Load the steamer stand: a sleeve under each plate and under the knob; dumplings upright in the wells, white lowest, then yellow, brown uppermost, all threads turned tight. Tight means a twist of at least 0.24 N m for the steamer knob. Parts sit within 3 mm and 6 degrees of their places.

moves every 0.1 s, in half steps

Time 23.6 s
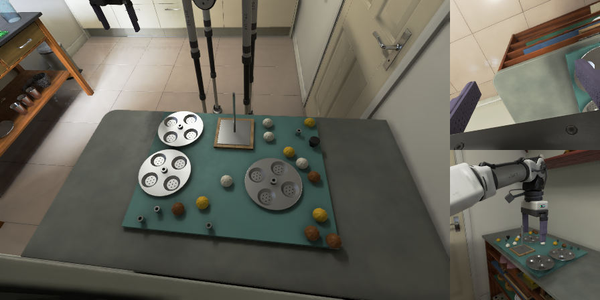C555 R407580435500600501597500475110e393546520

hold
B501502500
B504506500
B508513500
B512519500
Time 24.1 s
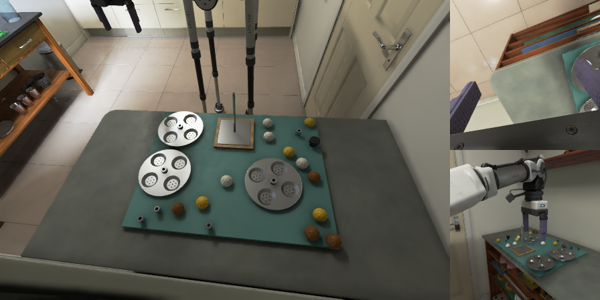C555 R410580432500600501597500475110e395546518

B515525499
B518530499
B521534499
B523537499
B524539499
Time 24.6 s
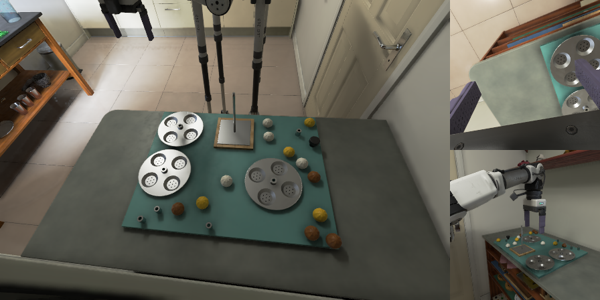C555 R424580417500600501597500475110e409546504

B525541499
B526541499
B525540499
B524539499
B522536499
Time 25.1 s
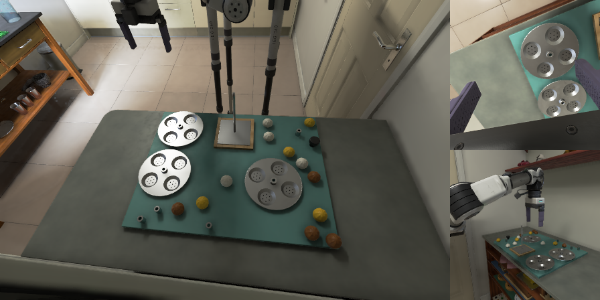C555 R442580399500600501597500475110e426546486

B520532499
B517528500
B514523500
B510517500
B507511500
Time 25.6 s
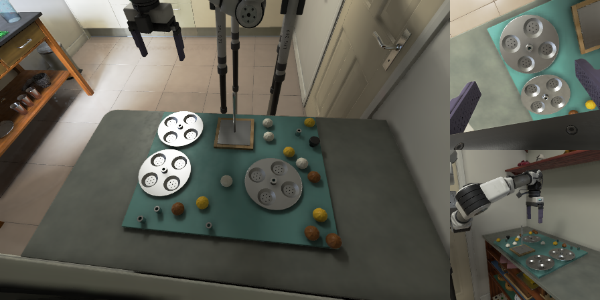C555 R452580388500600501597501475110e438546474

hold
hold
hold
hold
hold
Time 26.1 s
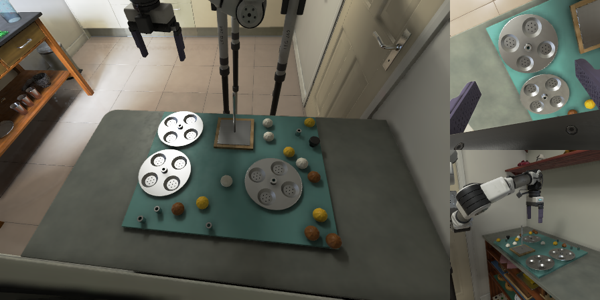C555 R452580388500600501597500475110e439546473

R505510480503506499460
R510522459505512498460
R519534435508522496460
R525542418510530495500e504494410
R525546411513536494460e509498397
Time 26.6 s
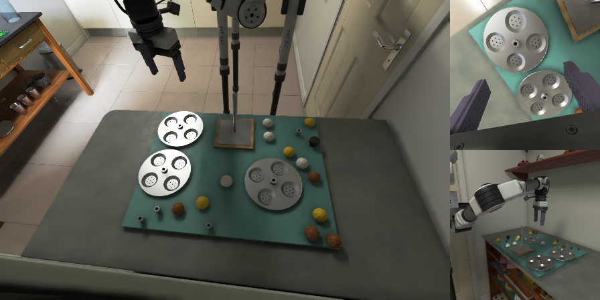C555 R457588372504600508590500457078e439545458

R525546411513542492460e513504398
R525548411514546490461
R526548409513550488500
R526548409513552488500
R526548409512554485500
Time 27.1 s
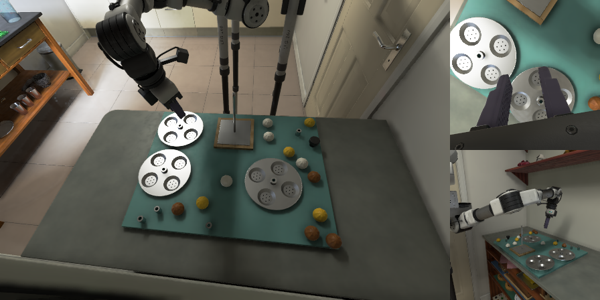C555 R464601348520597516562500422032e443551431

R526548409510556483500e524542420
R526548409509558480500e526544428
R527548408506560479500e524546439
R527548408504558478500
R526548409502558477500
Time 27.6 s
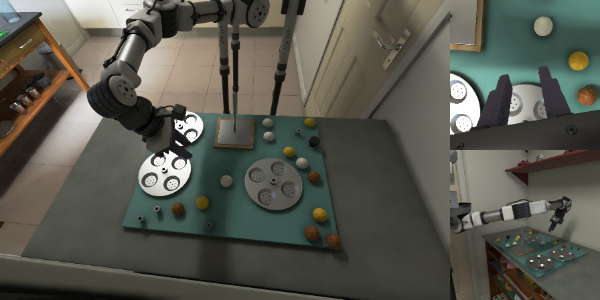C555 R471613323544589506513500401032e450563411

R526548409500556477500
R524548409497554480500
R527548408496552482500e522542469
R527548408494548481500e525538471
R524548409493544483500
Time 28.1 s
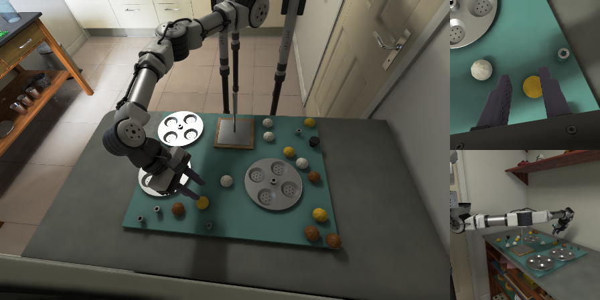C555 R479627299557580480466501406032e457576401

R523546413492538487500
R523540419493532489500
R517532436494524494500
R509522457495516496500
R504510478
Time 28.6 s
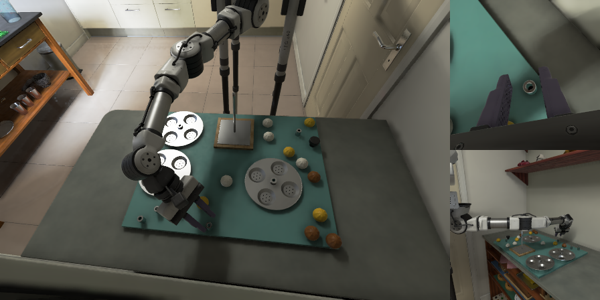C555 R483635282556574464446500416032e467585392

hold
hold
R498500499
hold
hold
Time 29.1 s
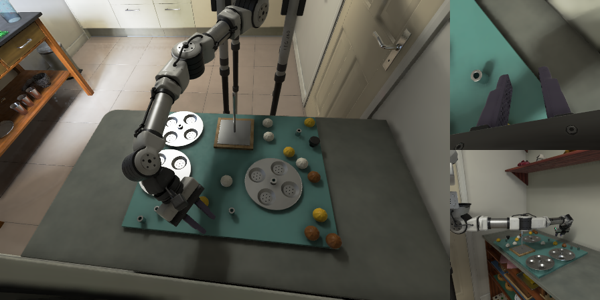C555 R483635282556574464446500416032e468586391

hold
R517500510500506500500
R537500522500514500500
R552498533500522500500e428468564
R561498539498526499500e441452558
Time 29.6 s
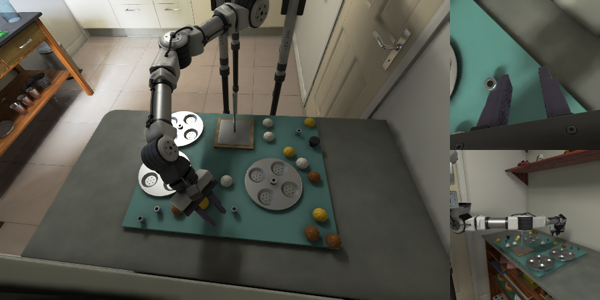C555 R492635287551575457436500423032e458582400

R555500537498520499500e460456545
R539502527501512498500
R521502514
hold
R502500501500500500500
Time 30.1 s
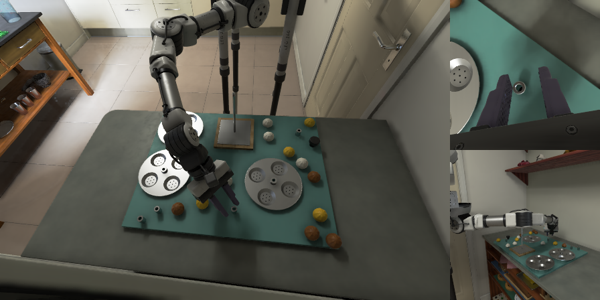C555 R499636292548574453430500429032e452575406

hold
hold
R509510505
R515522512500500500491
R513536511
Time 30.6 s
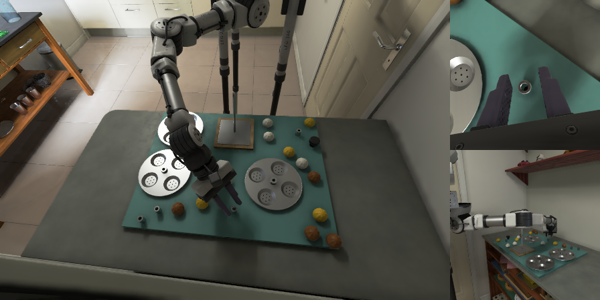C555 R501639293547574453430500429032e452576407

R508542507
R503538503
R502526501
R500512500
hold
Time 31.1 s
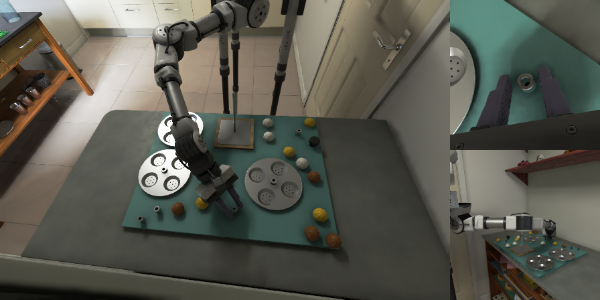C555 R502646294548574453430500429031e452580406

hold
R500500500500500500476
hold
hold
hold
R500488500
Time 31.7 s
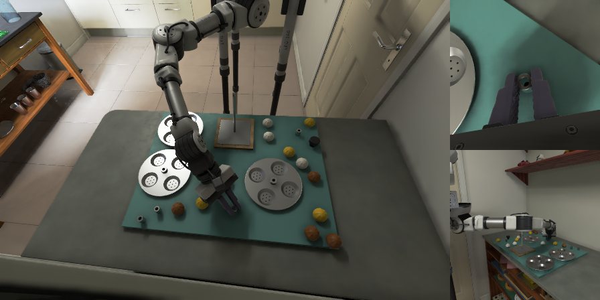C555 R502646294547574453430500429015e452580407

R499466502
R498444516500498500500e490458516
R499428540500496500500
R497424561500494500500
R497428575500492500500
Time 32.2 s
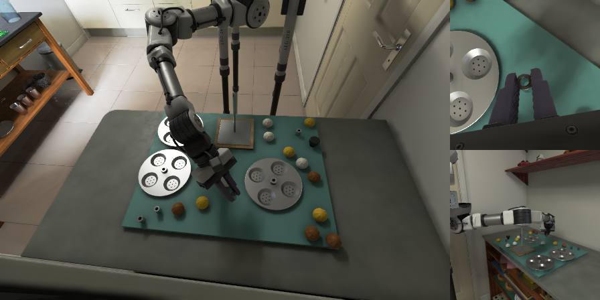C555 R501631302548574454431499427015e447569414

R496436583501492498500
R496440588501490498500e469458574
R496442588500488500500e473462575
R496442588500488500500e475472576
R496444588503490499500e479476577
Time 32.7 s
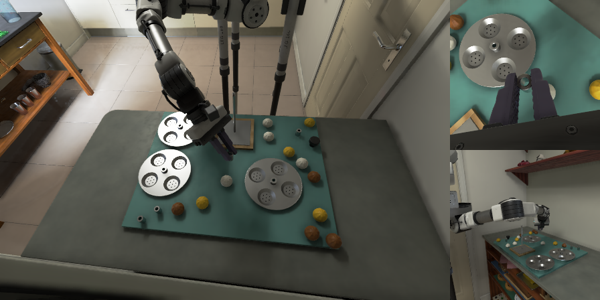C555 R500615325552574458438499422015e439559434

R496444588501490498500e483478579
R498442589500488500500e486480580
R496442590500488500500e491482580
R496442588501490498500e491494580
R496444588501490498500e488518576
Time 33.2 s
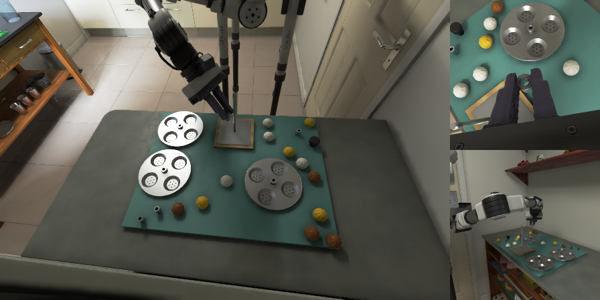C555 R499599349556574463445499417015e436553456

R496450590501490498500e490524575
R496458590501492498500
R496474577
R497494556502496501500
R499506532
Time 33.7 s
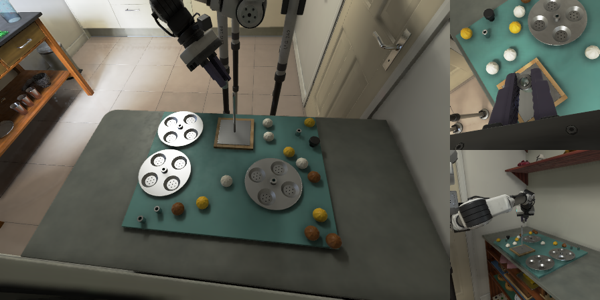C555 R498591370558574466450500414015e435557475

R500506513
hold
hold
hold
R520504492
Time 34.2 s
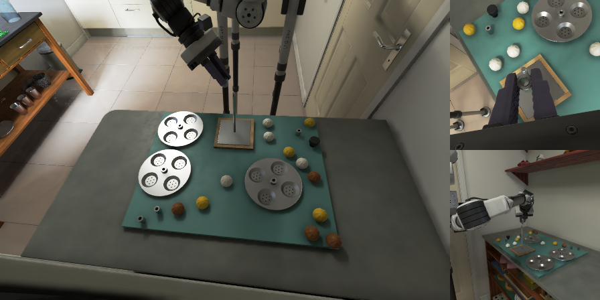C555 R498592371558575467450500413015e435558476

R538510484
R533520484
R518524492
R507522498
R502518501e499502502
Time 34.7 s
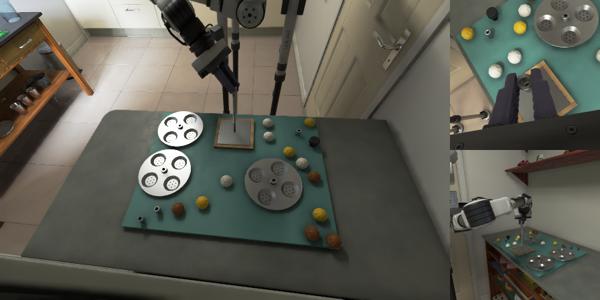C555 R504597369558575467450500413015e435557471

R500520500e499502502
R498530499e497508501
R498554499e494520500
R500576500e492528497
R499586502e493530495
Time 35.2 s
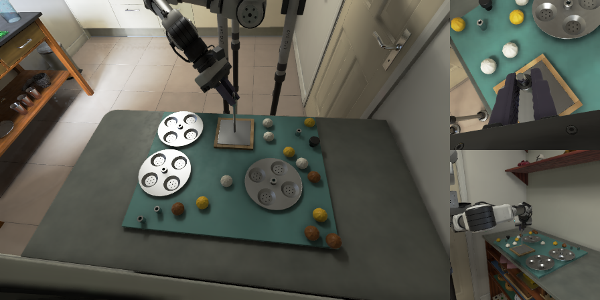C555 R504611369558574467450500413015e433561471

R499590502e494530494
R500592500
R500592500
R499588502
R499582502
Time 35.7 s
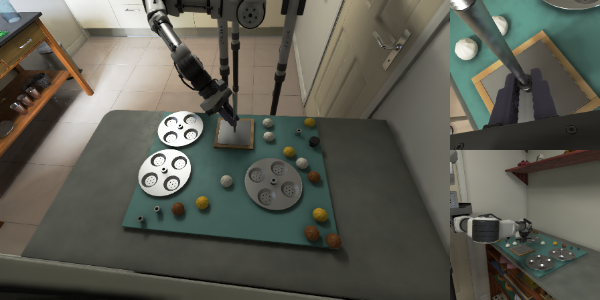C555 R504635369558574467450500413015e432572468

R500562500e498524489
R498540499499500502514e499510491
R497520501e499500496
Re501500498
hold
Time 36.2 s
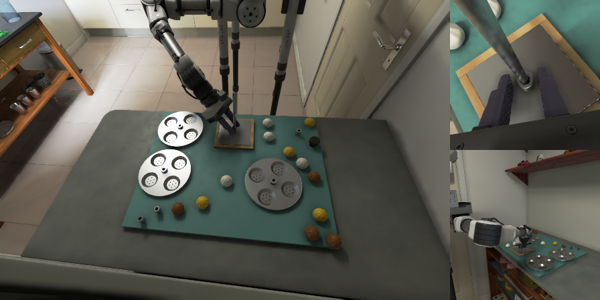C555 R504643369558574466450500413029e431575467

hold
hold
hold
hold
R487482508
R476460515500500500518
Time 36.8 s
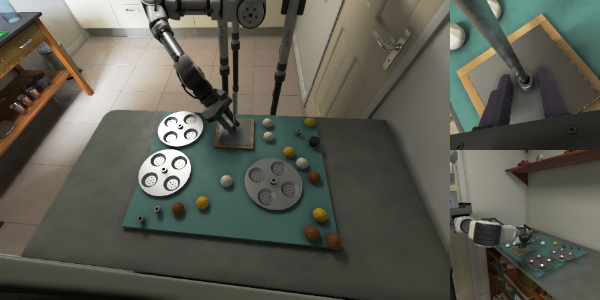C555 R503641370558574466450500413029e431575468

R482436515503496503500
R503420510506490508500
R530416498508484513500e508430460
R553418489508478518500e515416429
R566426483509476522500
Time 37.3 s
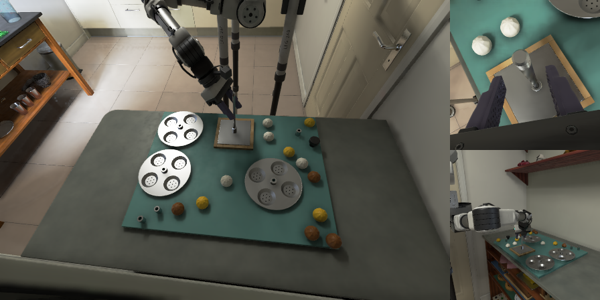C555 R506621371553581477460500408047e433560464

R569434480508474524500
R571446479508474524500e527462395
R573462479508474524500e527488389
R569496480506474524500e531502388
R564530482504474525500
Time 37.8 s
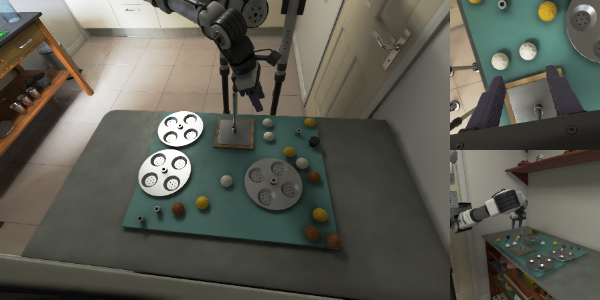C555 R525610366536593494484500401047e442550435

R549564488501474526500e541510404
R533584491501474526500e533532414
R519596494500476523500
R511594498499480521500
R506574500498486516500
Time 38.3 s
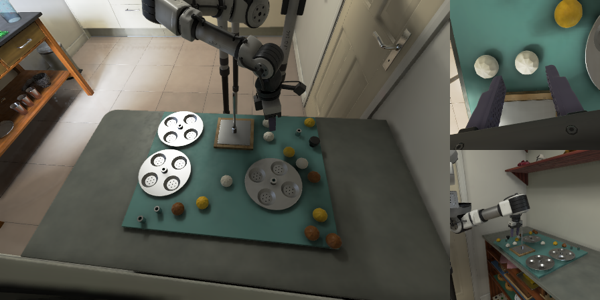C555 R533632363515599501507500400047e452556413

R503550499499492510500
R501526498499496504500
R500508500
hold
hold
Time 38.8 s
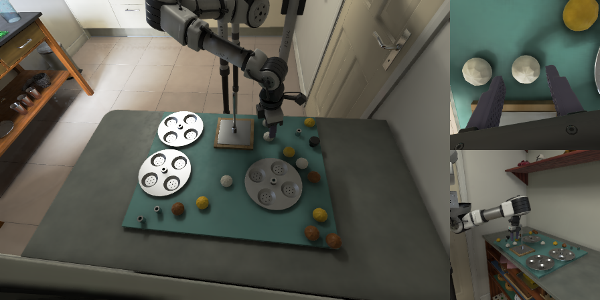C555 R534639363510599501511500401047e454558409

R500520500e501504496
R500538500500500500497e503512491
R500540500
R498532499
R498518499
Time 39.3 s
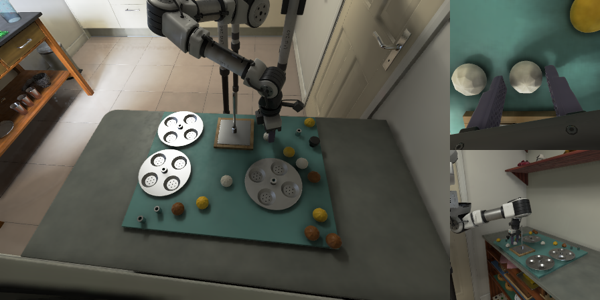C555 R534646363510599501511500401044e454561408

R500506500500500500497
hold
R500500500500500500497
hold
R500500500500500500497
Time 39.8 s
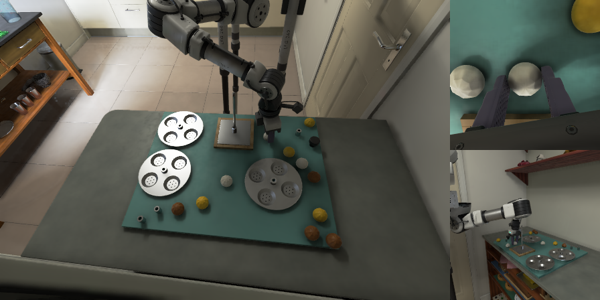C555 R534647363510599501511500401038e454561407

hold
hold
hold
R500500500500500500497
R500500500500500500496
hold
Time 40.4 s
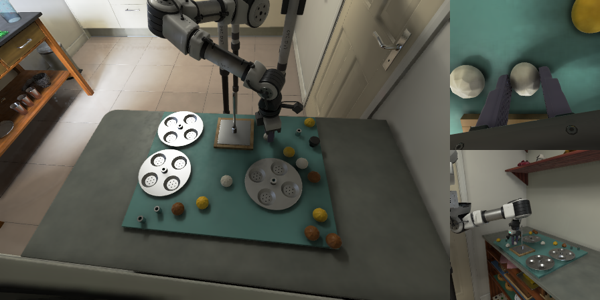C555 R534647363510599501511500401033e454561407

hold
hold
R500500500500500500497
R500500500500500500496
hold
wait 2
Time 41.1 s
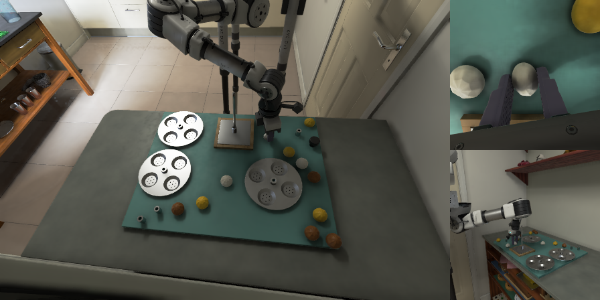C555 R534647363510599501511500401028e454561407

hold
hold
R499476504
R497452509
R484440533e481462540
R471442558e469456563
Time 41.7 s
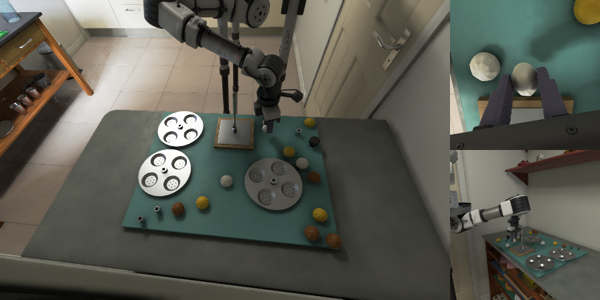C555 R531637368510599501511500401028e452557412

R460456577e460466581
R454476588e457478591
R448492592e448510598
R442500590e445534608
R431504580
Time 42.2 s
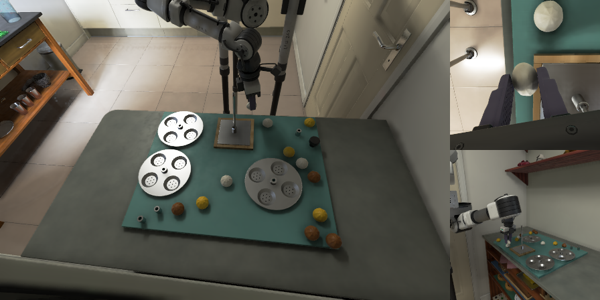C555 R517633392511599501511499401028e439555437

R418504564
R406504543
R400504526
R395504509e500508596
R394504498
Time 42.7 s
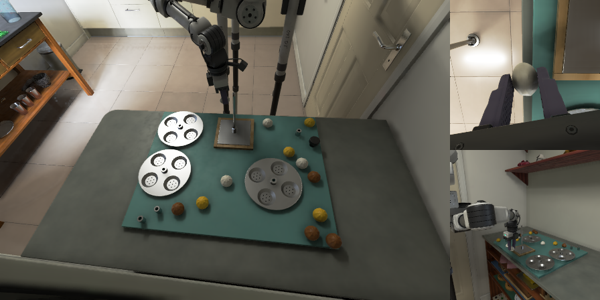C555 R491634400511599501511500401028e434560470

R394502488
R395504479
R396504476
R397504472e499506508
R397502472
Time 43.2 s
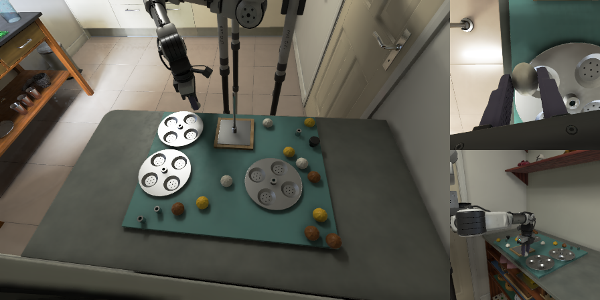C555 R463635393511599501511500401028e434564479

R397504472
R403510474499500502500
R411516475e495512483
R433518480
R457518489
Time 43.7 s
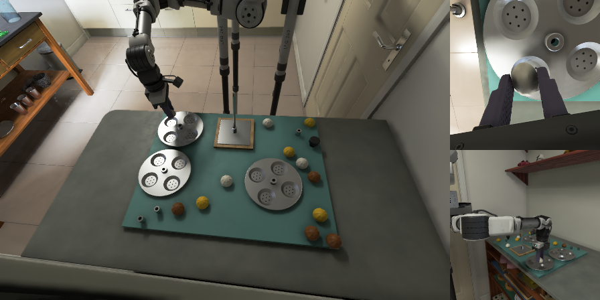C555 R441638387511599501511500401028e433567476

R480512495
hold
R501500498
hold
R501502498
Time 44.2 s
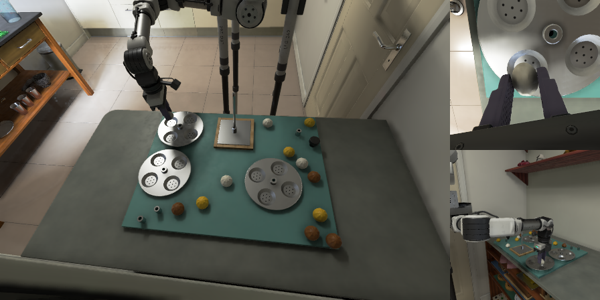C555 R439639387511599501511500401028e433569476

R499516496
R499532496
R499534496
R501528498500500500519
R502516501
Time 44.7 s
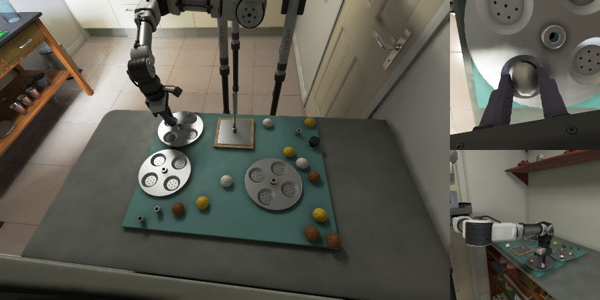C555 R439646386511599501511500401029e432573474

hold
hold
hold
hold
R501474498
R505450491e503466491
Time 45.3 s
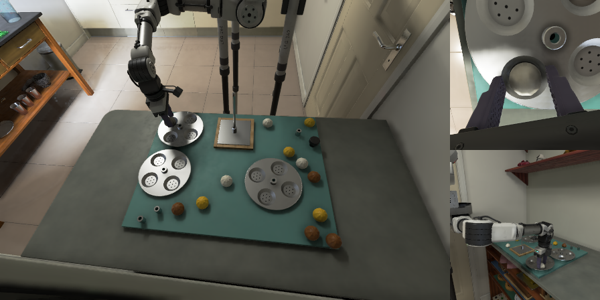C555 R439644385511599501511500401047e432572474

R526442469e502464471
R547446445e501472445
R563464425
R568484416
R571498415
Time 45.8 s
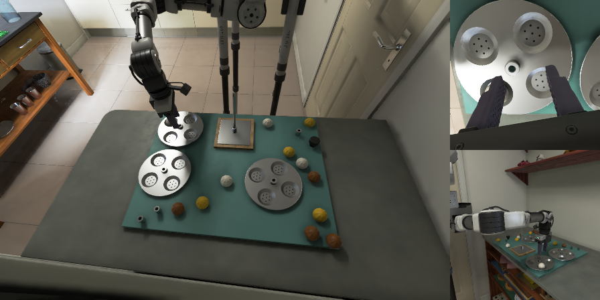C555 R452633370511599501511500401047e432566459

R571504415e513498405
R571508413
R573508414
R573510414
R571510415e536506405
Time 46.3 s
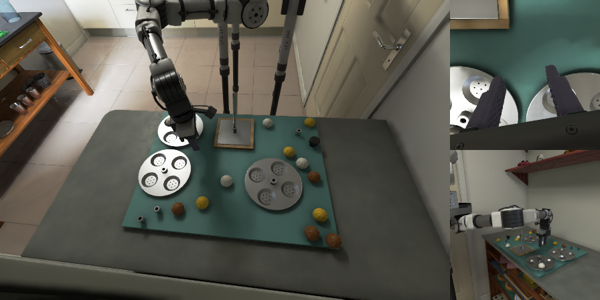C555 R472635347510599501511500401047e438568432

R571510415e541508408
R571508415e547512411
R570510417e552514414
R564510423e556508420
R549508441e547508438
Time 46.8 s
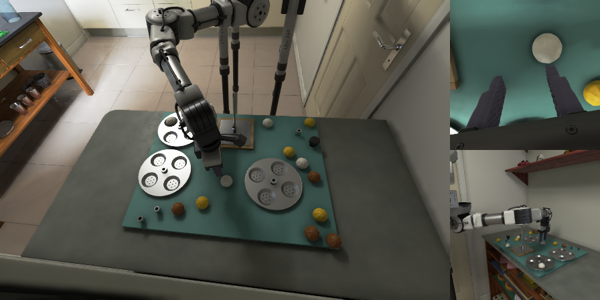C555 R490638325511599502511500401047e452570408

R534504459
R516502480
hold
hold
R500500500
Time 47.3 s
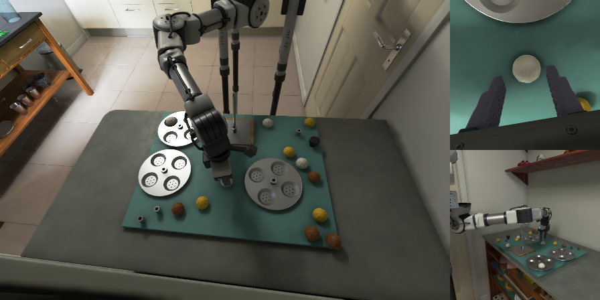C555 R495638319510599501511500401047e456572403

R500504500
R501520498
R499538497500500500497
R499542497
R500534500
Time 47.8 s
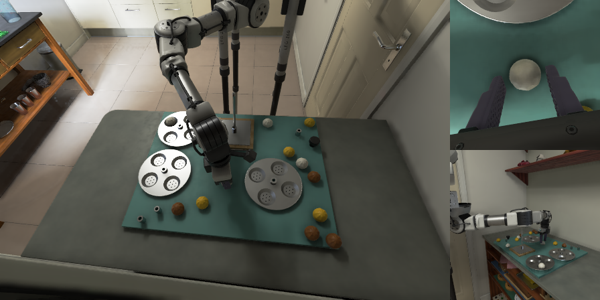C555 R495645319511599501511500401047e456576402

R499518502
hold
R500500500500500500497
hold
R500500500500500500497
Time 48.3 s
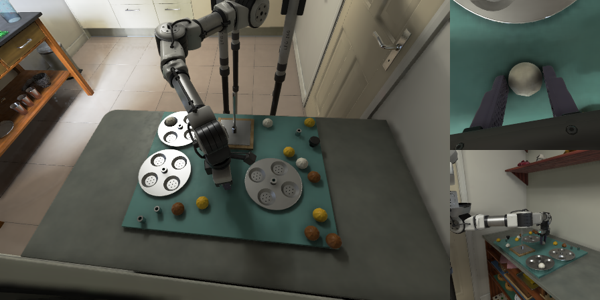C555 R495647319510599501511500401041e456577402

hold
R500500500500500500497
hold
hold
R500500500500500500497
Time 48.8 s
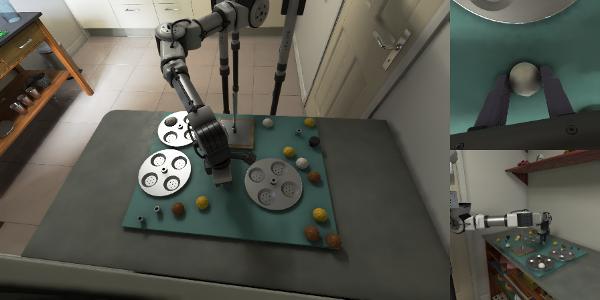C555 R495647319510599501511500401035e456577402

hold
hold
R500500500500500500497
hold
hold
hold
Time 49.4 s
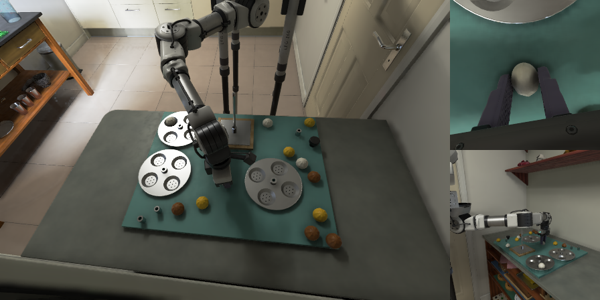C555 R495647319510599501511500401030e456577402

R500500500500500500497
R500500500500500500496
hold
hold
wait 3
R497476503
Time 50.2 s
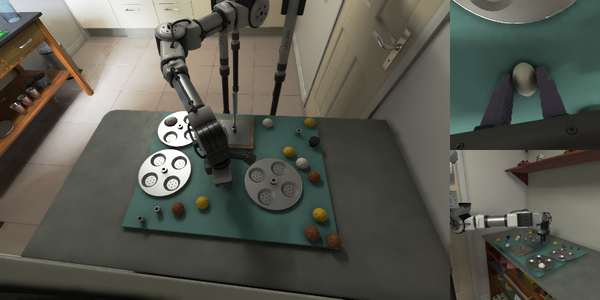C555 R495647319510599501511500401027e456577402

R490454509e492472510
R469448527e477464530
R447456547e460470552
R429472562e450480569
R424486571e449486577
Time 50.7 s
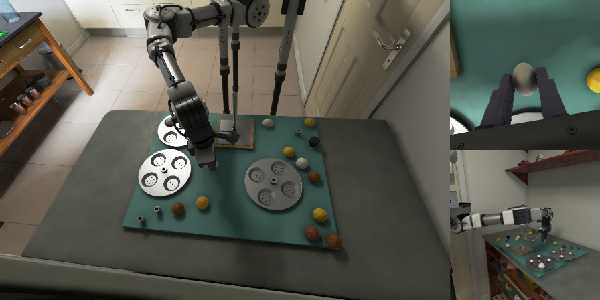C555 R482636330510599501511499401027e448570413

R421496572e452492581
R421500572e458494583
R419504571
R419506571
R421508572
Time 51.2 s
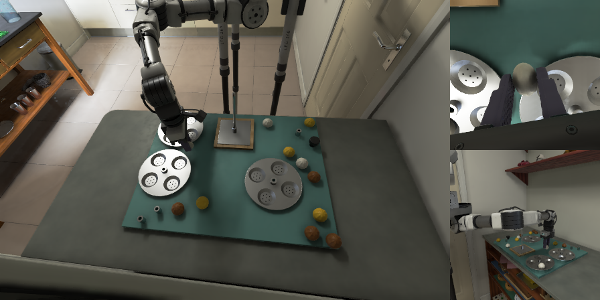C555 R461637349511599501511499401027e437569435

R421510572e478496579
R424510571
R428508564
R445508548
R463504532
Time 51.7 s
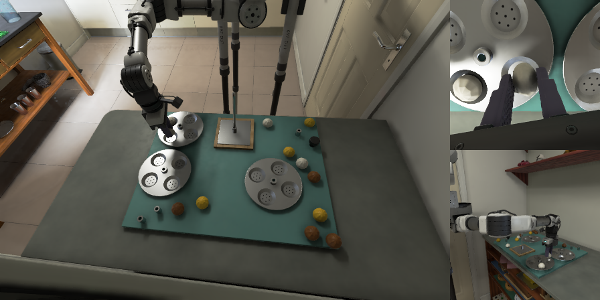C555 R443639365511599501511499401027e432570454

R484502515
hold
R500500500
hold
R500502500
R500518500
R501534498e499510496
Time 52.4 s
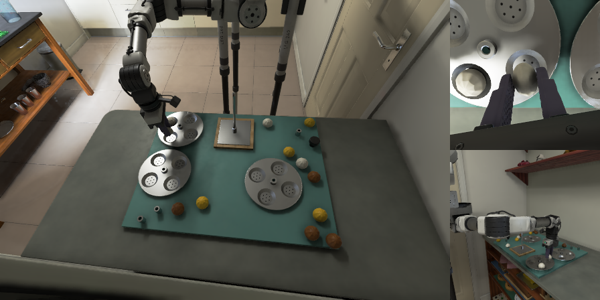C555 R441641367511599501511500401027e432571456

R501536498
R500526500500500500521
R500514500
hold
hold
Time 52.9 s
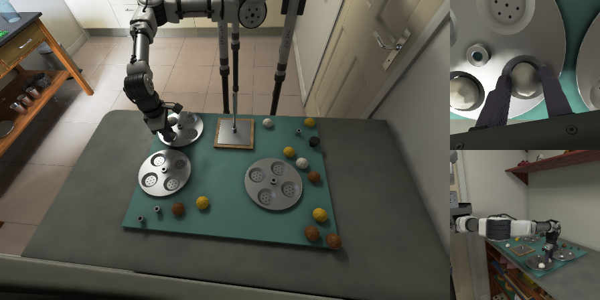C555 R442646366511599501511500401041e432573455

hold
hold
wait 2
R503478503
R510454508
R534448525
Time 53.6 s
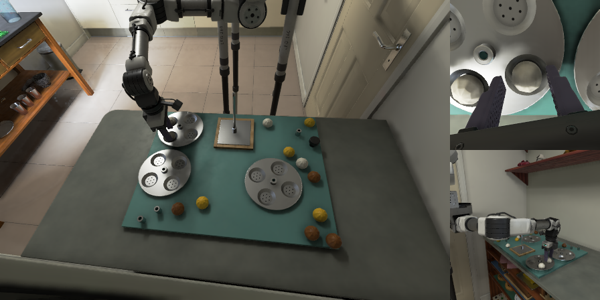C555 R442642367511599501511500401048e432571456

R561458543e502464541
R580472556
R587486561
R590496564
R590500564e505486534
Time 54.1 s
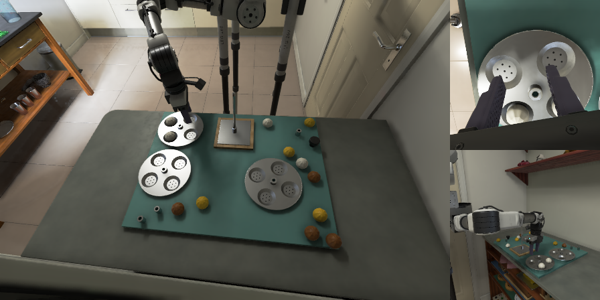C555 R463635382510599501511500401048e433565468

R591500560e505482527
R594498557e506482519
R598500552
R599500544
R604498529
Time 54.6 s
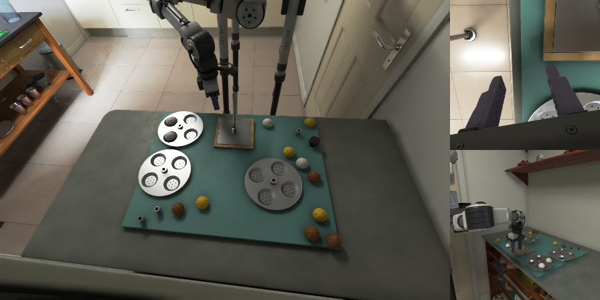C555 R488635397510600501511500401048e434560471

R608500513e500486428
R607500491e505484398
R604500471e512490377
R595500453e527494365
R589502440e537496367
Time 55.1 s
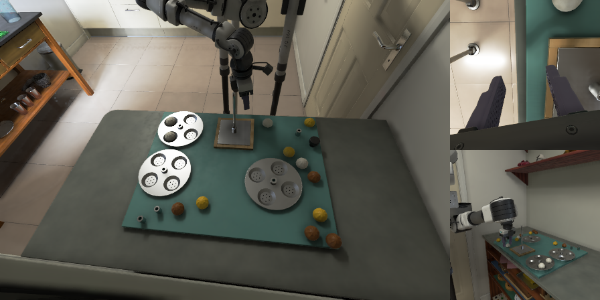C555 R516635394510600501511500401048e437557442

R585506439e542504377
R580512443e545510391
R560516458e539510420
R538518471e524510451
R517512487e510508478
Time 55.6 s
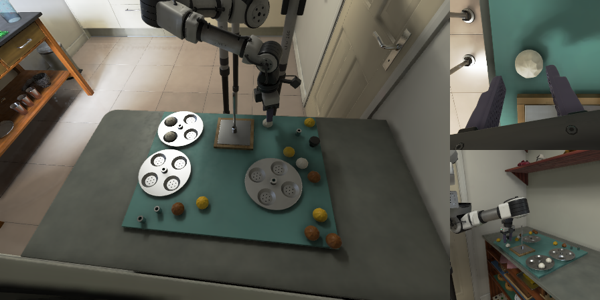C555 R534638381510600501511500401048e448559416

Re502504494
R500500500
hold
R498502499
R498518499
R501536498500500500497
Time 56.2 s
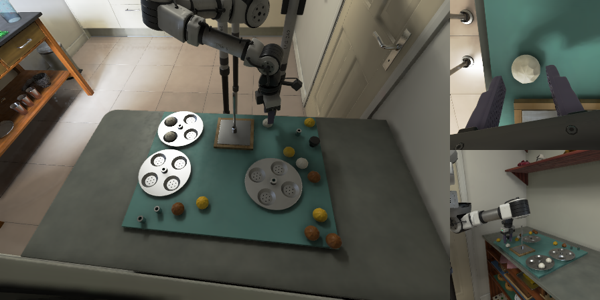C555 R534640380510599501511500401048e448560415

R501540498
R500532500
R500518500e499504497
R500506500500500500497e500496500
hold
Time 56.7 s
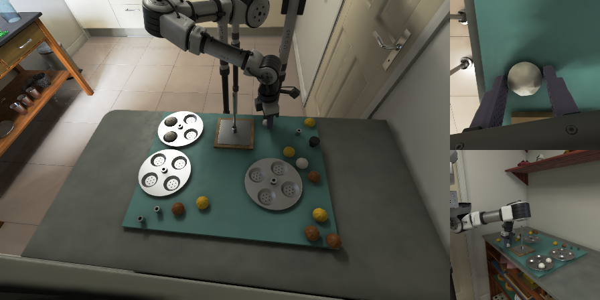C555 R534647380510599501511500401042e449563413

R500500500500500500497
hold
R500500500500500500497
hold
hold
hold
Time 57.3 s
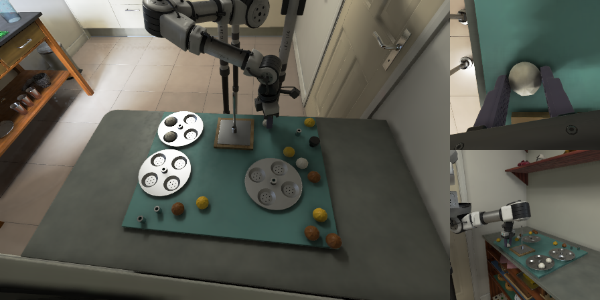C555 R534647380510599501511500401036e449563413

R500500500500500500497
R500500500500500500496
hold
hold
hold
R500500500500500500497
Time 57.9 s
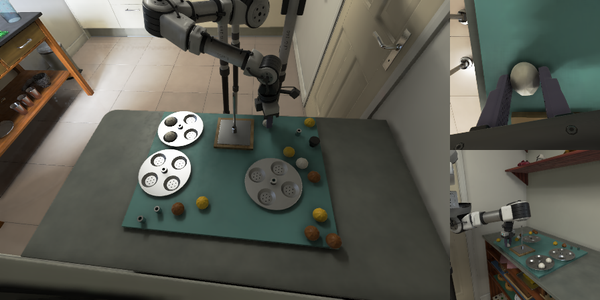C555 R534647380510599501511500401032e449564413

R500500500500500500496
hold
hold
hold
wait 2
R499476502
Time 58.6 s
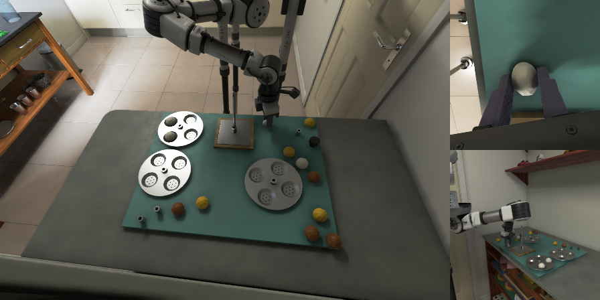C555 R534647380510599501511500401029e449564413

R496452505
R486432514500498500500
R473424529500496500500e478460556
R451440548500494500500e463468585
R435466562500492500500e457486603
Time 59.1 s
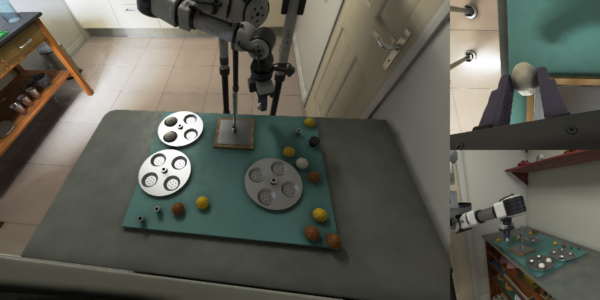C555 R526630388510600501514500401029e444555426

R426490565501490498500e453506619
R420506563500490500500e460516624
R413514548502490501500e470520621
R404516530502490501500e481522614
R400516513502490501500e487524602
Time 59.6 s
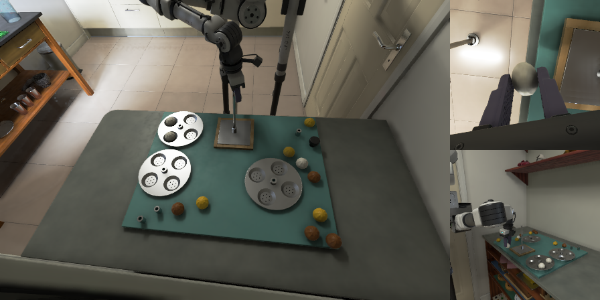C555 R503632400511599503524500403029e434559459

R398516500499490502500e494524583
R398516489499490502500e499520561
R399516481501490503500e500514540
R401514473501492503500
R403514470499492502500
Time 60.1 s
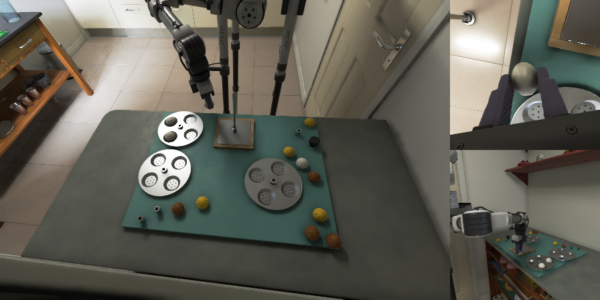C555 R476636395510599503532500405029e433565474

R407514469500492500500
R415512470500494500500
R437510475499496502500e498502493
R457506483e500498489
R477502492
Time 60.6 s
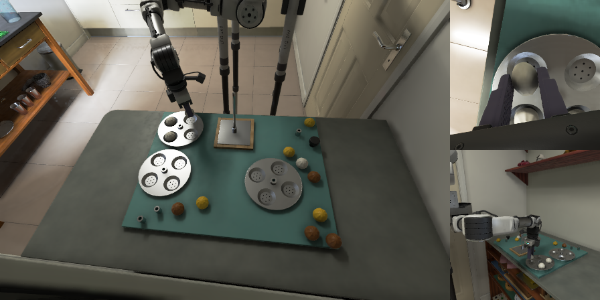C555 R459639389510599504536500407029e432568474

hold
hold
hold
R503518499
R501534496
R501536496
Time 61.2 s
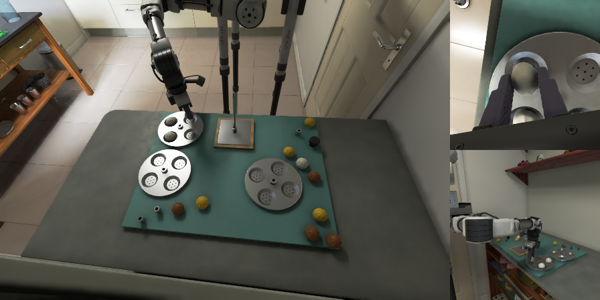C555 R458643389510599504536500407029e432571473

R500528500500500500518
R500514500
R500504500
hold
hold
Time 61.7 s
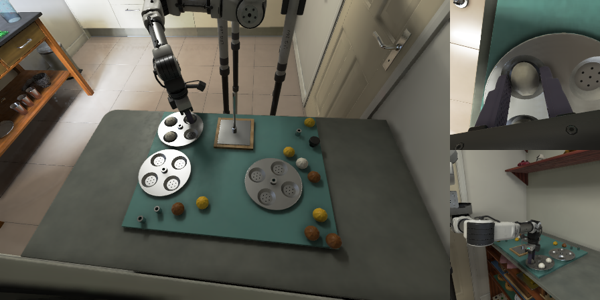C555 R459646389510599504536500407042e432573473

hold
hold
hold
R501476498
R505450491500500500505e503472492
R524438468500502500500e502466465
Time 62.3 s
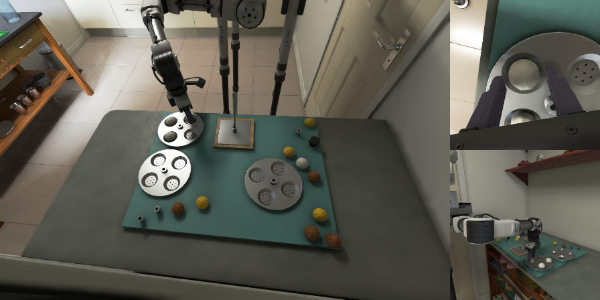C555 R459641388510599504536500407047e432570473

R542440443500506500500e501468437
R555456424500508500500e503476414
R563474414500510500500e508484401
R566486411500510500500e512496394
R568494412501510498500e518498396
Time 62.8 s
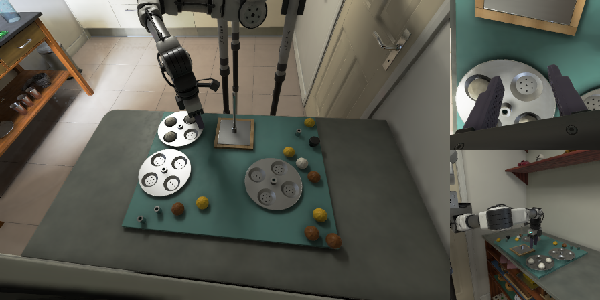C555 R474631368509599503529501404052e434565449

R574496416499512497500e525496401
R581498423498514499500e528498408
R587498433499512502500e534498410
R593496442500512500500e539496414
R598496450498514499500e543494422
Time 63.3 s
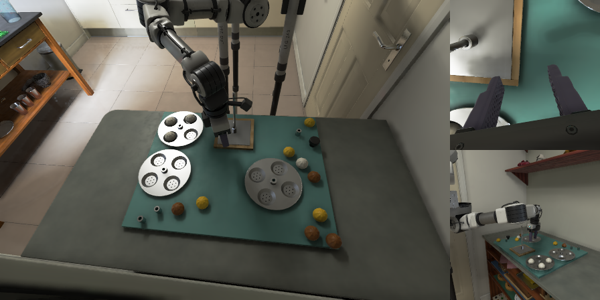C555 R496630348510599503518501402052e443564423

R602496458498514499500e545494427
R606496466498512499500e548494430
R607498472500512500500e551494433
R608498477500512500500e555498435
R609500479498512499500e558498438
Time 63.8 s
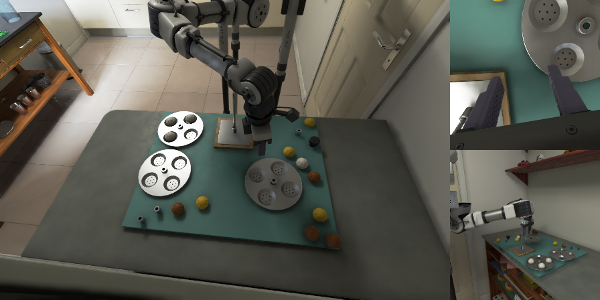C555 R525629340510600501505500400052e457562404

R609506479498510499500e564498440
R607512481500510500500e568502441
R602524483501508498500e568508446
R591534484501506498500
R565536489498506499500
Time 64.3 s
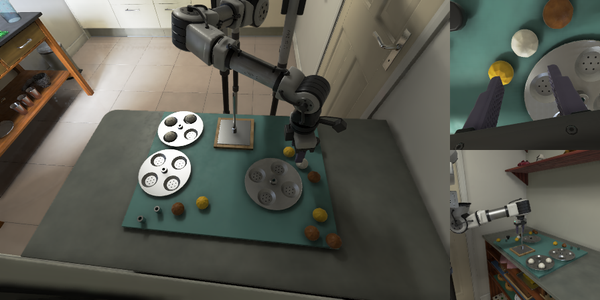C555 R552634335510599500497501400052e475564389

R541532493498504499500
R518518498
hold
hold
hold
hold
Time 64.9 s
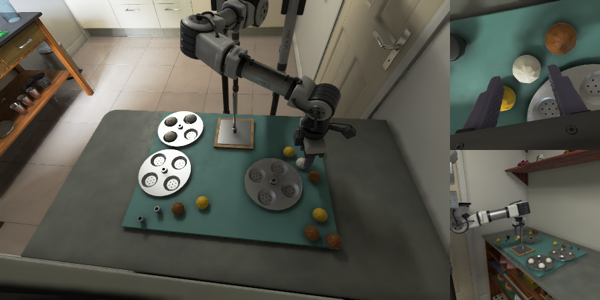C555 R558638334511599499495500400052e479566386

R499520497
R499538497500500500497
R499542497
R500534500
R500518500
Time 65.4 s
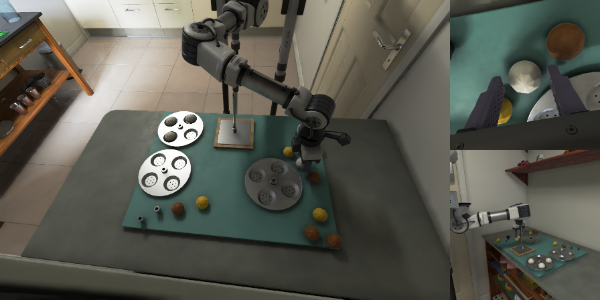C555 R558646334511599499495500400049e479571385

R500506500500500500497
hold
R500500500500500500497
hold
R500500500500500500497
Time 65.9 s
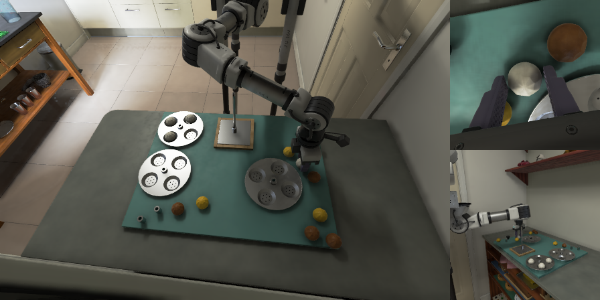C555 R558647334511599499495500400043e479572385

hold
R500500500500500500497
hold
hold
hold
R500500500500500500497
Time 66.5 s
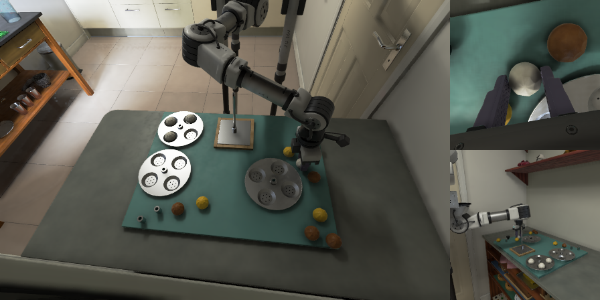C555 R558647334511599499495500400036e479572385

R500500500500500500496
hold
hold
R500500500500500500497
hold
hold
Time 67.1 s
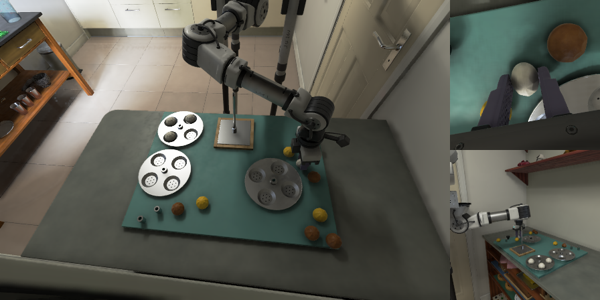C555 R558647334511599499495500400030e479572385

hold
R500500500500500500497
R500500500500500500496
hold
hold
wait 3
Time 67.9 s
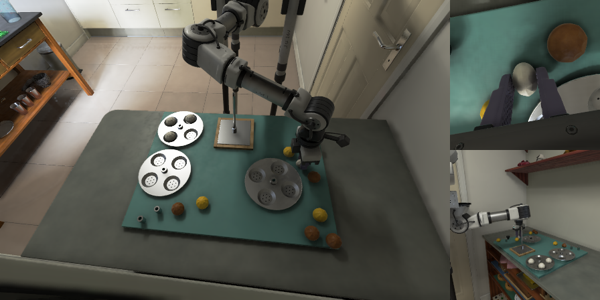C555 R558647334511599499495500400027e479572385

R497476501e499480504
R490452505e493468508
R463440508e470464523
R434444513e448468539
R411460513e436480547
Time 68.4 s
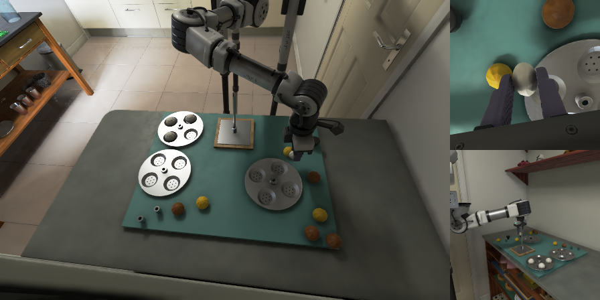C555 R548635336511599499495500400027e473564390

R399478515e432488554
R394494517e432492559
R394500517
R394504517
R393506519e446504562
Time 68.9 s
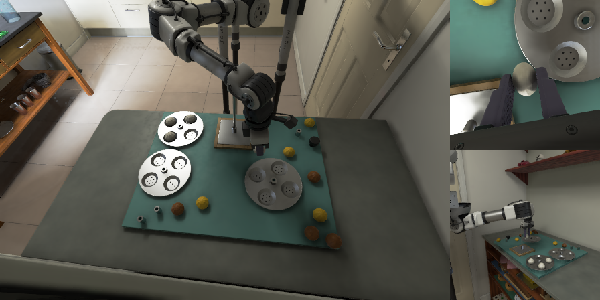C555 R519634340511599499495500400027e455564406

R395506522e449502565
R396504524e453502566
R397504527e457504567
R397506533e460504571
R402506544e462502576
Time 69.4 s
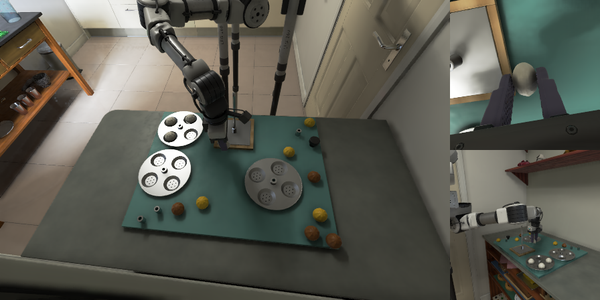C555 R491635348511599499495500400027e442565424

R407504552e468496578
R411506560
R416508563
R420512563
R426514559e485504571
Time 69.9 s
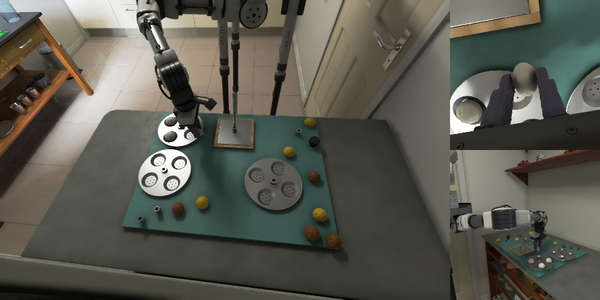C555 R468638364511599499495500400027e434566447

R443512546e491500554
R461508531
R480506514
R492502504501500503500
hold
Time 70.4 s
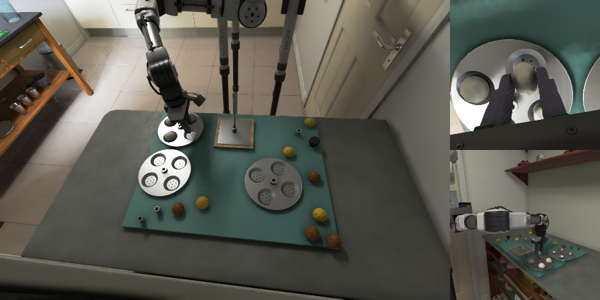C555 R461639369510599500495500400027e433566456

hold
R502516501
R503534499
R501536498
R500526500500500500521
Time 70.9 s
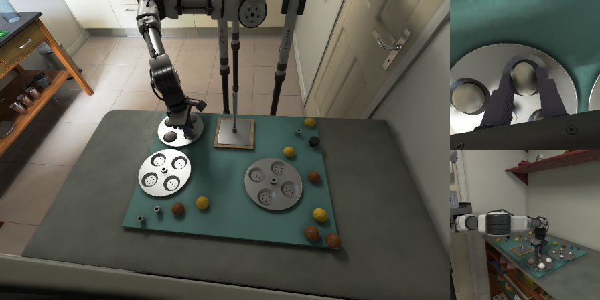C555 R461645369510599500495500400027e432569455

R500514500
hold
hold
R500500500
hold
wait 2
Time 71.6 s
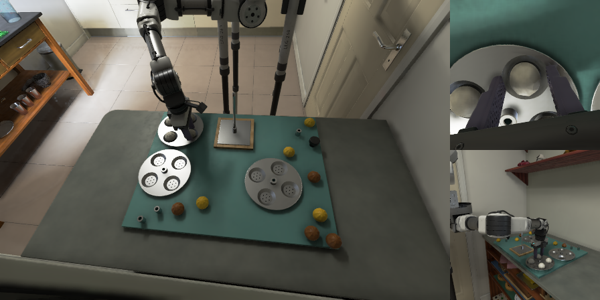C555 R461646369510599500495500400048e432570455

R500478500499500497500
R500456500498500493500e502480511
R499450502500500483500
R499454502500500470497
R492470506498500463500
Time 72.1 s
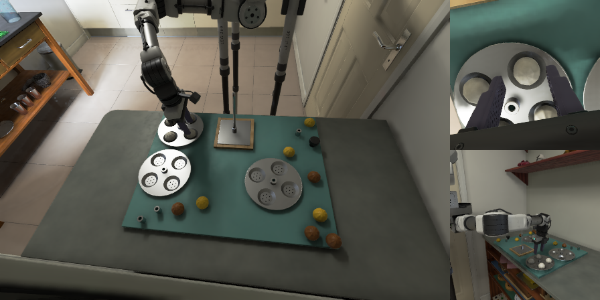C555 R461637369523597499495500400048e432569458

R485486514497500461500
R481498519497500461497
R476506521498500463500
R473510522498500463497e500548523
R475510523499500466500
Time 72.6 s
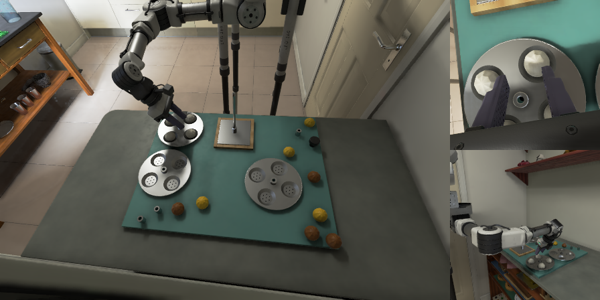C555 R455636374556583497495499400039e431584466

R477508522499500474497
R481506517500500483500
R490504509501500492500
R497502503
hold
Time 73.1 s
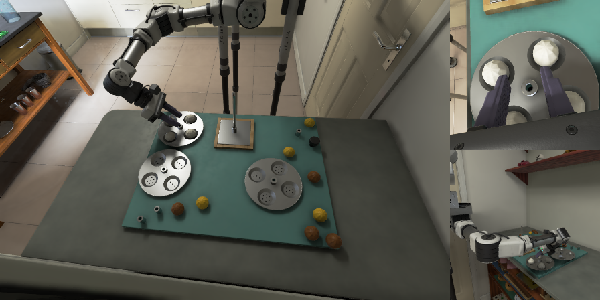C555 R451637377567574497495500400036e431589468

hold
R500518500500500500491
R498536499
R499538497
R501530498
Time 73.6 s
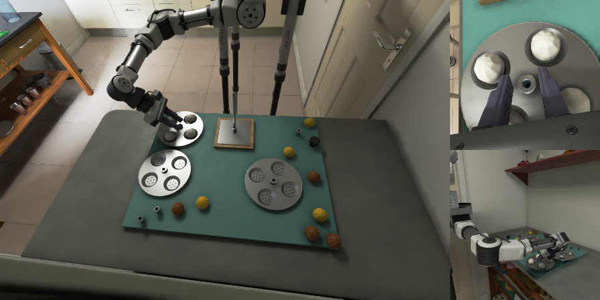C555 R451643377567574497495500400027e432593467

R500518500
hold
hold
R500498500500500500473
hold
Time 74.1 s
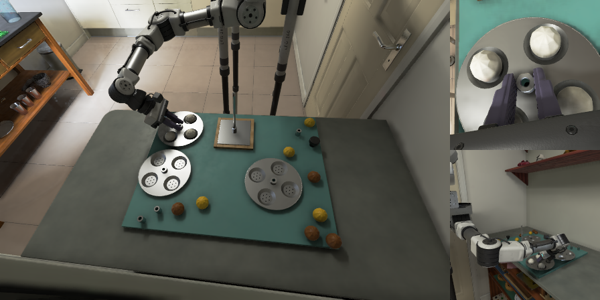C555 R451645377567574497495500400021e432594467

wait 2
R500496500
R500482500
R502464501e497476501
R504448499e497466503
R509436499500502500500
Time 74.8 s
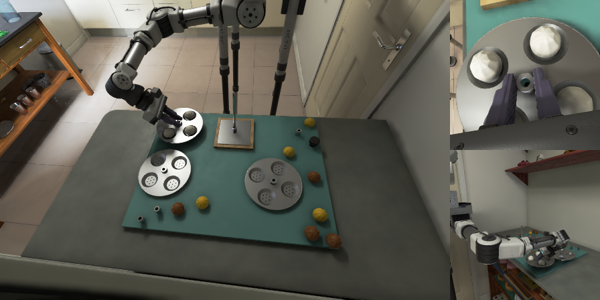C555 R452638377567574497495500400021e431589467

R513434498500504500500
R514438496
R516442497500504500500
R518444496499504497500e499470504
R518446498499504497500
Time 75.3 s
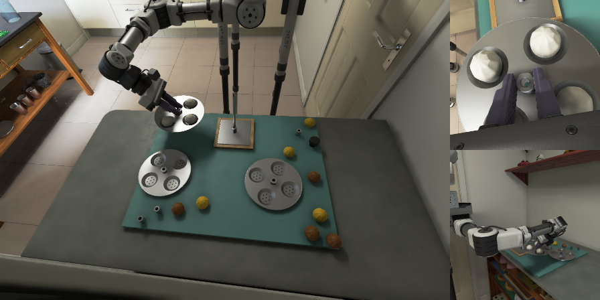C555 R456622377567574494492500400021e431582469

R518448498500504500500
R518450496500504500500
R520450497500504500500
R520450497500506500500
R522450497
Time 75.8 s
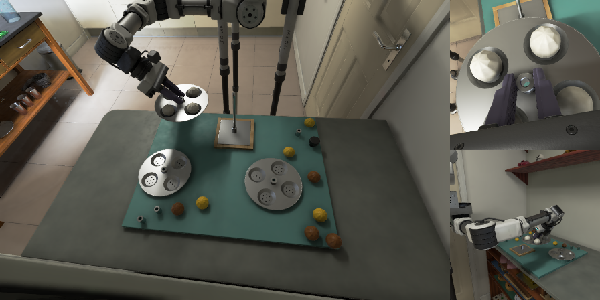C555 R461609376566575492487500401021e431575470

R523450495499504497500e503470503
R523452495499506497500e503472503
R525454496500506500500
R527456497500504500500
R527460495500504500500
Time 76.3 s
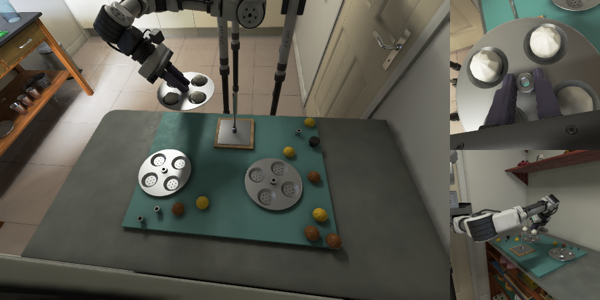C555 R468596375566575488483500402021e432568471

R529464496501504498500
R530468494501504498500
R530476494498504499500
R531482496e504482501
R531484496500502500500
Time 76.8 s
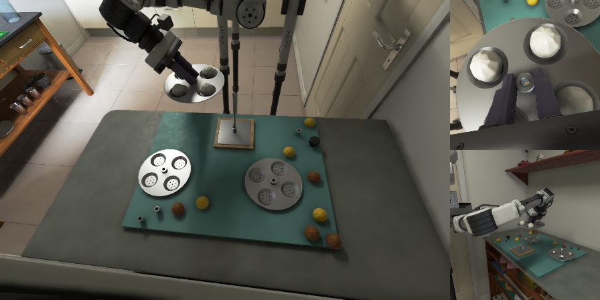C555 R476589373565574486479500402021e433564470

R531486496500504500500
R530488494
R529494496501502498500
R530496494501502498500
R529500496500502500500
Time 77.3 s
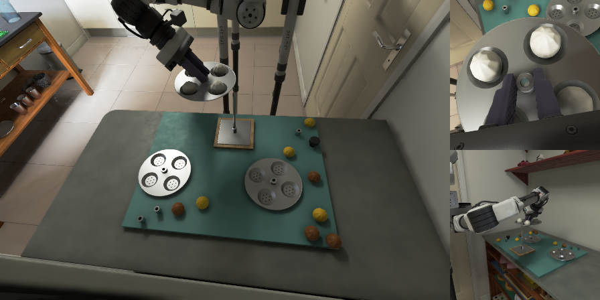C555 R484587372565574485477500403021e433562469

R529500496500502500500
R529502496500502500500
R529502496498502499500
R529504496498502499500e501492496
R529504496e502488494
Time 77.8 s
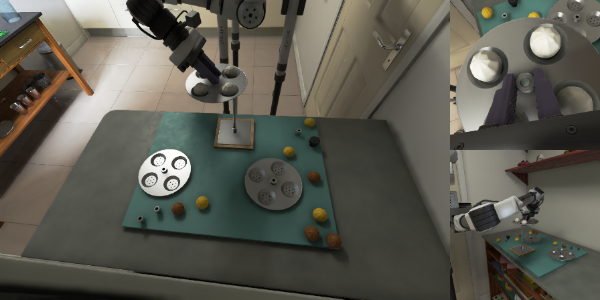C555 R492588371565574483475500403021e434560467

R529506496500502500500
R527506495
R527506495501502498500
R527510497
R527512497500502500500
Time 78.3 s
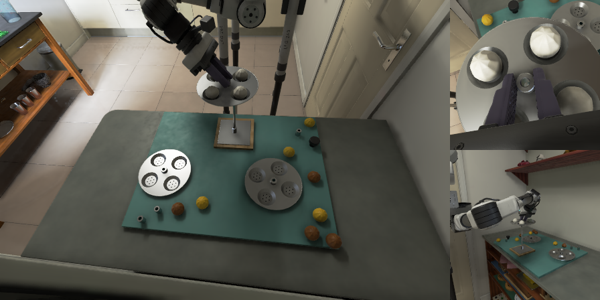C555 R500591369565574482473500404021e434559465

R522510497
R513506498
hold
R500498500
hold
R500500500
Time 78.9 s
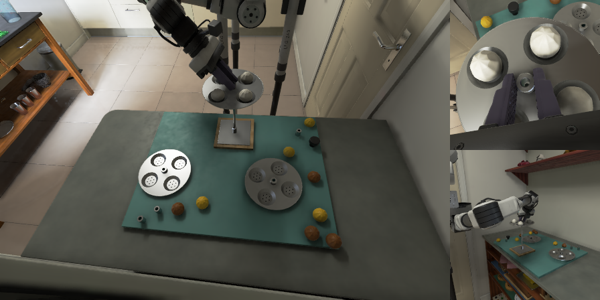C555 R503593369564574482473500404021e434559464

R504508501
R505516504
R503516503
R499514502
R500516500
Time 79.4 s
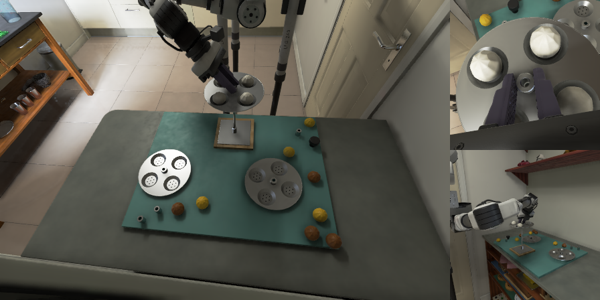C555 R504596369564574482473500404021e433561464

R500522500
R500538500e498512499
R500554500e497514501
R499560502
R499558502
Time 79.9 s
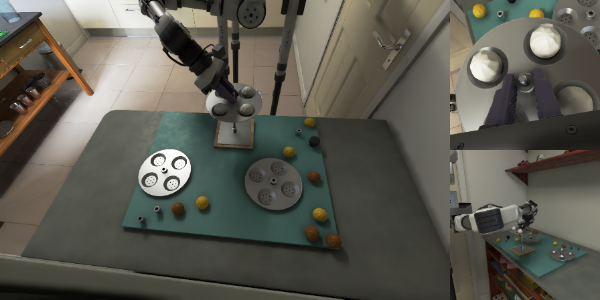C555 R504608369565574482473500404021e432565464

R500558500
R500558500
R500560500
R499560502e499518497
R499560502e499516497
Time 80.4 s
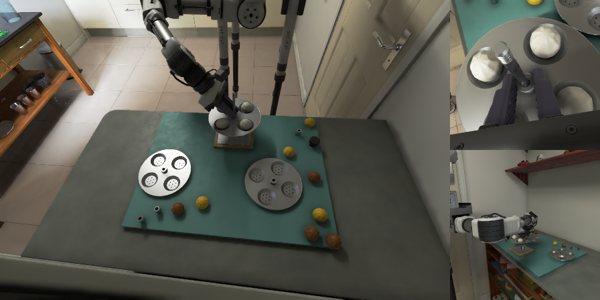C555 R504625369565574482473500404021e431572463

R497556501e497526497
R498544499
R500534500500500500513
R502520501
R500504500
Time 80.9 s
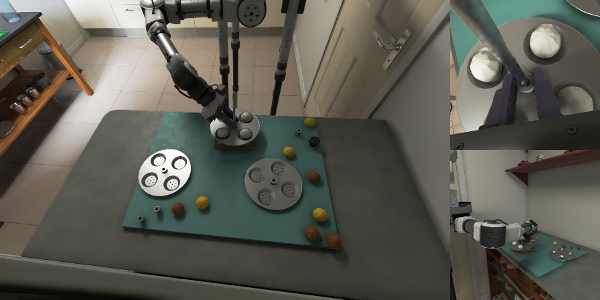C555 R504635369565574482473500404021e431578462

hold
hold
hold
hold
hold
R483482505
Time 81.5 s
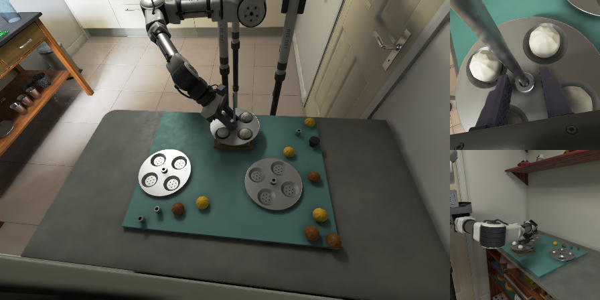C555 R504635369565574481473500404034e431578462

R466464507
R445454489501504503500
R432456465501508503500
R428470440501512503500e502480471
R430488422501516504500
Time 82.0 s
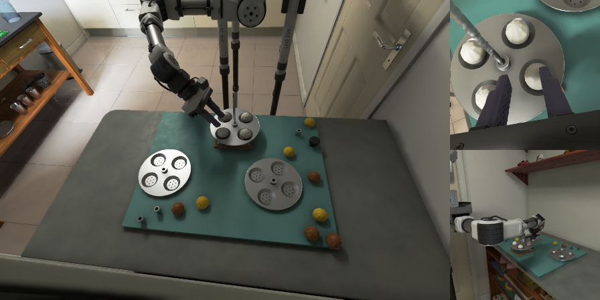C555 R489625363562575479468500405034e431574463

R434498411502520505500
R437502408502524505500
R438506406502524507500e509488439
R440506406504526508500e513484434
R440504406504526508500e516486431
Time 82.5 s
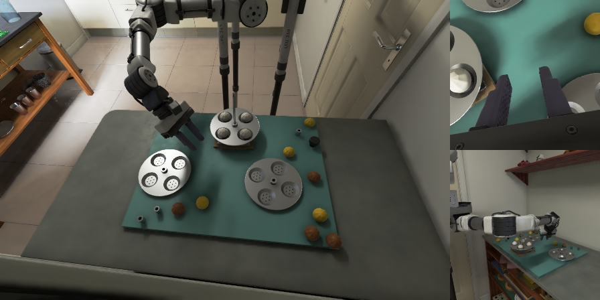C555 R472626338553579469449500414034e433571446

R438504406504526508500e519492428
R437506408504528506500e522498425
R437508408504526506500e528500427
R437514408502524505500e533506418
R439520408502524505500
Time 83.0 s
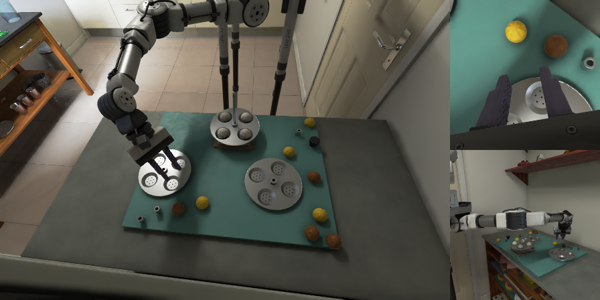C555 R456627313541583461431501428034e440571425

R442532413504522506500
R447540424504516506500
R462542446501512504500
R477536469501508503500
R488520485
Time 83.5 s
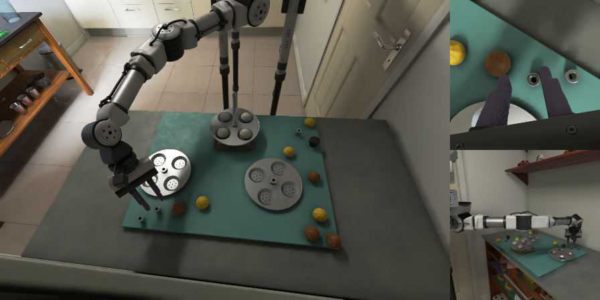C555 R444636296534585459422501438034e453580406

R498508495499502502500
hold
hold
R499520497500500500489
R498542495
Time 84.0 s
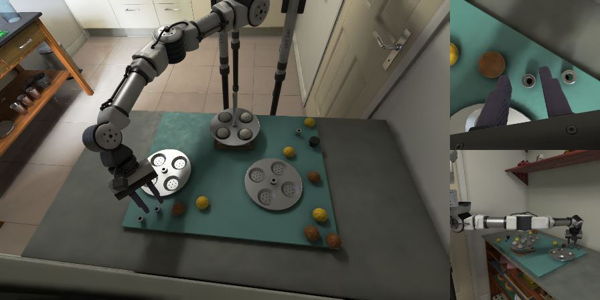C555 R443638295533585458421500439034e453581405

R499546497
R498536499
R497518501
R500506500
hold
R500500500500500500477
hold
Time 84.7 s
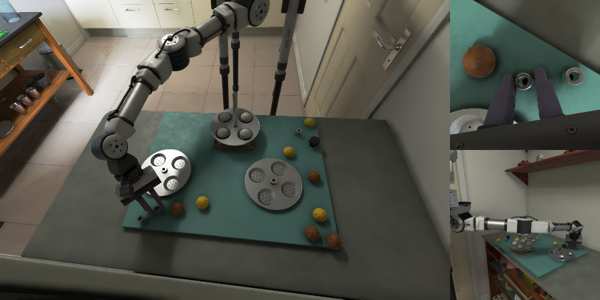C555 R443646294533585458421500439023e455586403

hold
hold
hold
hold
R500496500
R502478501
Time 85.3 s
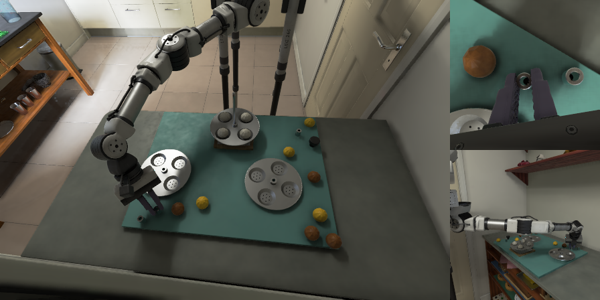C555 R443645294533585458421500438015e455586403

R506454506500498500500e486466514
R517434525500494500500e469446538
R531424545500492500500e454442558
R542428560500490500500e450448574
R550436569501486498500e458450576
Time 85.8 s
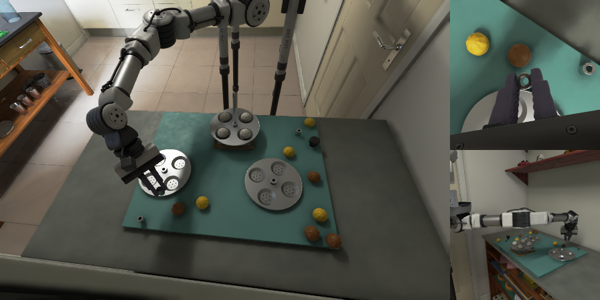C555 R451628305534585460425499434015e446573415

R555444573501484498500e466454573
R556448575501484498500e472458566
R554446575501482498500e479460565
R554446575501480498500e484464558
R556448575500480500500e487464559
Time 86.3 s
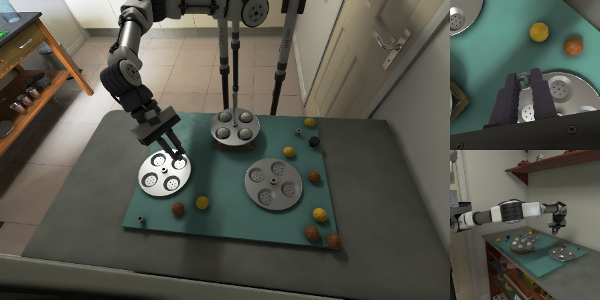C555 R465614326541585466437500423015e438561434

R556446575500480500500e490466558
R556446575501480498500e493470555
R554448575501482498500e496472552
R556452575501482498500e496480552
R558454576501482498500e491502550
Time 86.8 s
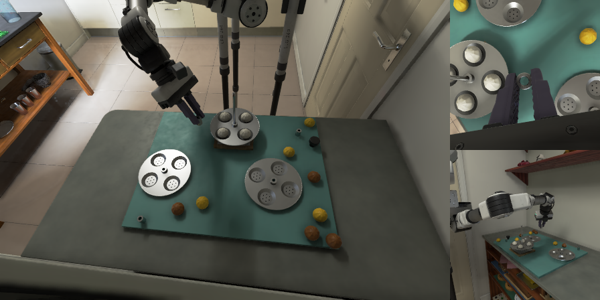C555 R480601346546585474450500413015e437553449

R559458578501482498500e489510549
R558464580500484500500e495500551
R558474580500486500500e499492551
R556484575501490498500e502490549
R543492558501492498500e500498536
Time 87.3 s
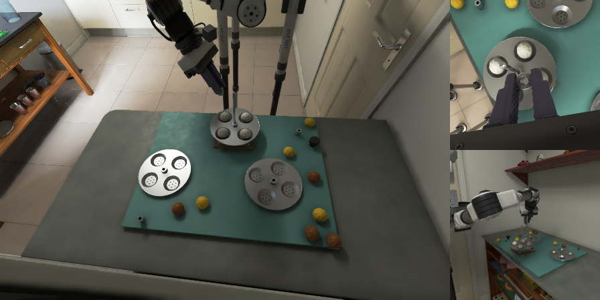C555 R495594367548585479461500408015e436552463

R529500538e500502523
R515502518
hold
R500498500
hold
R503500499
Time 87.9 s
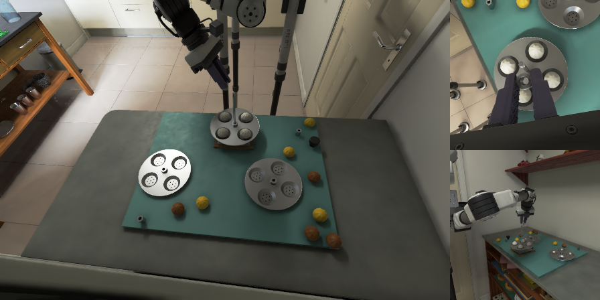C555 R498594371549585480462500407015e436552466

R519502494
R533504491
R528510493
R517516495
R507516498
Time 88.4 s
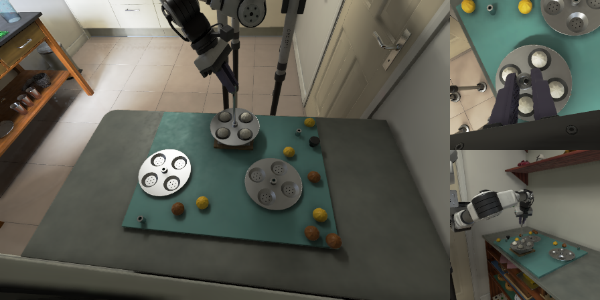C555 R503597369549585480462500407015e436551463

R502514501
R500520500
R500530500
R500552500e494516498
R498570499e493522495
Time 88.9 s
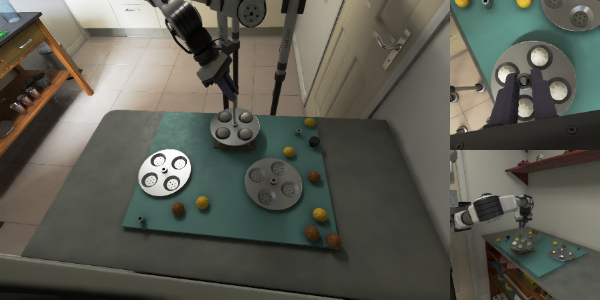C555 R503606369549585480462500407015e435554462

R500582500e494524494
R500584500
R500580500
R500574500
R500556500
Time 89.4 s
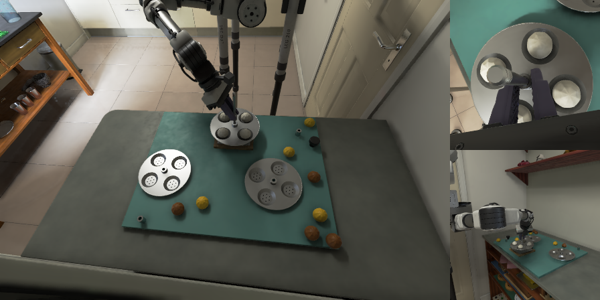C555 R504627369550585480462500407015e433563460

R500536500499500502514
R498518499
hold
hold
R500500500
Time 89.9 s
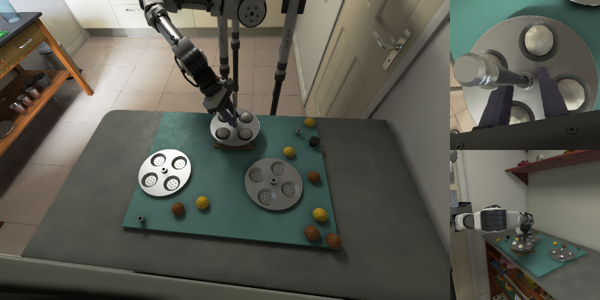C555 R503631369549585480462500407029e432565459

hold
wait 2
R487478506
R474454514500498500519e502484530
R463430527502494501500e505472544
R459420543502490505500
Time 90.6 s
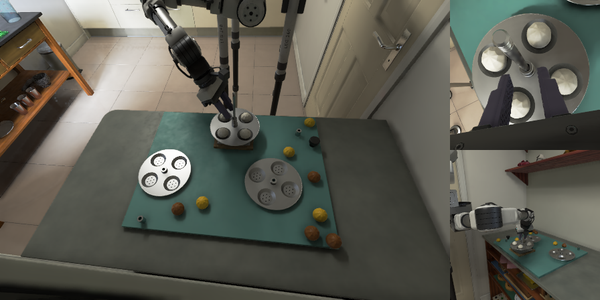C555 R498622372549585481464500407029e433561465

R476436568504486508500
R505462587503480510500
R543492581504476512500
R575514563504474514500e508468490
R597524532504472514500e505460438
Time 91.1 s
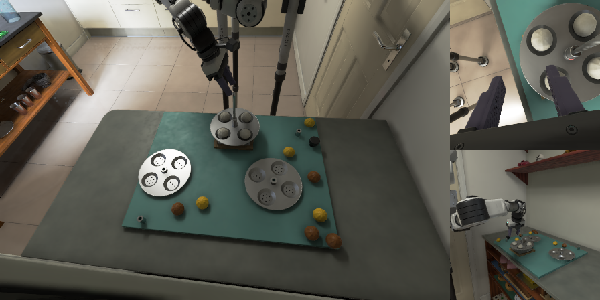C555 R504614391542590491482499402048e436554475

R605524508504470514500e499480389
R605524491503470516500e505496355
R605524480501470515500
R606524476499470515500e538492339
R605524474499472515500e553504339
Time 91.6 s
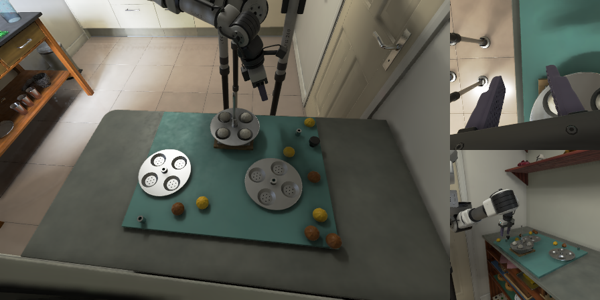C555 R531621389529596503510500401048e441550438

R605524474497472514500e571500347
R605526474495472515500
R604530476495474513500
R602534477496476511500
R593542476496478511500e606506404
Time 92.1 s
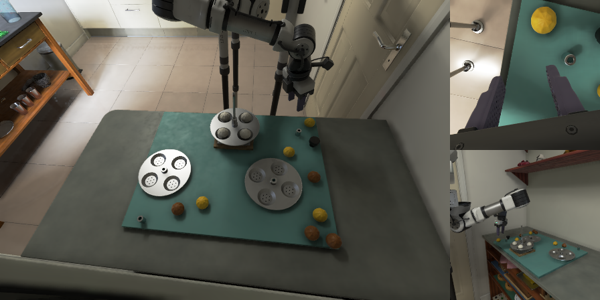C555 R559629382515599506534500406048e465550400

R584548479495482509500e600510423
R563544484496488505500e572516447
R539536491497494501500e546518467
R517520495
R504506499500498500500
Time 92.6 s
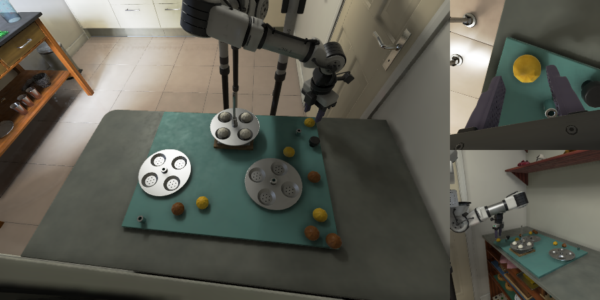C555 R574639379510599505544500410048e483553387

hold
hold
R499520497
R499538497500500500497
R500542500
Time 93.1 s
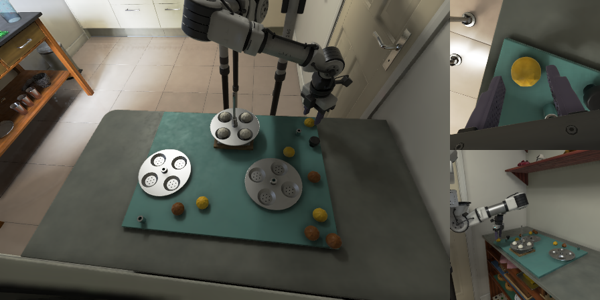C555 R574643379509599505544500410048e483556386

R500534500
R500518500
R500506500498500499497
R500500500
R500500500500500500497
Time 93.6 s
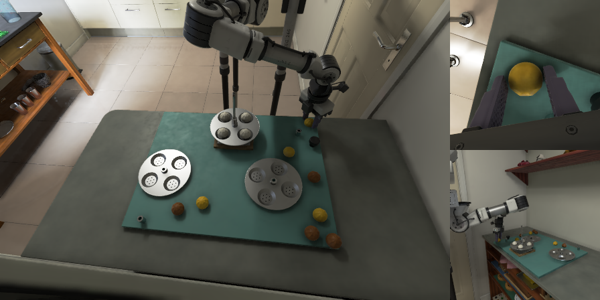C555 R574647379510599504544500410042e484558385

hold
R500500500500500500497
hold
hold
hold
R500500500500500500497
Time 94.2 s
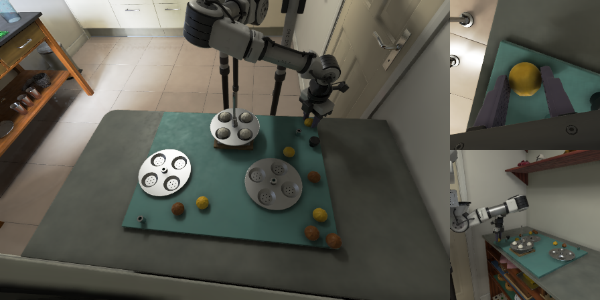C555 R574647378510599504544500410037e484558385

R500500500500500500496
hold
hold
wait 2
R500500500500500500497
R500500500500500500496
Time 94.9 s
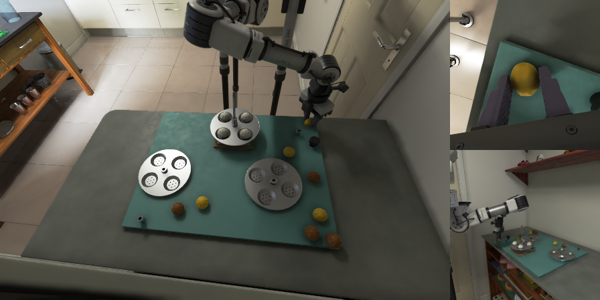C555 R574647378510599504544500410031e484558385

hold
hold
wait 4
R498476499e502478507
R492452493e493470514
R471446468e470478523
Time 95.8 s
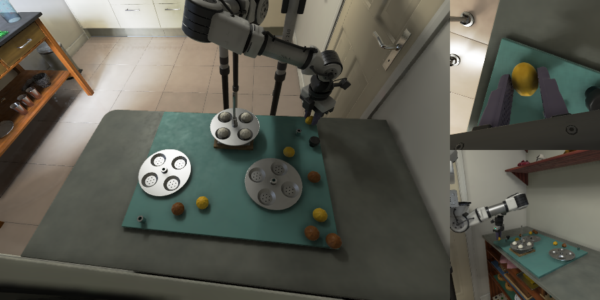C555 R573642378510599504544500410029e483554387

R446456443e456488529
R433472427
R426486421
R424496420
R424500420e473510516
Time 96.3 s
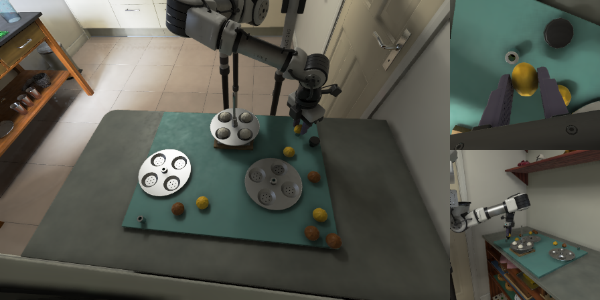C555 R556635359510599505544500410029e471556394

R425500418499500502500
R428498415
R442502413
R461508414e514520484
R479518433
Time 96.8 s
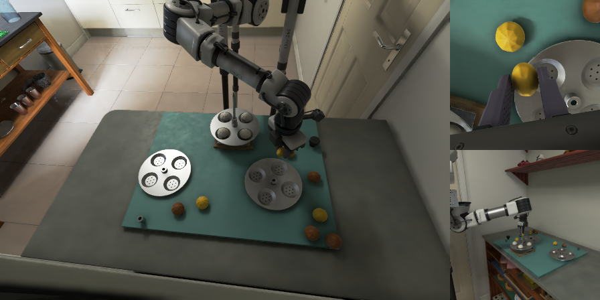C555 R540636336510599505544500410029e469561393

R490522456
R497516480
hold
hold
R502498501
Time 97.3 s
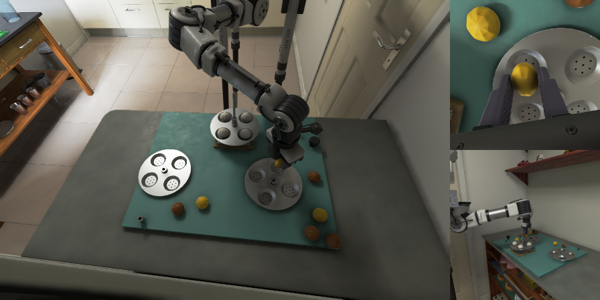C555 R538639330510599505544500410029e471564391

hold
hold
R501518498
R501534496
R501536498
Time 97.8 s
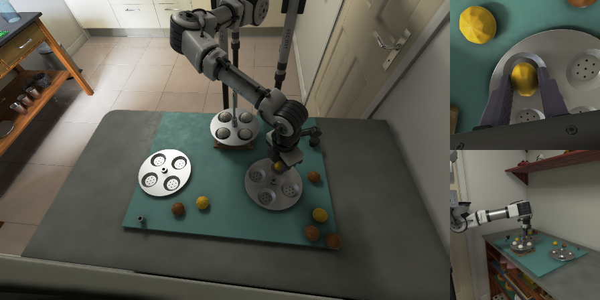C555 R539644330510599505544500410029e471566390

R500528500500502500519
R500516500
hold
hold
hold
hold
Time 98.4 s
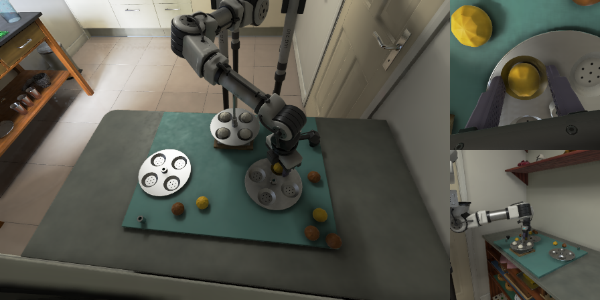C555 R539647330510599504544500410048e471568390

R500480500e501482503
R499462502e501472504
R502450505
R509450512
R517470525
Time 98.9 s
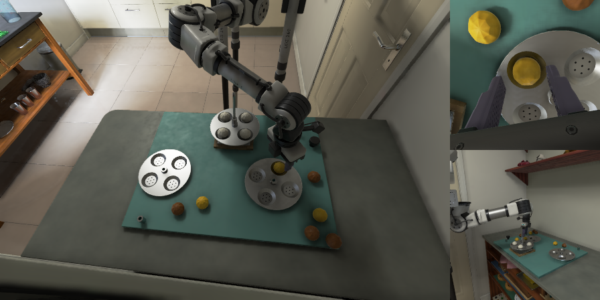C555 R539637331509599504544500410048e471562391

R528494542
R536508553e498488506
R537512558e501486504
R530512547
R521508531
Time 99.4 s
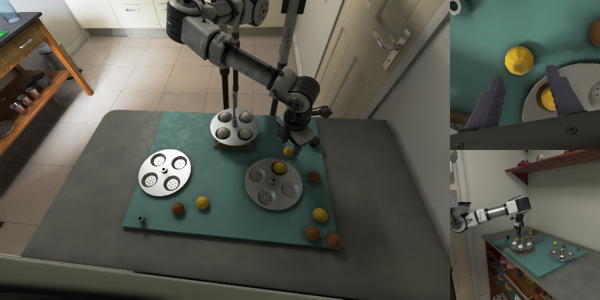C555 R547638344509599504544500410048e471559393

R512504515
R504502506
hold
hold
R500520500
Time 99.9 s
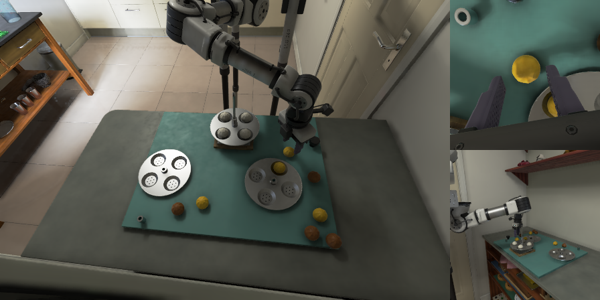C555 R549639346509599504544500410048e471559392

R500538500500500500497
R500542500
R501534498e505514493
R500518500e503504497
R500504500500498500497
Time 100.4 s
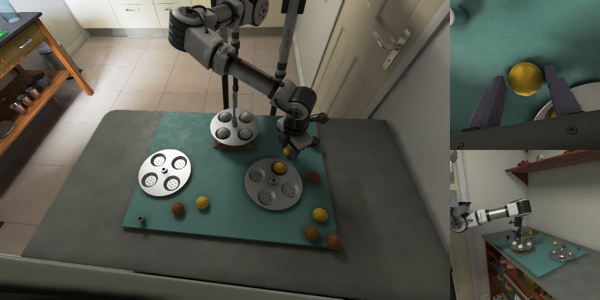C555 R549647346509599504544500410045e471563391

R500500500
R500500500500500500497
hold
R500500500500500500497
hold
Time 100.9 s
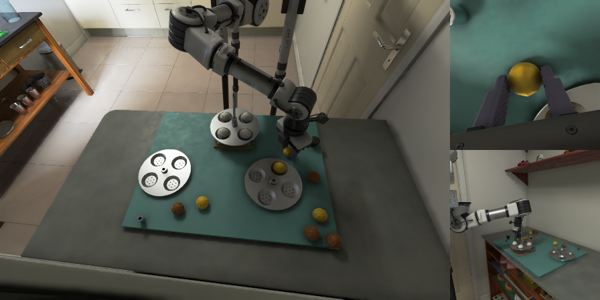C555 R549647346509599505544500410037e471564391

hold
hold
R500500500500500500497
R500500500500500500496
hold
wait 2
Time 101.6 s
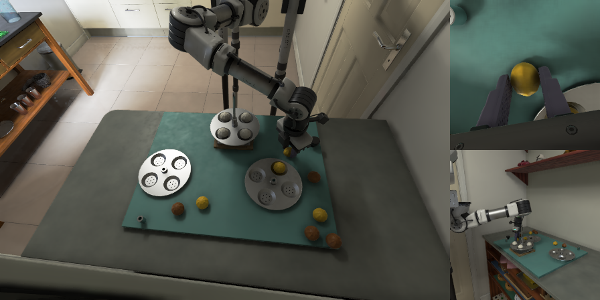C555 R549647346509599505544500410032e471564391

R500500500500500500497
R500500500500500500496
hold
hold
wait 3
R499478502
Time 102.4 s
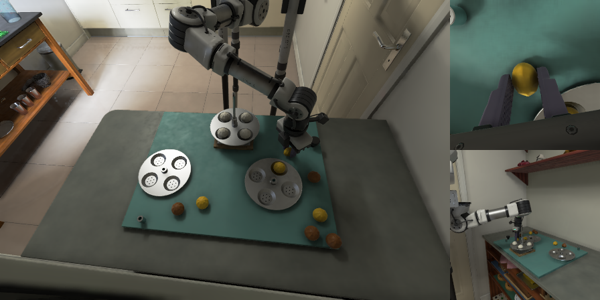C555 R549647346509599505544500410029e471564391

R494456500
R470448496
R442452490e468476531
R418470486e459482538
R409490480e457498538
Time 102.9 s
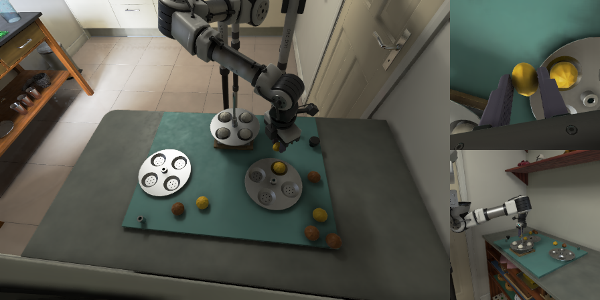C555 R535636343509599505544500410029e464558398

R424502469e473508522
R442504454e492512504
R456510438e509516486
R462514427
R471514439
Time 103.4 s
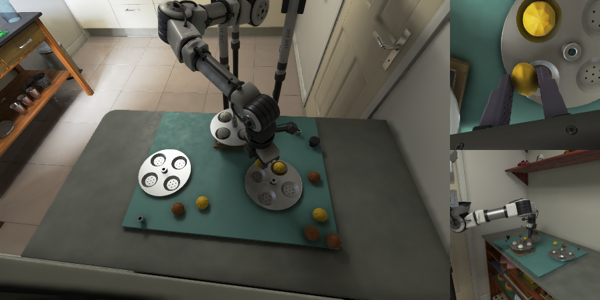C555 R521638328510599505544500410029e463562398

R481510459
R490504480
hold
hold
hold
R500518500
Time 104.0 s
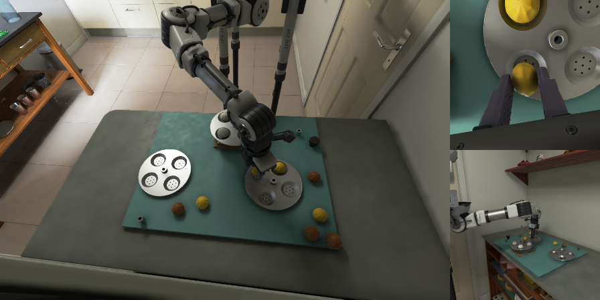C555 R520639324510599505544500410029e465565395

R501534498
R501536498
R500528500500500500519
R500516500
R500504500
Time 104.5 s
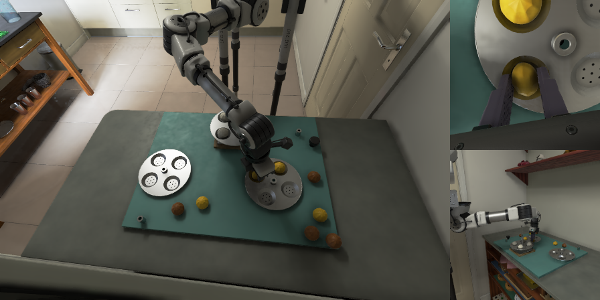C555 R520646324510599505544500410029e465569395

hold
hold
hold
hold
hold
R501480498e504478501
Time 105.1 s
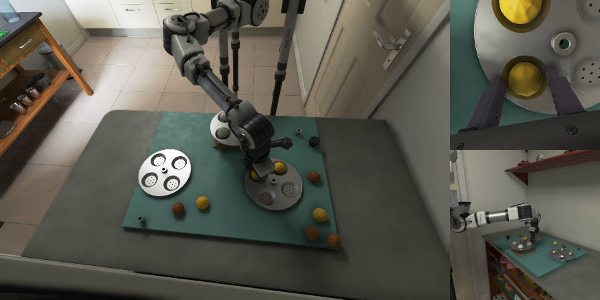C555 R520646324510599505544500410048e465569395

R504458495500502500500e506470500
R523446483500508500500
R544452467500512500500
R562472450500516500500
R575490440500522500500
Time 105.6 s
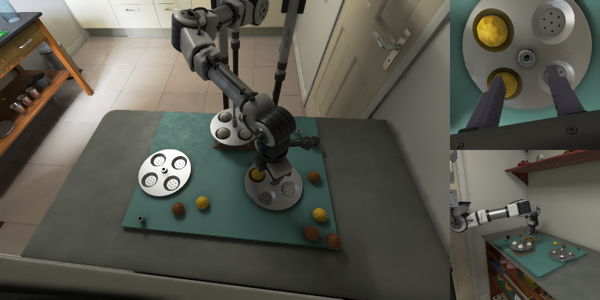C555 R530635315510599504534500406048e473565390

R579502439500526500500e586510450
R579506439500526500500e593512453
R578506436497526501500e595518460
R578510436497524501500e605522463
R575510440500522500500
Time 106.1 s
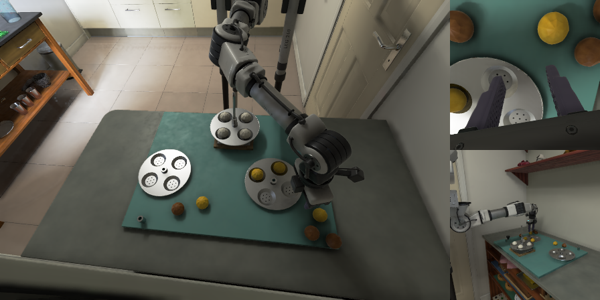C555 R552637299510599502512500401048e499569377

R568510446500518500500
R551508459498512499500
R533506472498506499500
R514504484
hold
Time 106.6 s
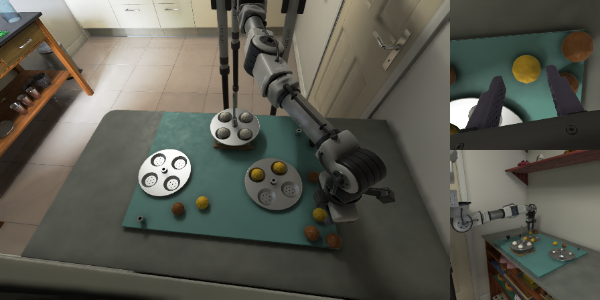C555 R562638290511599501504500400048e522576374

R501500498
hold
R500502500
R498520499
R498538499500500500497
R500542500
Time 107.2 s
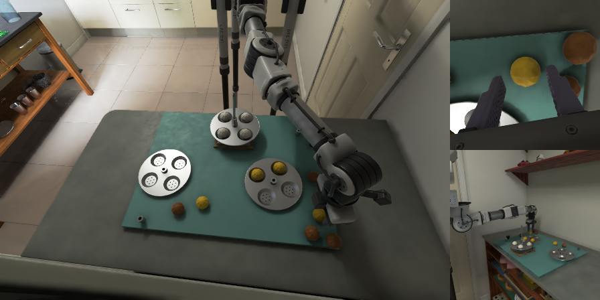C555 R562642290511599500504500400048e522578374

R500532500
R500518500
hold
R500500500499500502497
hold
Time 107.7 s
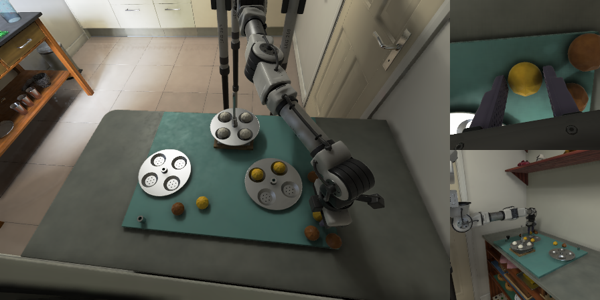C555 R562647290510599500504500400042e523581374

R500498500500500500497
hold
R500500500500500500497
hold
hold
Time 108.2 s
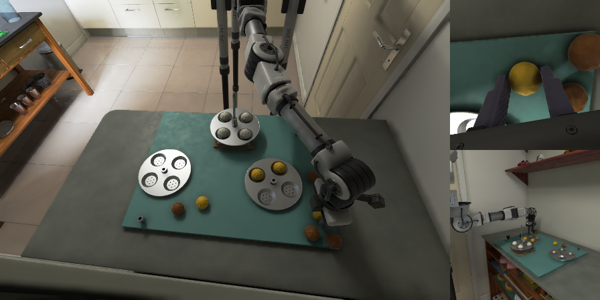C555 R562647290510599500504500400036e523581374

hold
hold
R500500500500500500497
R500500500500500500496
hold
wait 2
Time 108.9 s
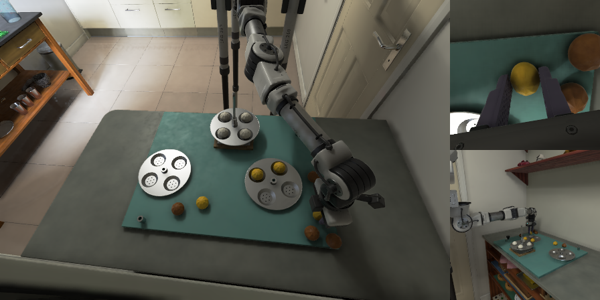C555 R562647290510599500504500400032e523581374

R500500500500500500497
R500500500500500500509
R501502498500500500497
hold
R500500500
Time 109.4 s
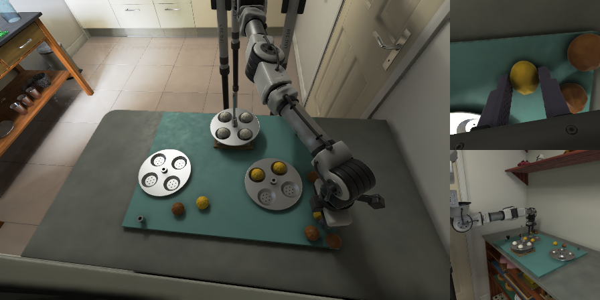C555 R562647290510599500504500400031e523581374

hold
hold
hold
hold
hold
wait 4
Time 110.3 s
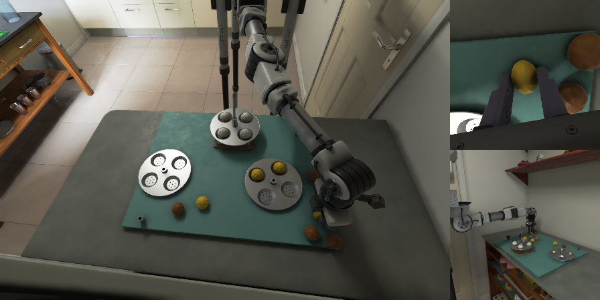C555 R562647290510599500504500400028e523581374

R501482503
R499462504
R489448513e458458504
R477450528e430450507
R460470547e397458514
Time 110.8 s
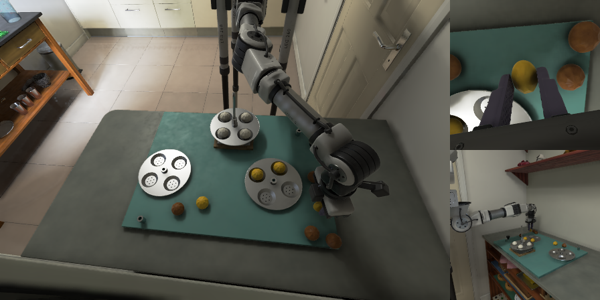C555 R559636295510600500504500400028e514573374

R446496562501500498500e381468523
R443510565e390474529
R448514562
R462512548
R474508531
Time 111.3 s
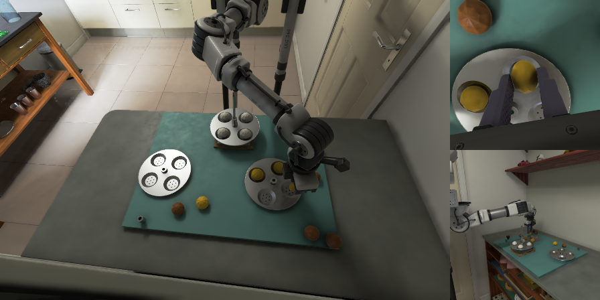C555 R545639310511599500504499400028e488567381

R486504514
hold
hold
hold
R497518501
R494534500
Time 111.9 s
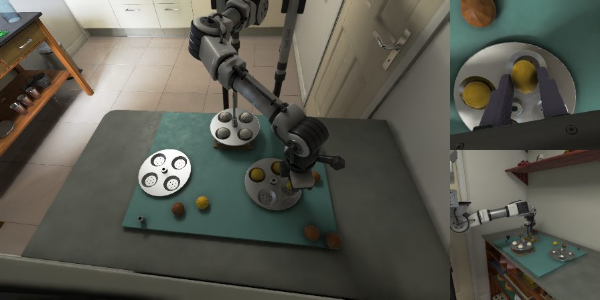C555 R544640311511599500504500400028e485567382

R494536498
R498528499500500500520
R500514500e503502499
Re502494501
hold
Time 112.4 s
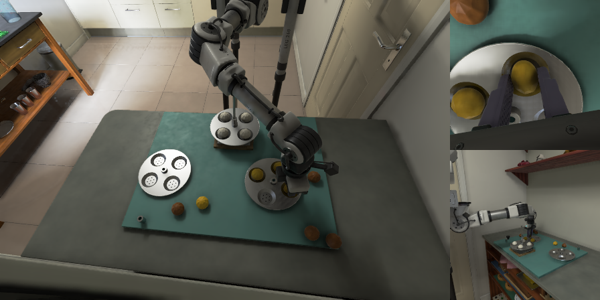C555 R543646311511599500504500400037e485570382

hold
R502500501
hold
R500500500
hold
hold
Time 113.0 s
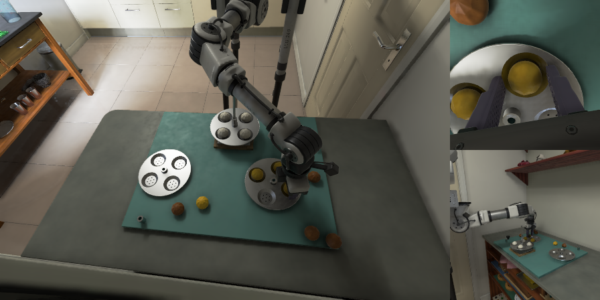C555 R544646311511599500504500400048e485570382

hold
R498478499
R490458499
R463450495
R435454492
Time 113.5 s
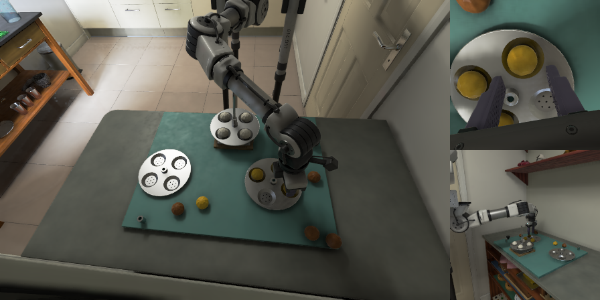C555 R538638310510599500504500400048e483567383

R411470487e462484523
R403486487e462492523
R398498487e465502520
R399502485e468510518
R397504485e474510514
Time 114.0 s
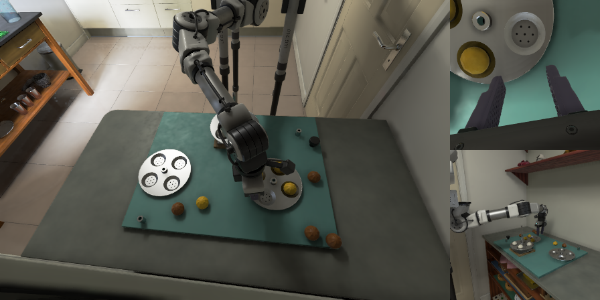C555 R512635306511599500504500400048e473566389

R397506486
R398508487
R399508485
R403510487
R411510487e500510500
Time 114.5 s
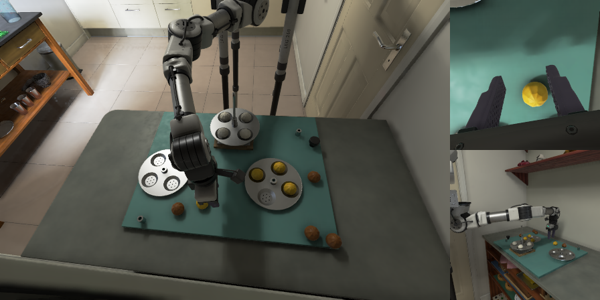C555 R485638302511599500504500400048e469571391

R431508490e506504496
R456504493e504510495
R478502496
hold
R500500500
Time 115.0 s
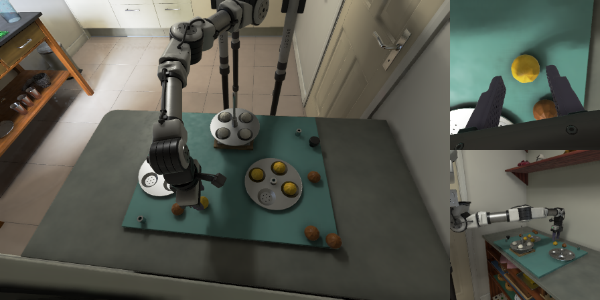C555 R476638301511599500504500400048e469573391

hold
R500502500
R500520500
R502538501500500500497
R502542501
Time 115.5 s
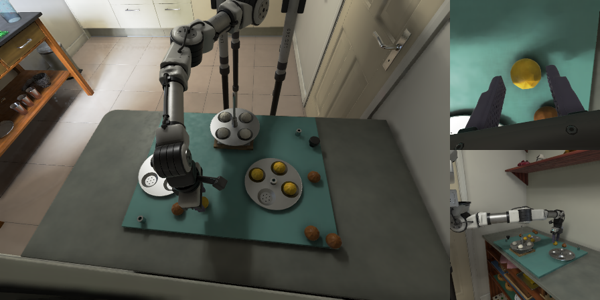C555 R477644301511599500504500400048e469575391

R500532500
R498518499
R500506500499500502497
hold
R500498500500500500497
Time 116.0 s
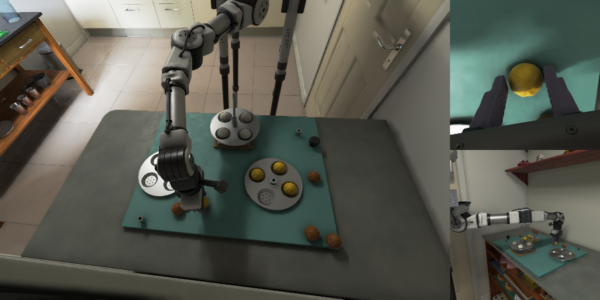C555 R477647301510599500504500400039e469577390

hold
R500500500500500500497
hold
hold
hold
R500500500500500500497
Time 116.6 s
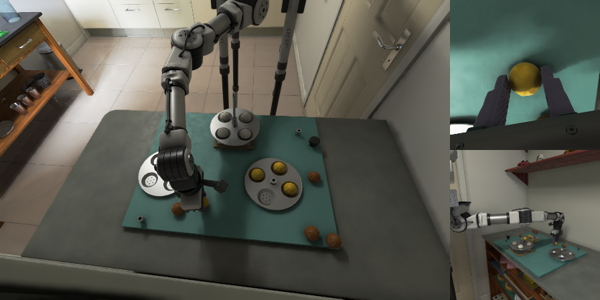C555 R477647301510599500504500400036e469577390

R500500500500500500496
hold
hold
hold
R500500500500500500497
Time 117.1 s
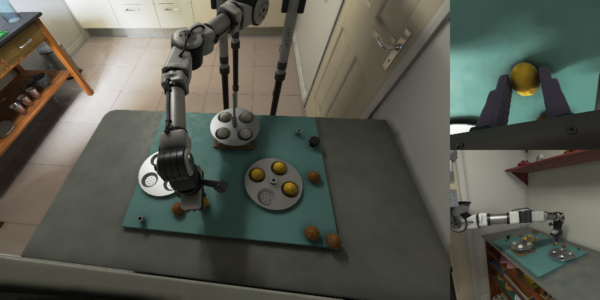C555 R477647301510599500504500400032e469577390

R500500500500500500496
hold
hold
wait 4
R502476501
R510452501
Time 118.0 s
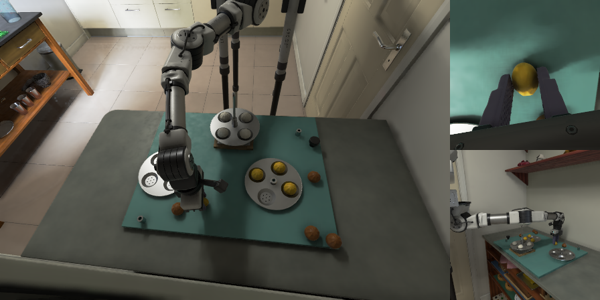C555 R477645301510599500504500400029e469576391

R535444504
R566454506
R591476507
R606496506e515490493
R612508508e524490485
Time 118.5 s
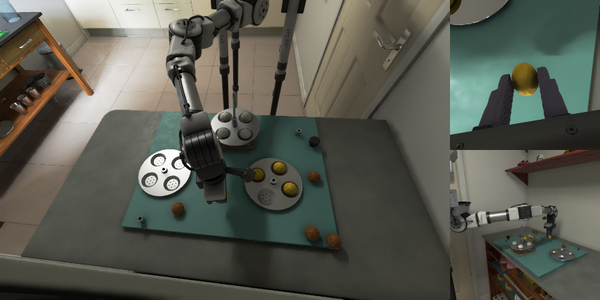C555 R495636303510600500504499400029e470570391

R612510508e527496484
R608508507e530498481
R601512508501500498500e533498480
R578510507
R552506504
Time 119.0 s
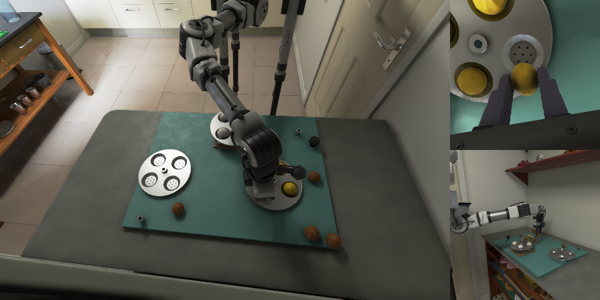C555 R522639305510599500504500400029e478569386

R527502501
hold
hold
hold
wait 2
R497500501
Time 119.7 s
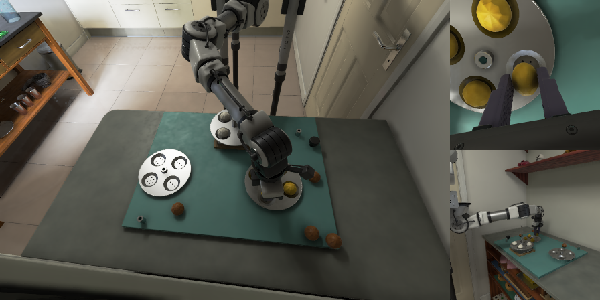C555 R526639305510599500504500400029e479570385

hold
hold
hold
R501518498
R501534498
R501536498
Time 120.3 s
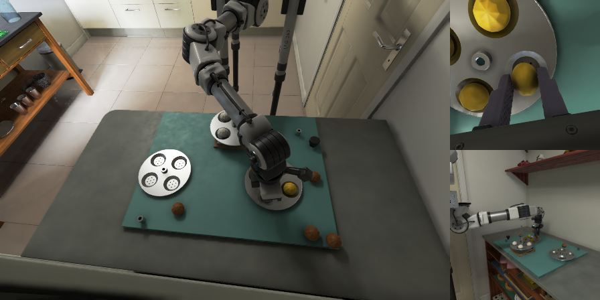C555 R525643305511599501504500400029e479572385

R500526500500500500519
R500514500
R500504500
hold
hold
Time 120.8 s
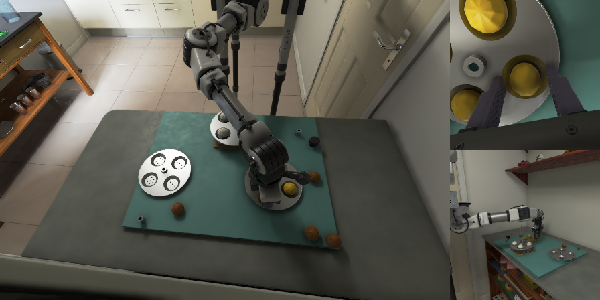C555 R525646305511599501504500400048e479574384

hold
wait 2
R500476500499500497500
R500452500500500494497e494476506
R501444503501500485500e486480510
R504452506501500475500e470498519
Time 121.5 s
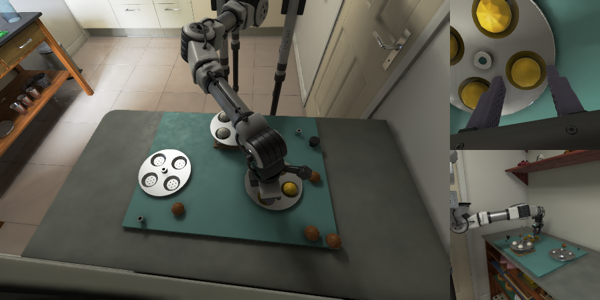C555 R526638305516599501504500400045e478571386

R511474517501500467497e457516525
R519498530502500465500
R526510539502500465497
R526510541501500467500
R523508538501500473497
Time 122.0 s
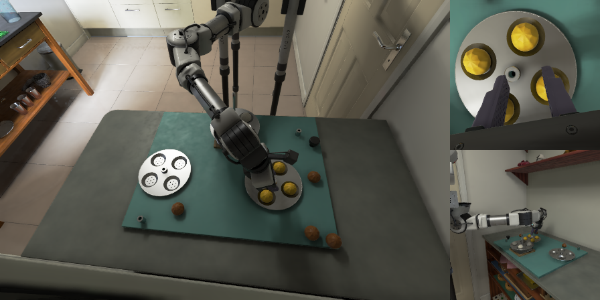C555 R531636313545589502504500400039e465579394

R519506530500500481500
R511504517
hold
hold
hold
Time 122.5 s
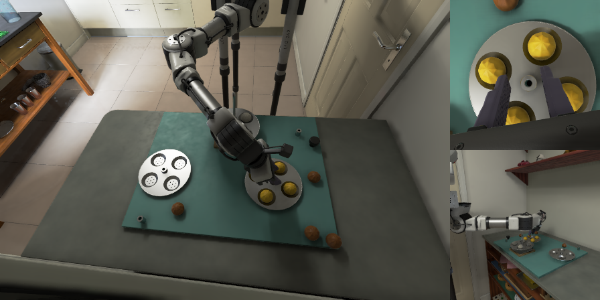C555 R533637317553585502504500400036e461583397

R500518500500500500491e500502500
R500536500
R500540500
R498532499
R498518499
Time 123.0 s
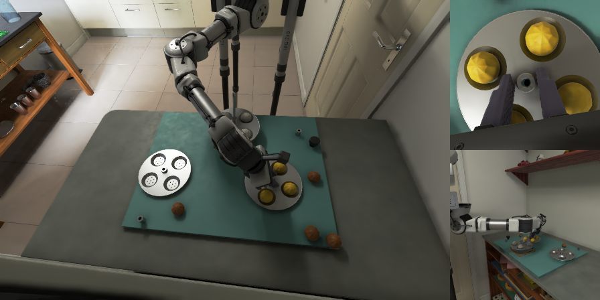C555 R533645317553585502504500400027e461586397

R500506500
hold
R500500500500500500473
hold
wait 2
R500496500
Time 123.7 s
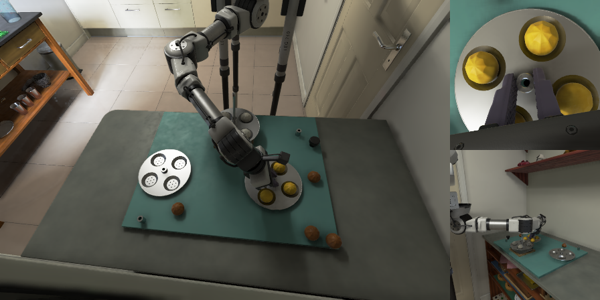C555 R533645317553585502504500400020e462587397

R500482500
R499462502
R495444507500502500500e492466506
R494434511500504500500e484462515
R490432516501506498500e480464520
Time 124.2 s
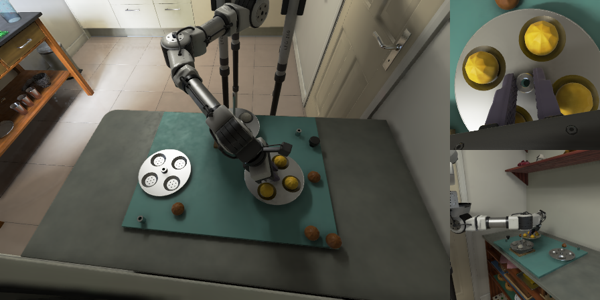C555 R532635319552585501502500400020e460581398

R489436519501506498500e480468520
R488438523500506500500e479466524
R488438523500508500500e477466528
R487440525501508498500e480466527
R485442524501508498500
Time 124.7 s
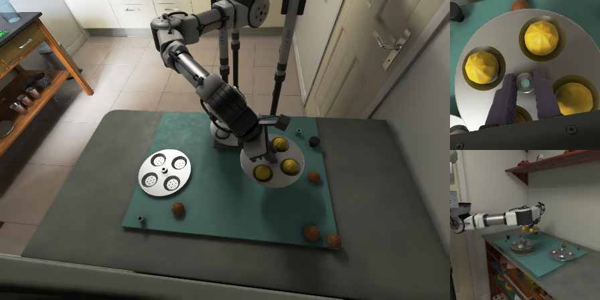C555 R529619325553585497495500400020e454571405

R484444526500508500500
R484444526500508500500
R486444527500508500500
R484448526500510500500e484466533
R484450528500510500500e483466536
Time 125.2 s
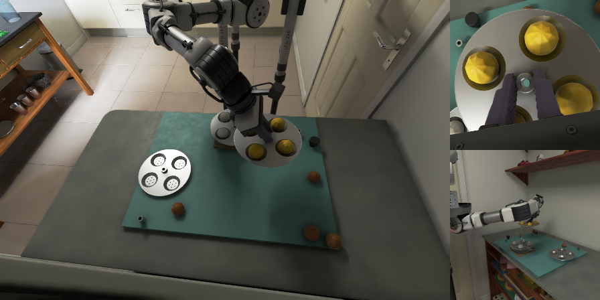C555 R525604332552585493487500401020e449563414

R483450530501508498500e483474536
R482452532501508498500e484474539
R480456533500508500500
R479460535500508500500
R481468536500508500500
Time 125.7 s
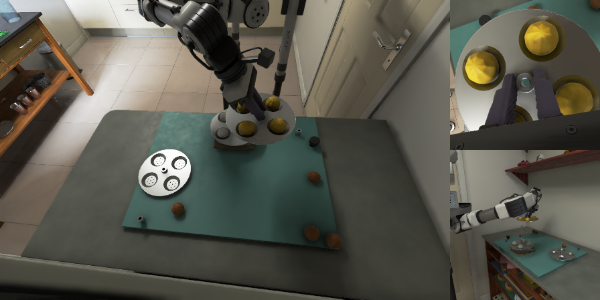C555 R520592341552585489479500402020e444556424

R479476535500508500500
R479478535500506500500
R478484537501506498500
R480490538501506498500
R480496538500504500500
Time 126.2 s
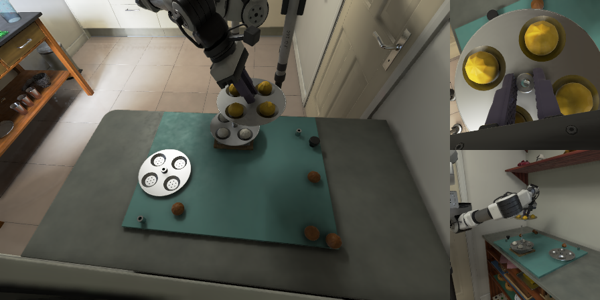C555 R514588350551585485472500404020e440554436

R479500535500504500500e486498544
R479504535500504500500e488498545
R479504535500504500500
R479506535500504500500
R478508537500506500500
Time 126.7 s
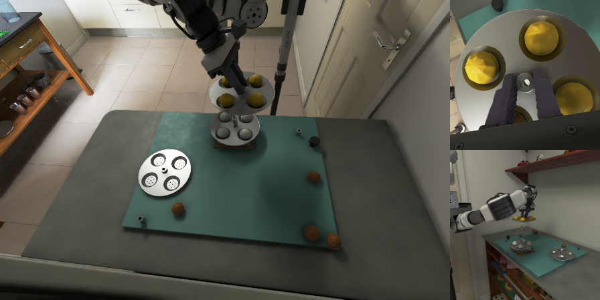C555 R509589360550585483468500405020e436555448

R480510538
R481510536500502500500
R483512530500502500500
R486512522
R493508514500502500500
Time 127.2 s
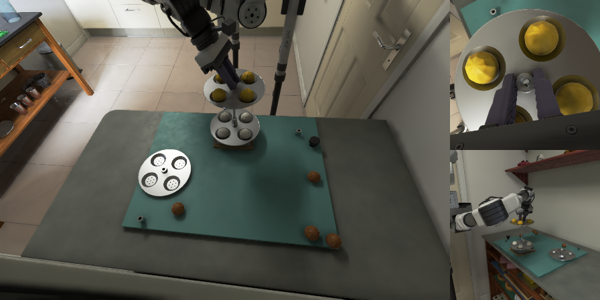C555 R504593368550585481466499406020e434558459

R496502505
hold
hold
R502506501
R504514501
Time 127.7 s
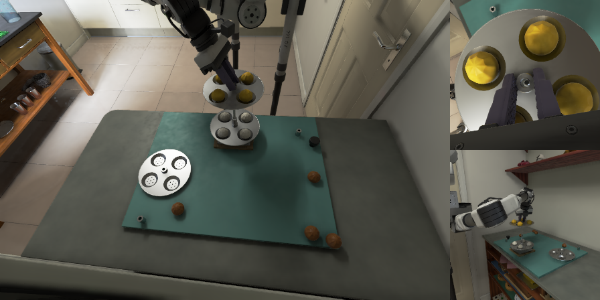C555 R504594369549585481465500406020e434559460

R502516501
R500514500
R500518500e499502502
R500526500e499504502
R500532500
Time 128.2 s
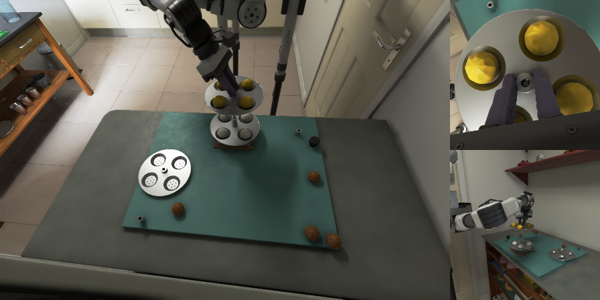C555 R504600369549585481465500406020e434560460

R499538502
R500544500
R500546500
R500546500
R499548502e497516501
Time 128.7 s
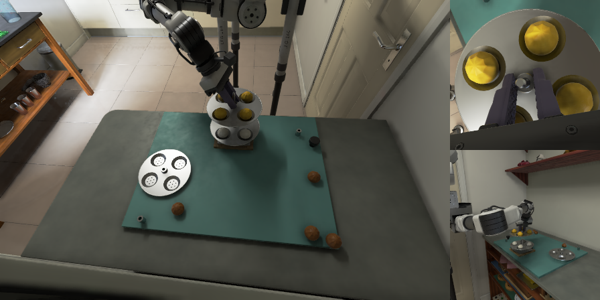C555 R504613369550585481465500406020e432566460

R499546502e497516501
R500542500e499514496
R498536499
R500530500500500500514
R500518500
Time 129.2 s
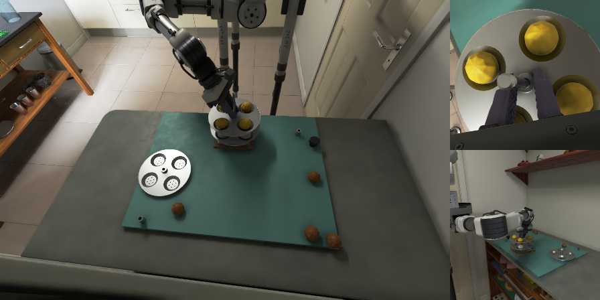C555 R504623369550585481465500406020e432570460

hold
hold
hold
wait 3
R487480506
R473458511500500500497
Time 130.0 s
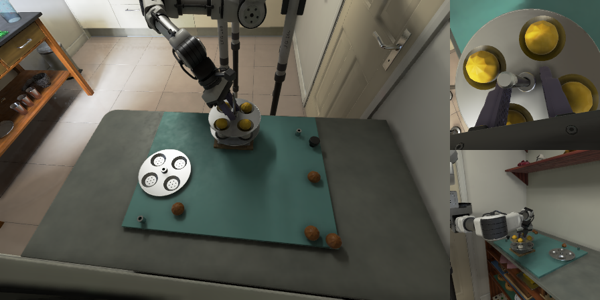C555 R503622369550585481465500406034e432570461

R448446513500504500500
R428448512500510500500
R413474499500516500500e503496539
R410504479500520500500e501502520
R418522451503524499500e499504491
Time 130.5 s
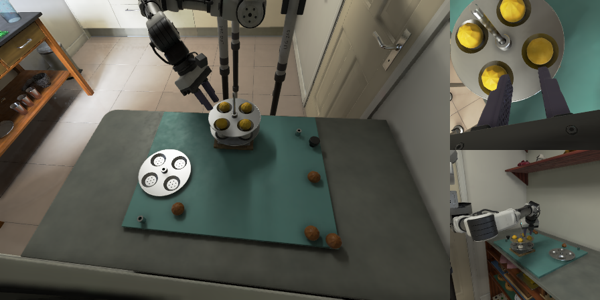C555 R484613369547585476455499411031e432569471

R428528428500526500500e498504463
R437528414499530502500e498504453
R443528410500532500500e500500447
R446528408500534500500
R447528409499534502500
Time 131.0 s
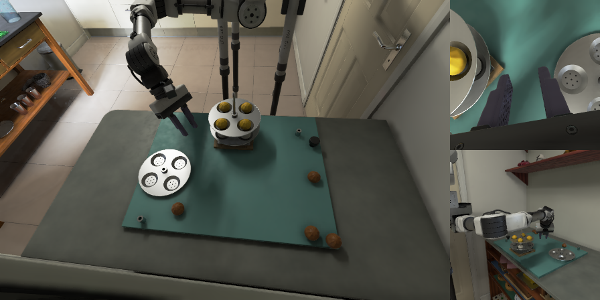C555 R467621347539585464432501427031e432570458

R447528409499534502500
R447528409499536502500e510500438
R446526407499536502500e513498433
R446526407500534500500e517504428
R448528407498534499500e521508425
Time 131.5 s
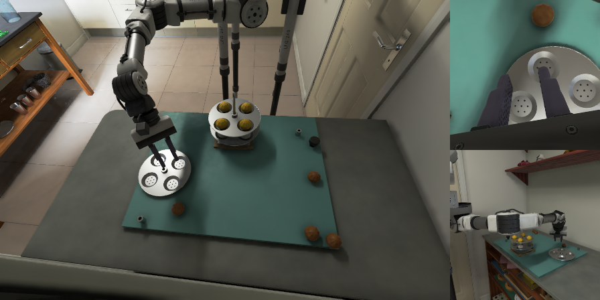C555 R452628323526585454413501451031e435571440

R448526407497532501500
R448524407499530502500
R447524409499528502500
R449524410499524502500
R452522415499520502500e558524410
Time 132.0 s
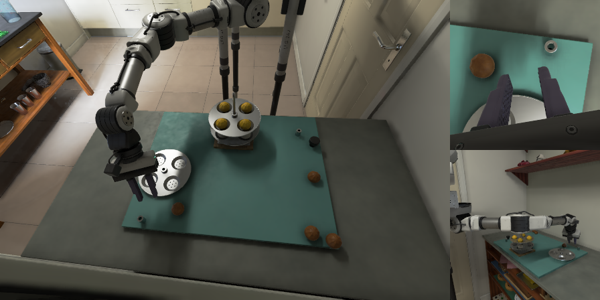C555 R438635298513585449403501476031e444577417

R464516434499514502500
R476508455499510502500
R489504477
R497502490
hold
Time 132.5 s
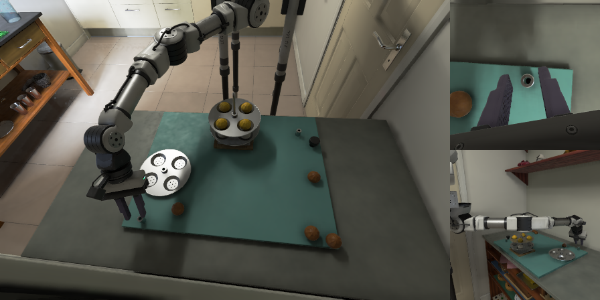C555 R432637288509585448401500483031e454581404

hold
hold
hold
R501520498500500500492
R503540499
R503544499
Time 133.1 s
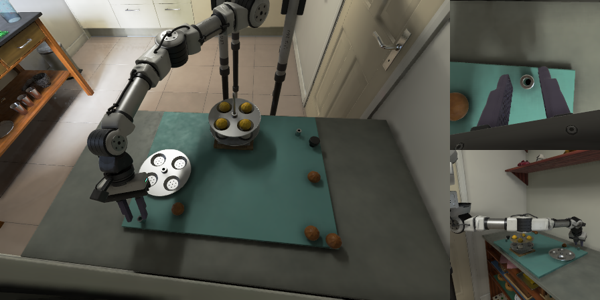C555 R432641287509585448401500483030e454584404

R500536500
R498518499
R500506500
hold
R500500500500500500477
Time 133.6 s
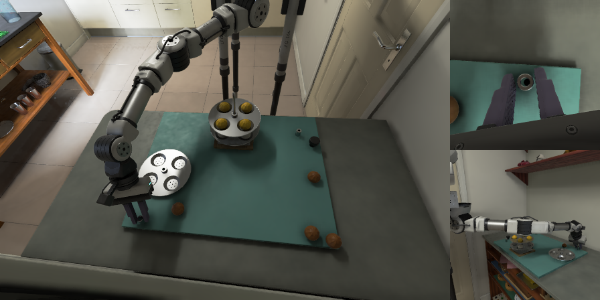C555 R432646287509585448401500483023e455586403

hold
hold
hold
hold
hold
R500496500
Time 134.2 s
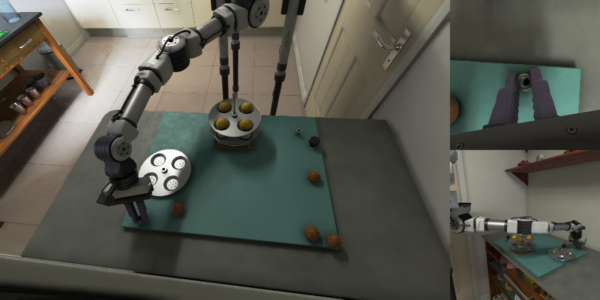C555 R432646287509585448401500483015e455586403

R501478503
R506454506500498500500
R518436526500494500500
R534428546500488500500e452444564
R548434562500482500500e450442574
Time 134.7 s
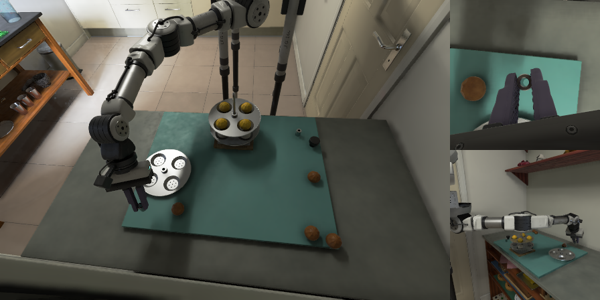C555 R437632294511585448403499477015e448578411

R555442571501480498500e456450576
R559450574501478498500e462460576
R560452575501476498500e469466574
R562454575501474498500e475472570
R560454575501472498500e480476563
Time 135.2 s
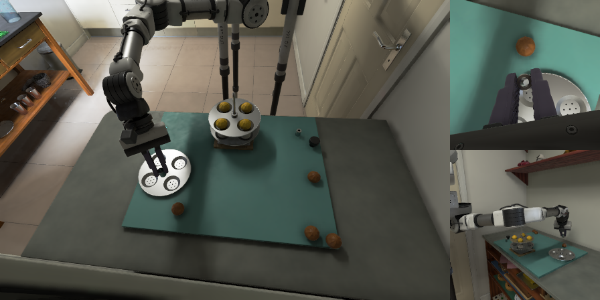C555 R453619315522585452410499457015e438567431

R560454575501472498500e484480558
R560452575501472498500e487482555
R560452575500472500500e489482554
R560452575500470500500e493482550
R562454575501470498500
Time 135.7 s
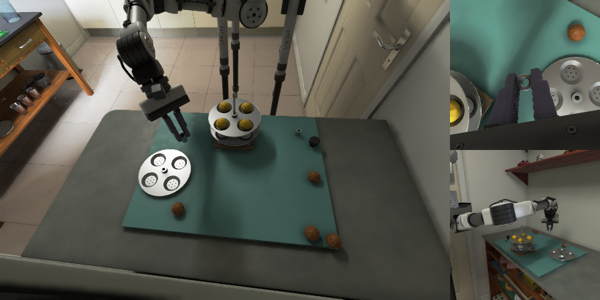C555 R469606335534585459424499436015e435561447

R560456575501472498500
R562458577501474498500
R564460578501474498500e499486544
R564464578501476498500
R564468578500478500500
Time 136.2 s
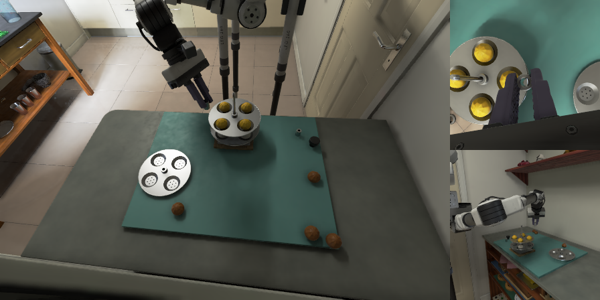C555 R486596356542585468440499420015e434558459

R564478578500480500500
R559488574501484498500
R546494557501488498500e499502532
R532500537e501496522
R517502519501496498500
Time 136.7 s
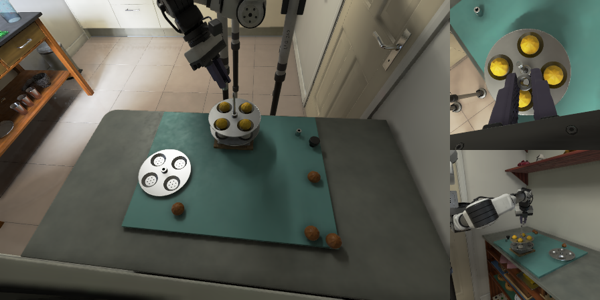C555 R498594371545585473449500414015e434557469

hold
hold
hold
R518500492
R533504484
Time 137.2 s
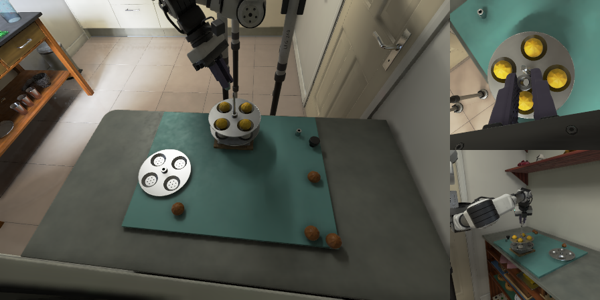C555 R500594371546585473449500414015e434558468

R531510485
R518514492
R508512496
R503512499
R500518500
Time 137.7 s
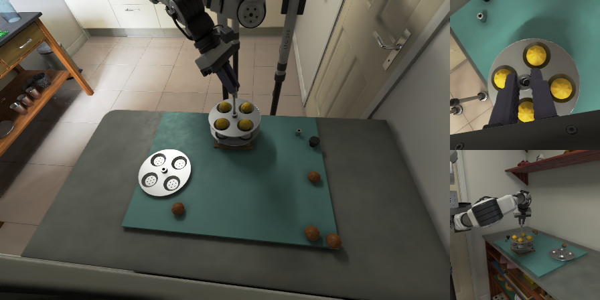C555 R504598369546585473449500414015e434557464

R500526500
R498542499e499506502
R500560500e497514501
R500568500
R500566500
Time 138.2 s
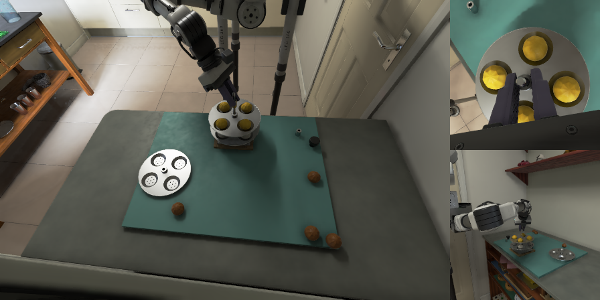C555 R504612369546584473449500414015e433562464

R500552500
R500534500499500502515
R500516500
hold
hold
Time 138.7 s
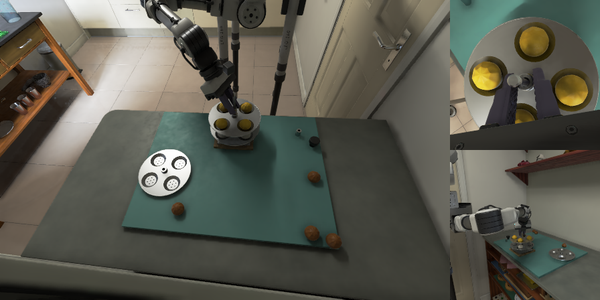C555 R504618369546585473449500414027e433565464

hold
hold
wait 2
R489480507
R478454513502500501518
R476426513501498503500e508468520
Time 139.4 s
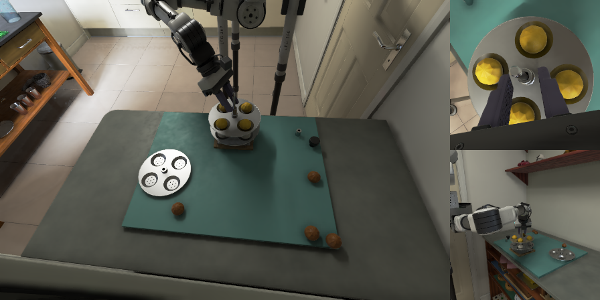C555 R502613370545585473449500414030e433564466

R486412504503496503500
R516424485504494506500
R547450464504492508500
R568490448505488510500
R577522440507488511500e529464383
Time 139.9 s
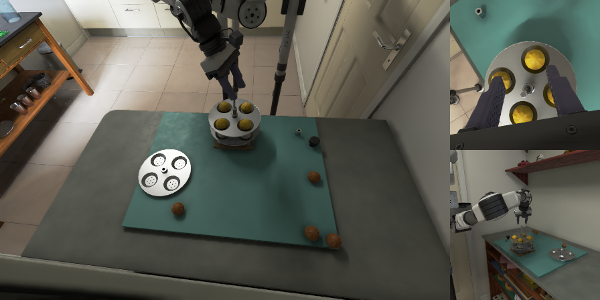C555 R508598364541589479456500410048e436552453

R577542440506486513500e539468380
R576550442505486515500
R576554442505486515500
R574556441505486515500
R573556443505484517500
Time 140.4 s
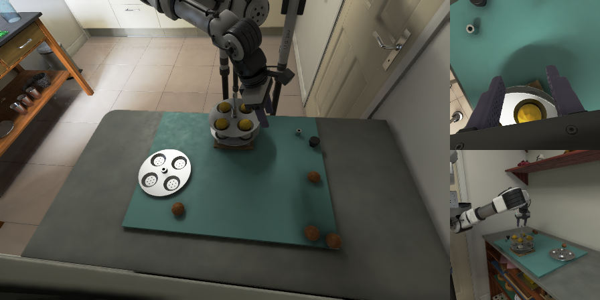C555 R529611349531594490468501405048e449548421

R573556443503484516500e573506397
R573556443503486516500
R573556443503486516500
R574556441502488513500
R573556443502488513500e593530423
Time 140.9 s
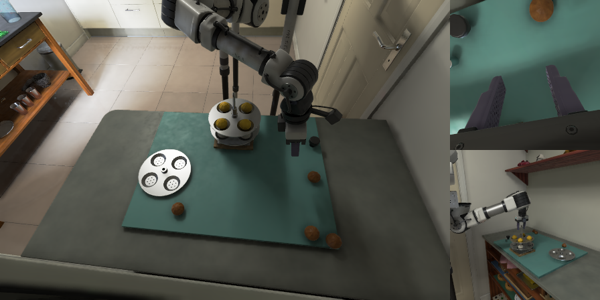C555 R549626333518598497481500402048e471553394

R571556445502490513500e594530434
R565552449500492511500e588534444
R550544461500494506500
R531532473499496504500
R513518488
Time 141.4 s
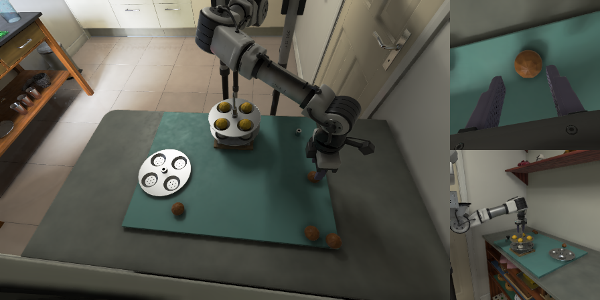C555 R564638321510599499488500401048e492562381

hold
hold
hold
R499520497
R499538496500500500497
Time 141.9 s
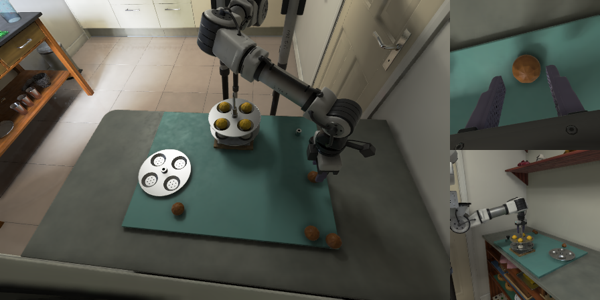C555 R564640321510599499488500401048e492563381

R501542496
R500532500
R500518500
R500506500500500500497
hold
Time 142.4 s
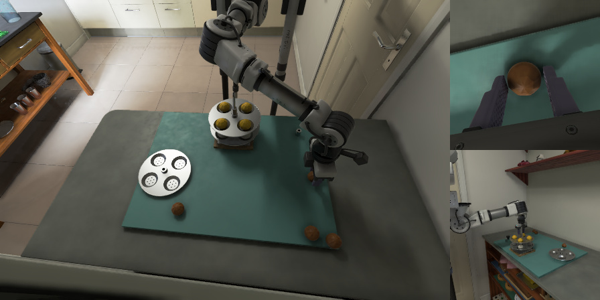C555 R564647321510599499488500401042e493567380

R500500500500500500497
hold
R500500500500500500497
hold
hold
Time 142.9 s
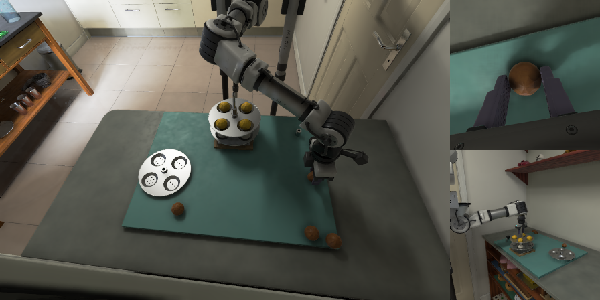C555 R564647321510599499488500401036e493567380

hold
R500500500500500500497
R500500500500500500496
hold
hold
hold
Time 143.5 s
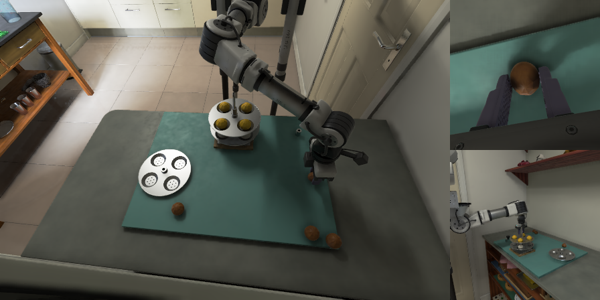C555 R564647321510599499488500401032e493567380

R500500500500500500497
R500500500500500500496
hold
hold
hold
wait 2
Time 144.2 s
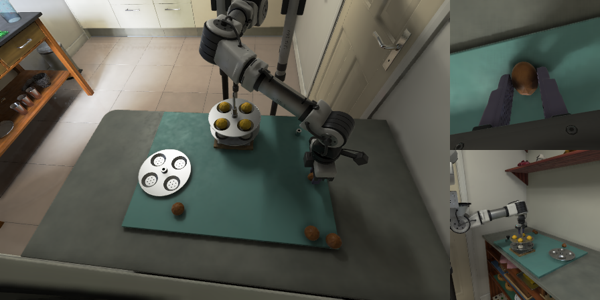C555 R564647320510599499488500401029e493567380

R497476503e495476507
R487452506
R456446510
R421456512
R399474515e426476541
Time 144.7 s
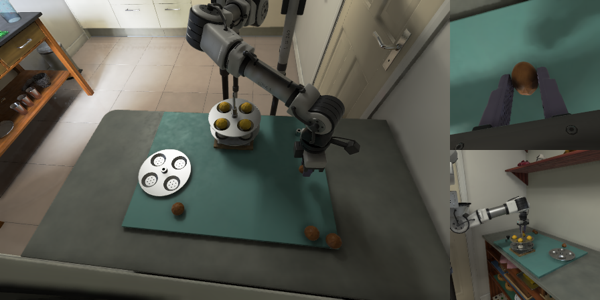C555 R553637323510599498488500401029e485561384

R392488517e424482545
R390496518e426490548
R390500518e431492550
R390500518
R390500518
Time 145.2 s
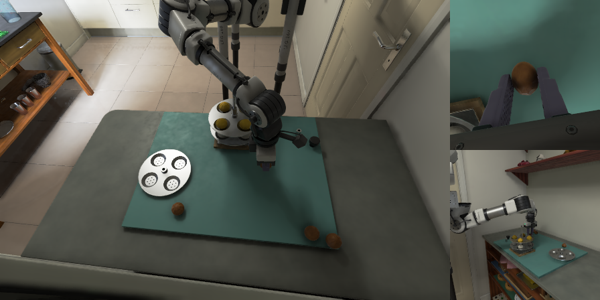C555 R523636328511599499488500401029e465557397

R390500516e446500551
R390502516e449500554
R390502518e453500553
R390502518e459502549
R388504517e462508548
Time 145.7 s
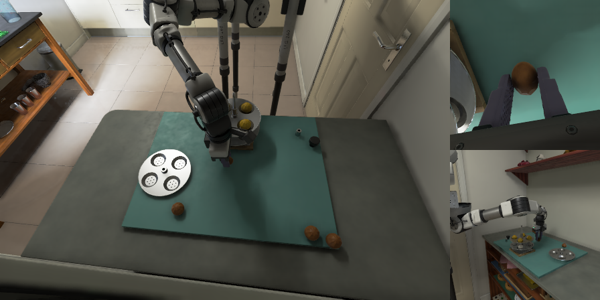C555 R493636332511599499489500401029e451558412

R390506518e464512547
R390506516e469510544
R390506516e473512539
R392508517e476514536
R401508516499500502500e481512529
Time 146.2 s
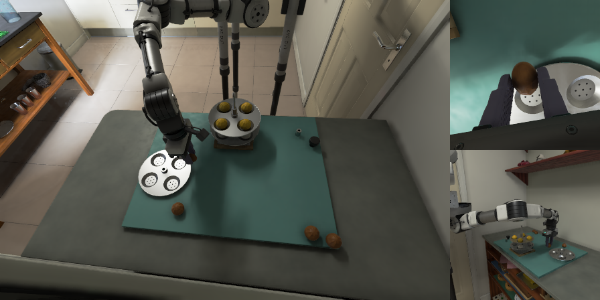C555 R463638336511599499489500401029e443561424

R423508513e486512521
R448506509e492510512
R473502503e498500506
Re500500500
R500500500
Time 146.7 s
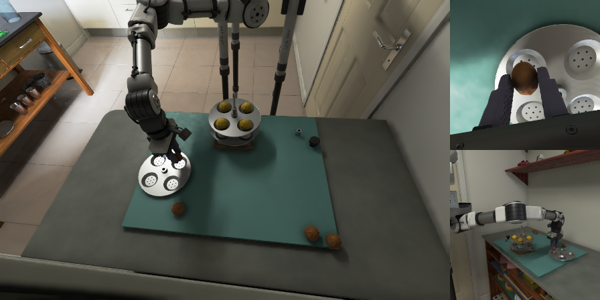C555 R454639338510599498489500401029e441563427

hold
R500504500
R501518498
R501534498
R501536498
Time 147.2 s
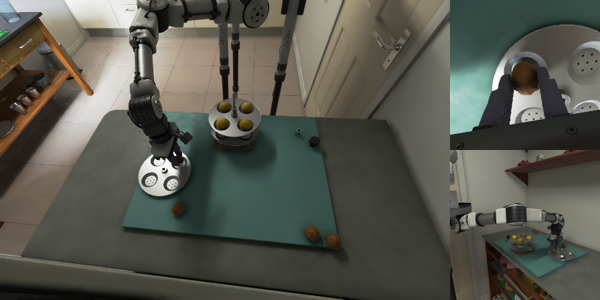C555 R454644338510599499489500401029e441566427

R500528500500500500519
R500514500
hold
R500500500
hold
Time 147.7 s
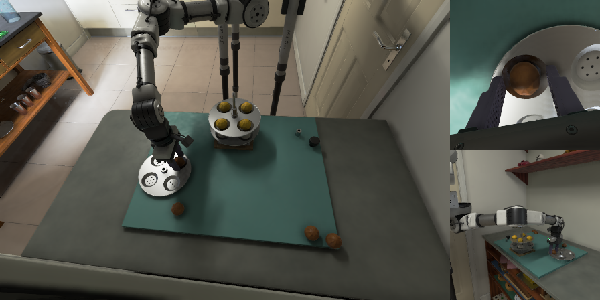C555 R454647338510599498489500401048e441568426

hold
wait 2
R500478500e503484499
R501456496500502500500e504474499
R502446482500510500500e511474487
R504450465500520500500e518478474
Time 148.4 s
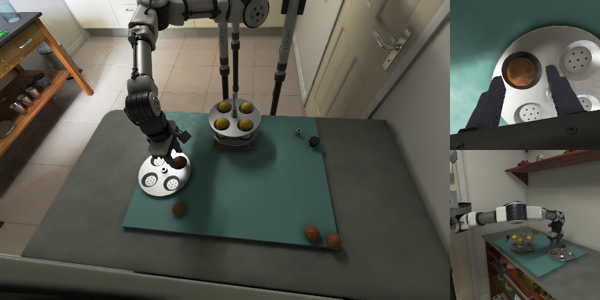C555 R454638335510599498483500401048e442564425

R504472446500526500500e524494456
R507492432500530500500e532508441
R508506429500534500500e535514436
R507508428500536500500e539518438
R507506428500534500500e544522435
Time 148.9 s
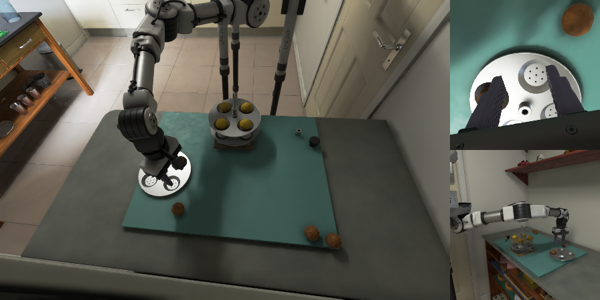C555 R456636317510599496455501411048e450565410

R507508426500534500500e553522436
R507508422497534501500
R508508424497530501500
R507508439499522502500
R505506455499512502500
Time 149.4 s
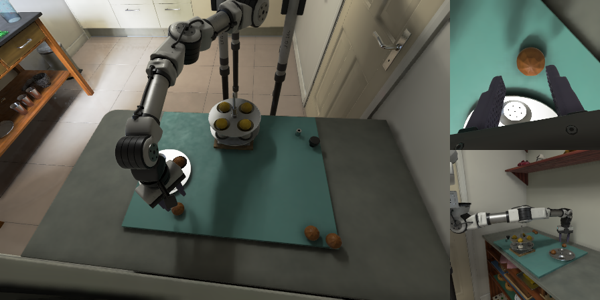C555 R458638298508599493433500425048e467573392

R502502477500506500500
R498500493
R498500499
hold
hold
hold
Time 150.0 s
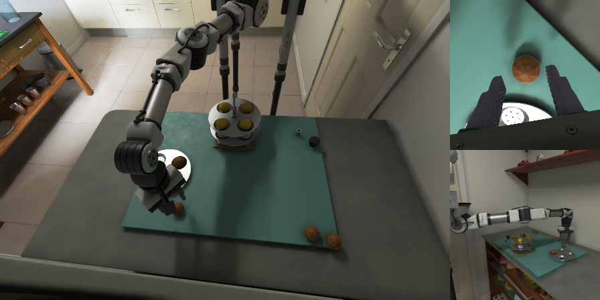C555 R458638296508599493432500427048e473575388

R500520500
R498540499499500502497
R499544497
R501534498
R502520501
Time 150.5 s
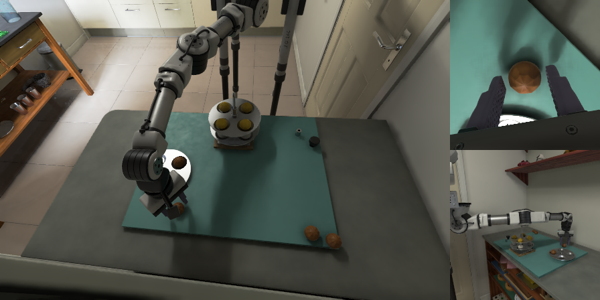C555 R458646296507599493432500427045e473580388

R500506500500500500497
hold
R500498500500498500497
hold
R500500500500500500497
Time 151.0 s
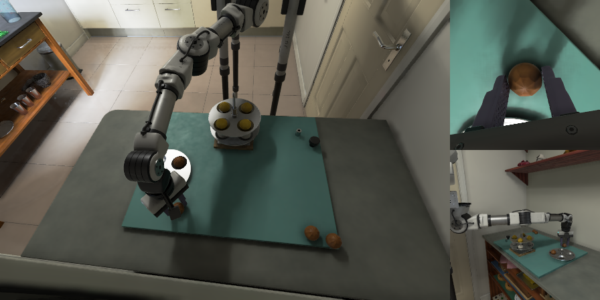C555 R458647296507599493433500426039e473580388

R500500500
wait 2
R500500500500500500497
R500500500500500500509
R500500500500500500497
hold
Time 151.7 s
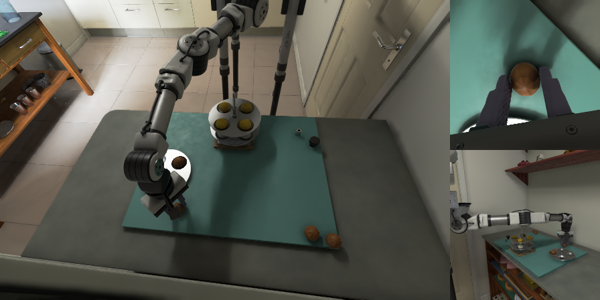C555 R458647296507599493433500426033e473580388

hold
hold
hold
hold
R500500500500500500497
hold
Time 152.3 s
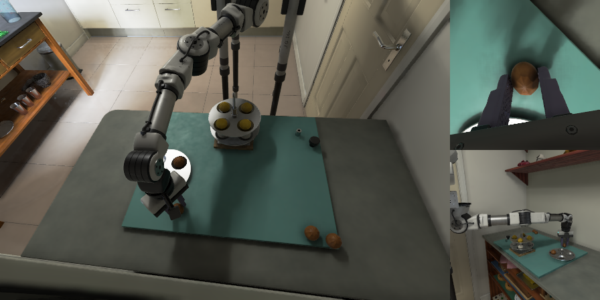C555 R458647296507599493433500426030e473580388

hold
hold
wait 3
R499476504
R494454511
R480446539e443444546
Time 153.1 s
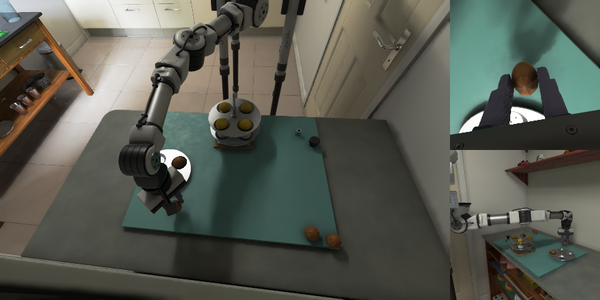C555 R457641298507599493433500426029e471577390

R464456570
R453472591
R451486597
R448496598
R447500600501500498500e441474594
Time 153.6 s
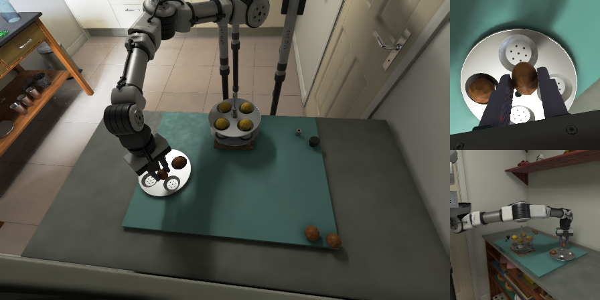C555 R444636322507599493432499426029e449565413

R449504596e453476591
R453512589e462486584
R468518567e473494563
R478518543
R489512519
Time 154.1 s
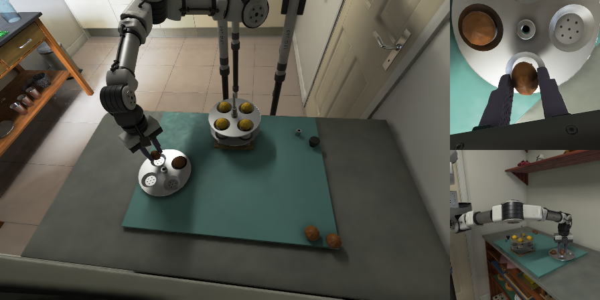C555 R435639341508599493432500426029e439561432

hold
hold
hold
R499480502
R499466502
R500474500
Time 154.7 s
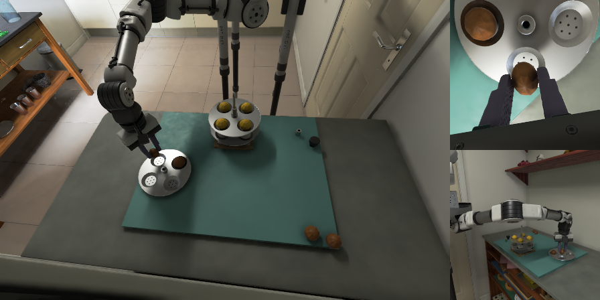C555 R434636341508599493432500426029e439560433

R500496500
R500518500
R500530500
R500522500
hold
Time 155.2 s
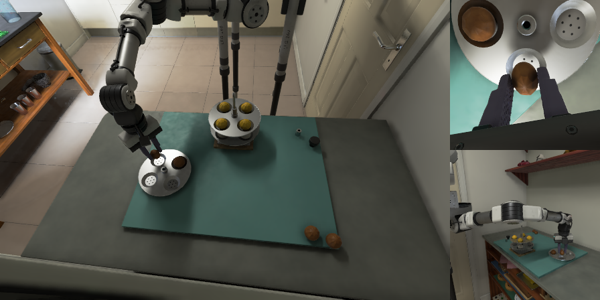C555 R434639341508599493432500426029e439562433

hold
hold
R498518499
R498536499e499514497
R501538498e499514496
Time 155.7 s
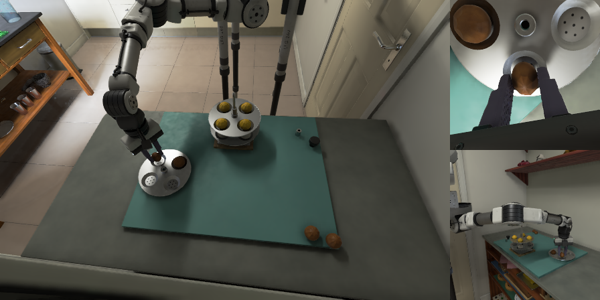C555 R434644341508599493432500426029e439564433

R503528499500500500519e500510494
R502514501e500504500
Re499502502
hold
hold
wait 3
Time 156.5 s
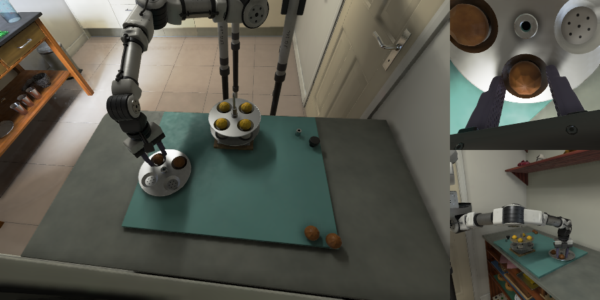C555 R434647341508599493432500426048e438565432

R503478499
R511454493
R538448477498500499500
R568456463e518472473
R589472453499500497500e523478459
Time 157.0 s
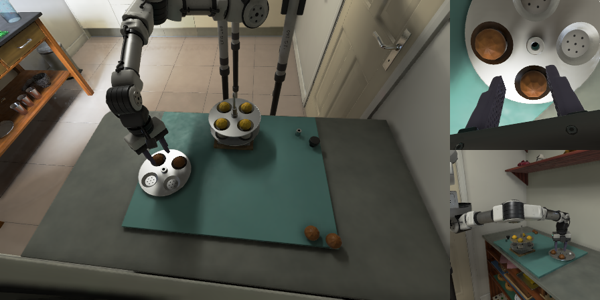C555 R442637337508599492432500426048e441560430

R595488449499500497500e525490454
R597496448499500497500e526498450
R597500448497500497500e529500449
R597500448497500497500e531502448
R597500448497500497500e535506444
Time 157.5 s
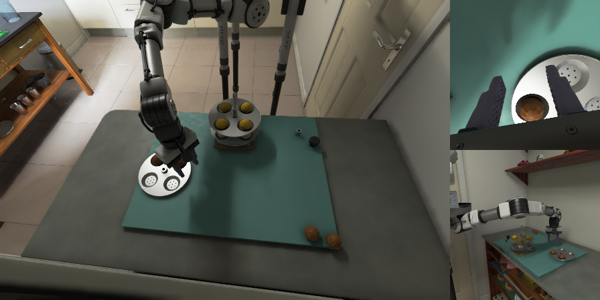C555 R468635323510599491432500426048e448559416

R599500448497500497500e539504444
R597500448497500497500e543506445
R597498448497500497500e545510446
R597498448497500497500e549510445
R597500448497500497500e556508445
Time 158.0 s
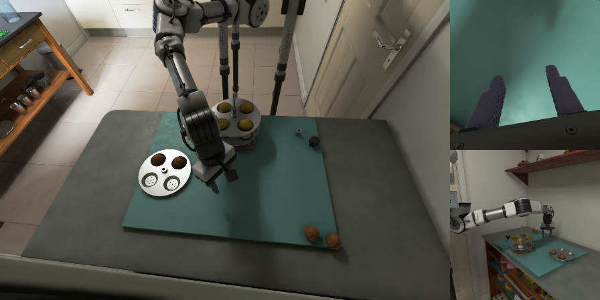C555 R495635309513598488432500426048e461561400

R597502448497500497500e559512447
R597502448497500497500e563516448
R597502448497500497500e566520451
R597504448496500499500e574518452
R597506448496500499500e580522454
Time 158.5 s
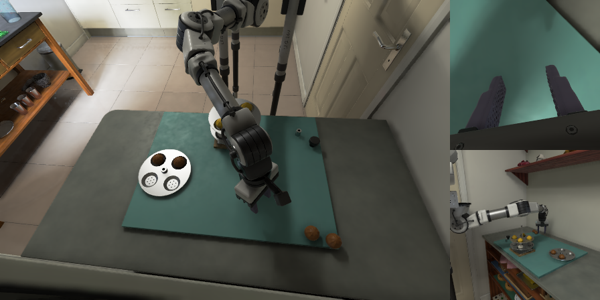C555 R522636295516598486432500426048e479566386

R597506448496500499500e588524455
R597508449497500497500e598524456
R594508451
R587508452
R568506463498500499500
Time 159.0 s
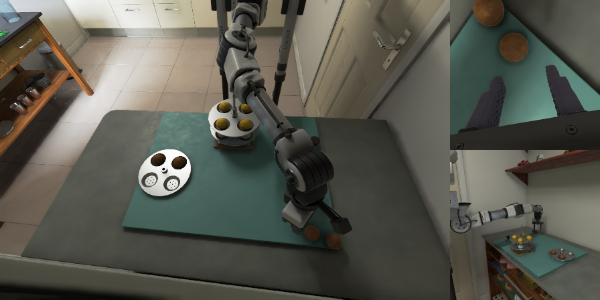C555 R547638281517597485432501426048e508574375

R545504476
R520502486
hold
hold
hold
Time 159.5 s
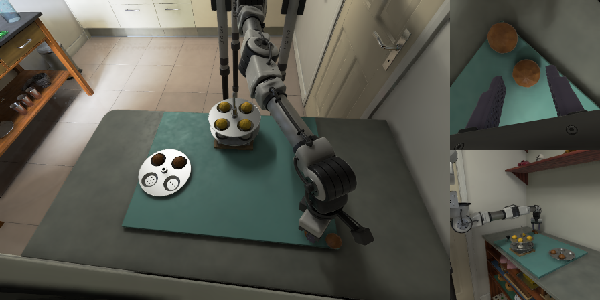C555 R554638278518597484432500426048e519577374

R500518500
R502538501498500499497
R502542501
R500532500500500500500
R500518500500500500497
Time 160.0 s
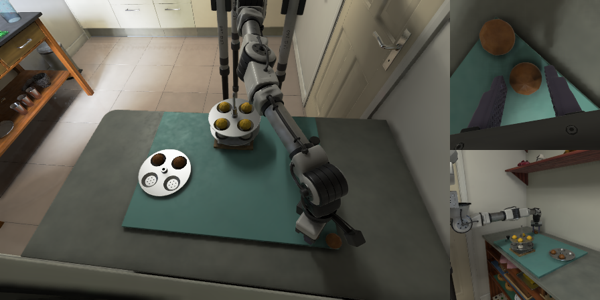C555 R554646278518597483432500426045e518581374

hold
R498500499500500500497
hold
R500500500500500500497
hold
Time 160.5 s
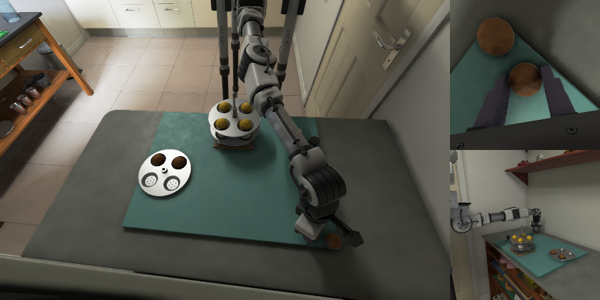C555 R554647278518597483432500426037e518582374

hold
hold
R500500500500500500497
R500500500500500500496
hold
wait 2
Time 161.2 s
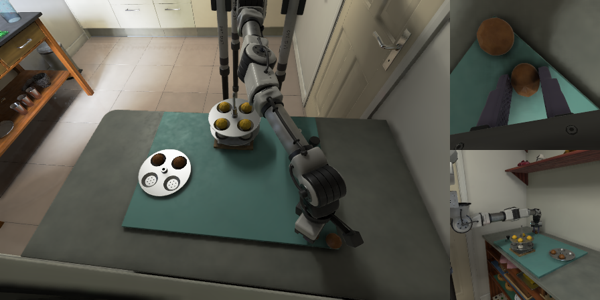C555 R553647278518597483432500426032e518582374

R500500500500500500497
R500500500500500500496
hold
hold
hold
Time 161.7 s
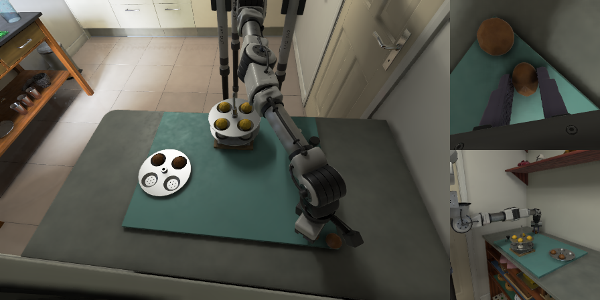C555 R553647278518597483432500426028e518582374

hold
hold
R499478502
R492456506
R463446514e440454506
R430454524e407452516
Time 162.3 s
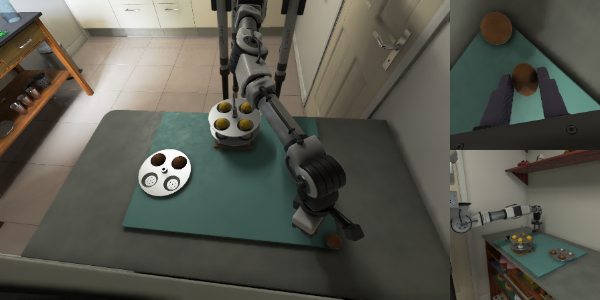C555 R548638280518597483432499426029e511576375

R408472533e392460523
R400488537e394470530
R400496537
R400498537
R400500537
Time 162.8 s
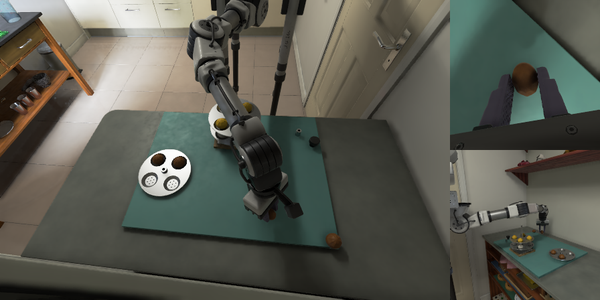C555 R521635289518597483432500426029e484569383

R398500536e426490541
R400498537e433484544
R400500537e438492544
R399502538e442496543
R398502536
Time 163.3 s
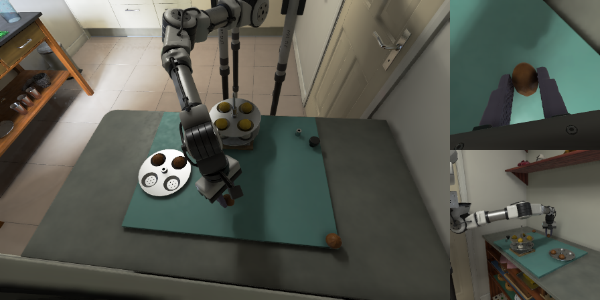C555 R494636299518597483432500426029e465566395

R398500536
R400500537
R400502537e459500543
R400504537e464500540
R398504536e468504537
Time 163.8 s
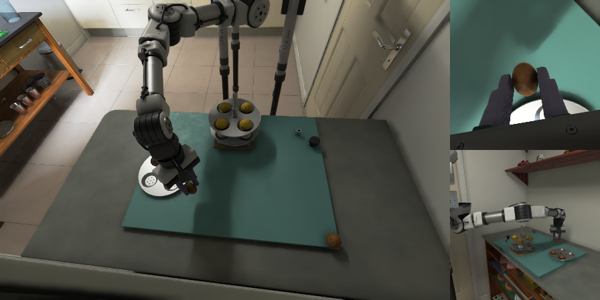C555 R466636309518597483432500426029e453567407

R398506536e470512536
R400506537e473512533
R400508537e477512528
R405508534
R412508532
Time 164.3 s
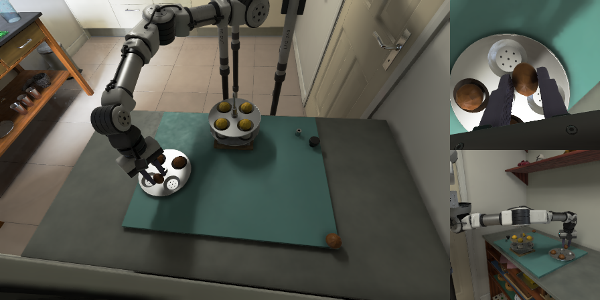C555 R440638318518597483432500426029e446570416

R432506525
R454504515
R478504509
R492502504501500503500
hold
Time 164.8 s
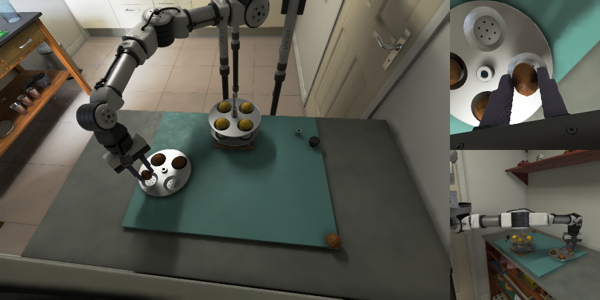C555 R431639321518597484433500426029e444573418

hold
hold
R498516499
R498534499e501514496
R498538499e502512494
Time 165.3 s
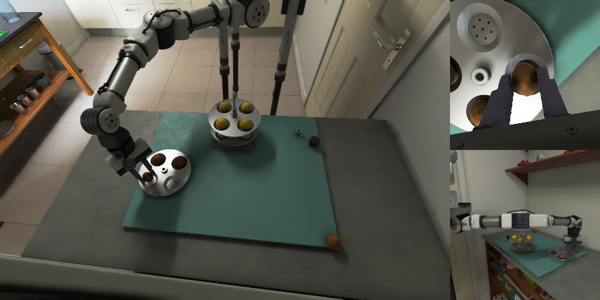C555 R431643321517597484433500426029e444574417

R499528497500500500520
R500514500
hold
hold
hold
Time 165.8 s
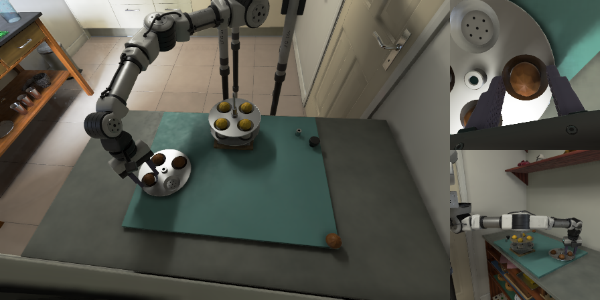C555 R431646321517597484433500426049e445576417

hold
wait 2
R503476499
R512454496
R541448485499500497500
R571458474
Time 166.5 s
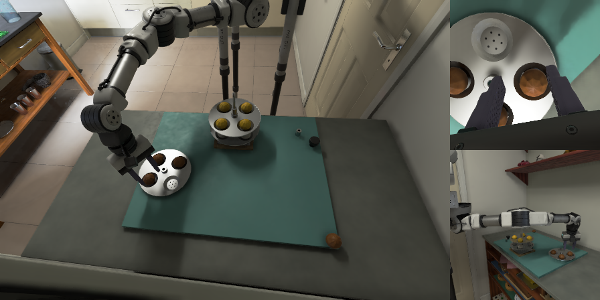C555 R437637319518597483432500426049e445572417

R591474466498500499500e513474481
R600488463498500499500e518476479
R603496462499500497500e522486474
R603498462497500497500e522494468
R603498462497500497500e524496468
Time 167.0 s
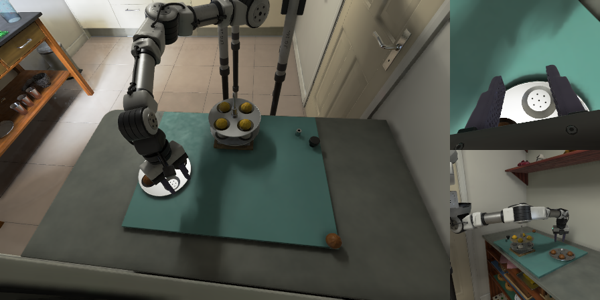C555 R464635309520596482432500426049e450567411

R603498462497500497500e527500465
R603500462497500497500e532496463
R603500462497500497500
R603498462497500497500
R603500462
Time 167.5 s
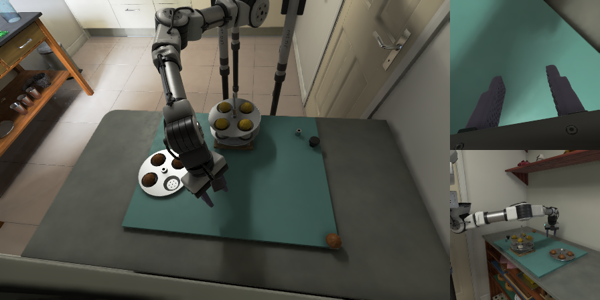C555 R492635299522595479432500426049e459567400

R603500462497500497500e548502455
R603500462e554498456
R602500464497500497500e555500458
R602502464497500497500
R601502462497500497500
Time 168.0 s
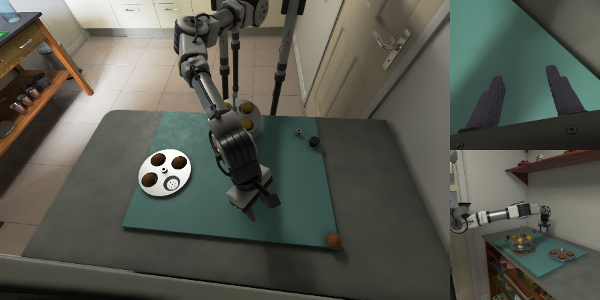C555 R520635289524594478432500426049e474568388

R603502462497500497500
R603504462e577510464
R603506462496500499500e583510464
R603506462496500499500e591516465
R600508463e600522470
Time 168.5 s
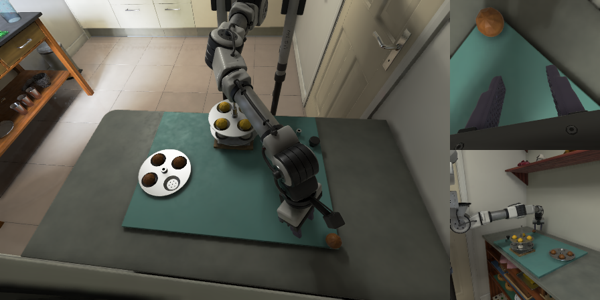C555 R548636279526593476432500426049e496572378

R598506465499500497500e607528474
R591506466e614528483
R571508474498500499500
R547506481
R520504490
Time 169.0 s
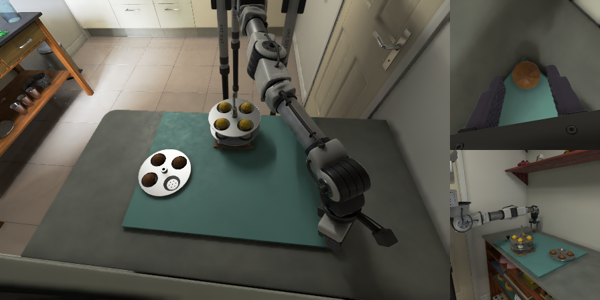C555 R567638272527593475433500426049e524579374

R508500496
hold
hold
R500520500
R500538500500500500497
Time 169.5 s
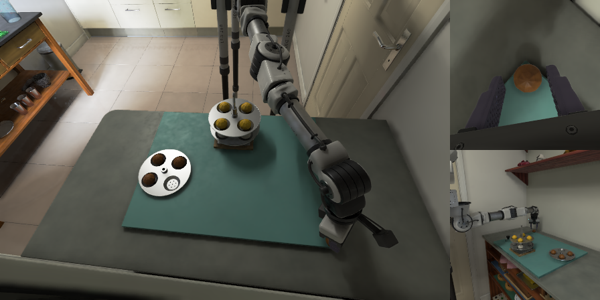C555 R567641272527593475433500426049e527581374

R500542500
R500532500
R500518500500500500497
hold
R498500499500500500497
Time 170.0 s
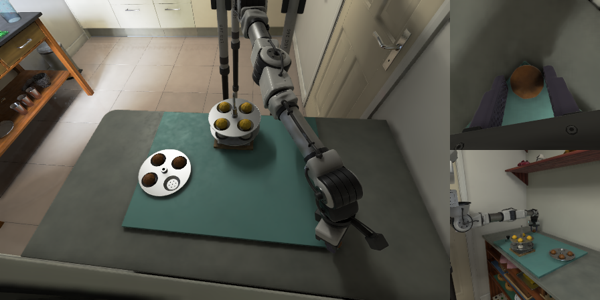C555 R567646272528593475433500426040e528585374

R498500499
R500500500500500500497
hold
hold
hold
R500500500500500500497
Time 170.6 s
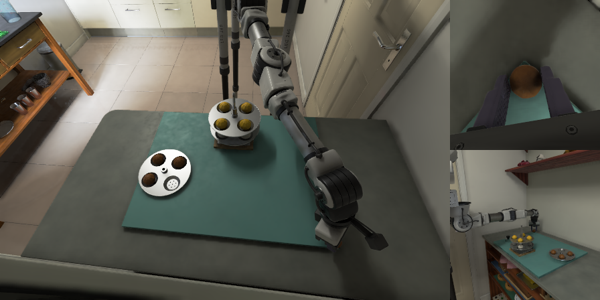C555 R567646272528593475433500426037e529585374

R500500500500500500496
hold
hold
hold
R500500500500500500497
R500500500500500500496
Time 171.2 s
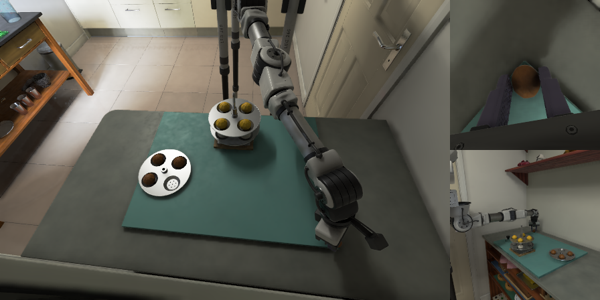C555 R567646272528593475433500426031e528585374

hold
hold
hold
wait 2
R496478501
R485456505
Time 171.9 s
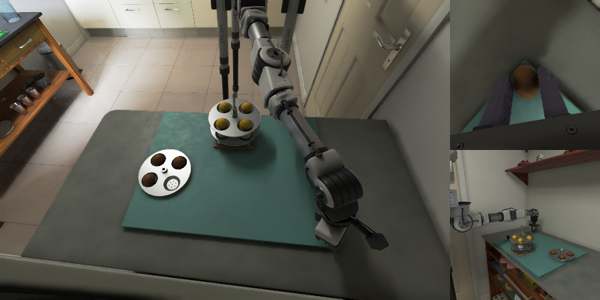C555 R567645272528593475433500426029e527584374

R456446516
R425456531e366452512
R404472538e362456523
R398488542e374472532
R396496541e386480540
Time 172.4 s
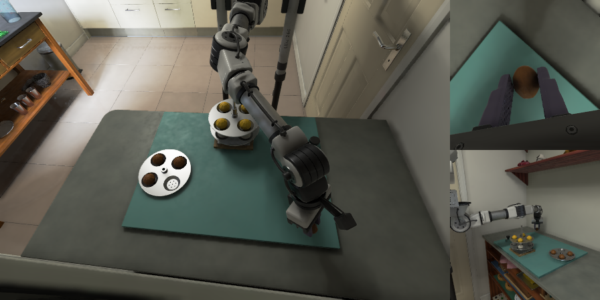C555 R547635280527593475432500426029e496573378

R394500541e397484544
R394500541500500500500e405490547
R396500541e412494549
R396500541e423492549
R396500541e429496551
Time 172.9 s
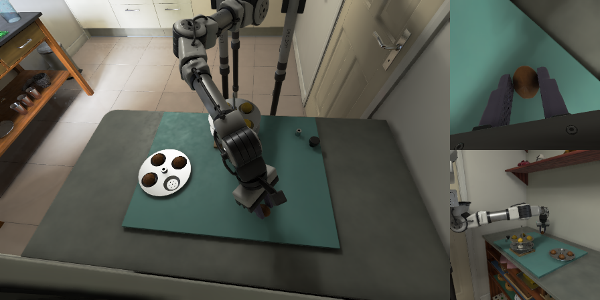C555 R519635291527593474432499426029e470570390

R396500541e435496551
R396502541e441496551
R394502541
R395502539
R397504540e455506550
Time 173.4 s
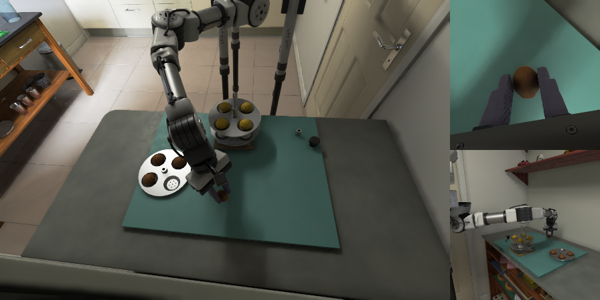C555 R490635302527593474432499426029e454570405

R396506541e459504549
R396508541e463506550
R397508540
R399508538
R406508537
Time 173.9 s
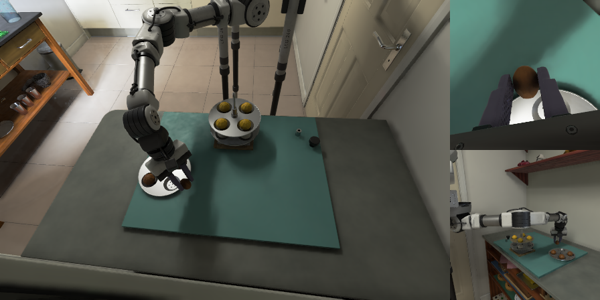C555 R462637313528593474433500426029e444573418

R428508530e484506526
R451506519
R476502508
hold
R500500500
hold
R500502500
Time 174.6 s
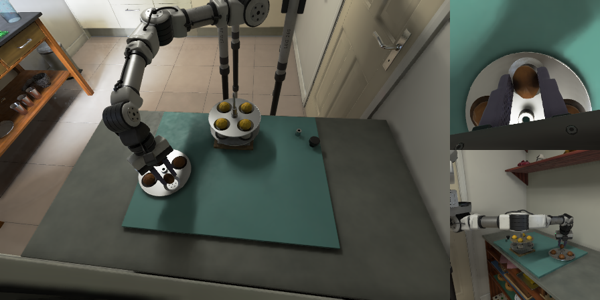C555 R451639317528593474433500426029e442574422

R501518498
R503532499
R503534499
R503528499500500500519
R500516500
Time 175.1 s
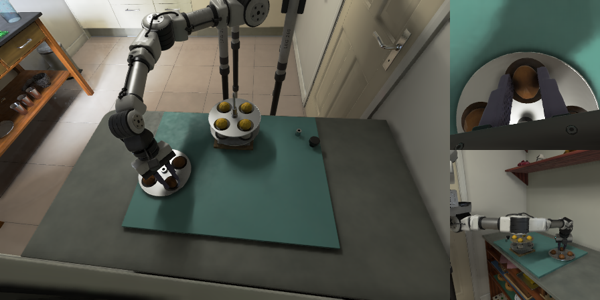C555 R451645317528593474433500426029e442578421

hold
hold
hold
hold
hold
hold
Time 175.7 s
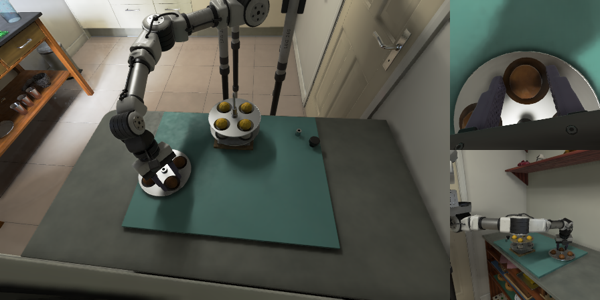C555 R451646317528593474432500426048e442579421

R500478500
R500456500499500497497e499476504
R500446500493500491500e493482514
R499450502486500485500e486498533
R491472514483500481500
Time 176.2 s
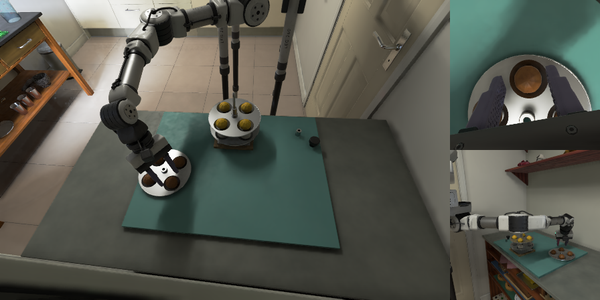C555 R451636317533589470432500426045e440576425

R482494527483500481497
R476506538481500481500
R473510541480500480497
R475510536485500484500
R482508527491500488497
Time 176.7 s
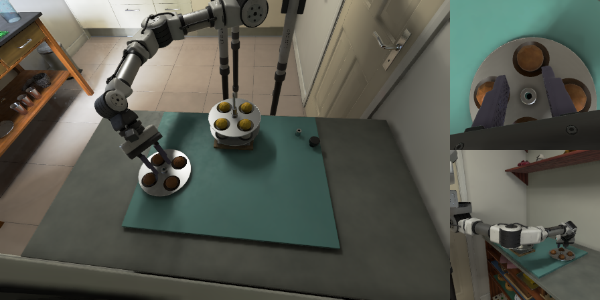C555 R444636326547576456432499426039e434587441

R491504514496500494500
hold
R500500500
hold
R500504500500500500491
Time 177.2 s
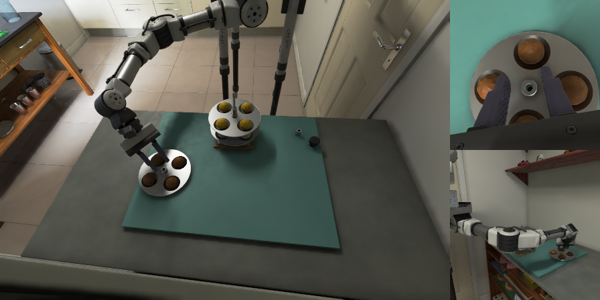C555 R443637328549574454432500426029e434589443

R500520500
R499536502e501512496
R499540502
R500532500
R500518500
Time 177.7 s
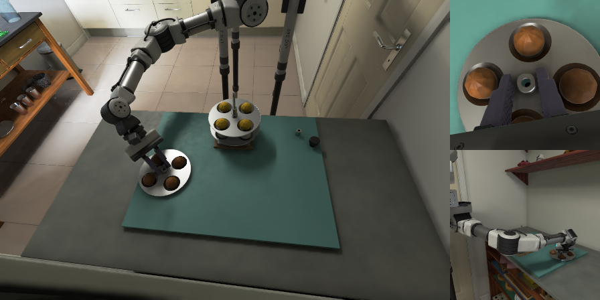C555 R443645328549574454432500426027e434592443

hold
R500500500
R500500500500500500473
hold
hold
hold
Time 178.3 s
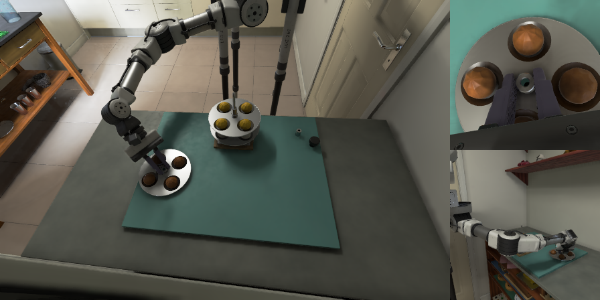C555 R443645328549574454432500426020e434593443

R500496500
R500484500
R502466501
R509446505
R515432512
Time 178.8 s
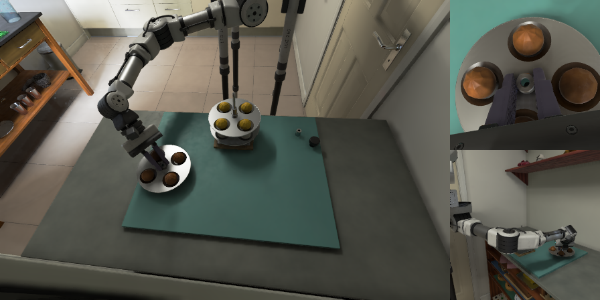C555 R445637329549574454432500426020e434590444

R520430516500498500500e493458521
R526436518e493458519
R529442519
R531444522501498498500
R532446522
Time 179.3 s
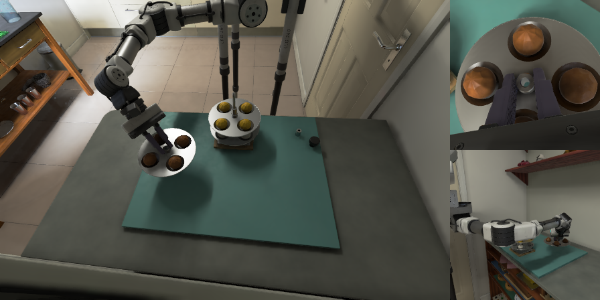C555 R452621334550575456433500425020e432580450

R532448522498498499500
R533450520498498499500e498470523
R532450522e499470521
R532450522500498500500e500470517
R531452522500498500500e501474515
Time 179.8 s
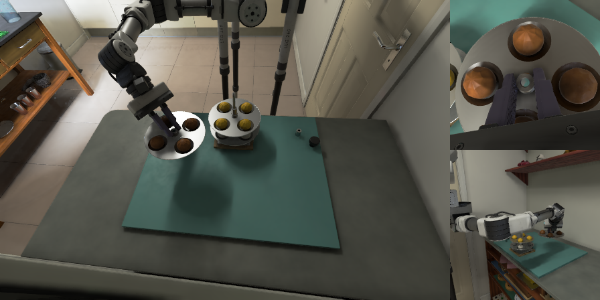C555 R461608340550575456434500425020e432572456

R533452520e502474513
R532456522501496498500e502474518
R532458522
R534458523498498499500
R536460524
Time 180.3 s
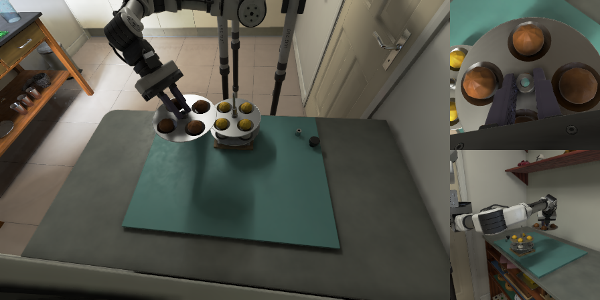C555 R470597346551574457436500423020e432565461

R536462524500498500500
R538466524
R537470526500498500500
R539476529
R543480528499498497500e504484518
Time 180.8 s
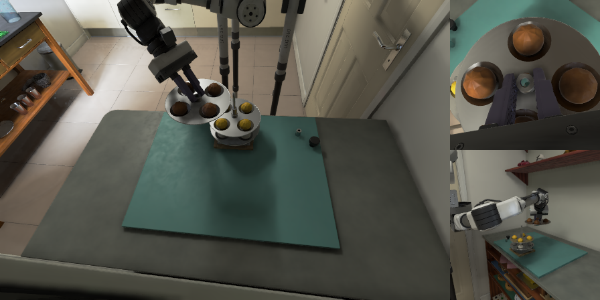C555 R480589354551575458437500423020e433560466

R545486529
R546490531500498500500
R546498531
R544504531500498500500
R545506529
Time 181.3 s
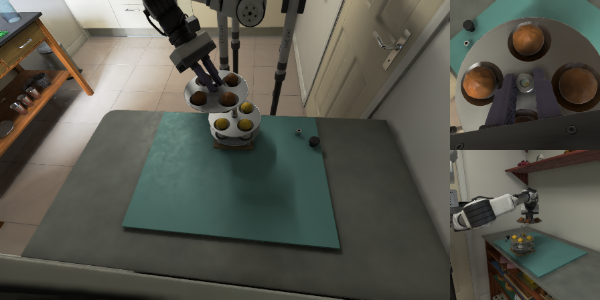C555 R493589362552574458438500422020e434557471

R543508528
R539512527500498500500e503494516
R536514525e504492514
R529514521e502496511
R522512516e501500509
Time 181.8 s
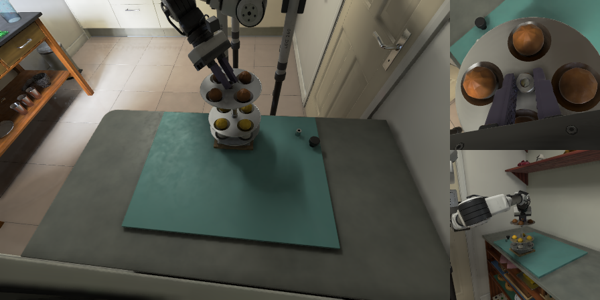C555 R502593368552575459439500421020e435555475

R512506508e501500504
Re499500502
hold
hold
R503506499
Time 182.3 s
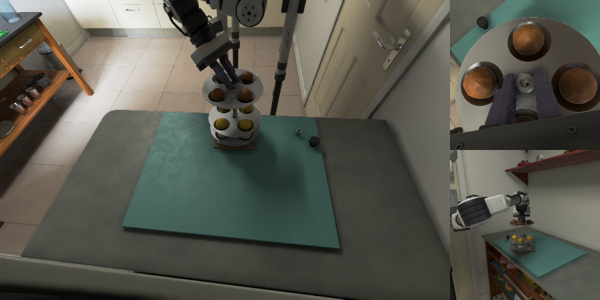C555 R503593369552575459439500421020e435555475

R505514498
R504516499
R500512500
R498514499
R500520500
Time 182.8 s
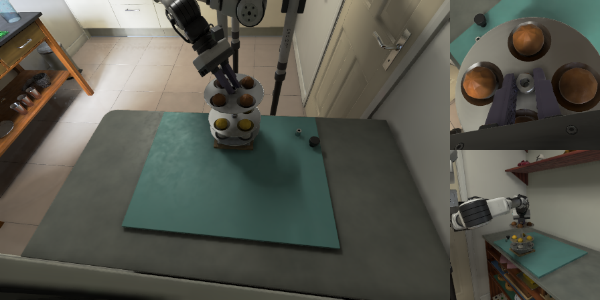C555 R504598368553575459439500421020e435557474

R499528502
R499534502e499506502
R500538500
R500540500
R499536502
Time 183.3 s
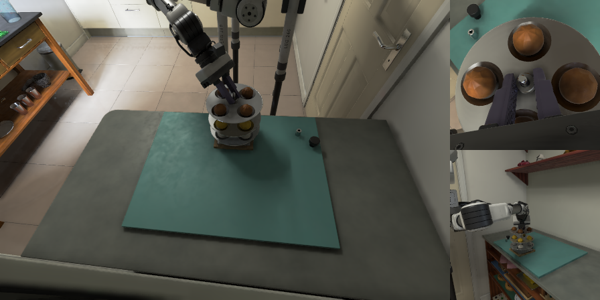C555 R504608369553574459439500421020e434559474

R499530502500500500513
R500516500
hold
hold
hold
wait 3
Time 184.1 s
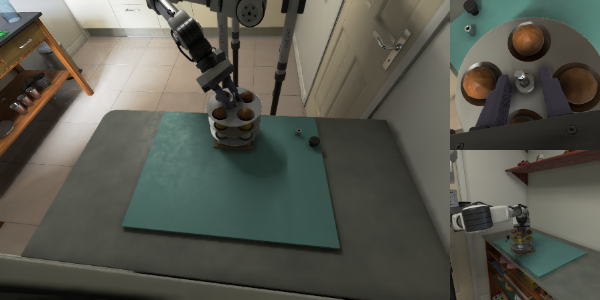C555 R504611369553574459439500421033e434561474

R486482510
R474460520
R474440527500496500500
R487430525501490503500e508484520
R526446511504486506500
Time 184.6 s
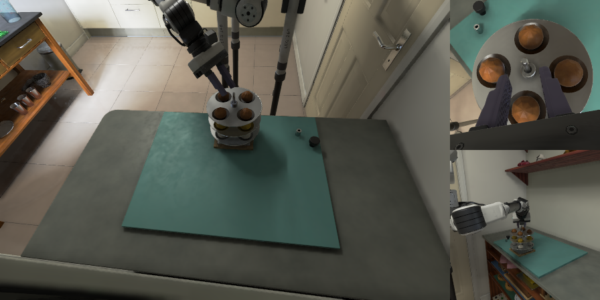C555 R499599374553575461441499419033e435560481

R565472498506482506500
R589504487507476509500
R598528486507470511500e504466393
R600538487506468513500
R596540487505466515500
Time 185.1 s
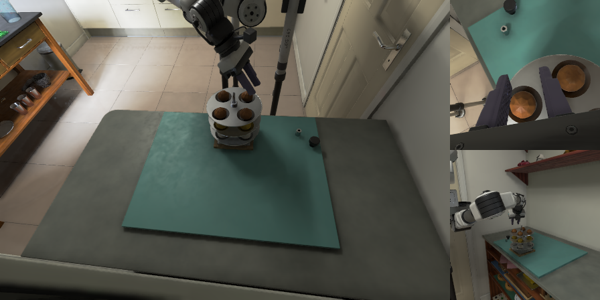C555 R522601372553582478462500408033e436550457

R594542487504466514500
R591546488504466514500e541482379
R589550489503466516500
R585556488501468515500
R578568490501468515500
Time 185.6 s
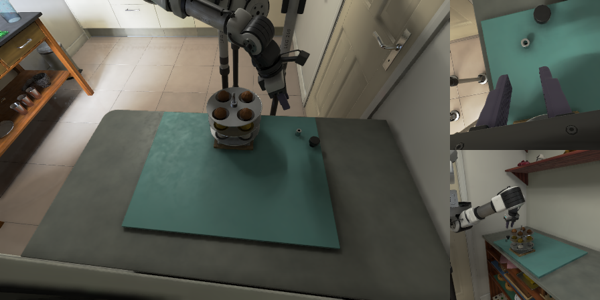C555 R546614368544590497493500400033e448547423

R571578491499470515500
R560584494498474512500e561516413
R548582496499478510500
R531568496500486506500
R518548498499492504500
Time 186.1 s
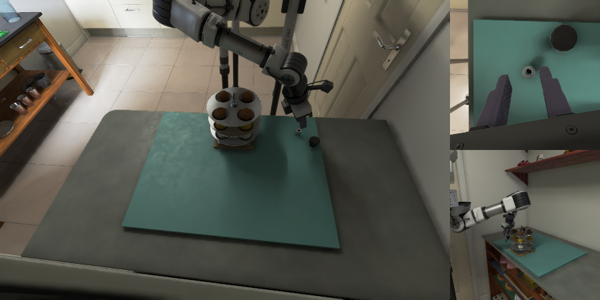C555 R561635367534594506516501401033e463553401

R504524499
hold
R500498500500500500500
hold
R500504500500500500489
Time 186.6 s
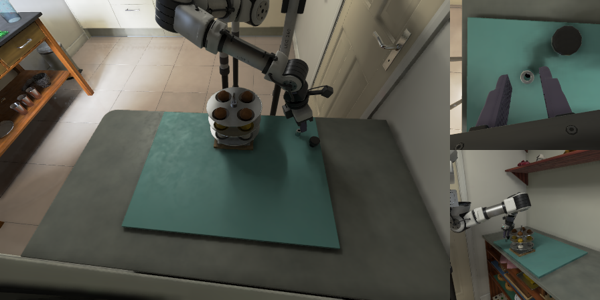C555 R561638367534594506517500402033e464554399

R500520500
R501538498
R501540498e508516488
R501532498e505512491
R500518500e504506495
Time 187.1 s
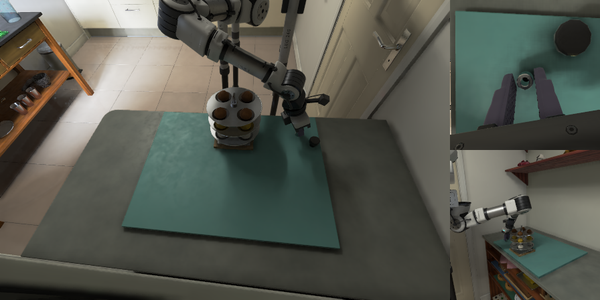C555 R561646366534594506518500402022e465558397

hold
hold
R500500500500500500478
hold
hold
hold
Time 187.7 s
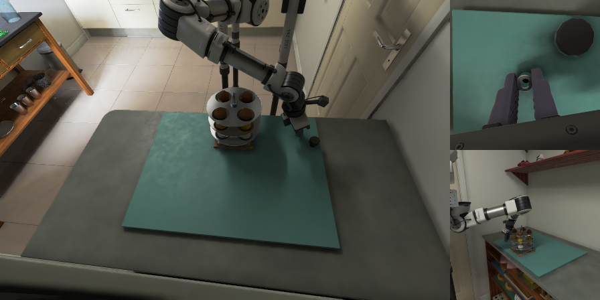C555 R561647366534594506517500402016e465558397

R500496500
R498478499
R494456498
R482432496
R465418490e473466539
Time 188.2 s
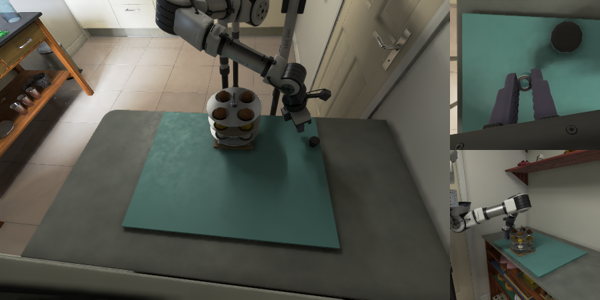C555 R560638366534594506517500402016e463555400

R450416484e467472545
R439420480e457504544
R432428478e455514543
R425434478
R425436478
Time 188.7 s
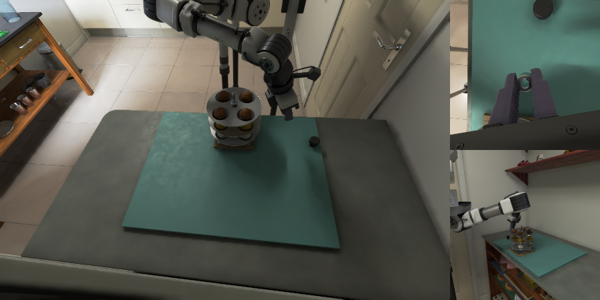C555 R543617361534594506517500402016e452553413

R424436475
R422438474
R423438477e486486533
R423438483e487488531
R422440493e479514529
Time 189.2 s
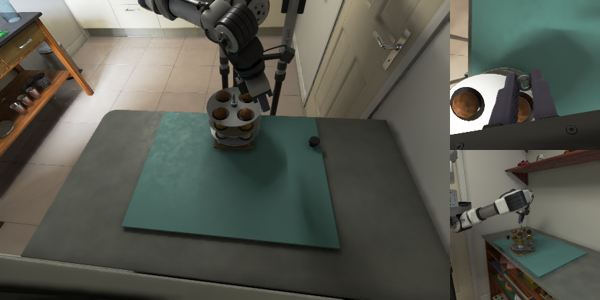C555 R522600354534594506518500402016e447550422

R421454514e471522541
R423472536e468512559
R426488552e468506571
R434502555e470512572
R448510543
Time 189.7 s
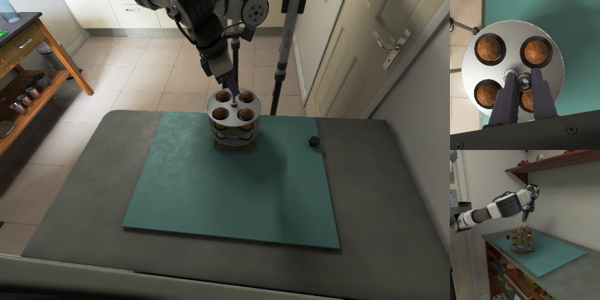C555 R502593364534594505517499402016e439554438

R465508528
R483504513
R496502505
hold
hold
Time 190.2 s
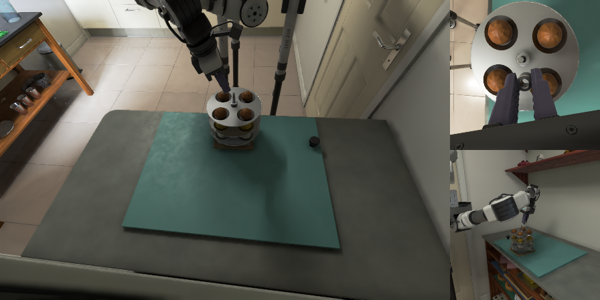C555 R497594368534594506518500402016e437556443

R519502507
R536506511
R531512509
R517516506
R506516502
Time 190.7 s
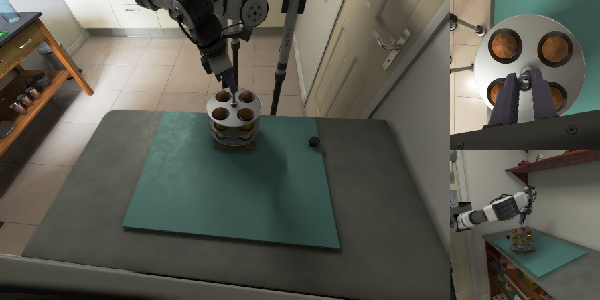C555 R503597370534594506518500402016e437556442

R500516500
R500526500
R500534500e497508503
R500536500
R500532500500500500514
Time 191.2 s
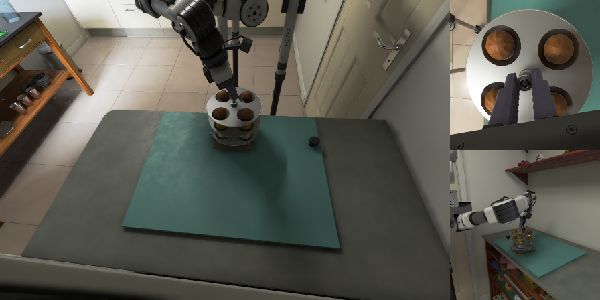C555 R503604370534594506518500402016e436559443

R500520500
hold
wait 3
R500500500
hold
hold
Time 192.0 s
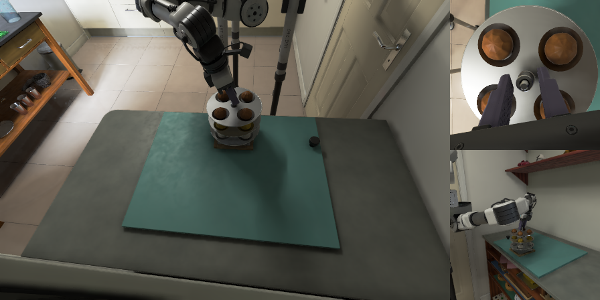C555 R503606370534594506518500402030e436560442

R492478499
R487456495
R501450492499500502500
R526460488499498502520
R559484483499496504500e522470455
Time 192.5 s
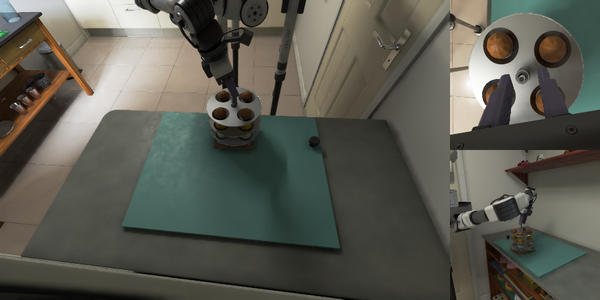C555 R504597368533594506518500402030e438556440

R588510480499496508500
R599526478499494510500
R601532479498492512500
R598534480495492513500e551496410
R598536480495492513500e554510409
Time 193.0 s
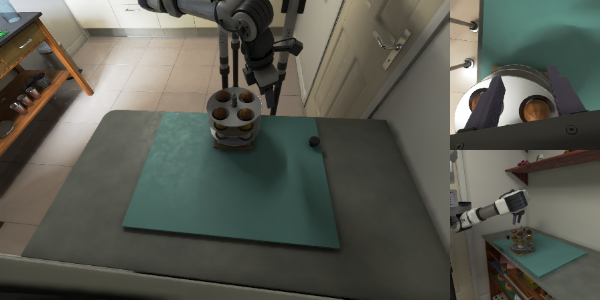C555 R529603363523597506524500403050e449551419

R598540482495492513500
R596542481495492513500
R592546480495492513500
R590554481495492513500e584498426
R583564483495492513500e583504434
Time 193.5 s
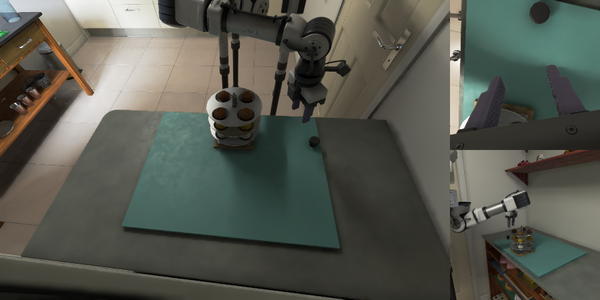C555 R555616357509600503532500405050e469551396

R576572484496492511500e578516441
R564578487495492509500e571528449
R551580488495494509500e559530459
R532566492496496505500e542528472
R518546498e522520485
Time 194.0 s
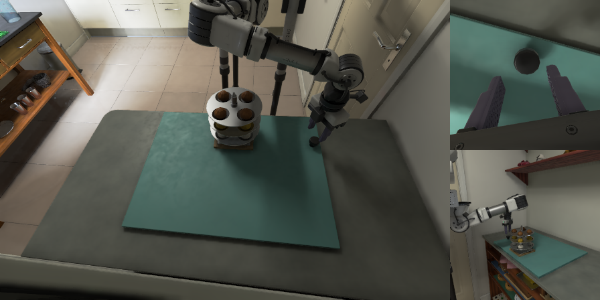C555 R571636354500600500538500407050e487558384

R507524498499500502500e509510493
hold
R500500500500500500500
hold
R499502502500500500491
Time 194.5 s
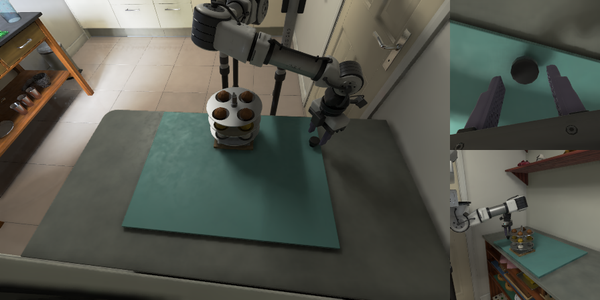C555 R571639354500600500538500407050e488559383

R499518502
R500534500
R500536500
R500528500
R500518500
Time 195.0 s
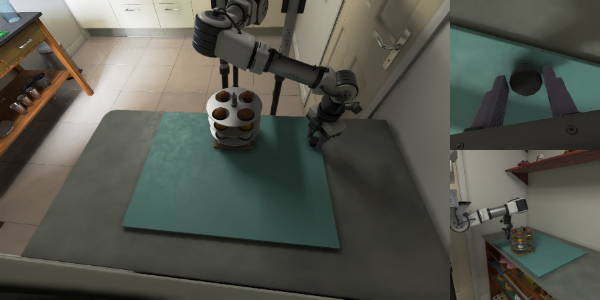C555 R571646354500600500538500407041e489563382

hold
hold
R500498500500500500460
hold
hold
hold
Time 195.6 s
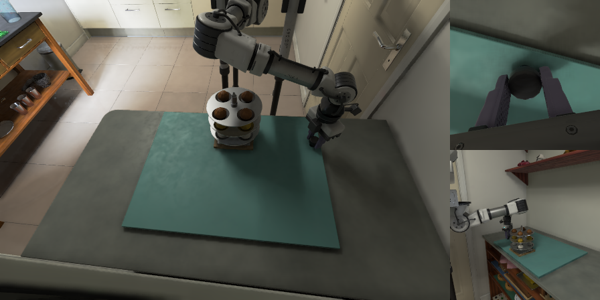C555 R571646354500600500538500407034e489564381

R500496500
R497476501500498500500e498480506
R491450501500496500500
R471428504500490500500
R449416507500482500500
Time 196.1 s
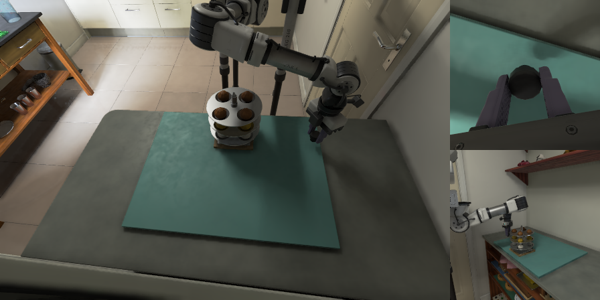C555 R569637354500600500541500409033e486558384

R431418509500474500500e435458547
R422424510500470500500e432464552
R418428511502466501500e430478554
R415432512502464501500e427510550
R413434511500464500500e431516552
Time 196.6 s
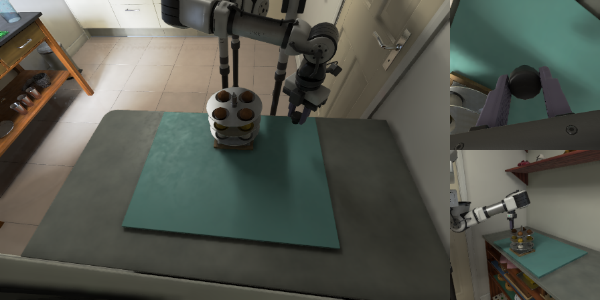C555 R548616357500600500566499425033e467552398

R413436511499464502500
R413436511501462503500
R412440513502462501500
R406446513500466500500
R402452514499468502500e456488571
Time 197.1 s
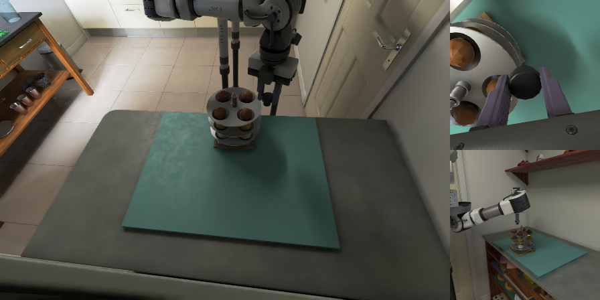C555 R524599361501600500587499451033e451554414

R402462514499470502500e462486571
R406474513501476503500e465500562
R425490509502484501500e471514545
R449500505500490500500e481514529
R476502502e490508516
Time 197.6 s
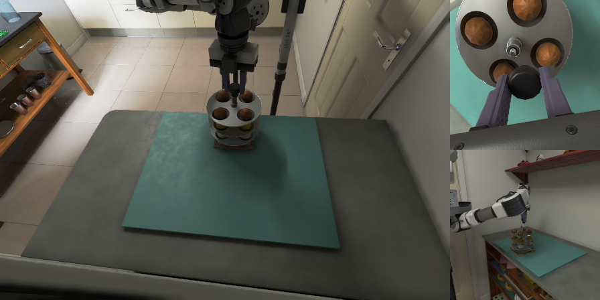C555 R502594363500600500595499469033e442554429

R493500502e499500504
hold
hold
R503502516
R506504530
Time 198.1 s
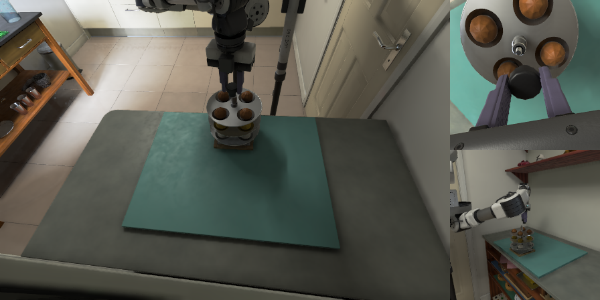C555 R501594365500600500595500469033e442554430

R507510528
R506514519
R503516510
R501514503
R500512500
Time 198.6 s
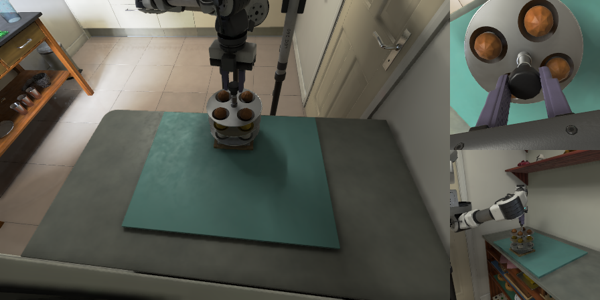C555 R502597369500600500595500469033e440556433

R500510500
hold
hold
R500500500
hold
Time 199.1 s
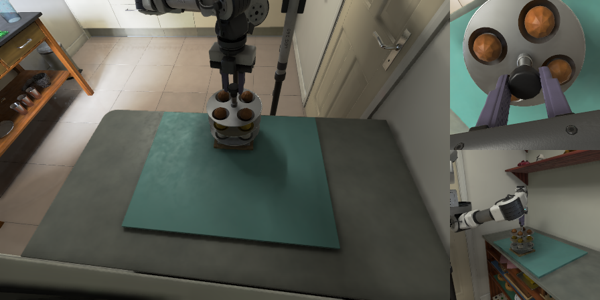C555 R502599369500600500595500469033e440557433

R500500500500506500500
R500500500500542500500e506476506
R500500500500582500500
R500500500500600500500e509456516
R500500500500604500500
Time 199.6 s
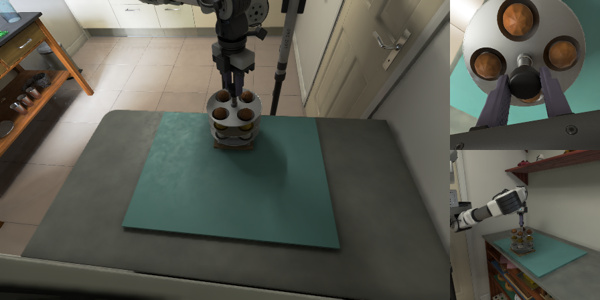C555 R502599370500600500561500421033e441551435

R500500500501604498500e504484506
R500500500501604498500
R500500500501604498500e501504498
R500500500501596498500
R500500500501560498500
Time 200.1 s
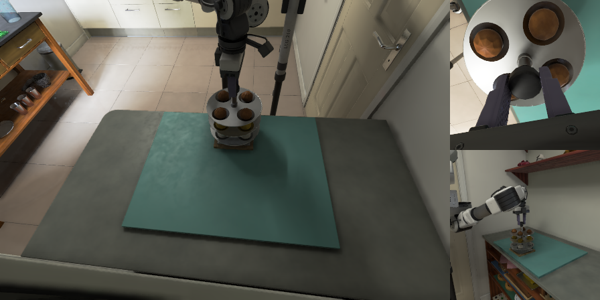C555 R502599370499600500475500403033e442547436

R500500500501522498500
hold
R500500500501500496500
hold
R500500500501500498511
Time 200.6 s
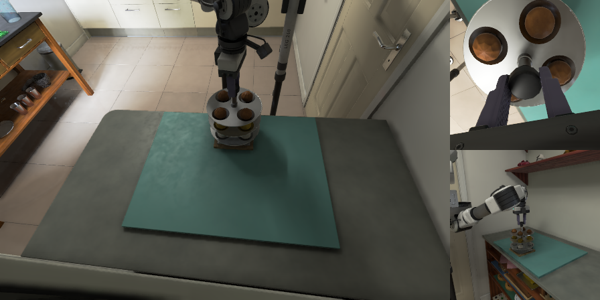C555 R502599370500600500471500404033e442546437

hold
hold
hold
R500500500500492500500
R500500500500452500500
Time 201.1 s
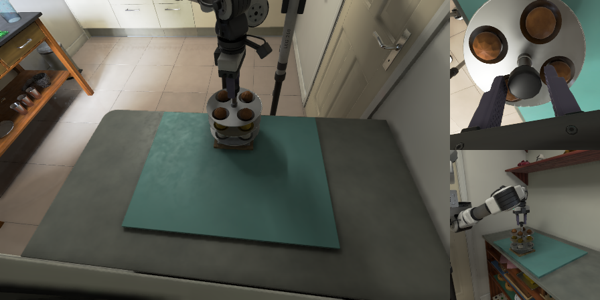C555 R502599370500600500477500403044e442547437

R500500500500408500500
R501502498499386502500
R500502500499382502500e492548480
R500500500499382502500e496518494
R500498500500382500500e499506497
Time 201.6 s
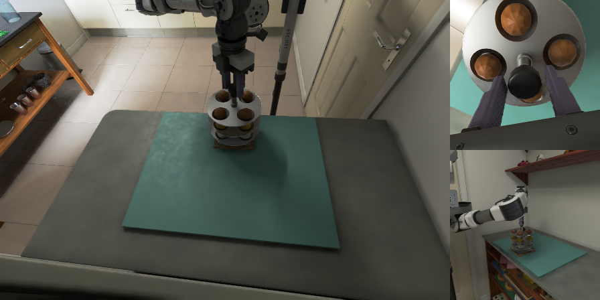C555 R502599369500600500574500433044e440557433

R500500500499382502500e500498500
R500502500499382502500e501502498
R500500500499382502500e502494501
R500498500500380500500e501502498
R500498500500382500500e499498502
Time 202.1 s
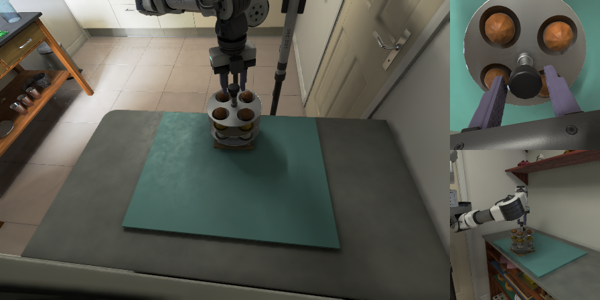C555 R502598369500600500593500536044e440558433

R500500500499382502500e501502496
R500500500499382502500e500498500
R500500500500382500500e501502498
R500500500499382502500e499498502
R501500498497380501500e501502498
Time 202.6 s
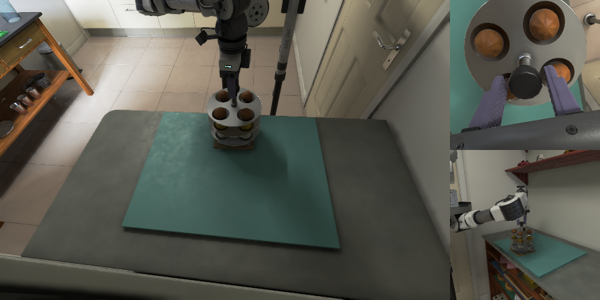C555 R502598369500600500509500600044e440558432

R500500500499382502500e499496502
R500502500500382500500e501504498
R500500500500382500500e499498502
R500500500499382502500e497504501
R500500500499382502500e499496502
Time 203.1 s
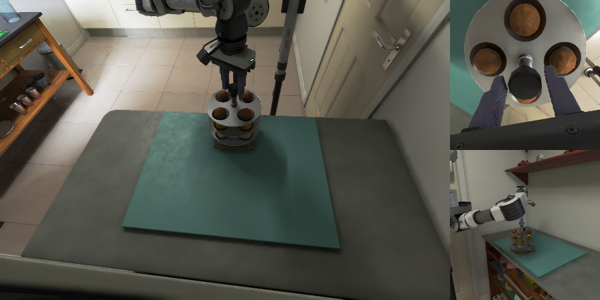C555 R502599369500600500415500553044e440558432

R502500501500382500500e498506499
R500500500500382500500e499498502
R500500500497380501500e500502500
R500500500497382501500e498520493
R500500500500390500460
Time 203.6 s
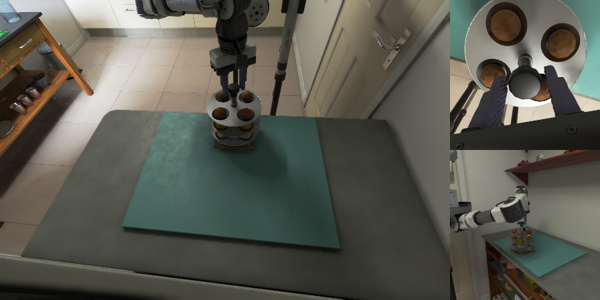C555 R502599369500600500414500449044e440560432

R500500500500430500460
R500500500500474500460
Re503494499
R500500500
R500500500500502500490
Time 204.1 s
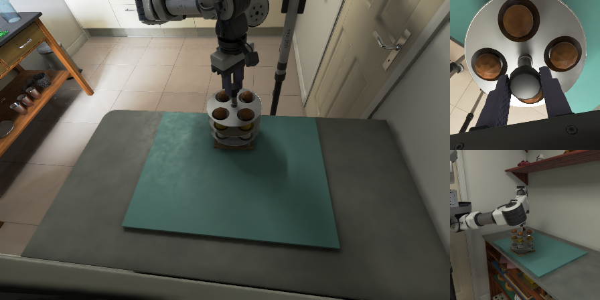C555 R502598369500600500427500432033e439563430

R500500500500510500490
R500500500500550500490e502480507
R500500500500592500500e504462514
R500500500500614500500e504456518
R500500500501618498500e508452518
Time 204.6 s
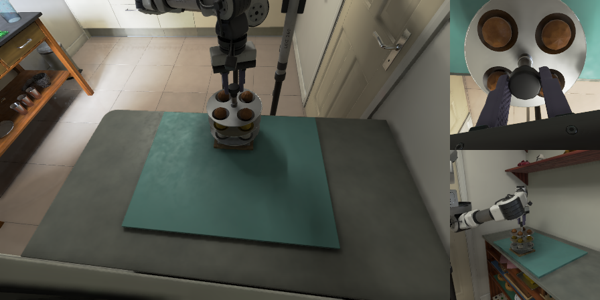C555 R502599369500600500400500494033e440557433

R500500500501618498500
R500500500501618498500e508456518
R500500500501618498500e504482508
R500500500501618498500
R500502500501618496500e499500502
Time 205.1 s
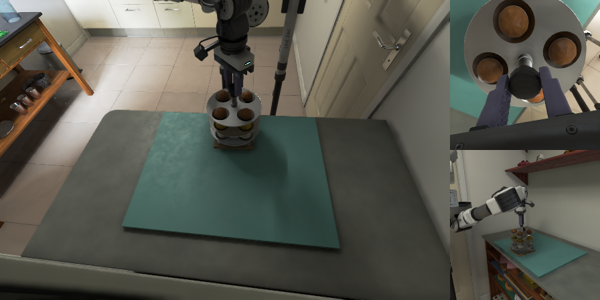C555 R502599370499600500450499586033e442548436

R500502500499618497500e499500504
R500502500499618497500e497506501
R500502500499618497500e496510501
R500502500499618497500e497504503
R500502500499620497500e495510502
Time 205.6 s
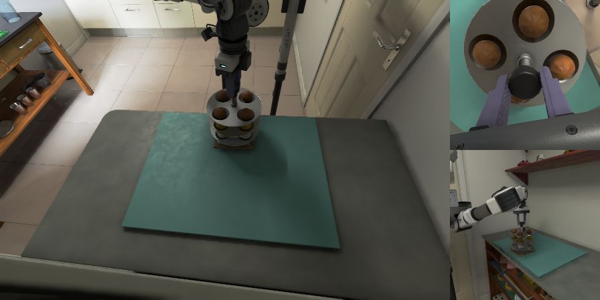C555 R502599370499600501555500584033e442548436

R501502498499620497500
R501502498499618497500e499502504
R501502498499618497500e498500506
R501502498499618497500e494508504
R500502500499618497500e495508502
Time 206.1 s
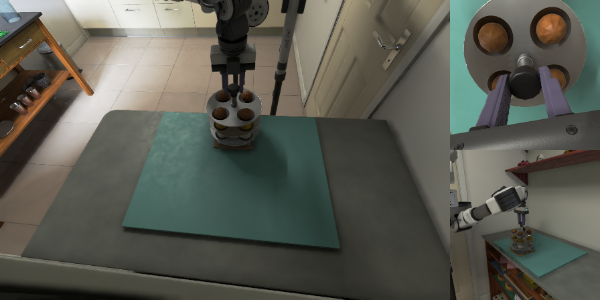C555 R502599370499600501599501488033e442547436

R501502498499618497500e497504503
R501502498499618497500e496510501
R501502498498620499500e497504503
R500502500498620499500e495510502
R500502500499618497500
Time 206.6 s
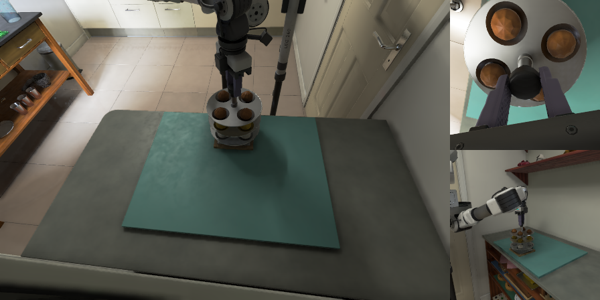C555 R502599370499600501534501406033e442548435

R500502500499618497500e498500506
R500502500498610499500
R500502500498568499500
R500502500498526499500
hold
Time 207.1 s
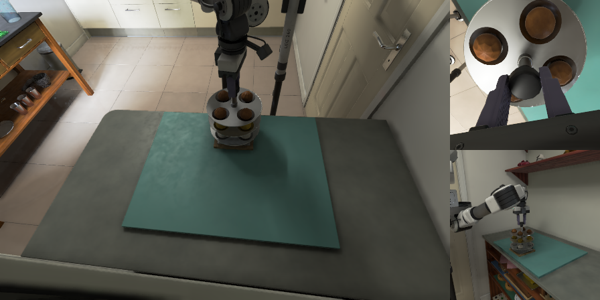C555 R502599370500600501470501405033e443545437

hold
R500502500498498499511
hold
hold
hold
R500498500498492499500
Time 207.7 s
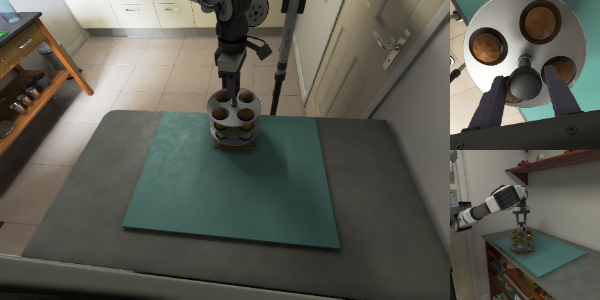C555 R502599370500600500471500404044e442546437

R500498500498450499500
R498500499499406502500
R498502499499386502500
R500500500500382500500e492548480
R502500501500382500500e498524489
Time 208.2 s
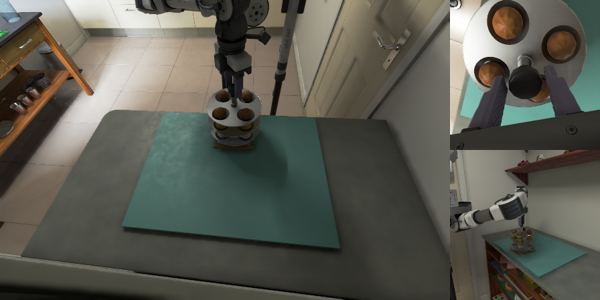C555 R502599370501600500557500418044e440557433

R501500498499382502500e500508494
R500500500499382502500e501500498
R500500500499382502500e500498500
R500500500499382502500e500500500
R500500500499382502500e501502498
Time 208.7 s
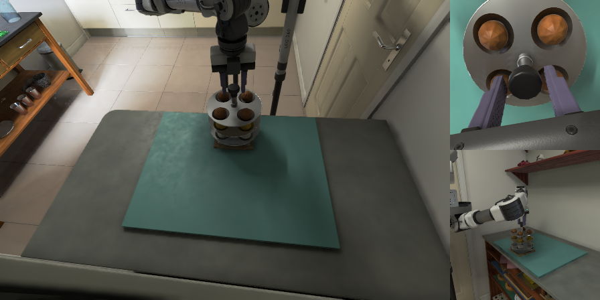C555 R502599369500600500599500514044e440557433

R500500500500382500500e500500500
R500500500500382500500e499498502
R500500500499382502500e500498500
R500500500499380502500e501500498
R500500500499380502500e500500500
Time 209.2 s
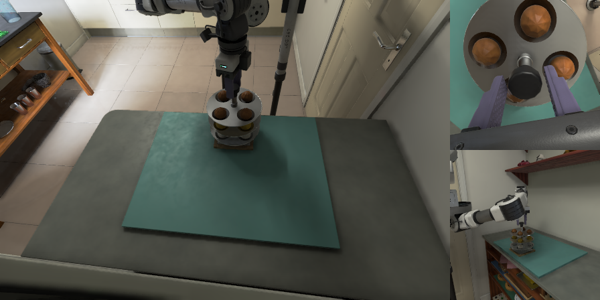C555 R502599369500600500531500595044e440557432

R500500500500382500500e500500500
R500500500500382500500e500500500
R500500500497382501500e500502500
R501500498497382501500e500500500
R500500500500382500500e500500500
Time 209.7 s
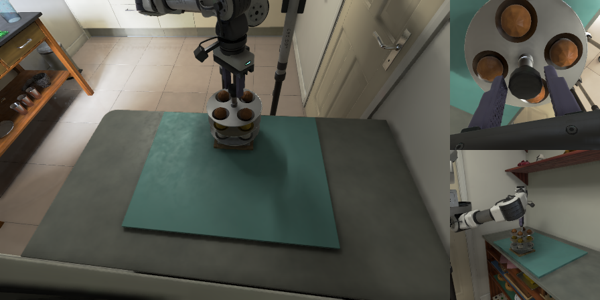C555 R502599369500600500429500570044e440558433

R500500500500382500500e500500500
R500500500499382502500e500500500
R500500500499382502500e499510496
R500500500499382502500e500500500
R500500500500382500500e499508497
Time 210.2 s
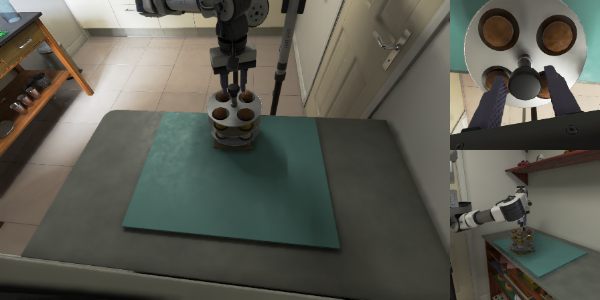C555 R502599369499600500405500468044e440558432

R500500500500390500460
R500500500500430500460
R500500500500474500460e498506499
R500500500500496500460
R500500500
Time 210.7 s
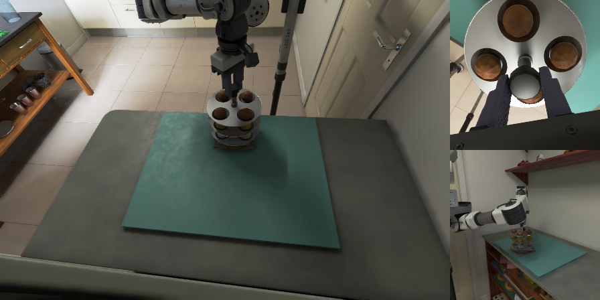C555 R502599369500600500427500432033e439562430

hold
R500500500500508500500
R500500500500550500500e501480509
R500500500500594500500
R500500500500614500500e504458518
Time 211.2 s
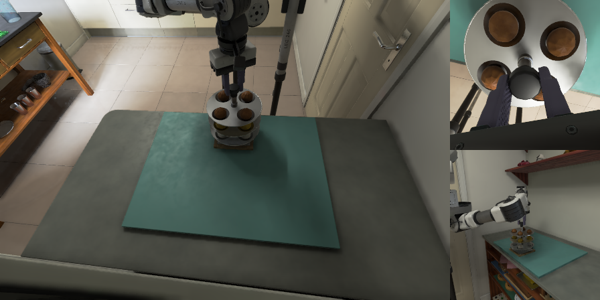C555 R502599369500600500404500472032e440559432

R500500500500618500500e507448522
R500500500501618498500
R500500500501618498500
R500500500501618498500e503482510
R500500500501618498500e499500502
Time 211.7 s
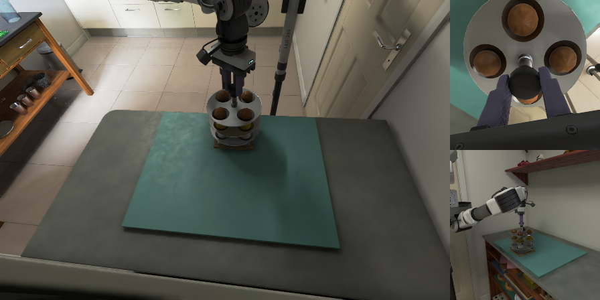C555 R502599369499600500432499573032e442548436

R502500501499618497500e499500504
R502500501499618497500e499500504
R502500501499618497500e501494504
R500500500499618497500e496508501
R500500500499618497500
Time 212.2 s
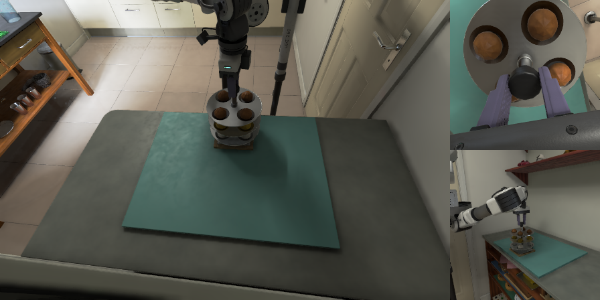C555 R502599370499600501535500594032e442548436

R500500500499618497500e497506501
R500500500499620497500e498510499
R500500500499620497500e497508501
R500500500501618498500e499500502
R500500500501618498500e501494503
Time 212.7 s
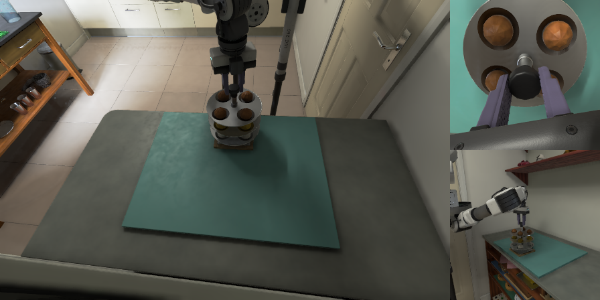C555 R502599370499600500599501510032e442548436

R500500500501618498500e498504499
R500500500501618498500e499500502
R500502500499618497500e497506501
R500500500499620497500e497504501
R500502500499620497500e497506501
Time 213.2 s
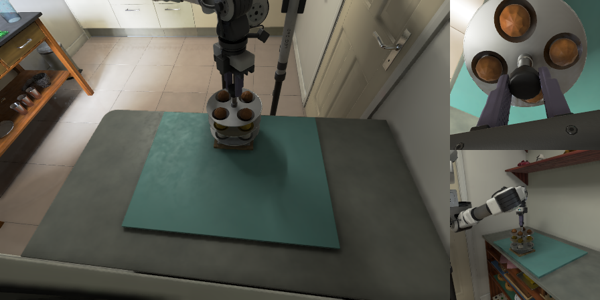C555 R502599370499600500553501415032e442548436

R500500500499618497500e498500506
R500502500499618497500e498500506
R500500500497610497500
R500500500497570497500
hold
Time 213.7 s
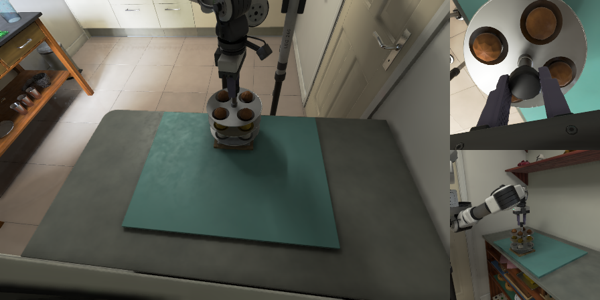C555 R502599370500600501471501404032e442546437

hold
hold
R500500500497500501512
hold
hold
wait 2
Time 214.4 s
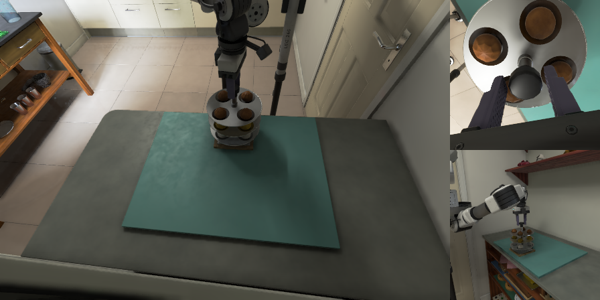C555 R502599370500600500471500404044e442545437

R500500500500500500500
R500500500500474500500
R500500500500426500500
R500500500500394500500
R500502500499384502500e492544482
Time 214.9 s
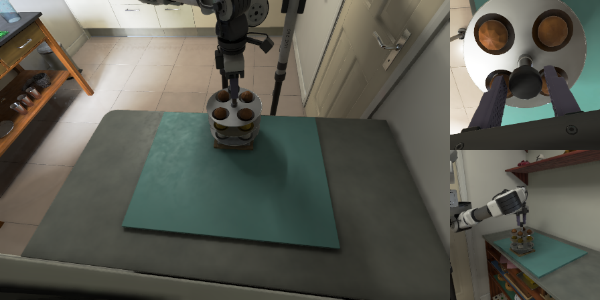C555 R502599370500600500517500401044e441552435

R500502500499382502500
R500500500499382502500e497522490
R501500498500382500500e499508496
R500498500499382502500e502494501
R500500500499380502500e501502498
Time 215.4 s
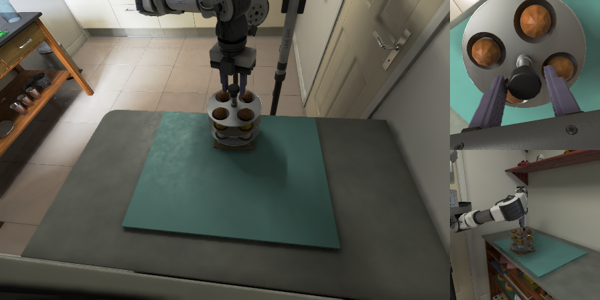C555 R502599369500600500596500471044e440557433

R500500500499380502500e500498500
R500500500500382500500e501502498
R500500500500382500500e499498502
R500500500499382502500e501502498
R498500499499382502500e500498500
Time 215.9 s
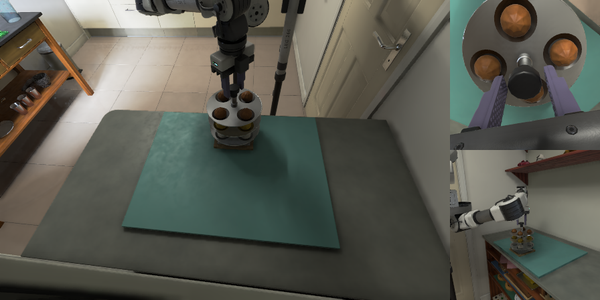C555 R502599369500600500569500573044e440558433

R500500500499382502500e501500498
R500500500499382502500e499496502
R500500500500382500500e500502500
R500500500500382500500e499498502
R500500500498382499500e500502500
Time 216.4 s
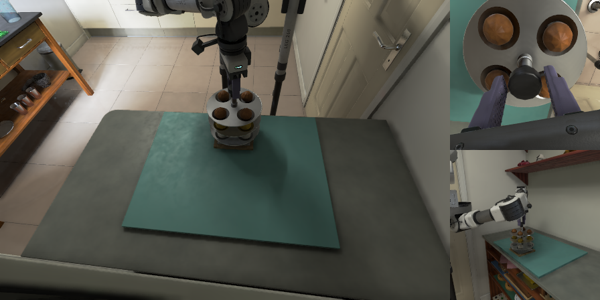C555 R502599369500600500466500594044e440558433

R500500500497382501500e501494503
R500500500499380502500e501502498
R500500500499380502500e500498500
R500500500500382500500e497504501
R500500500500382500500e496522494
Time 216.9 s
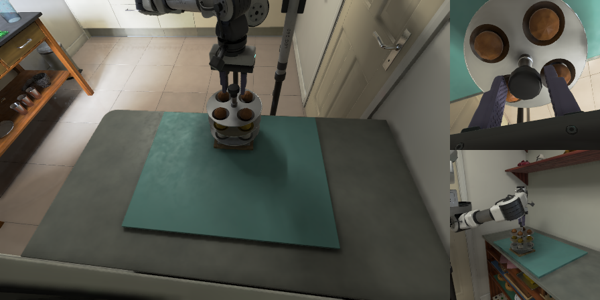C555 R502599369500600500401500511044e440558433

R500500500499382502500
R500500500499382502500e498542482
R500500500500408500460
R500500500500456500460
R500500500500488500460
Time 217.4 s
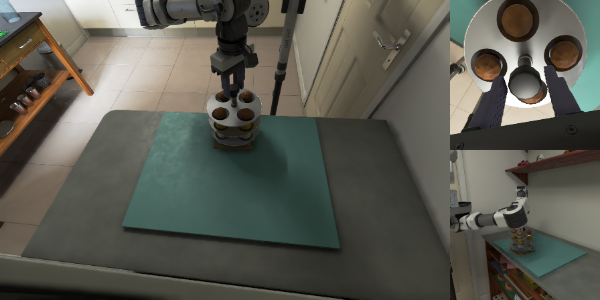C555 R502599369500600500426500432044e439566429

hold
hold
R500500500500502500490
R500500500500528500490e500486506
R500500500500574500490
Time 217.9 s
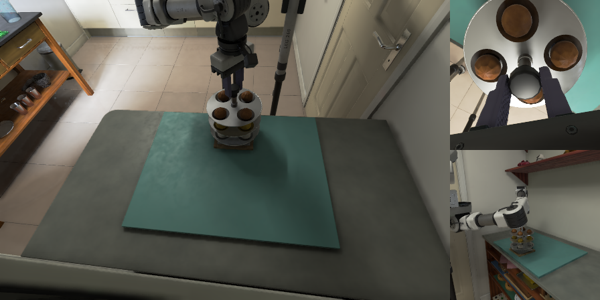C555 R502599369500600500422500438033e439565429

R500500500500606500500e500462517
R500500500501616498500e503452520
R500500500501618498500
R500500500501618498500e506456519
R500500500501618498500
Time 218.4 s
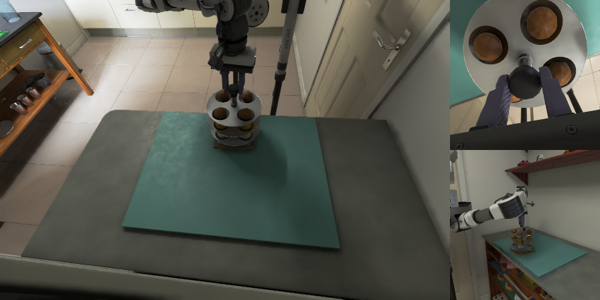C555 R502599370499600500407499537033e440554434

R500500500499618497500e510454519
R500500500499618497500e503482510
R500502500499620497500e499500504
R500502500499618497500e497506501
R500502500499618497500e498500506
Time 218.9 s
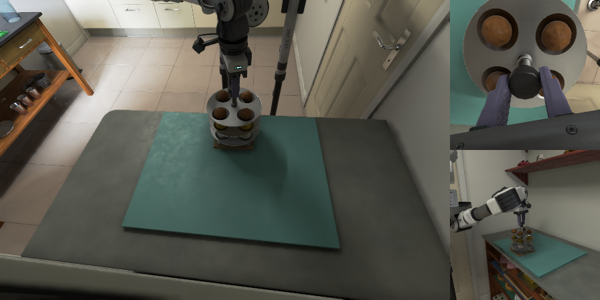C555 R502599370499600501492499600033e442548436

R500502500499618497500e496504505
R500502500499618497500e495508502
R500502500499618497500e496504505
R500502500499618497500e497508503
R500502500499618497500e496504505
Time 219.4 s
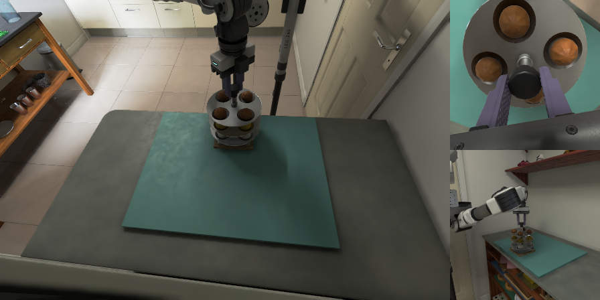C555 R502599370499600501585500552033e442548436

R500502500499618497500e494508504
R500502500499620497500e498498506
R500502500499620497500e499502504
R500502500499618497500e497508503
R500502500499618497500e497506503
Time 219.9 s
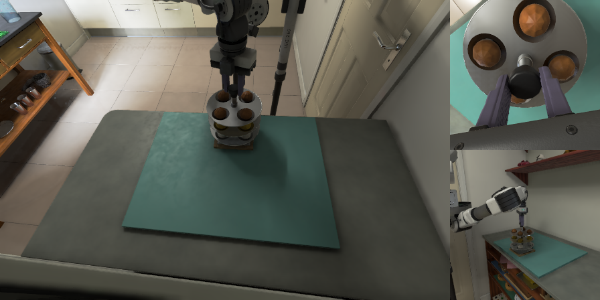C555 R502599370499600501585501447033e442548436

R500502500499618497500e496510501
R500502500499618497500
R500502500499618497500e499502504
R500502500499618497500e498500506
R500502500499592497500
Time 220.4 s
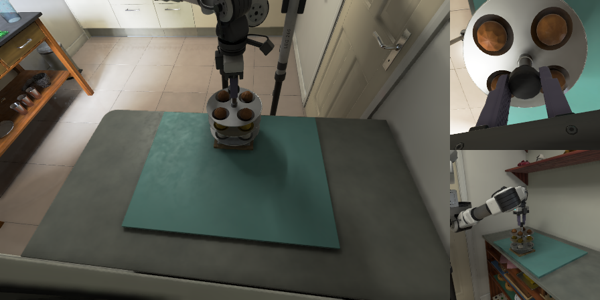C555 R502599370499600501490501400033e442547436

R500502500498546499500
hold
hold
R500500500498500499511
hold
hold
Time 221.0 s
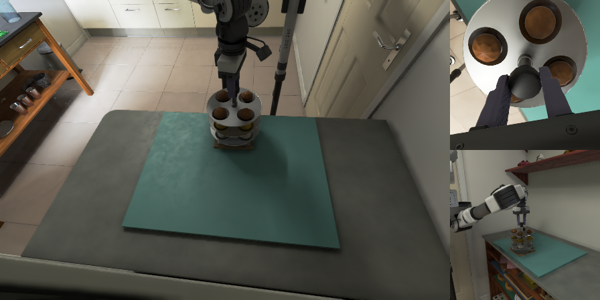C555 R502600370500600501470501405033e443545437

R500500500498498499500
hold
hold
R500500500498492499500
R500500500500452500500
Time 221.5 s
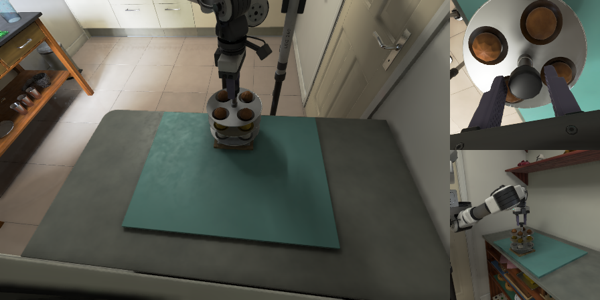C555 R502599370500600500477500403044e442546437

R500500500499406502500
R501502498499386502500e490548481
R502502501500382500500
R500500500500382500500e493544483
R500500500499382502500e498512495
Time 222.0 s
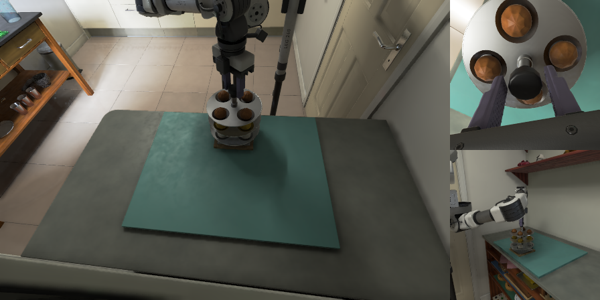C555 R502600369500600500574500433044e440558433

R500500500499382502500e499506497
R500500500499382502500e502494501
R500500500500382500500e501502498
R500498500499382502500e502492501
R500500500499382502500e501502496
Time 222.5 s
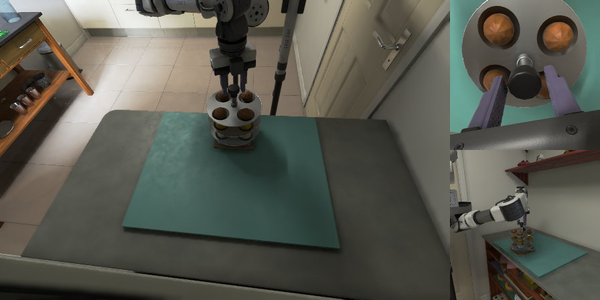C555 R502599369500600500593500536044e440558433

R500500500499382502500e499496504
R500500500500380500500e501502498
R500500500500380500500e501492503
R500500500500382500500e498506499
R500500500499382502500e500498500
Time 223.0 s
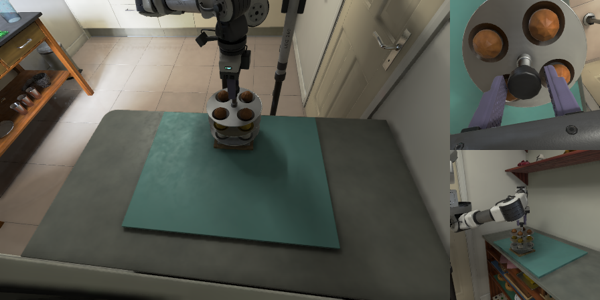C555 R502599370500600500509500600044e440558432

R501500498497382501500e501502498
R500500500497382501500e501494503
R500500500499382502500e497504501
R500500500499382502500e502494501
R500500500500382500500e501504498
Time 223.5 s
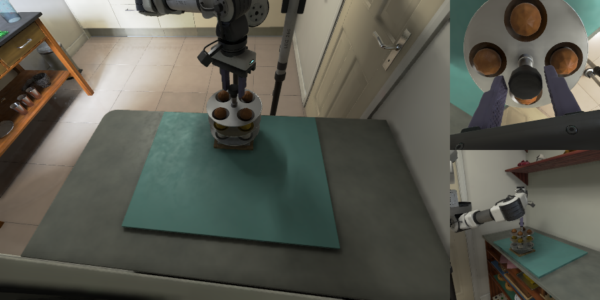C555 R502599369500600500415500553044e440558432

R499500502500382500500e501494503
R500500500499382502500e499506497
R500500500499382502500e497524490
R500500500500380500500
R500500500500390500460e497542484
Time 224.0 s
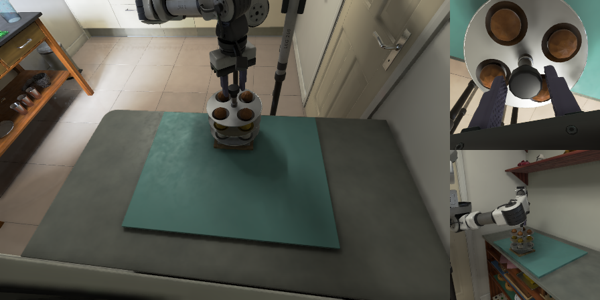C555 R502599370500600500415500448044e439563430

R500500500500432500460
R500500500500474500460
hold
hold
R500500500500502500465
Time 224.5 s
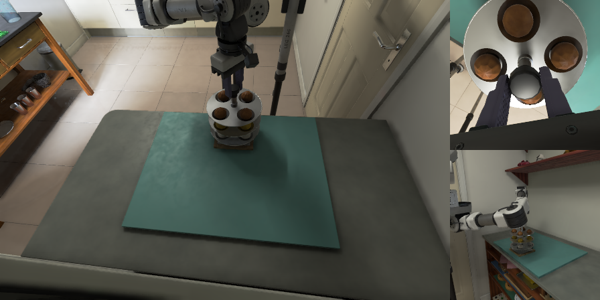C555 R502599369500600500427500432033e439566429

R500500500500510500500
R500502500500550500500e501478509
R500502500500592500500
R500502500500614500500e502458518
R500502500501618498500e503454520
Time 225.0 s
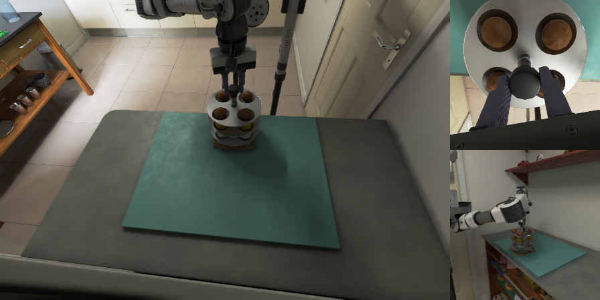C555 R502599369500600500400500494033e440560432

R500502500501618498500
R500502500501618498500e508454518
R500502500501618498500
R500502500501618498500e503480510
R500502500499618497500
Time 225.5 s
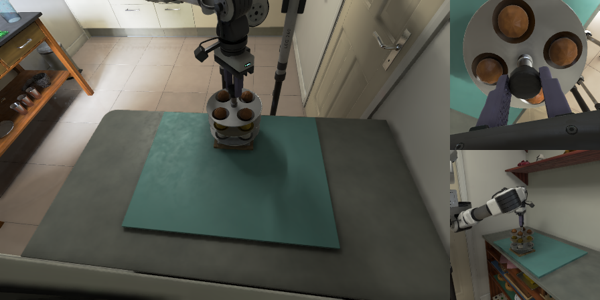C555 R502600370499600500450499586033e442549436

R502502501499618497500e499500504
R502502501499618496500
R502502501499618496500e495510502
R500502500499620497500e494514500
R500502500499620497500e495510502
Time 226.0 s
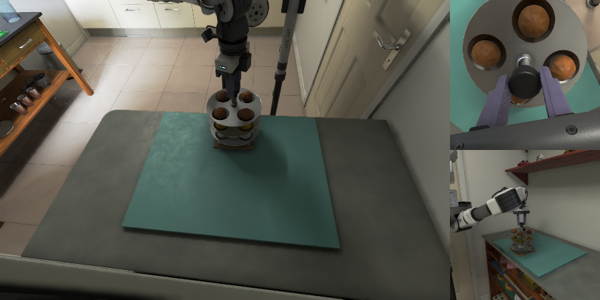C555 R502600370499600501555500584033e442548436

R500502500499618497500e499500504
R500500500500470500500e500500500
hold
hold
hold
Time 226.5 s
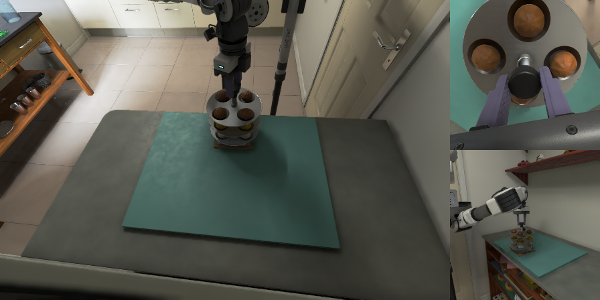C555 R502600370500600500554500584033e442548436

hold
R500500500500514500500
R500500500500526500500
R500500500500522500500
R500500500500512500500
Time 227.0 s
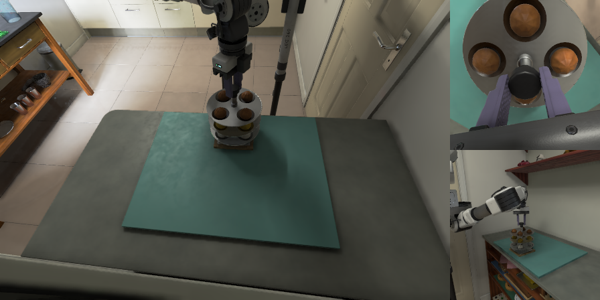C555 R502600370500600500563500578033e442548436

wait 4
R501500498
hold
hold
R501500498500502500527
hold
hold
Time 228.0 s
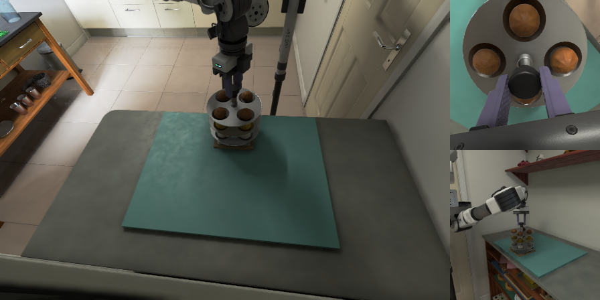C555 R502600370500600500564500577037e442547436

hold
hold
hold
R502490501
R502470501
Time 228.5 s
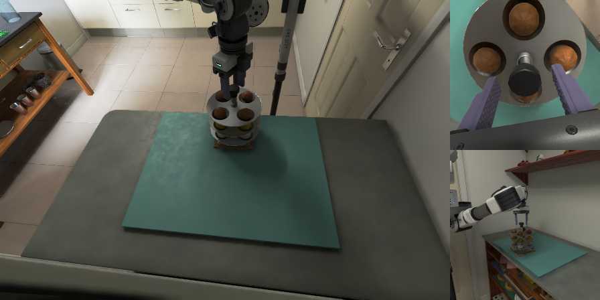C555 R503598369499600500564500577060e442547436

R501448504e507474511
R503428516e511464517
R506420530e509466522
R508428543e504472531
R508446543e503478529
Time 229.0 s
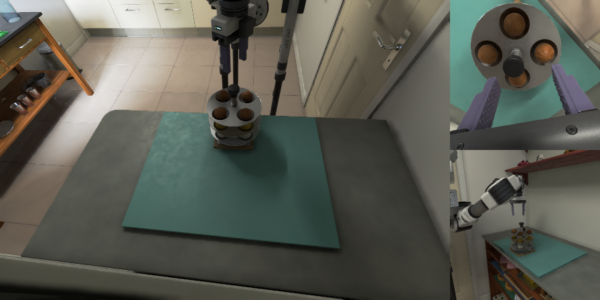C555 R504580377499600500564500577060e444539441

R507464534e503484522
R505480521
R501494509
hold
hold
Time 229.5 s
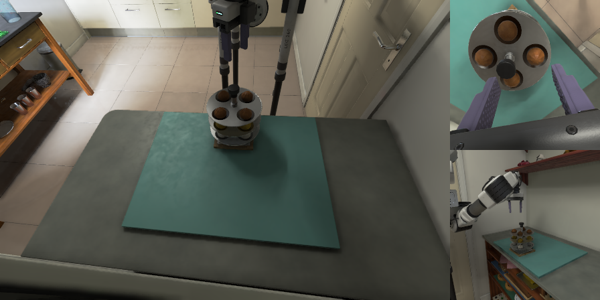C555 R504576380499600500564500577060e444537444

hold
hold
hold
hold
hold
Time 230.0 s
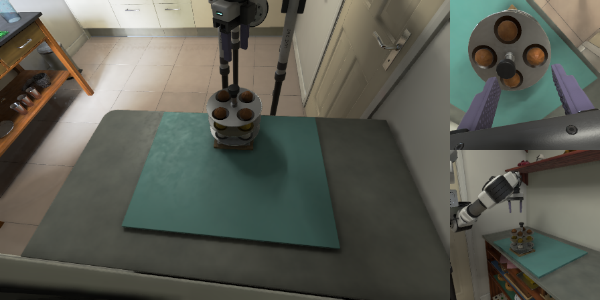C555 R504576380499600501564500577060e444537444

hold
hold
hold
hold
hold
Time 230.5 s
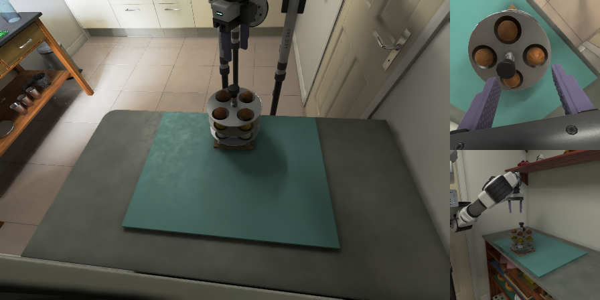C555 R504576380499600501564500577060e444537444

done
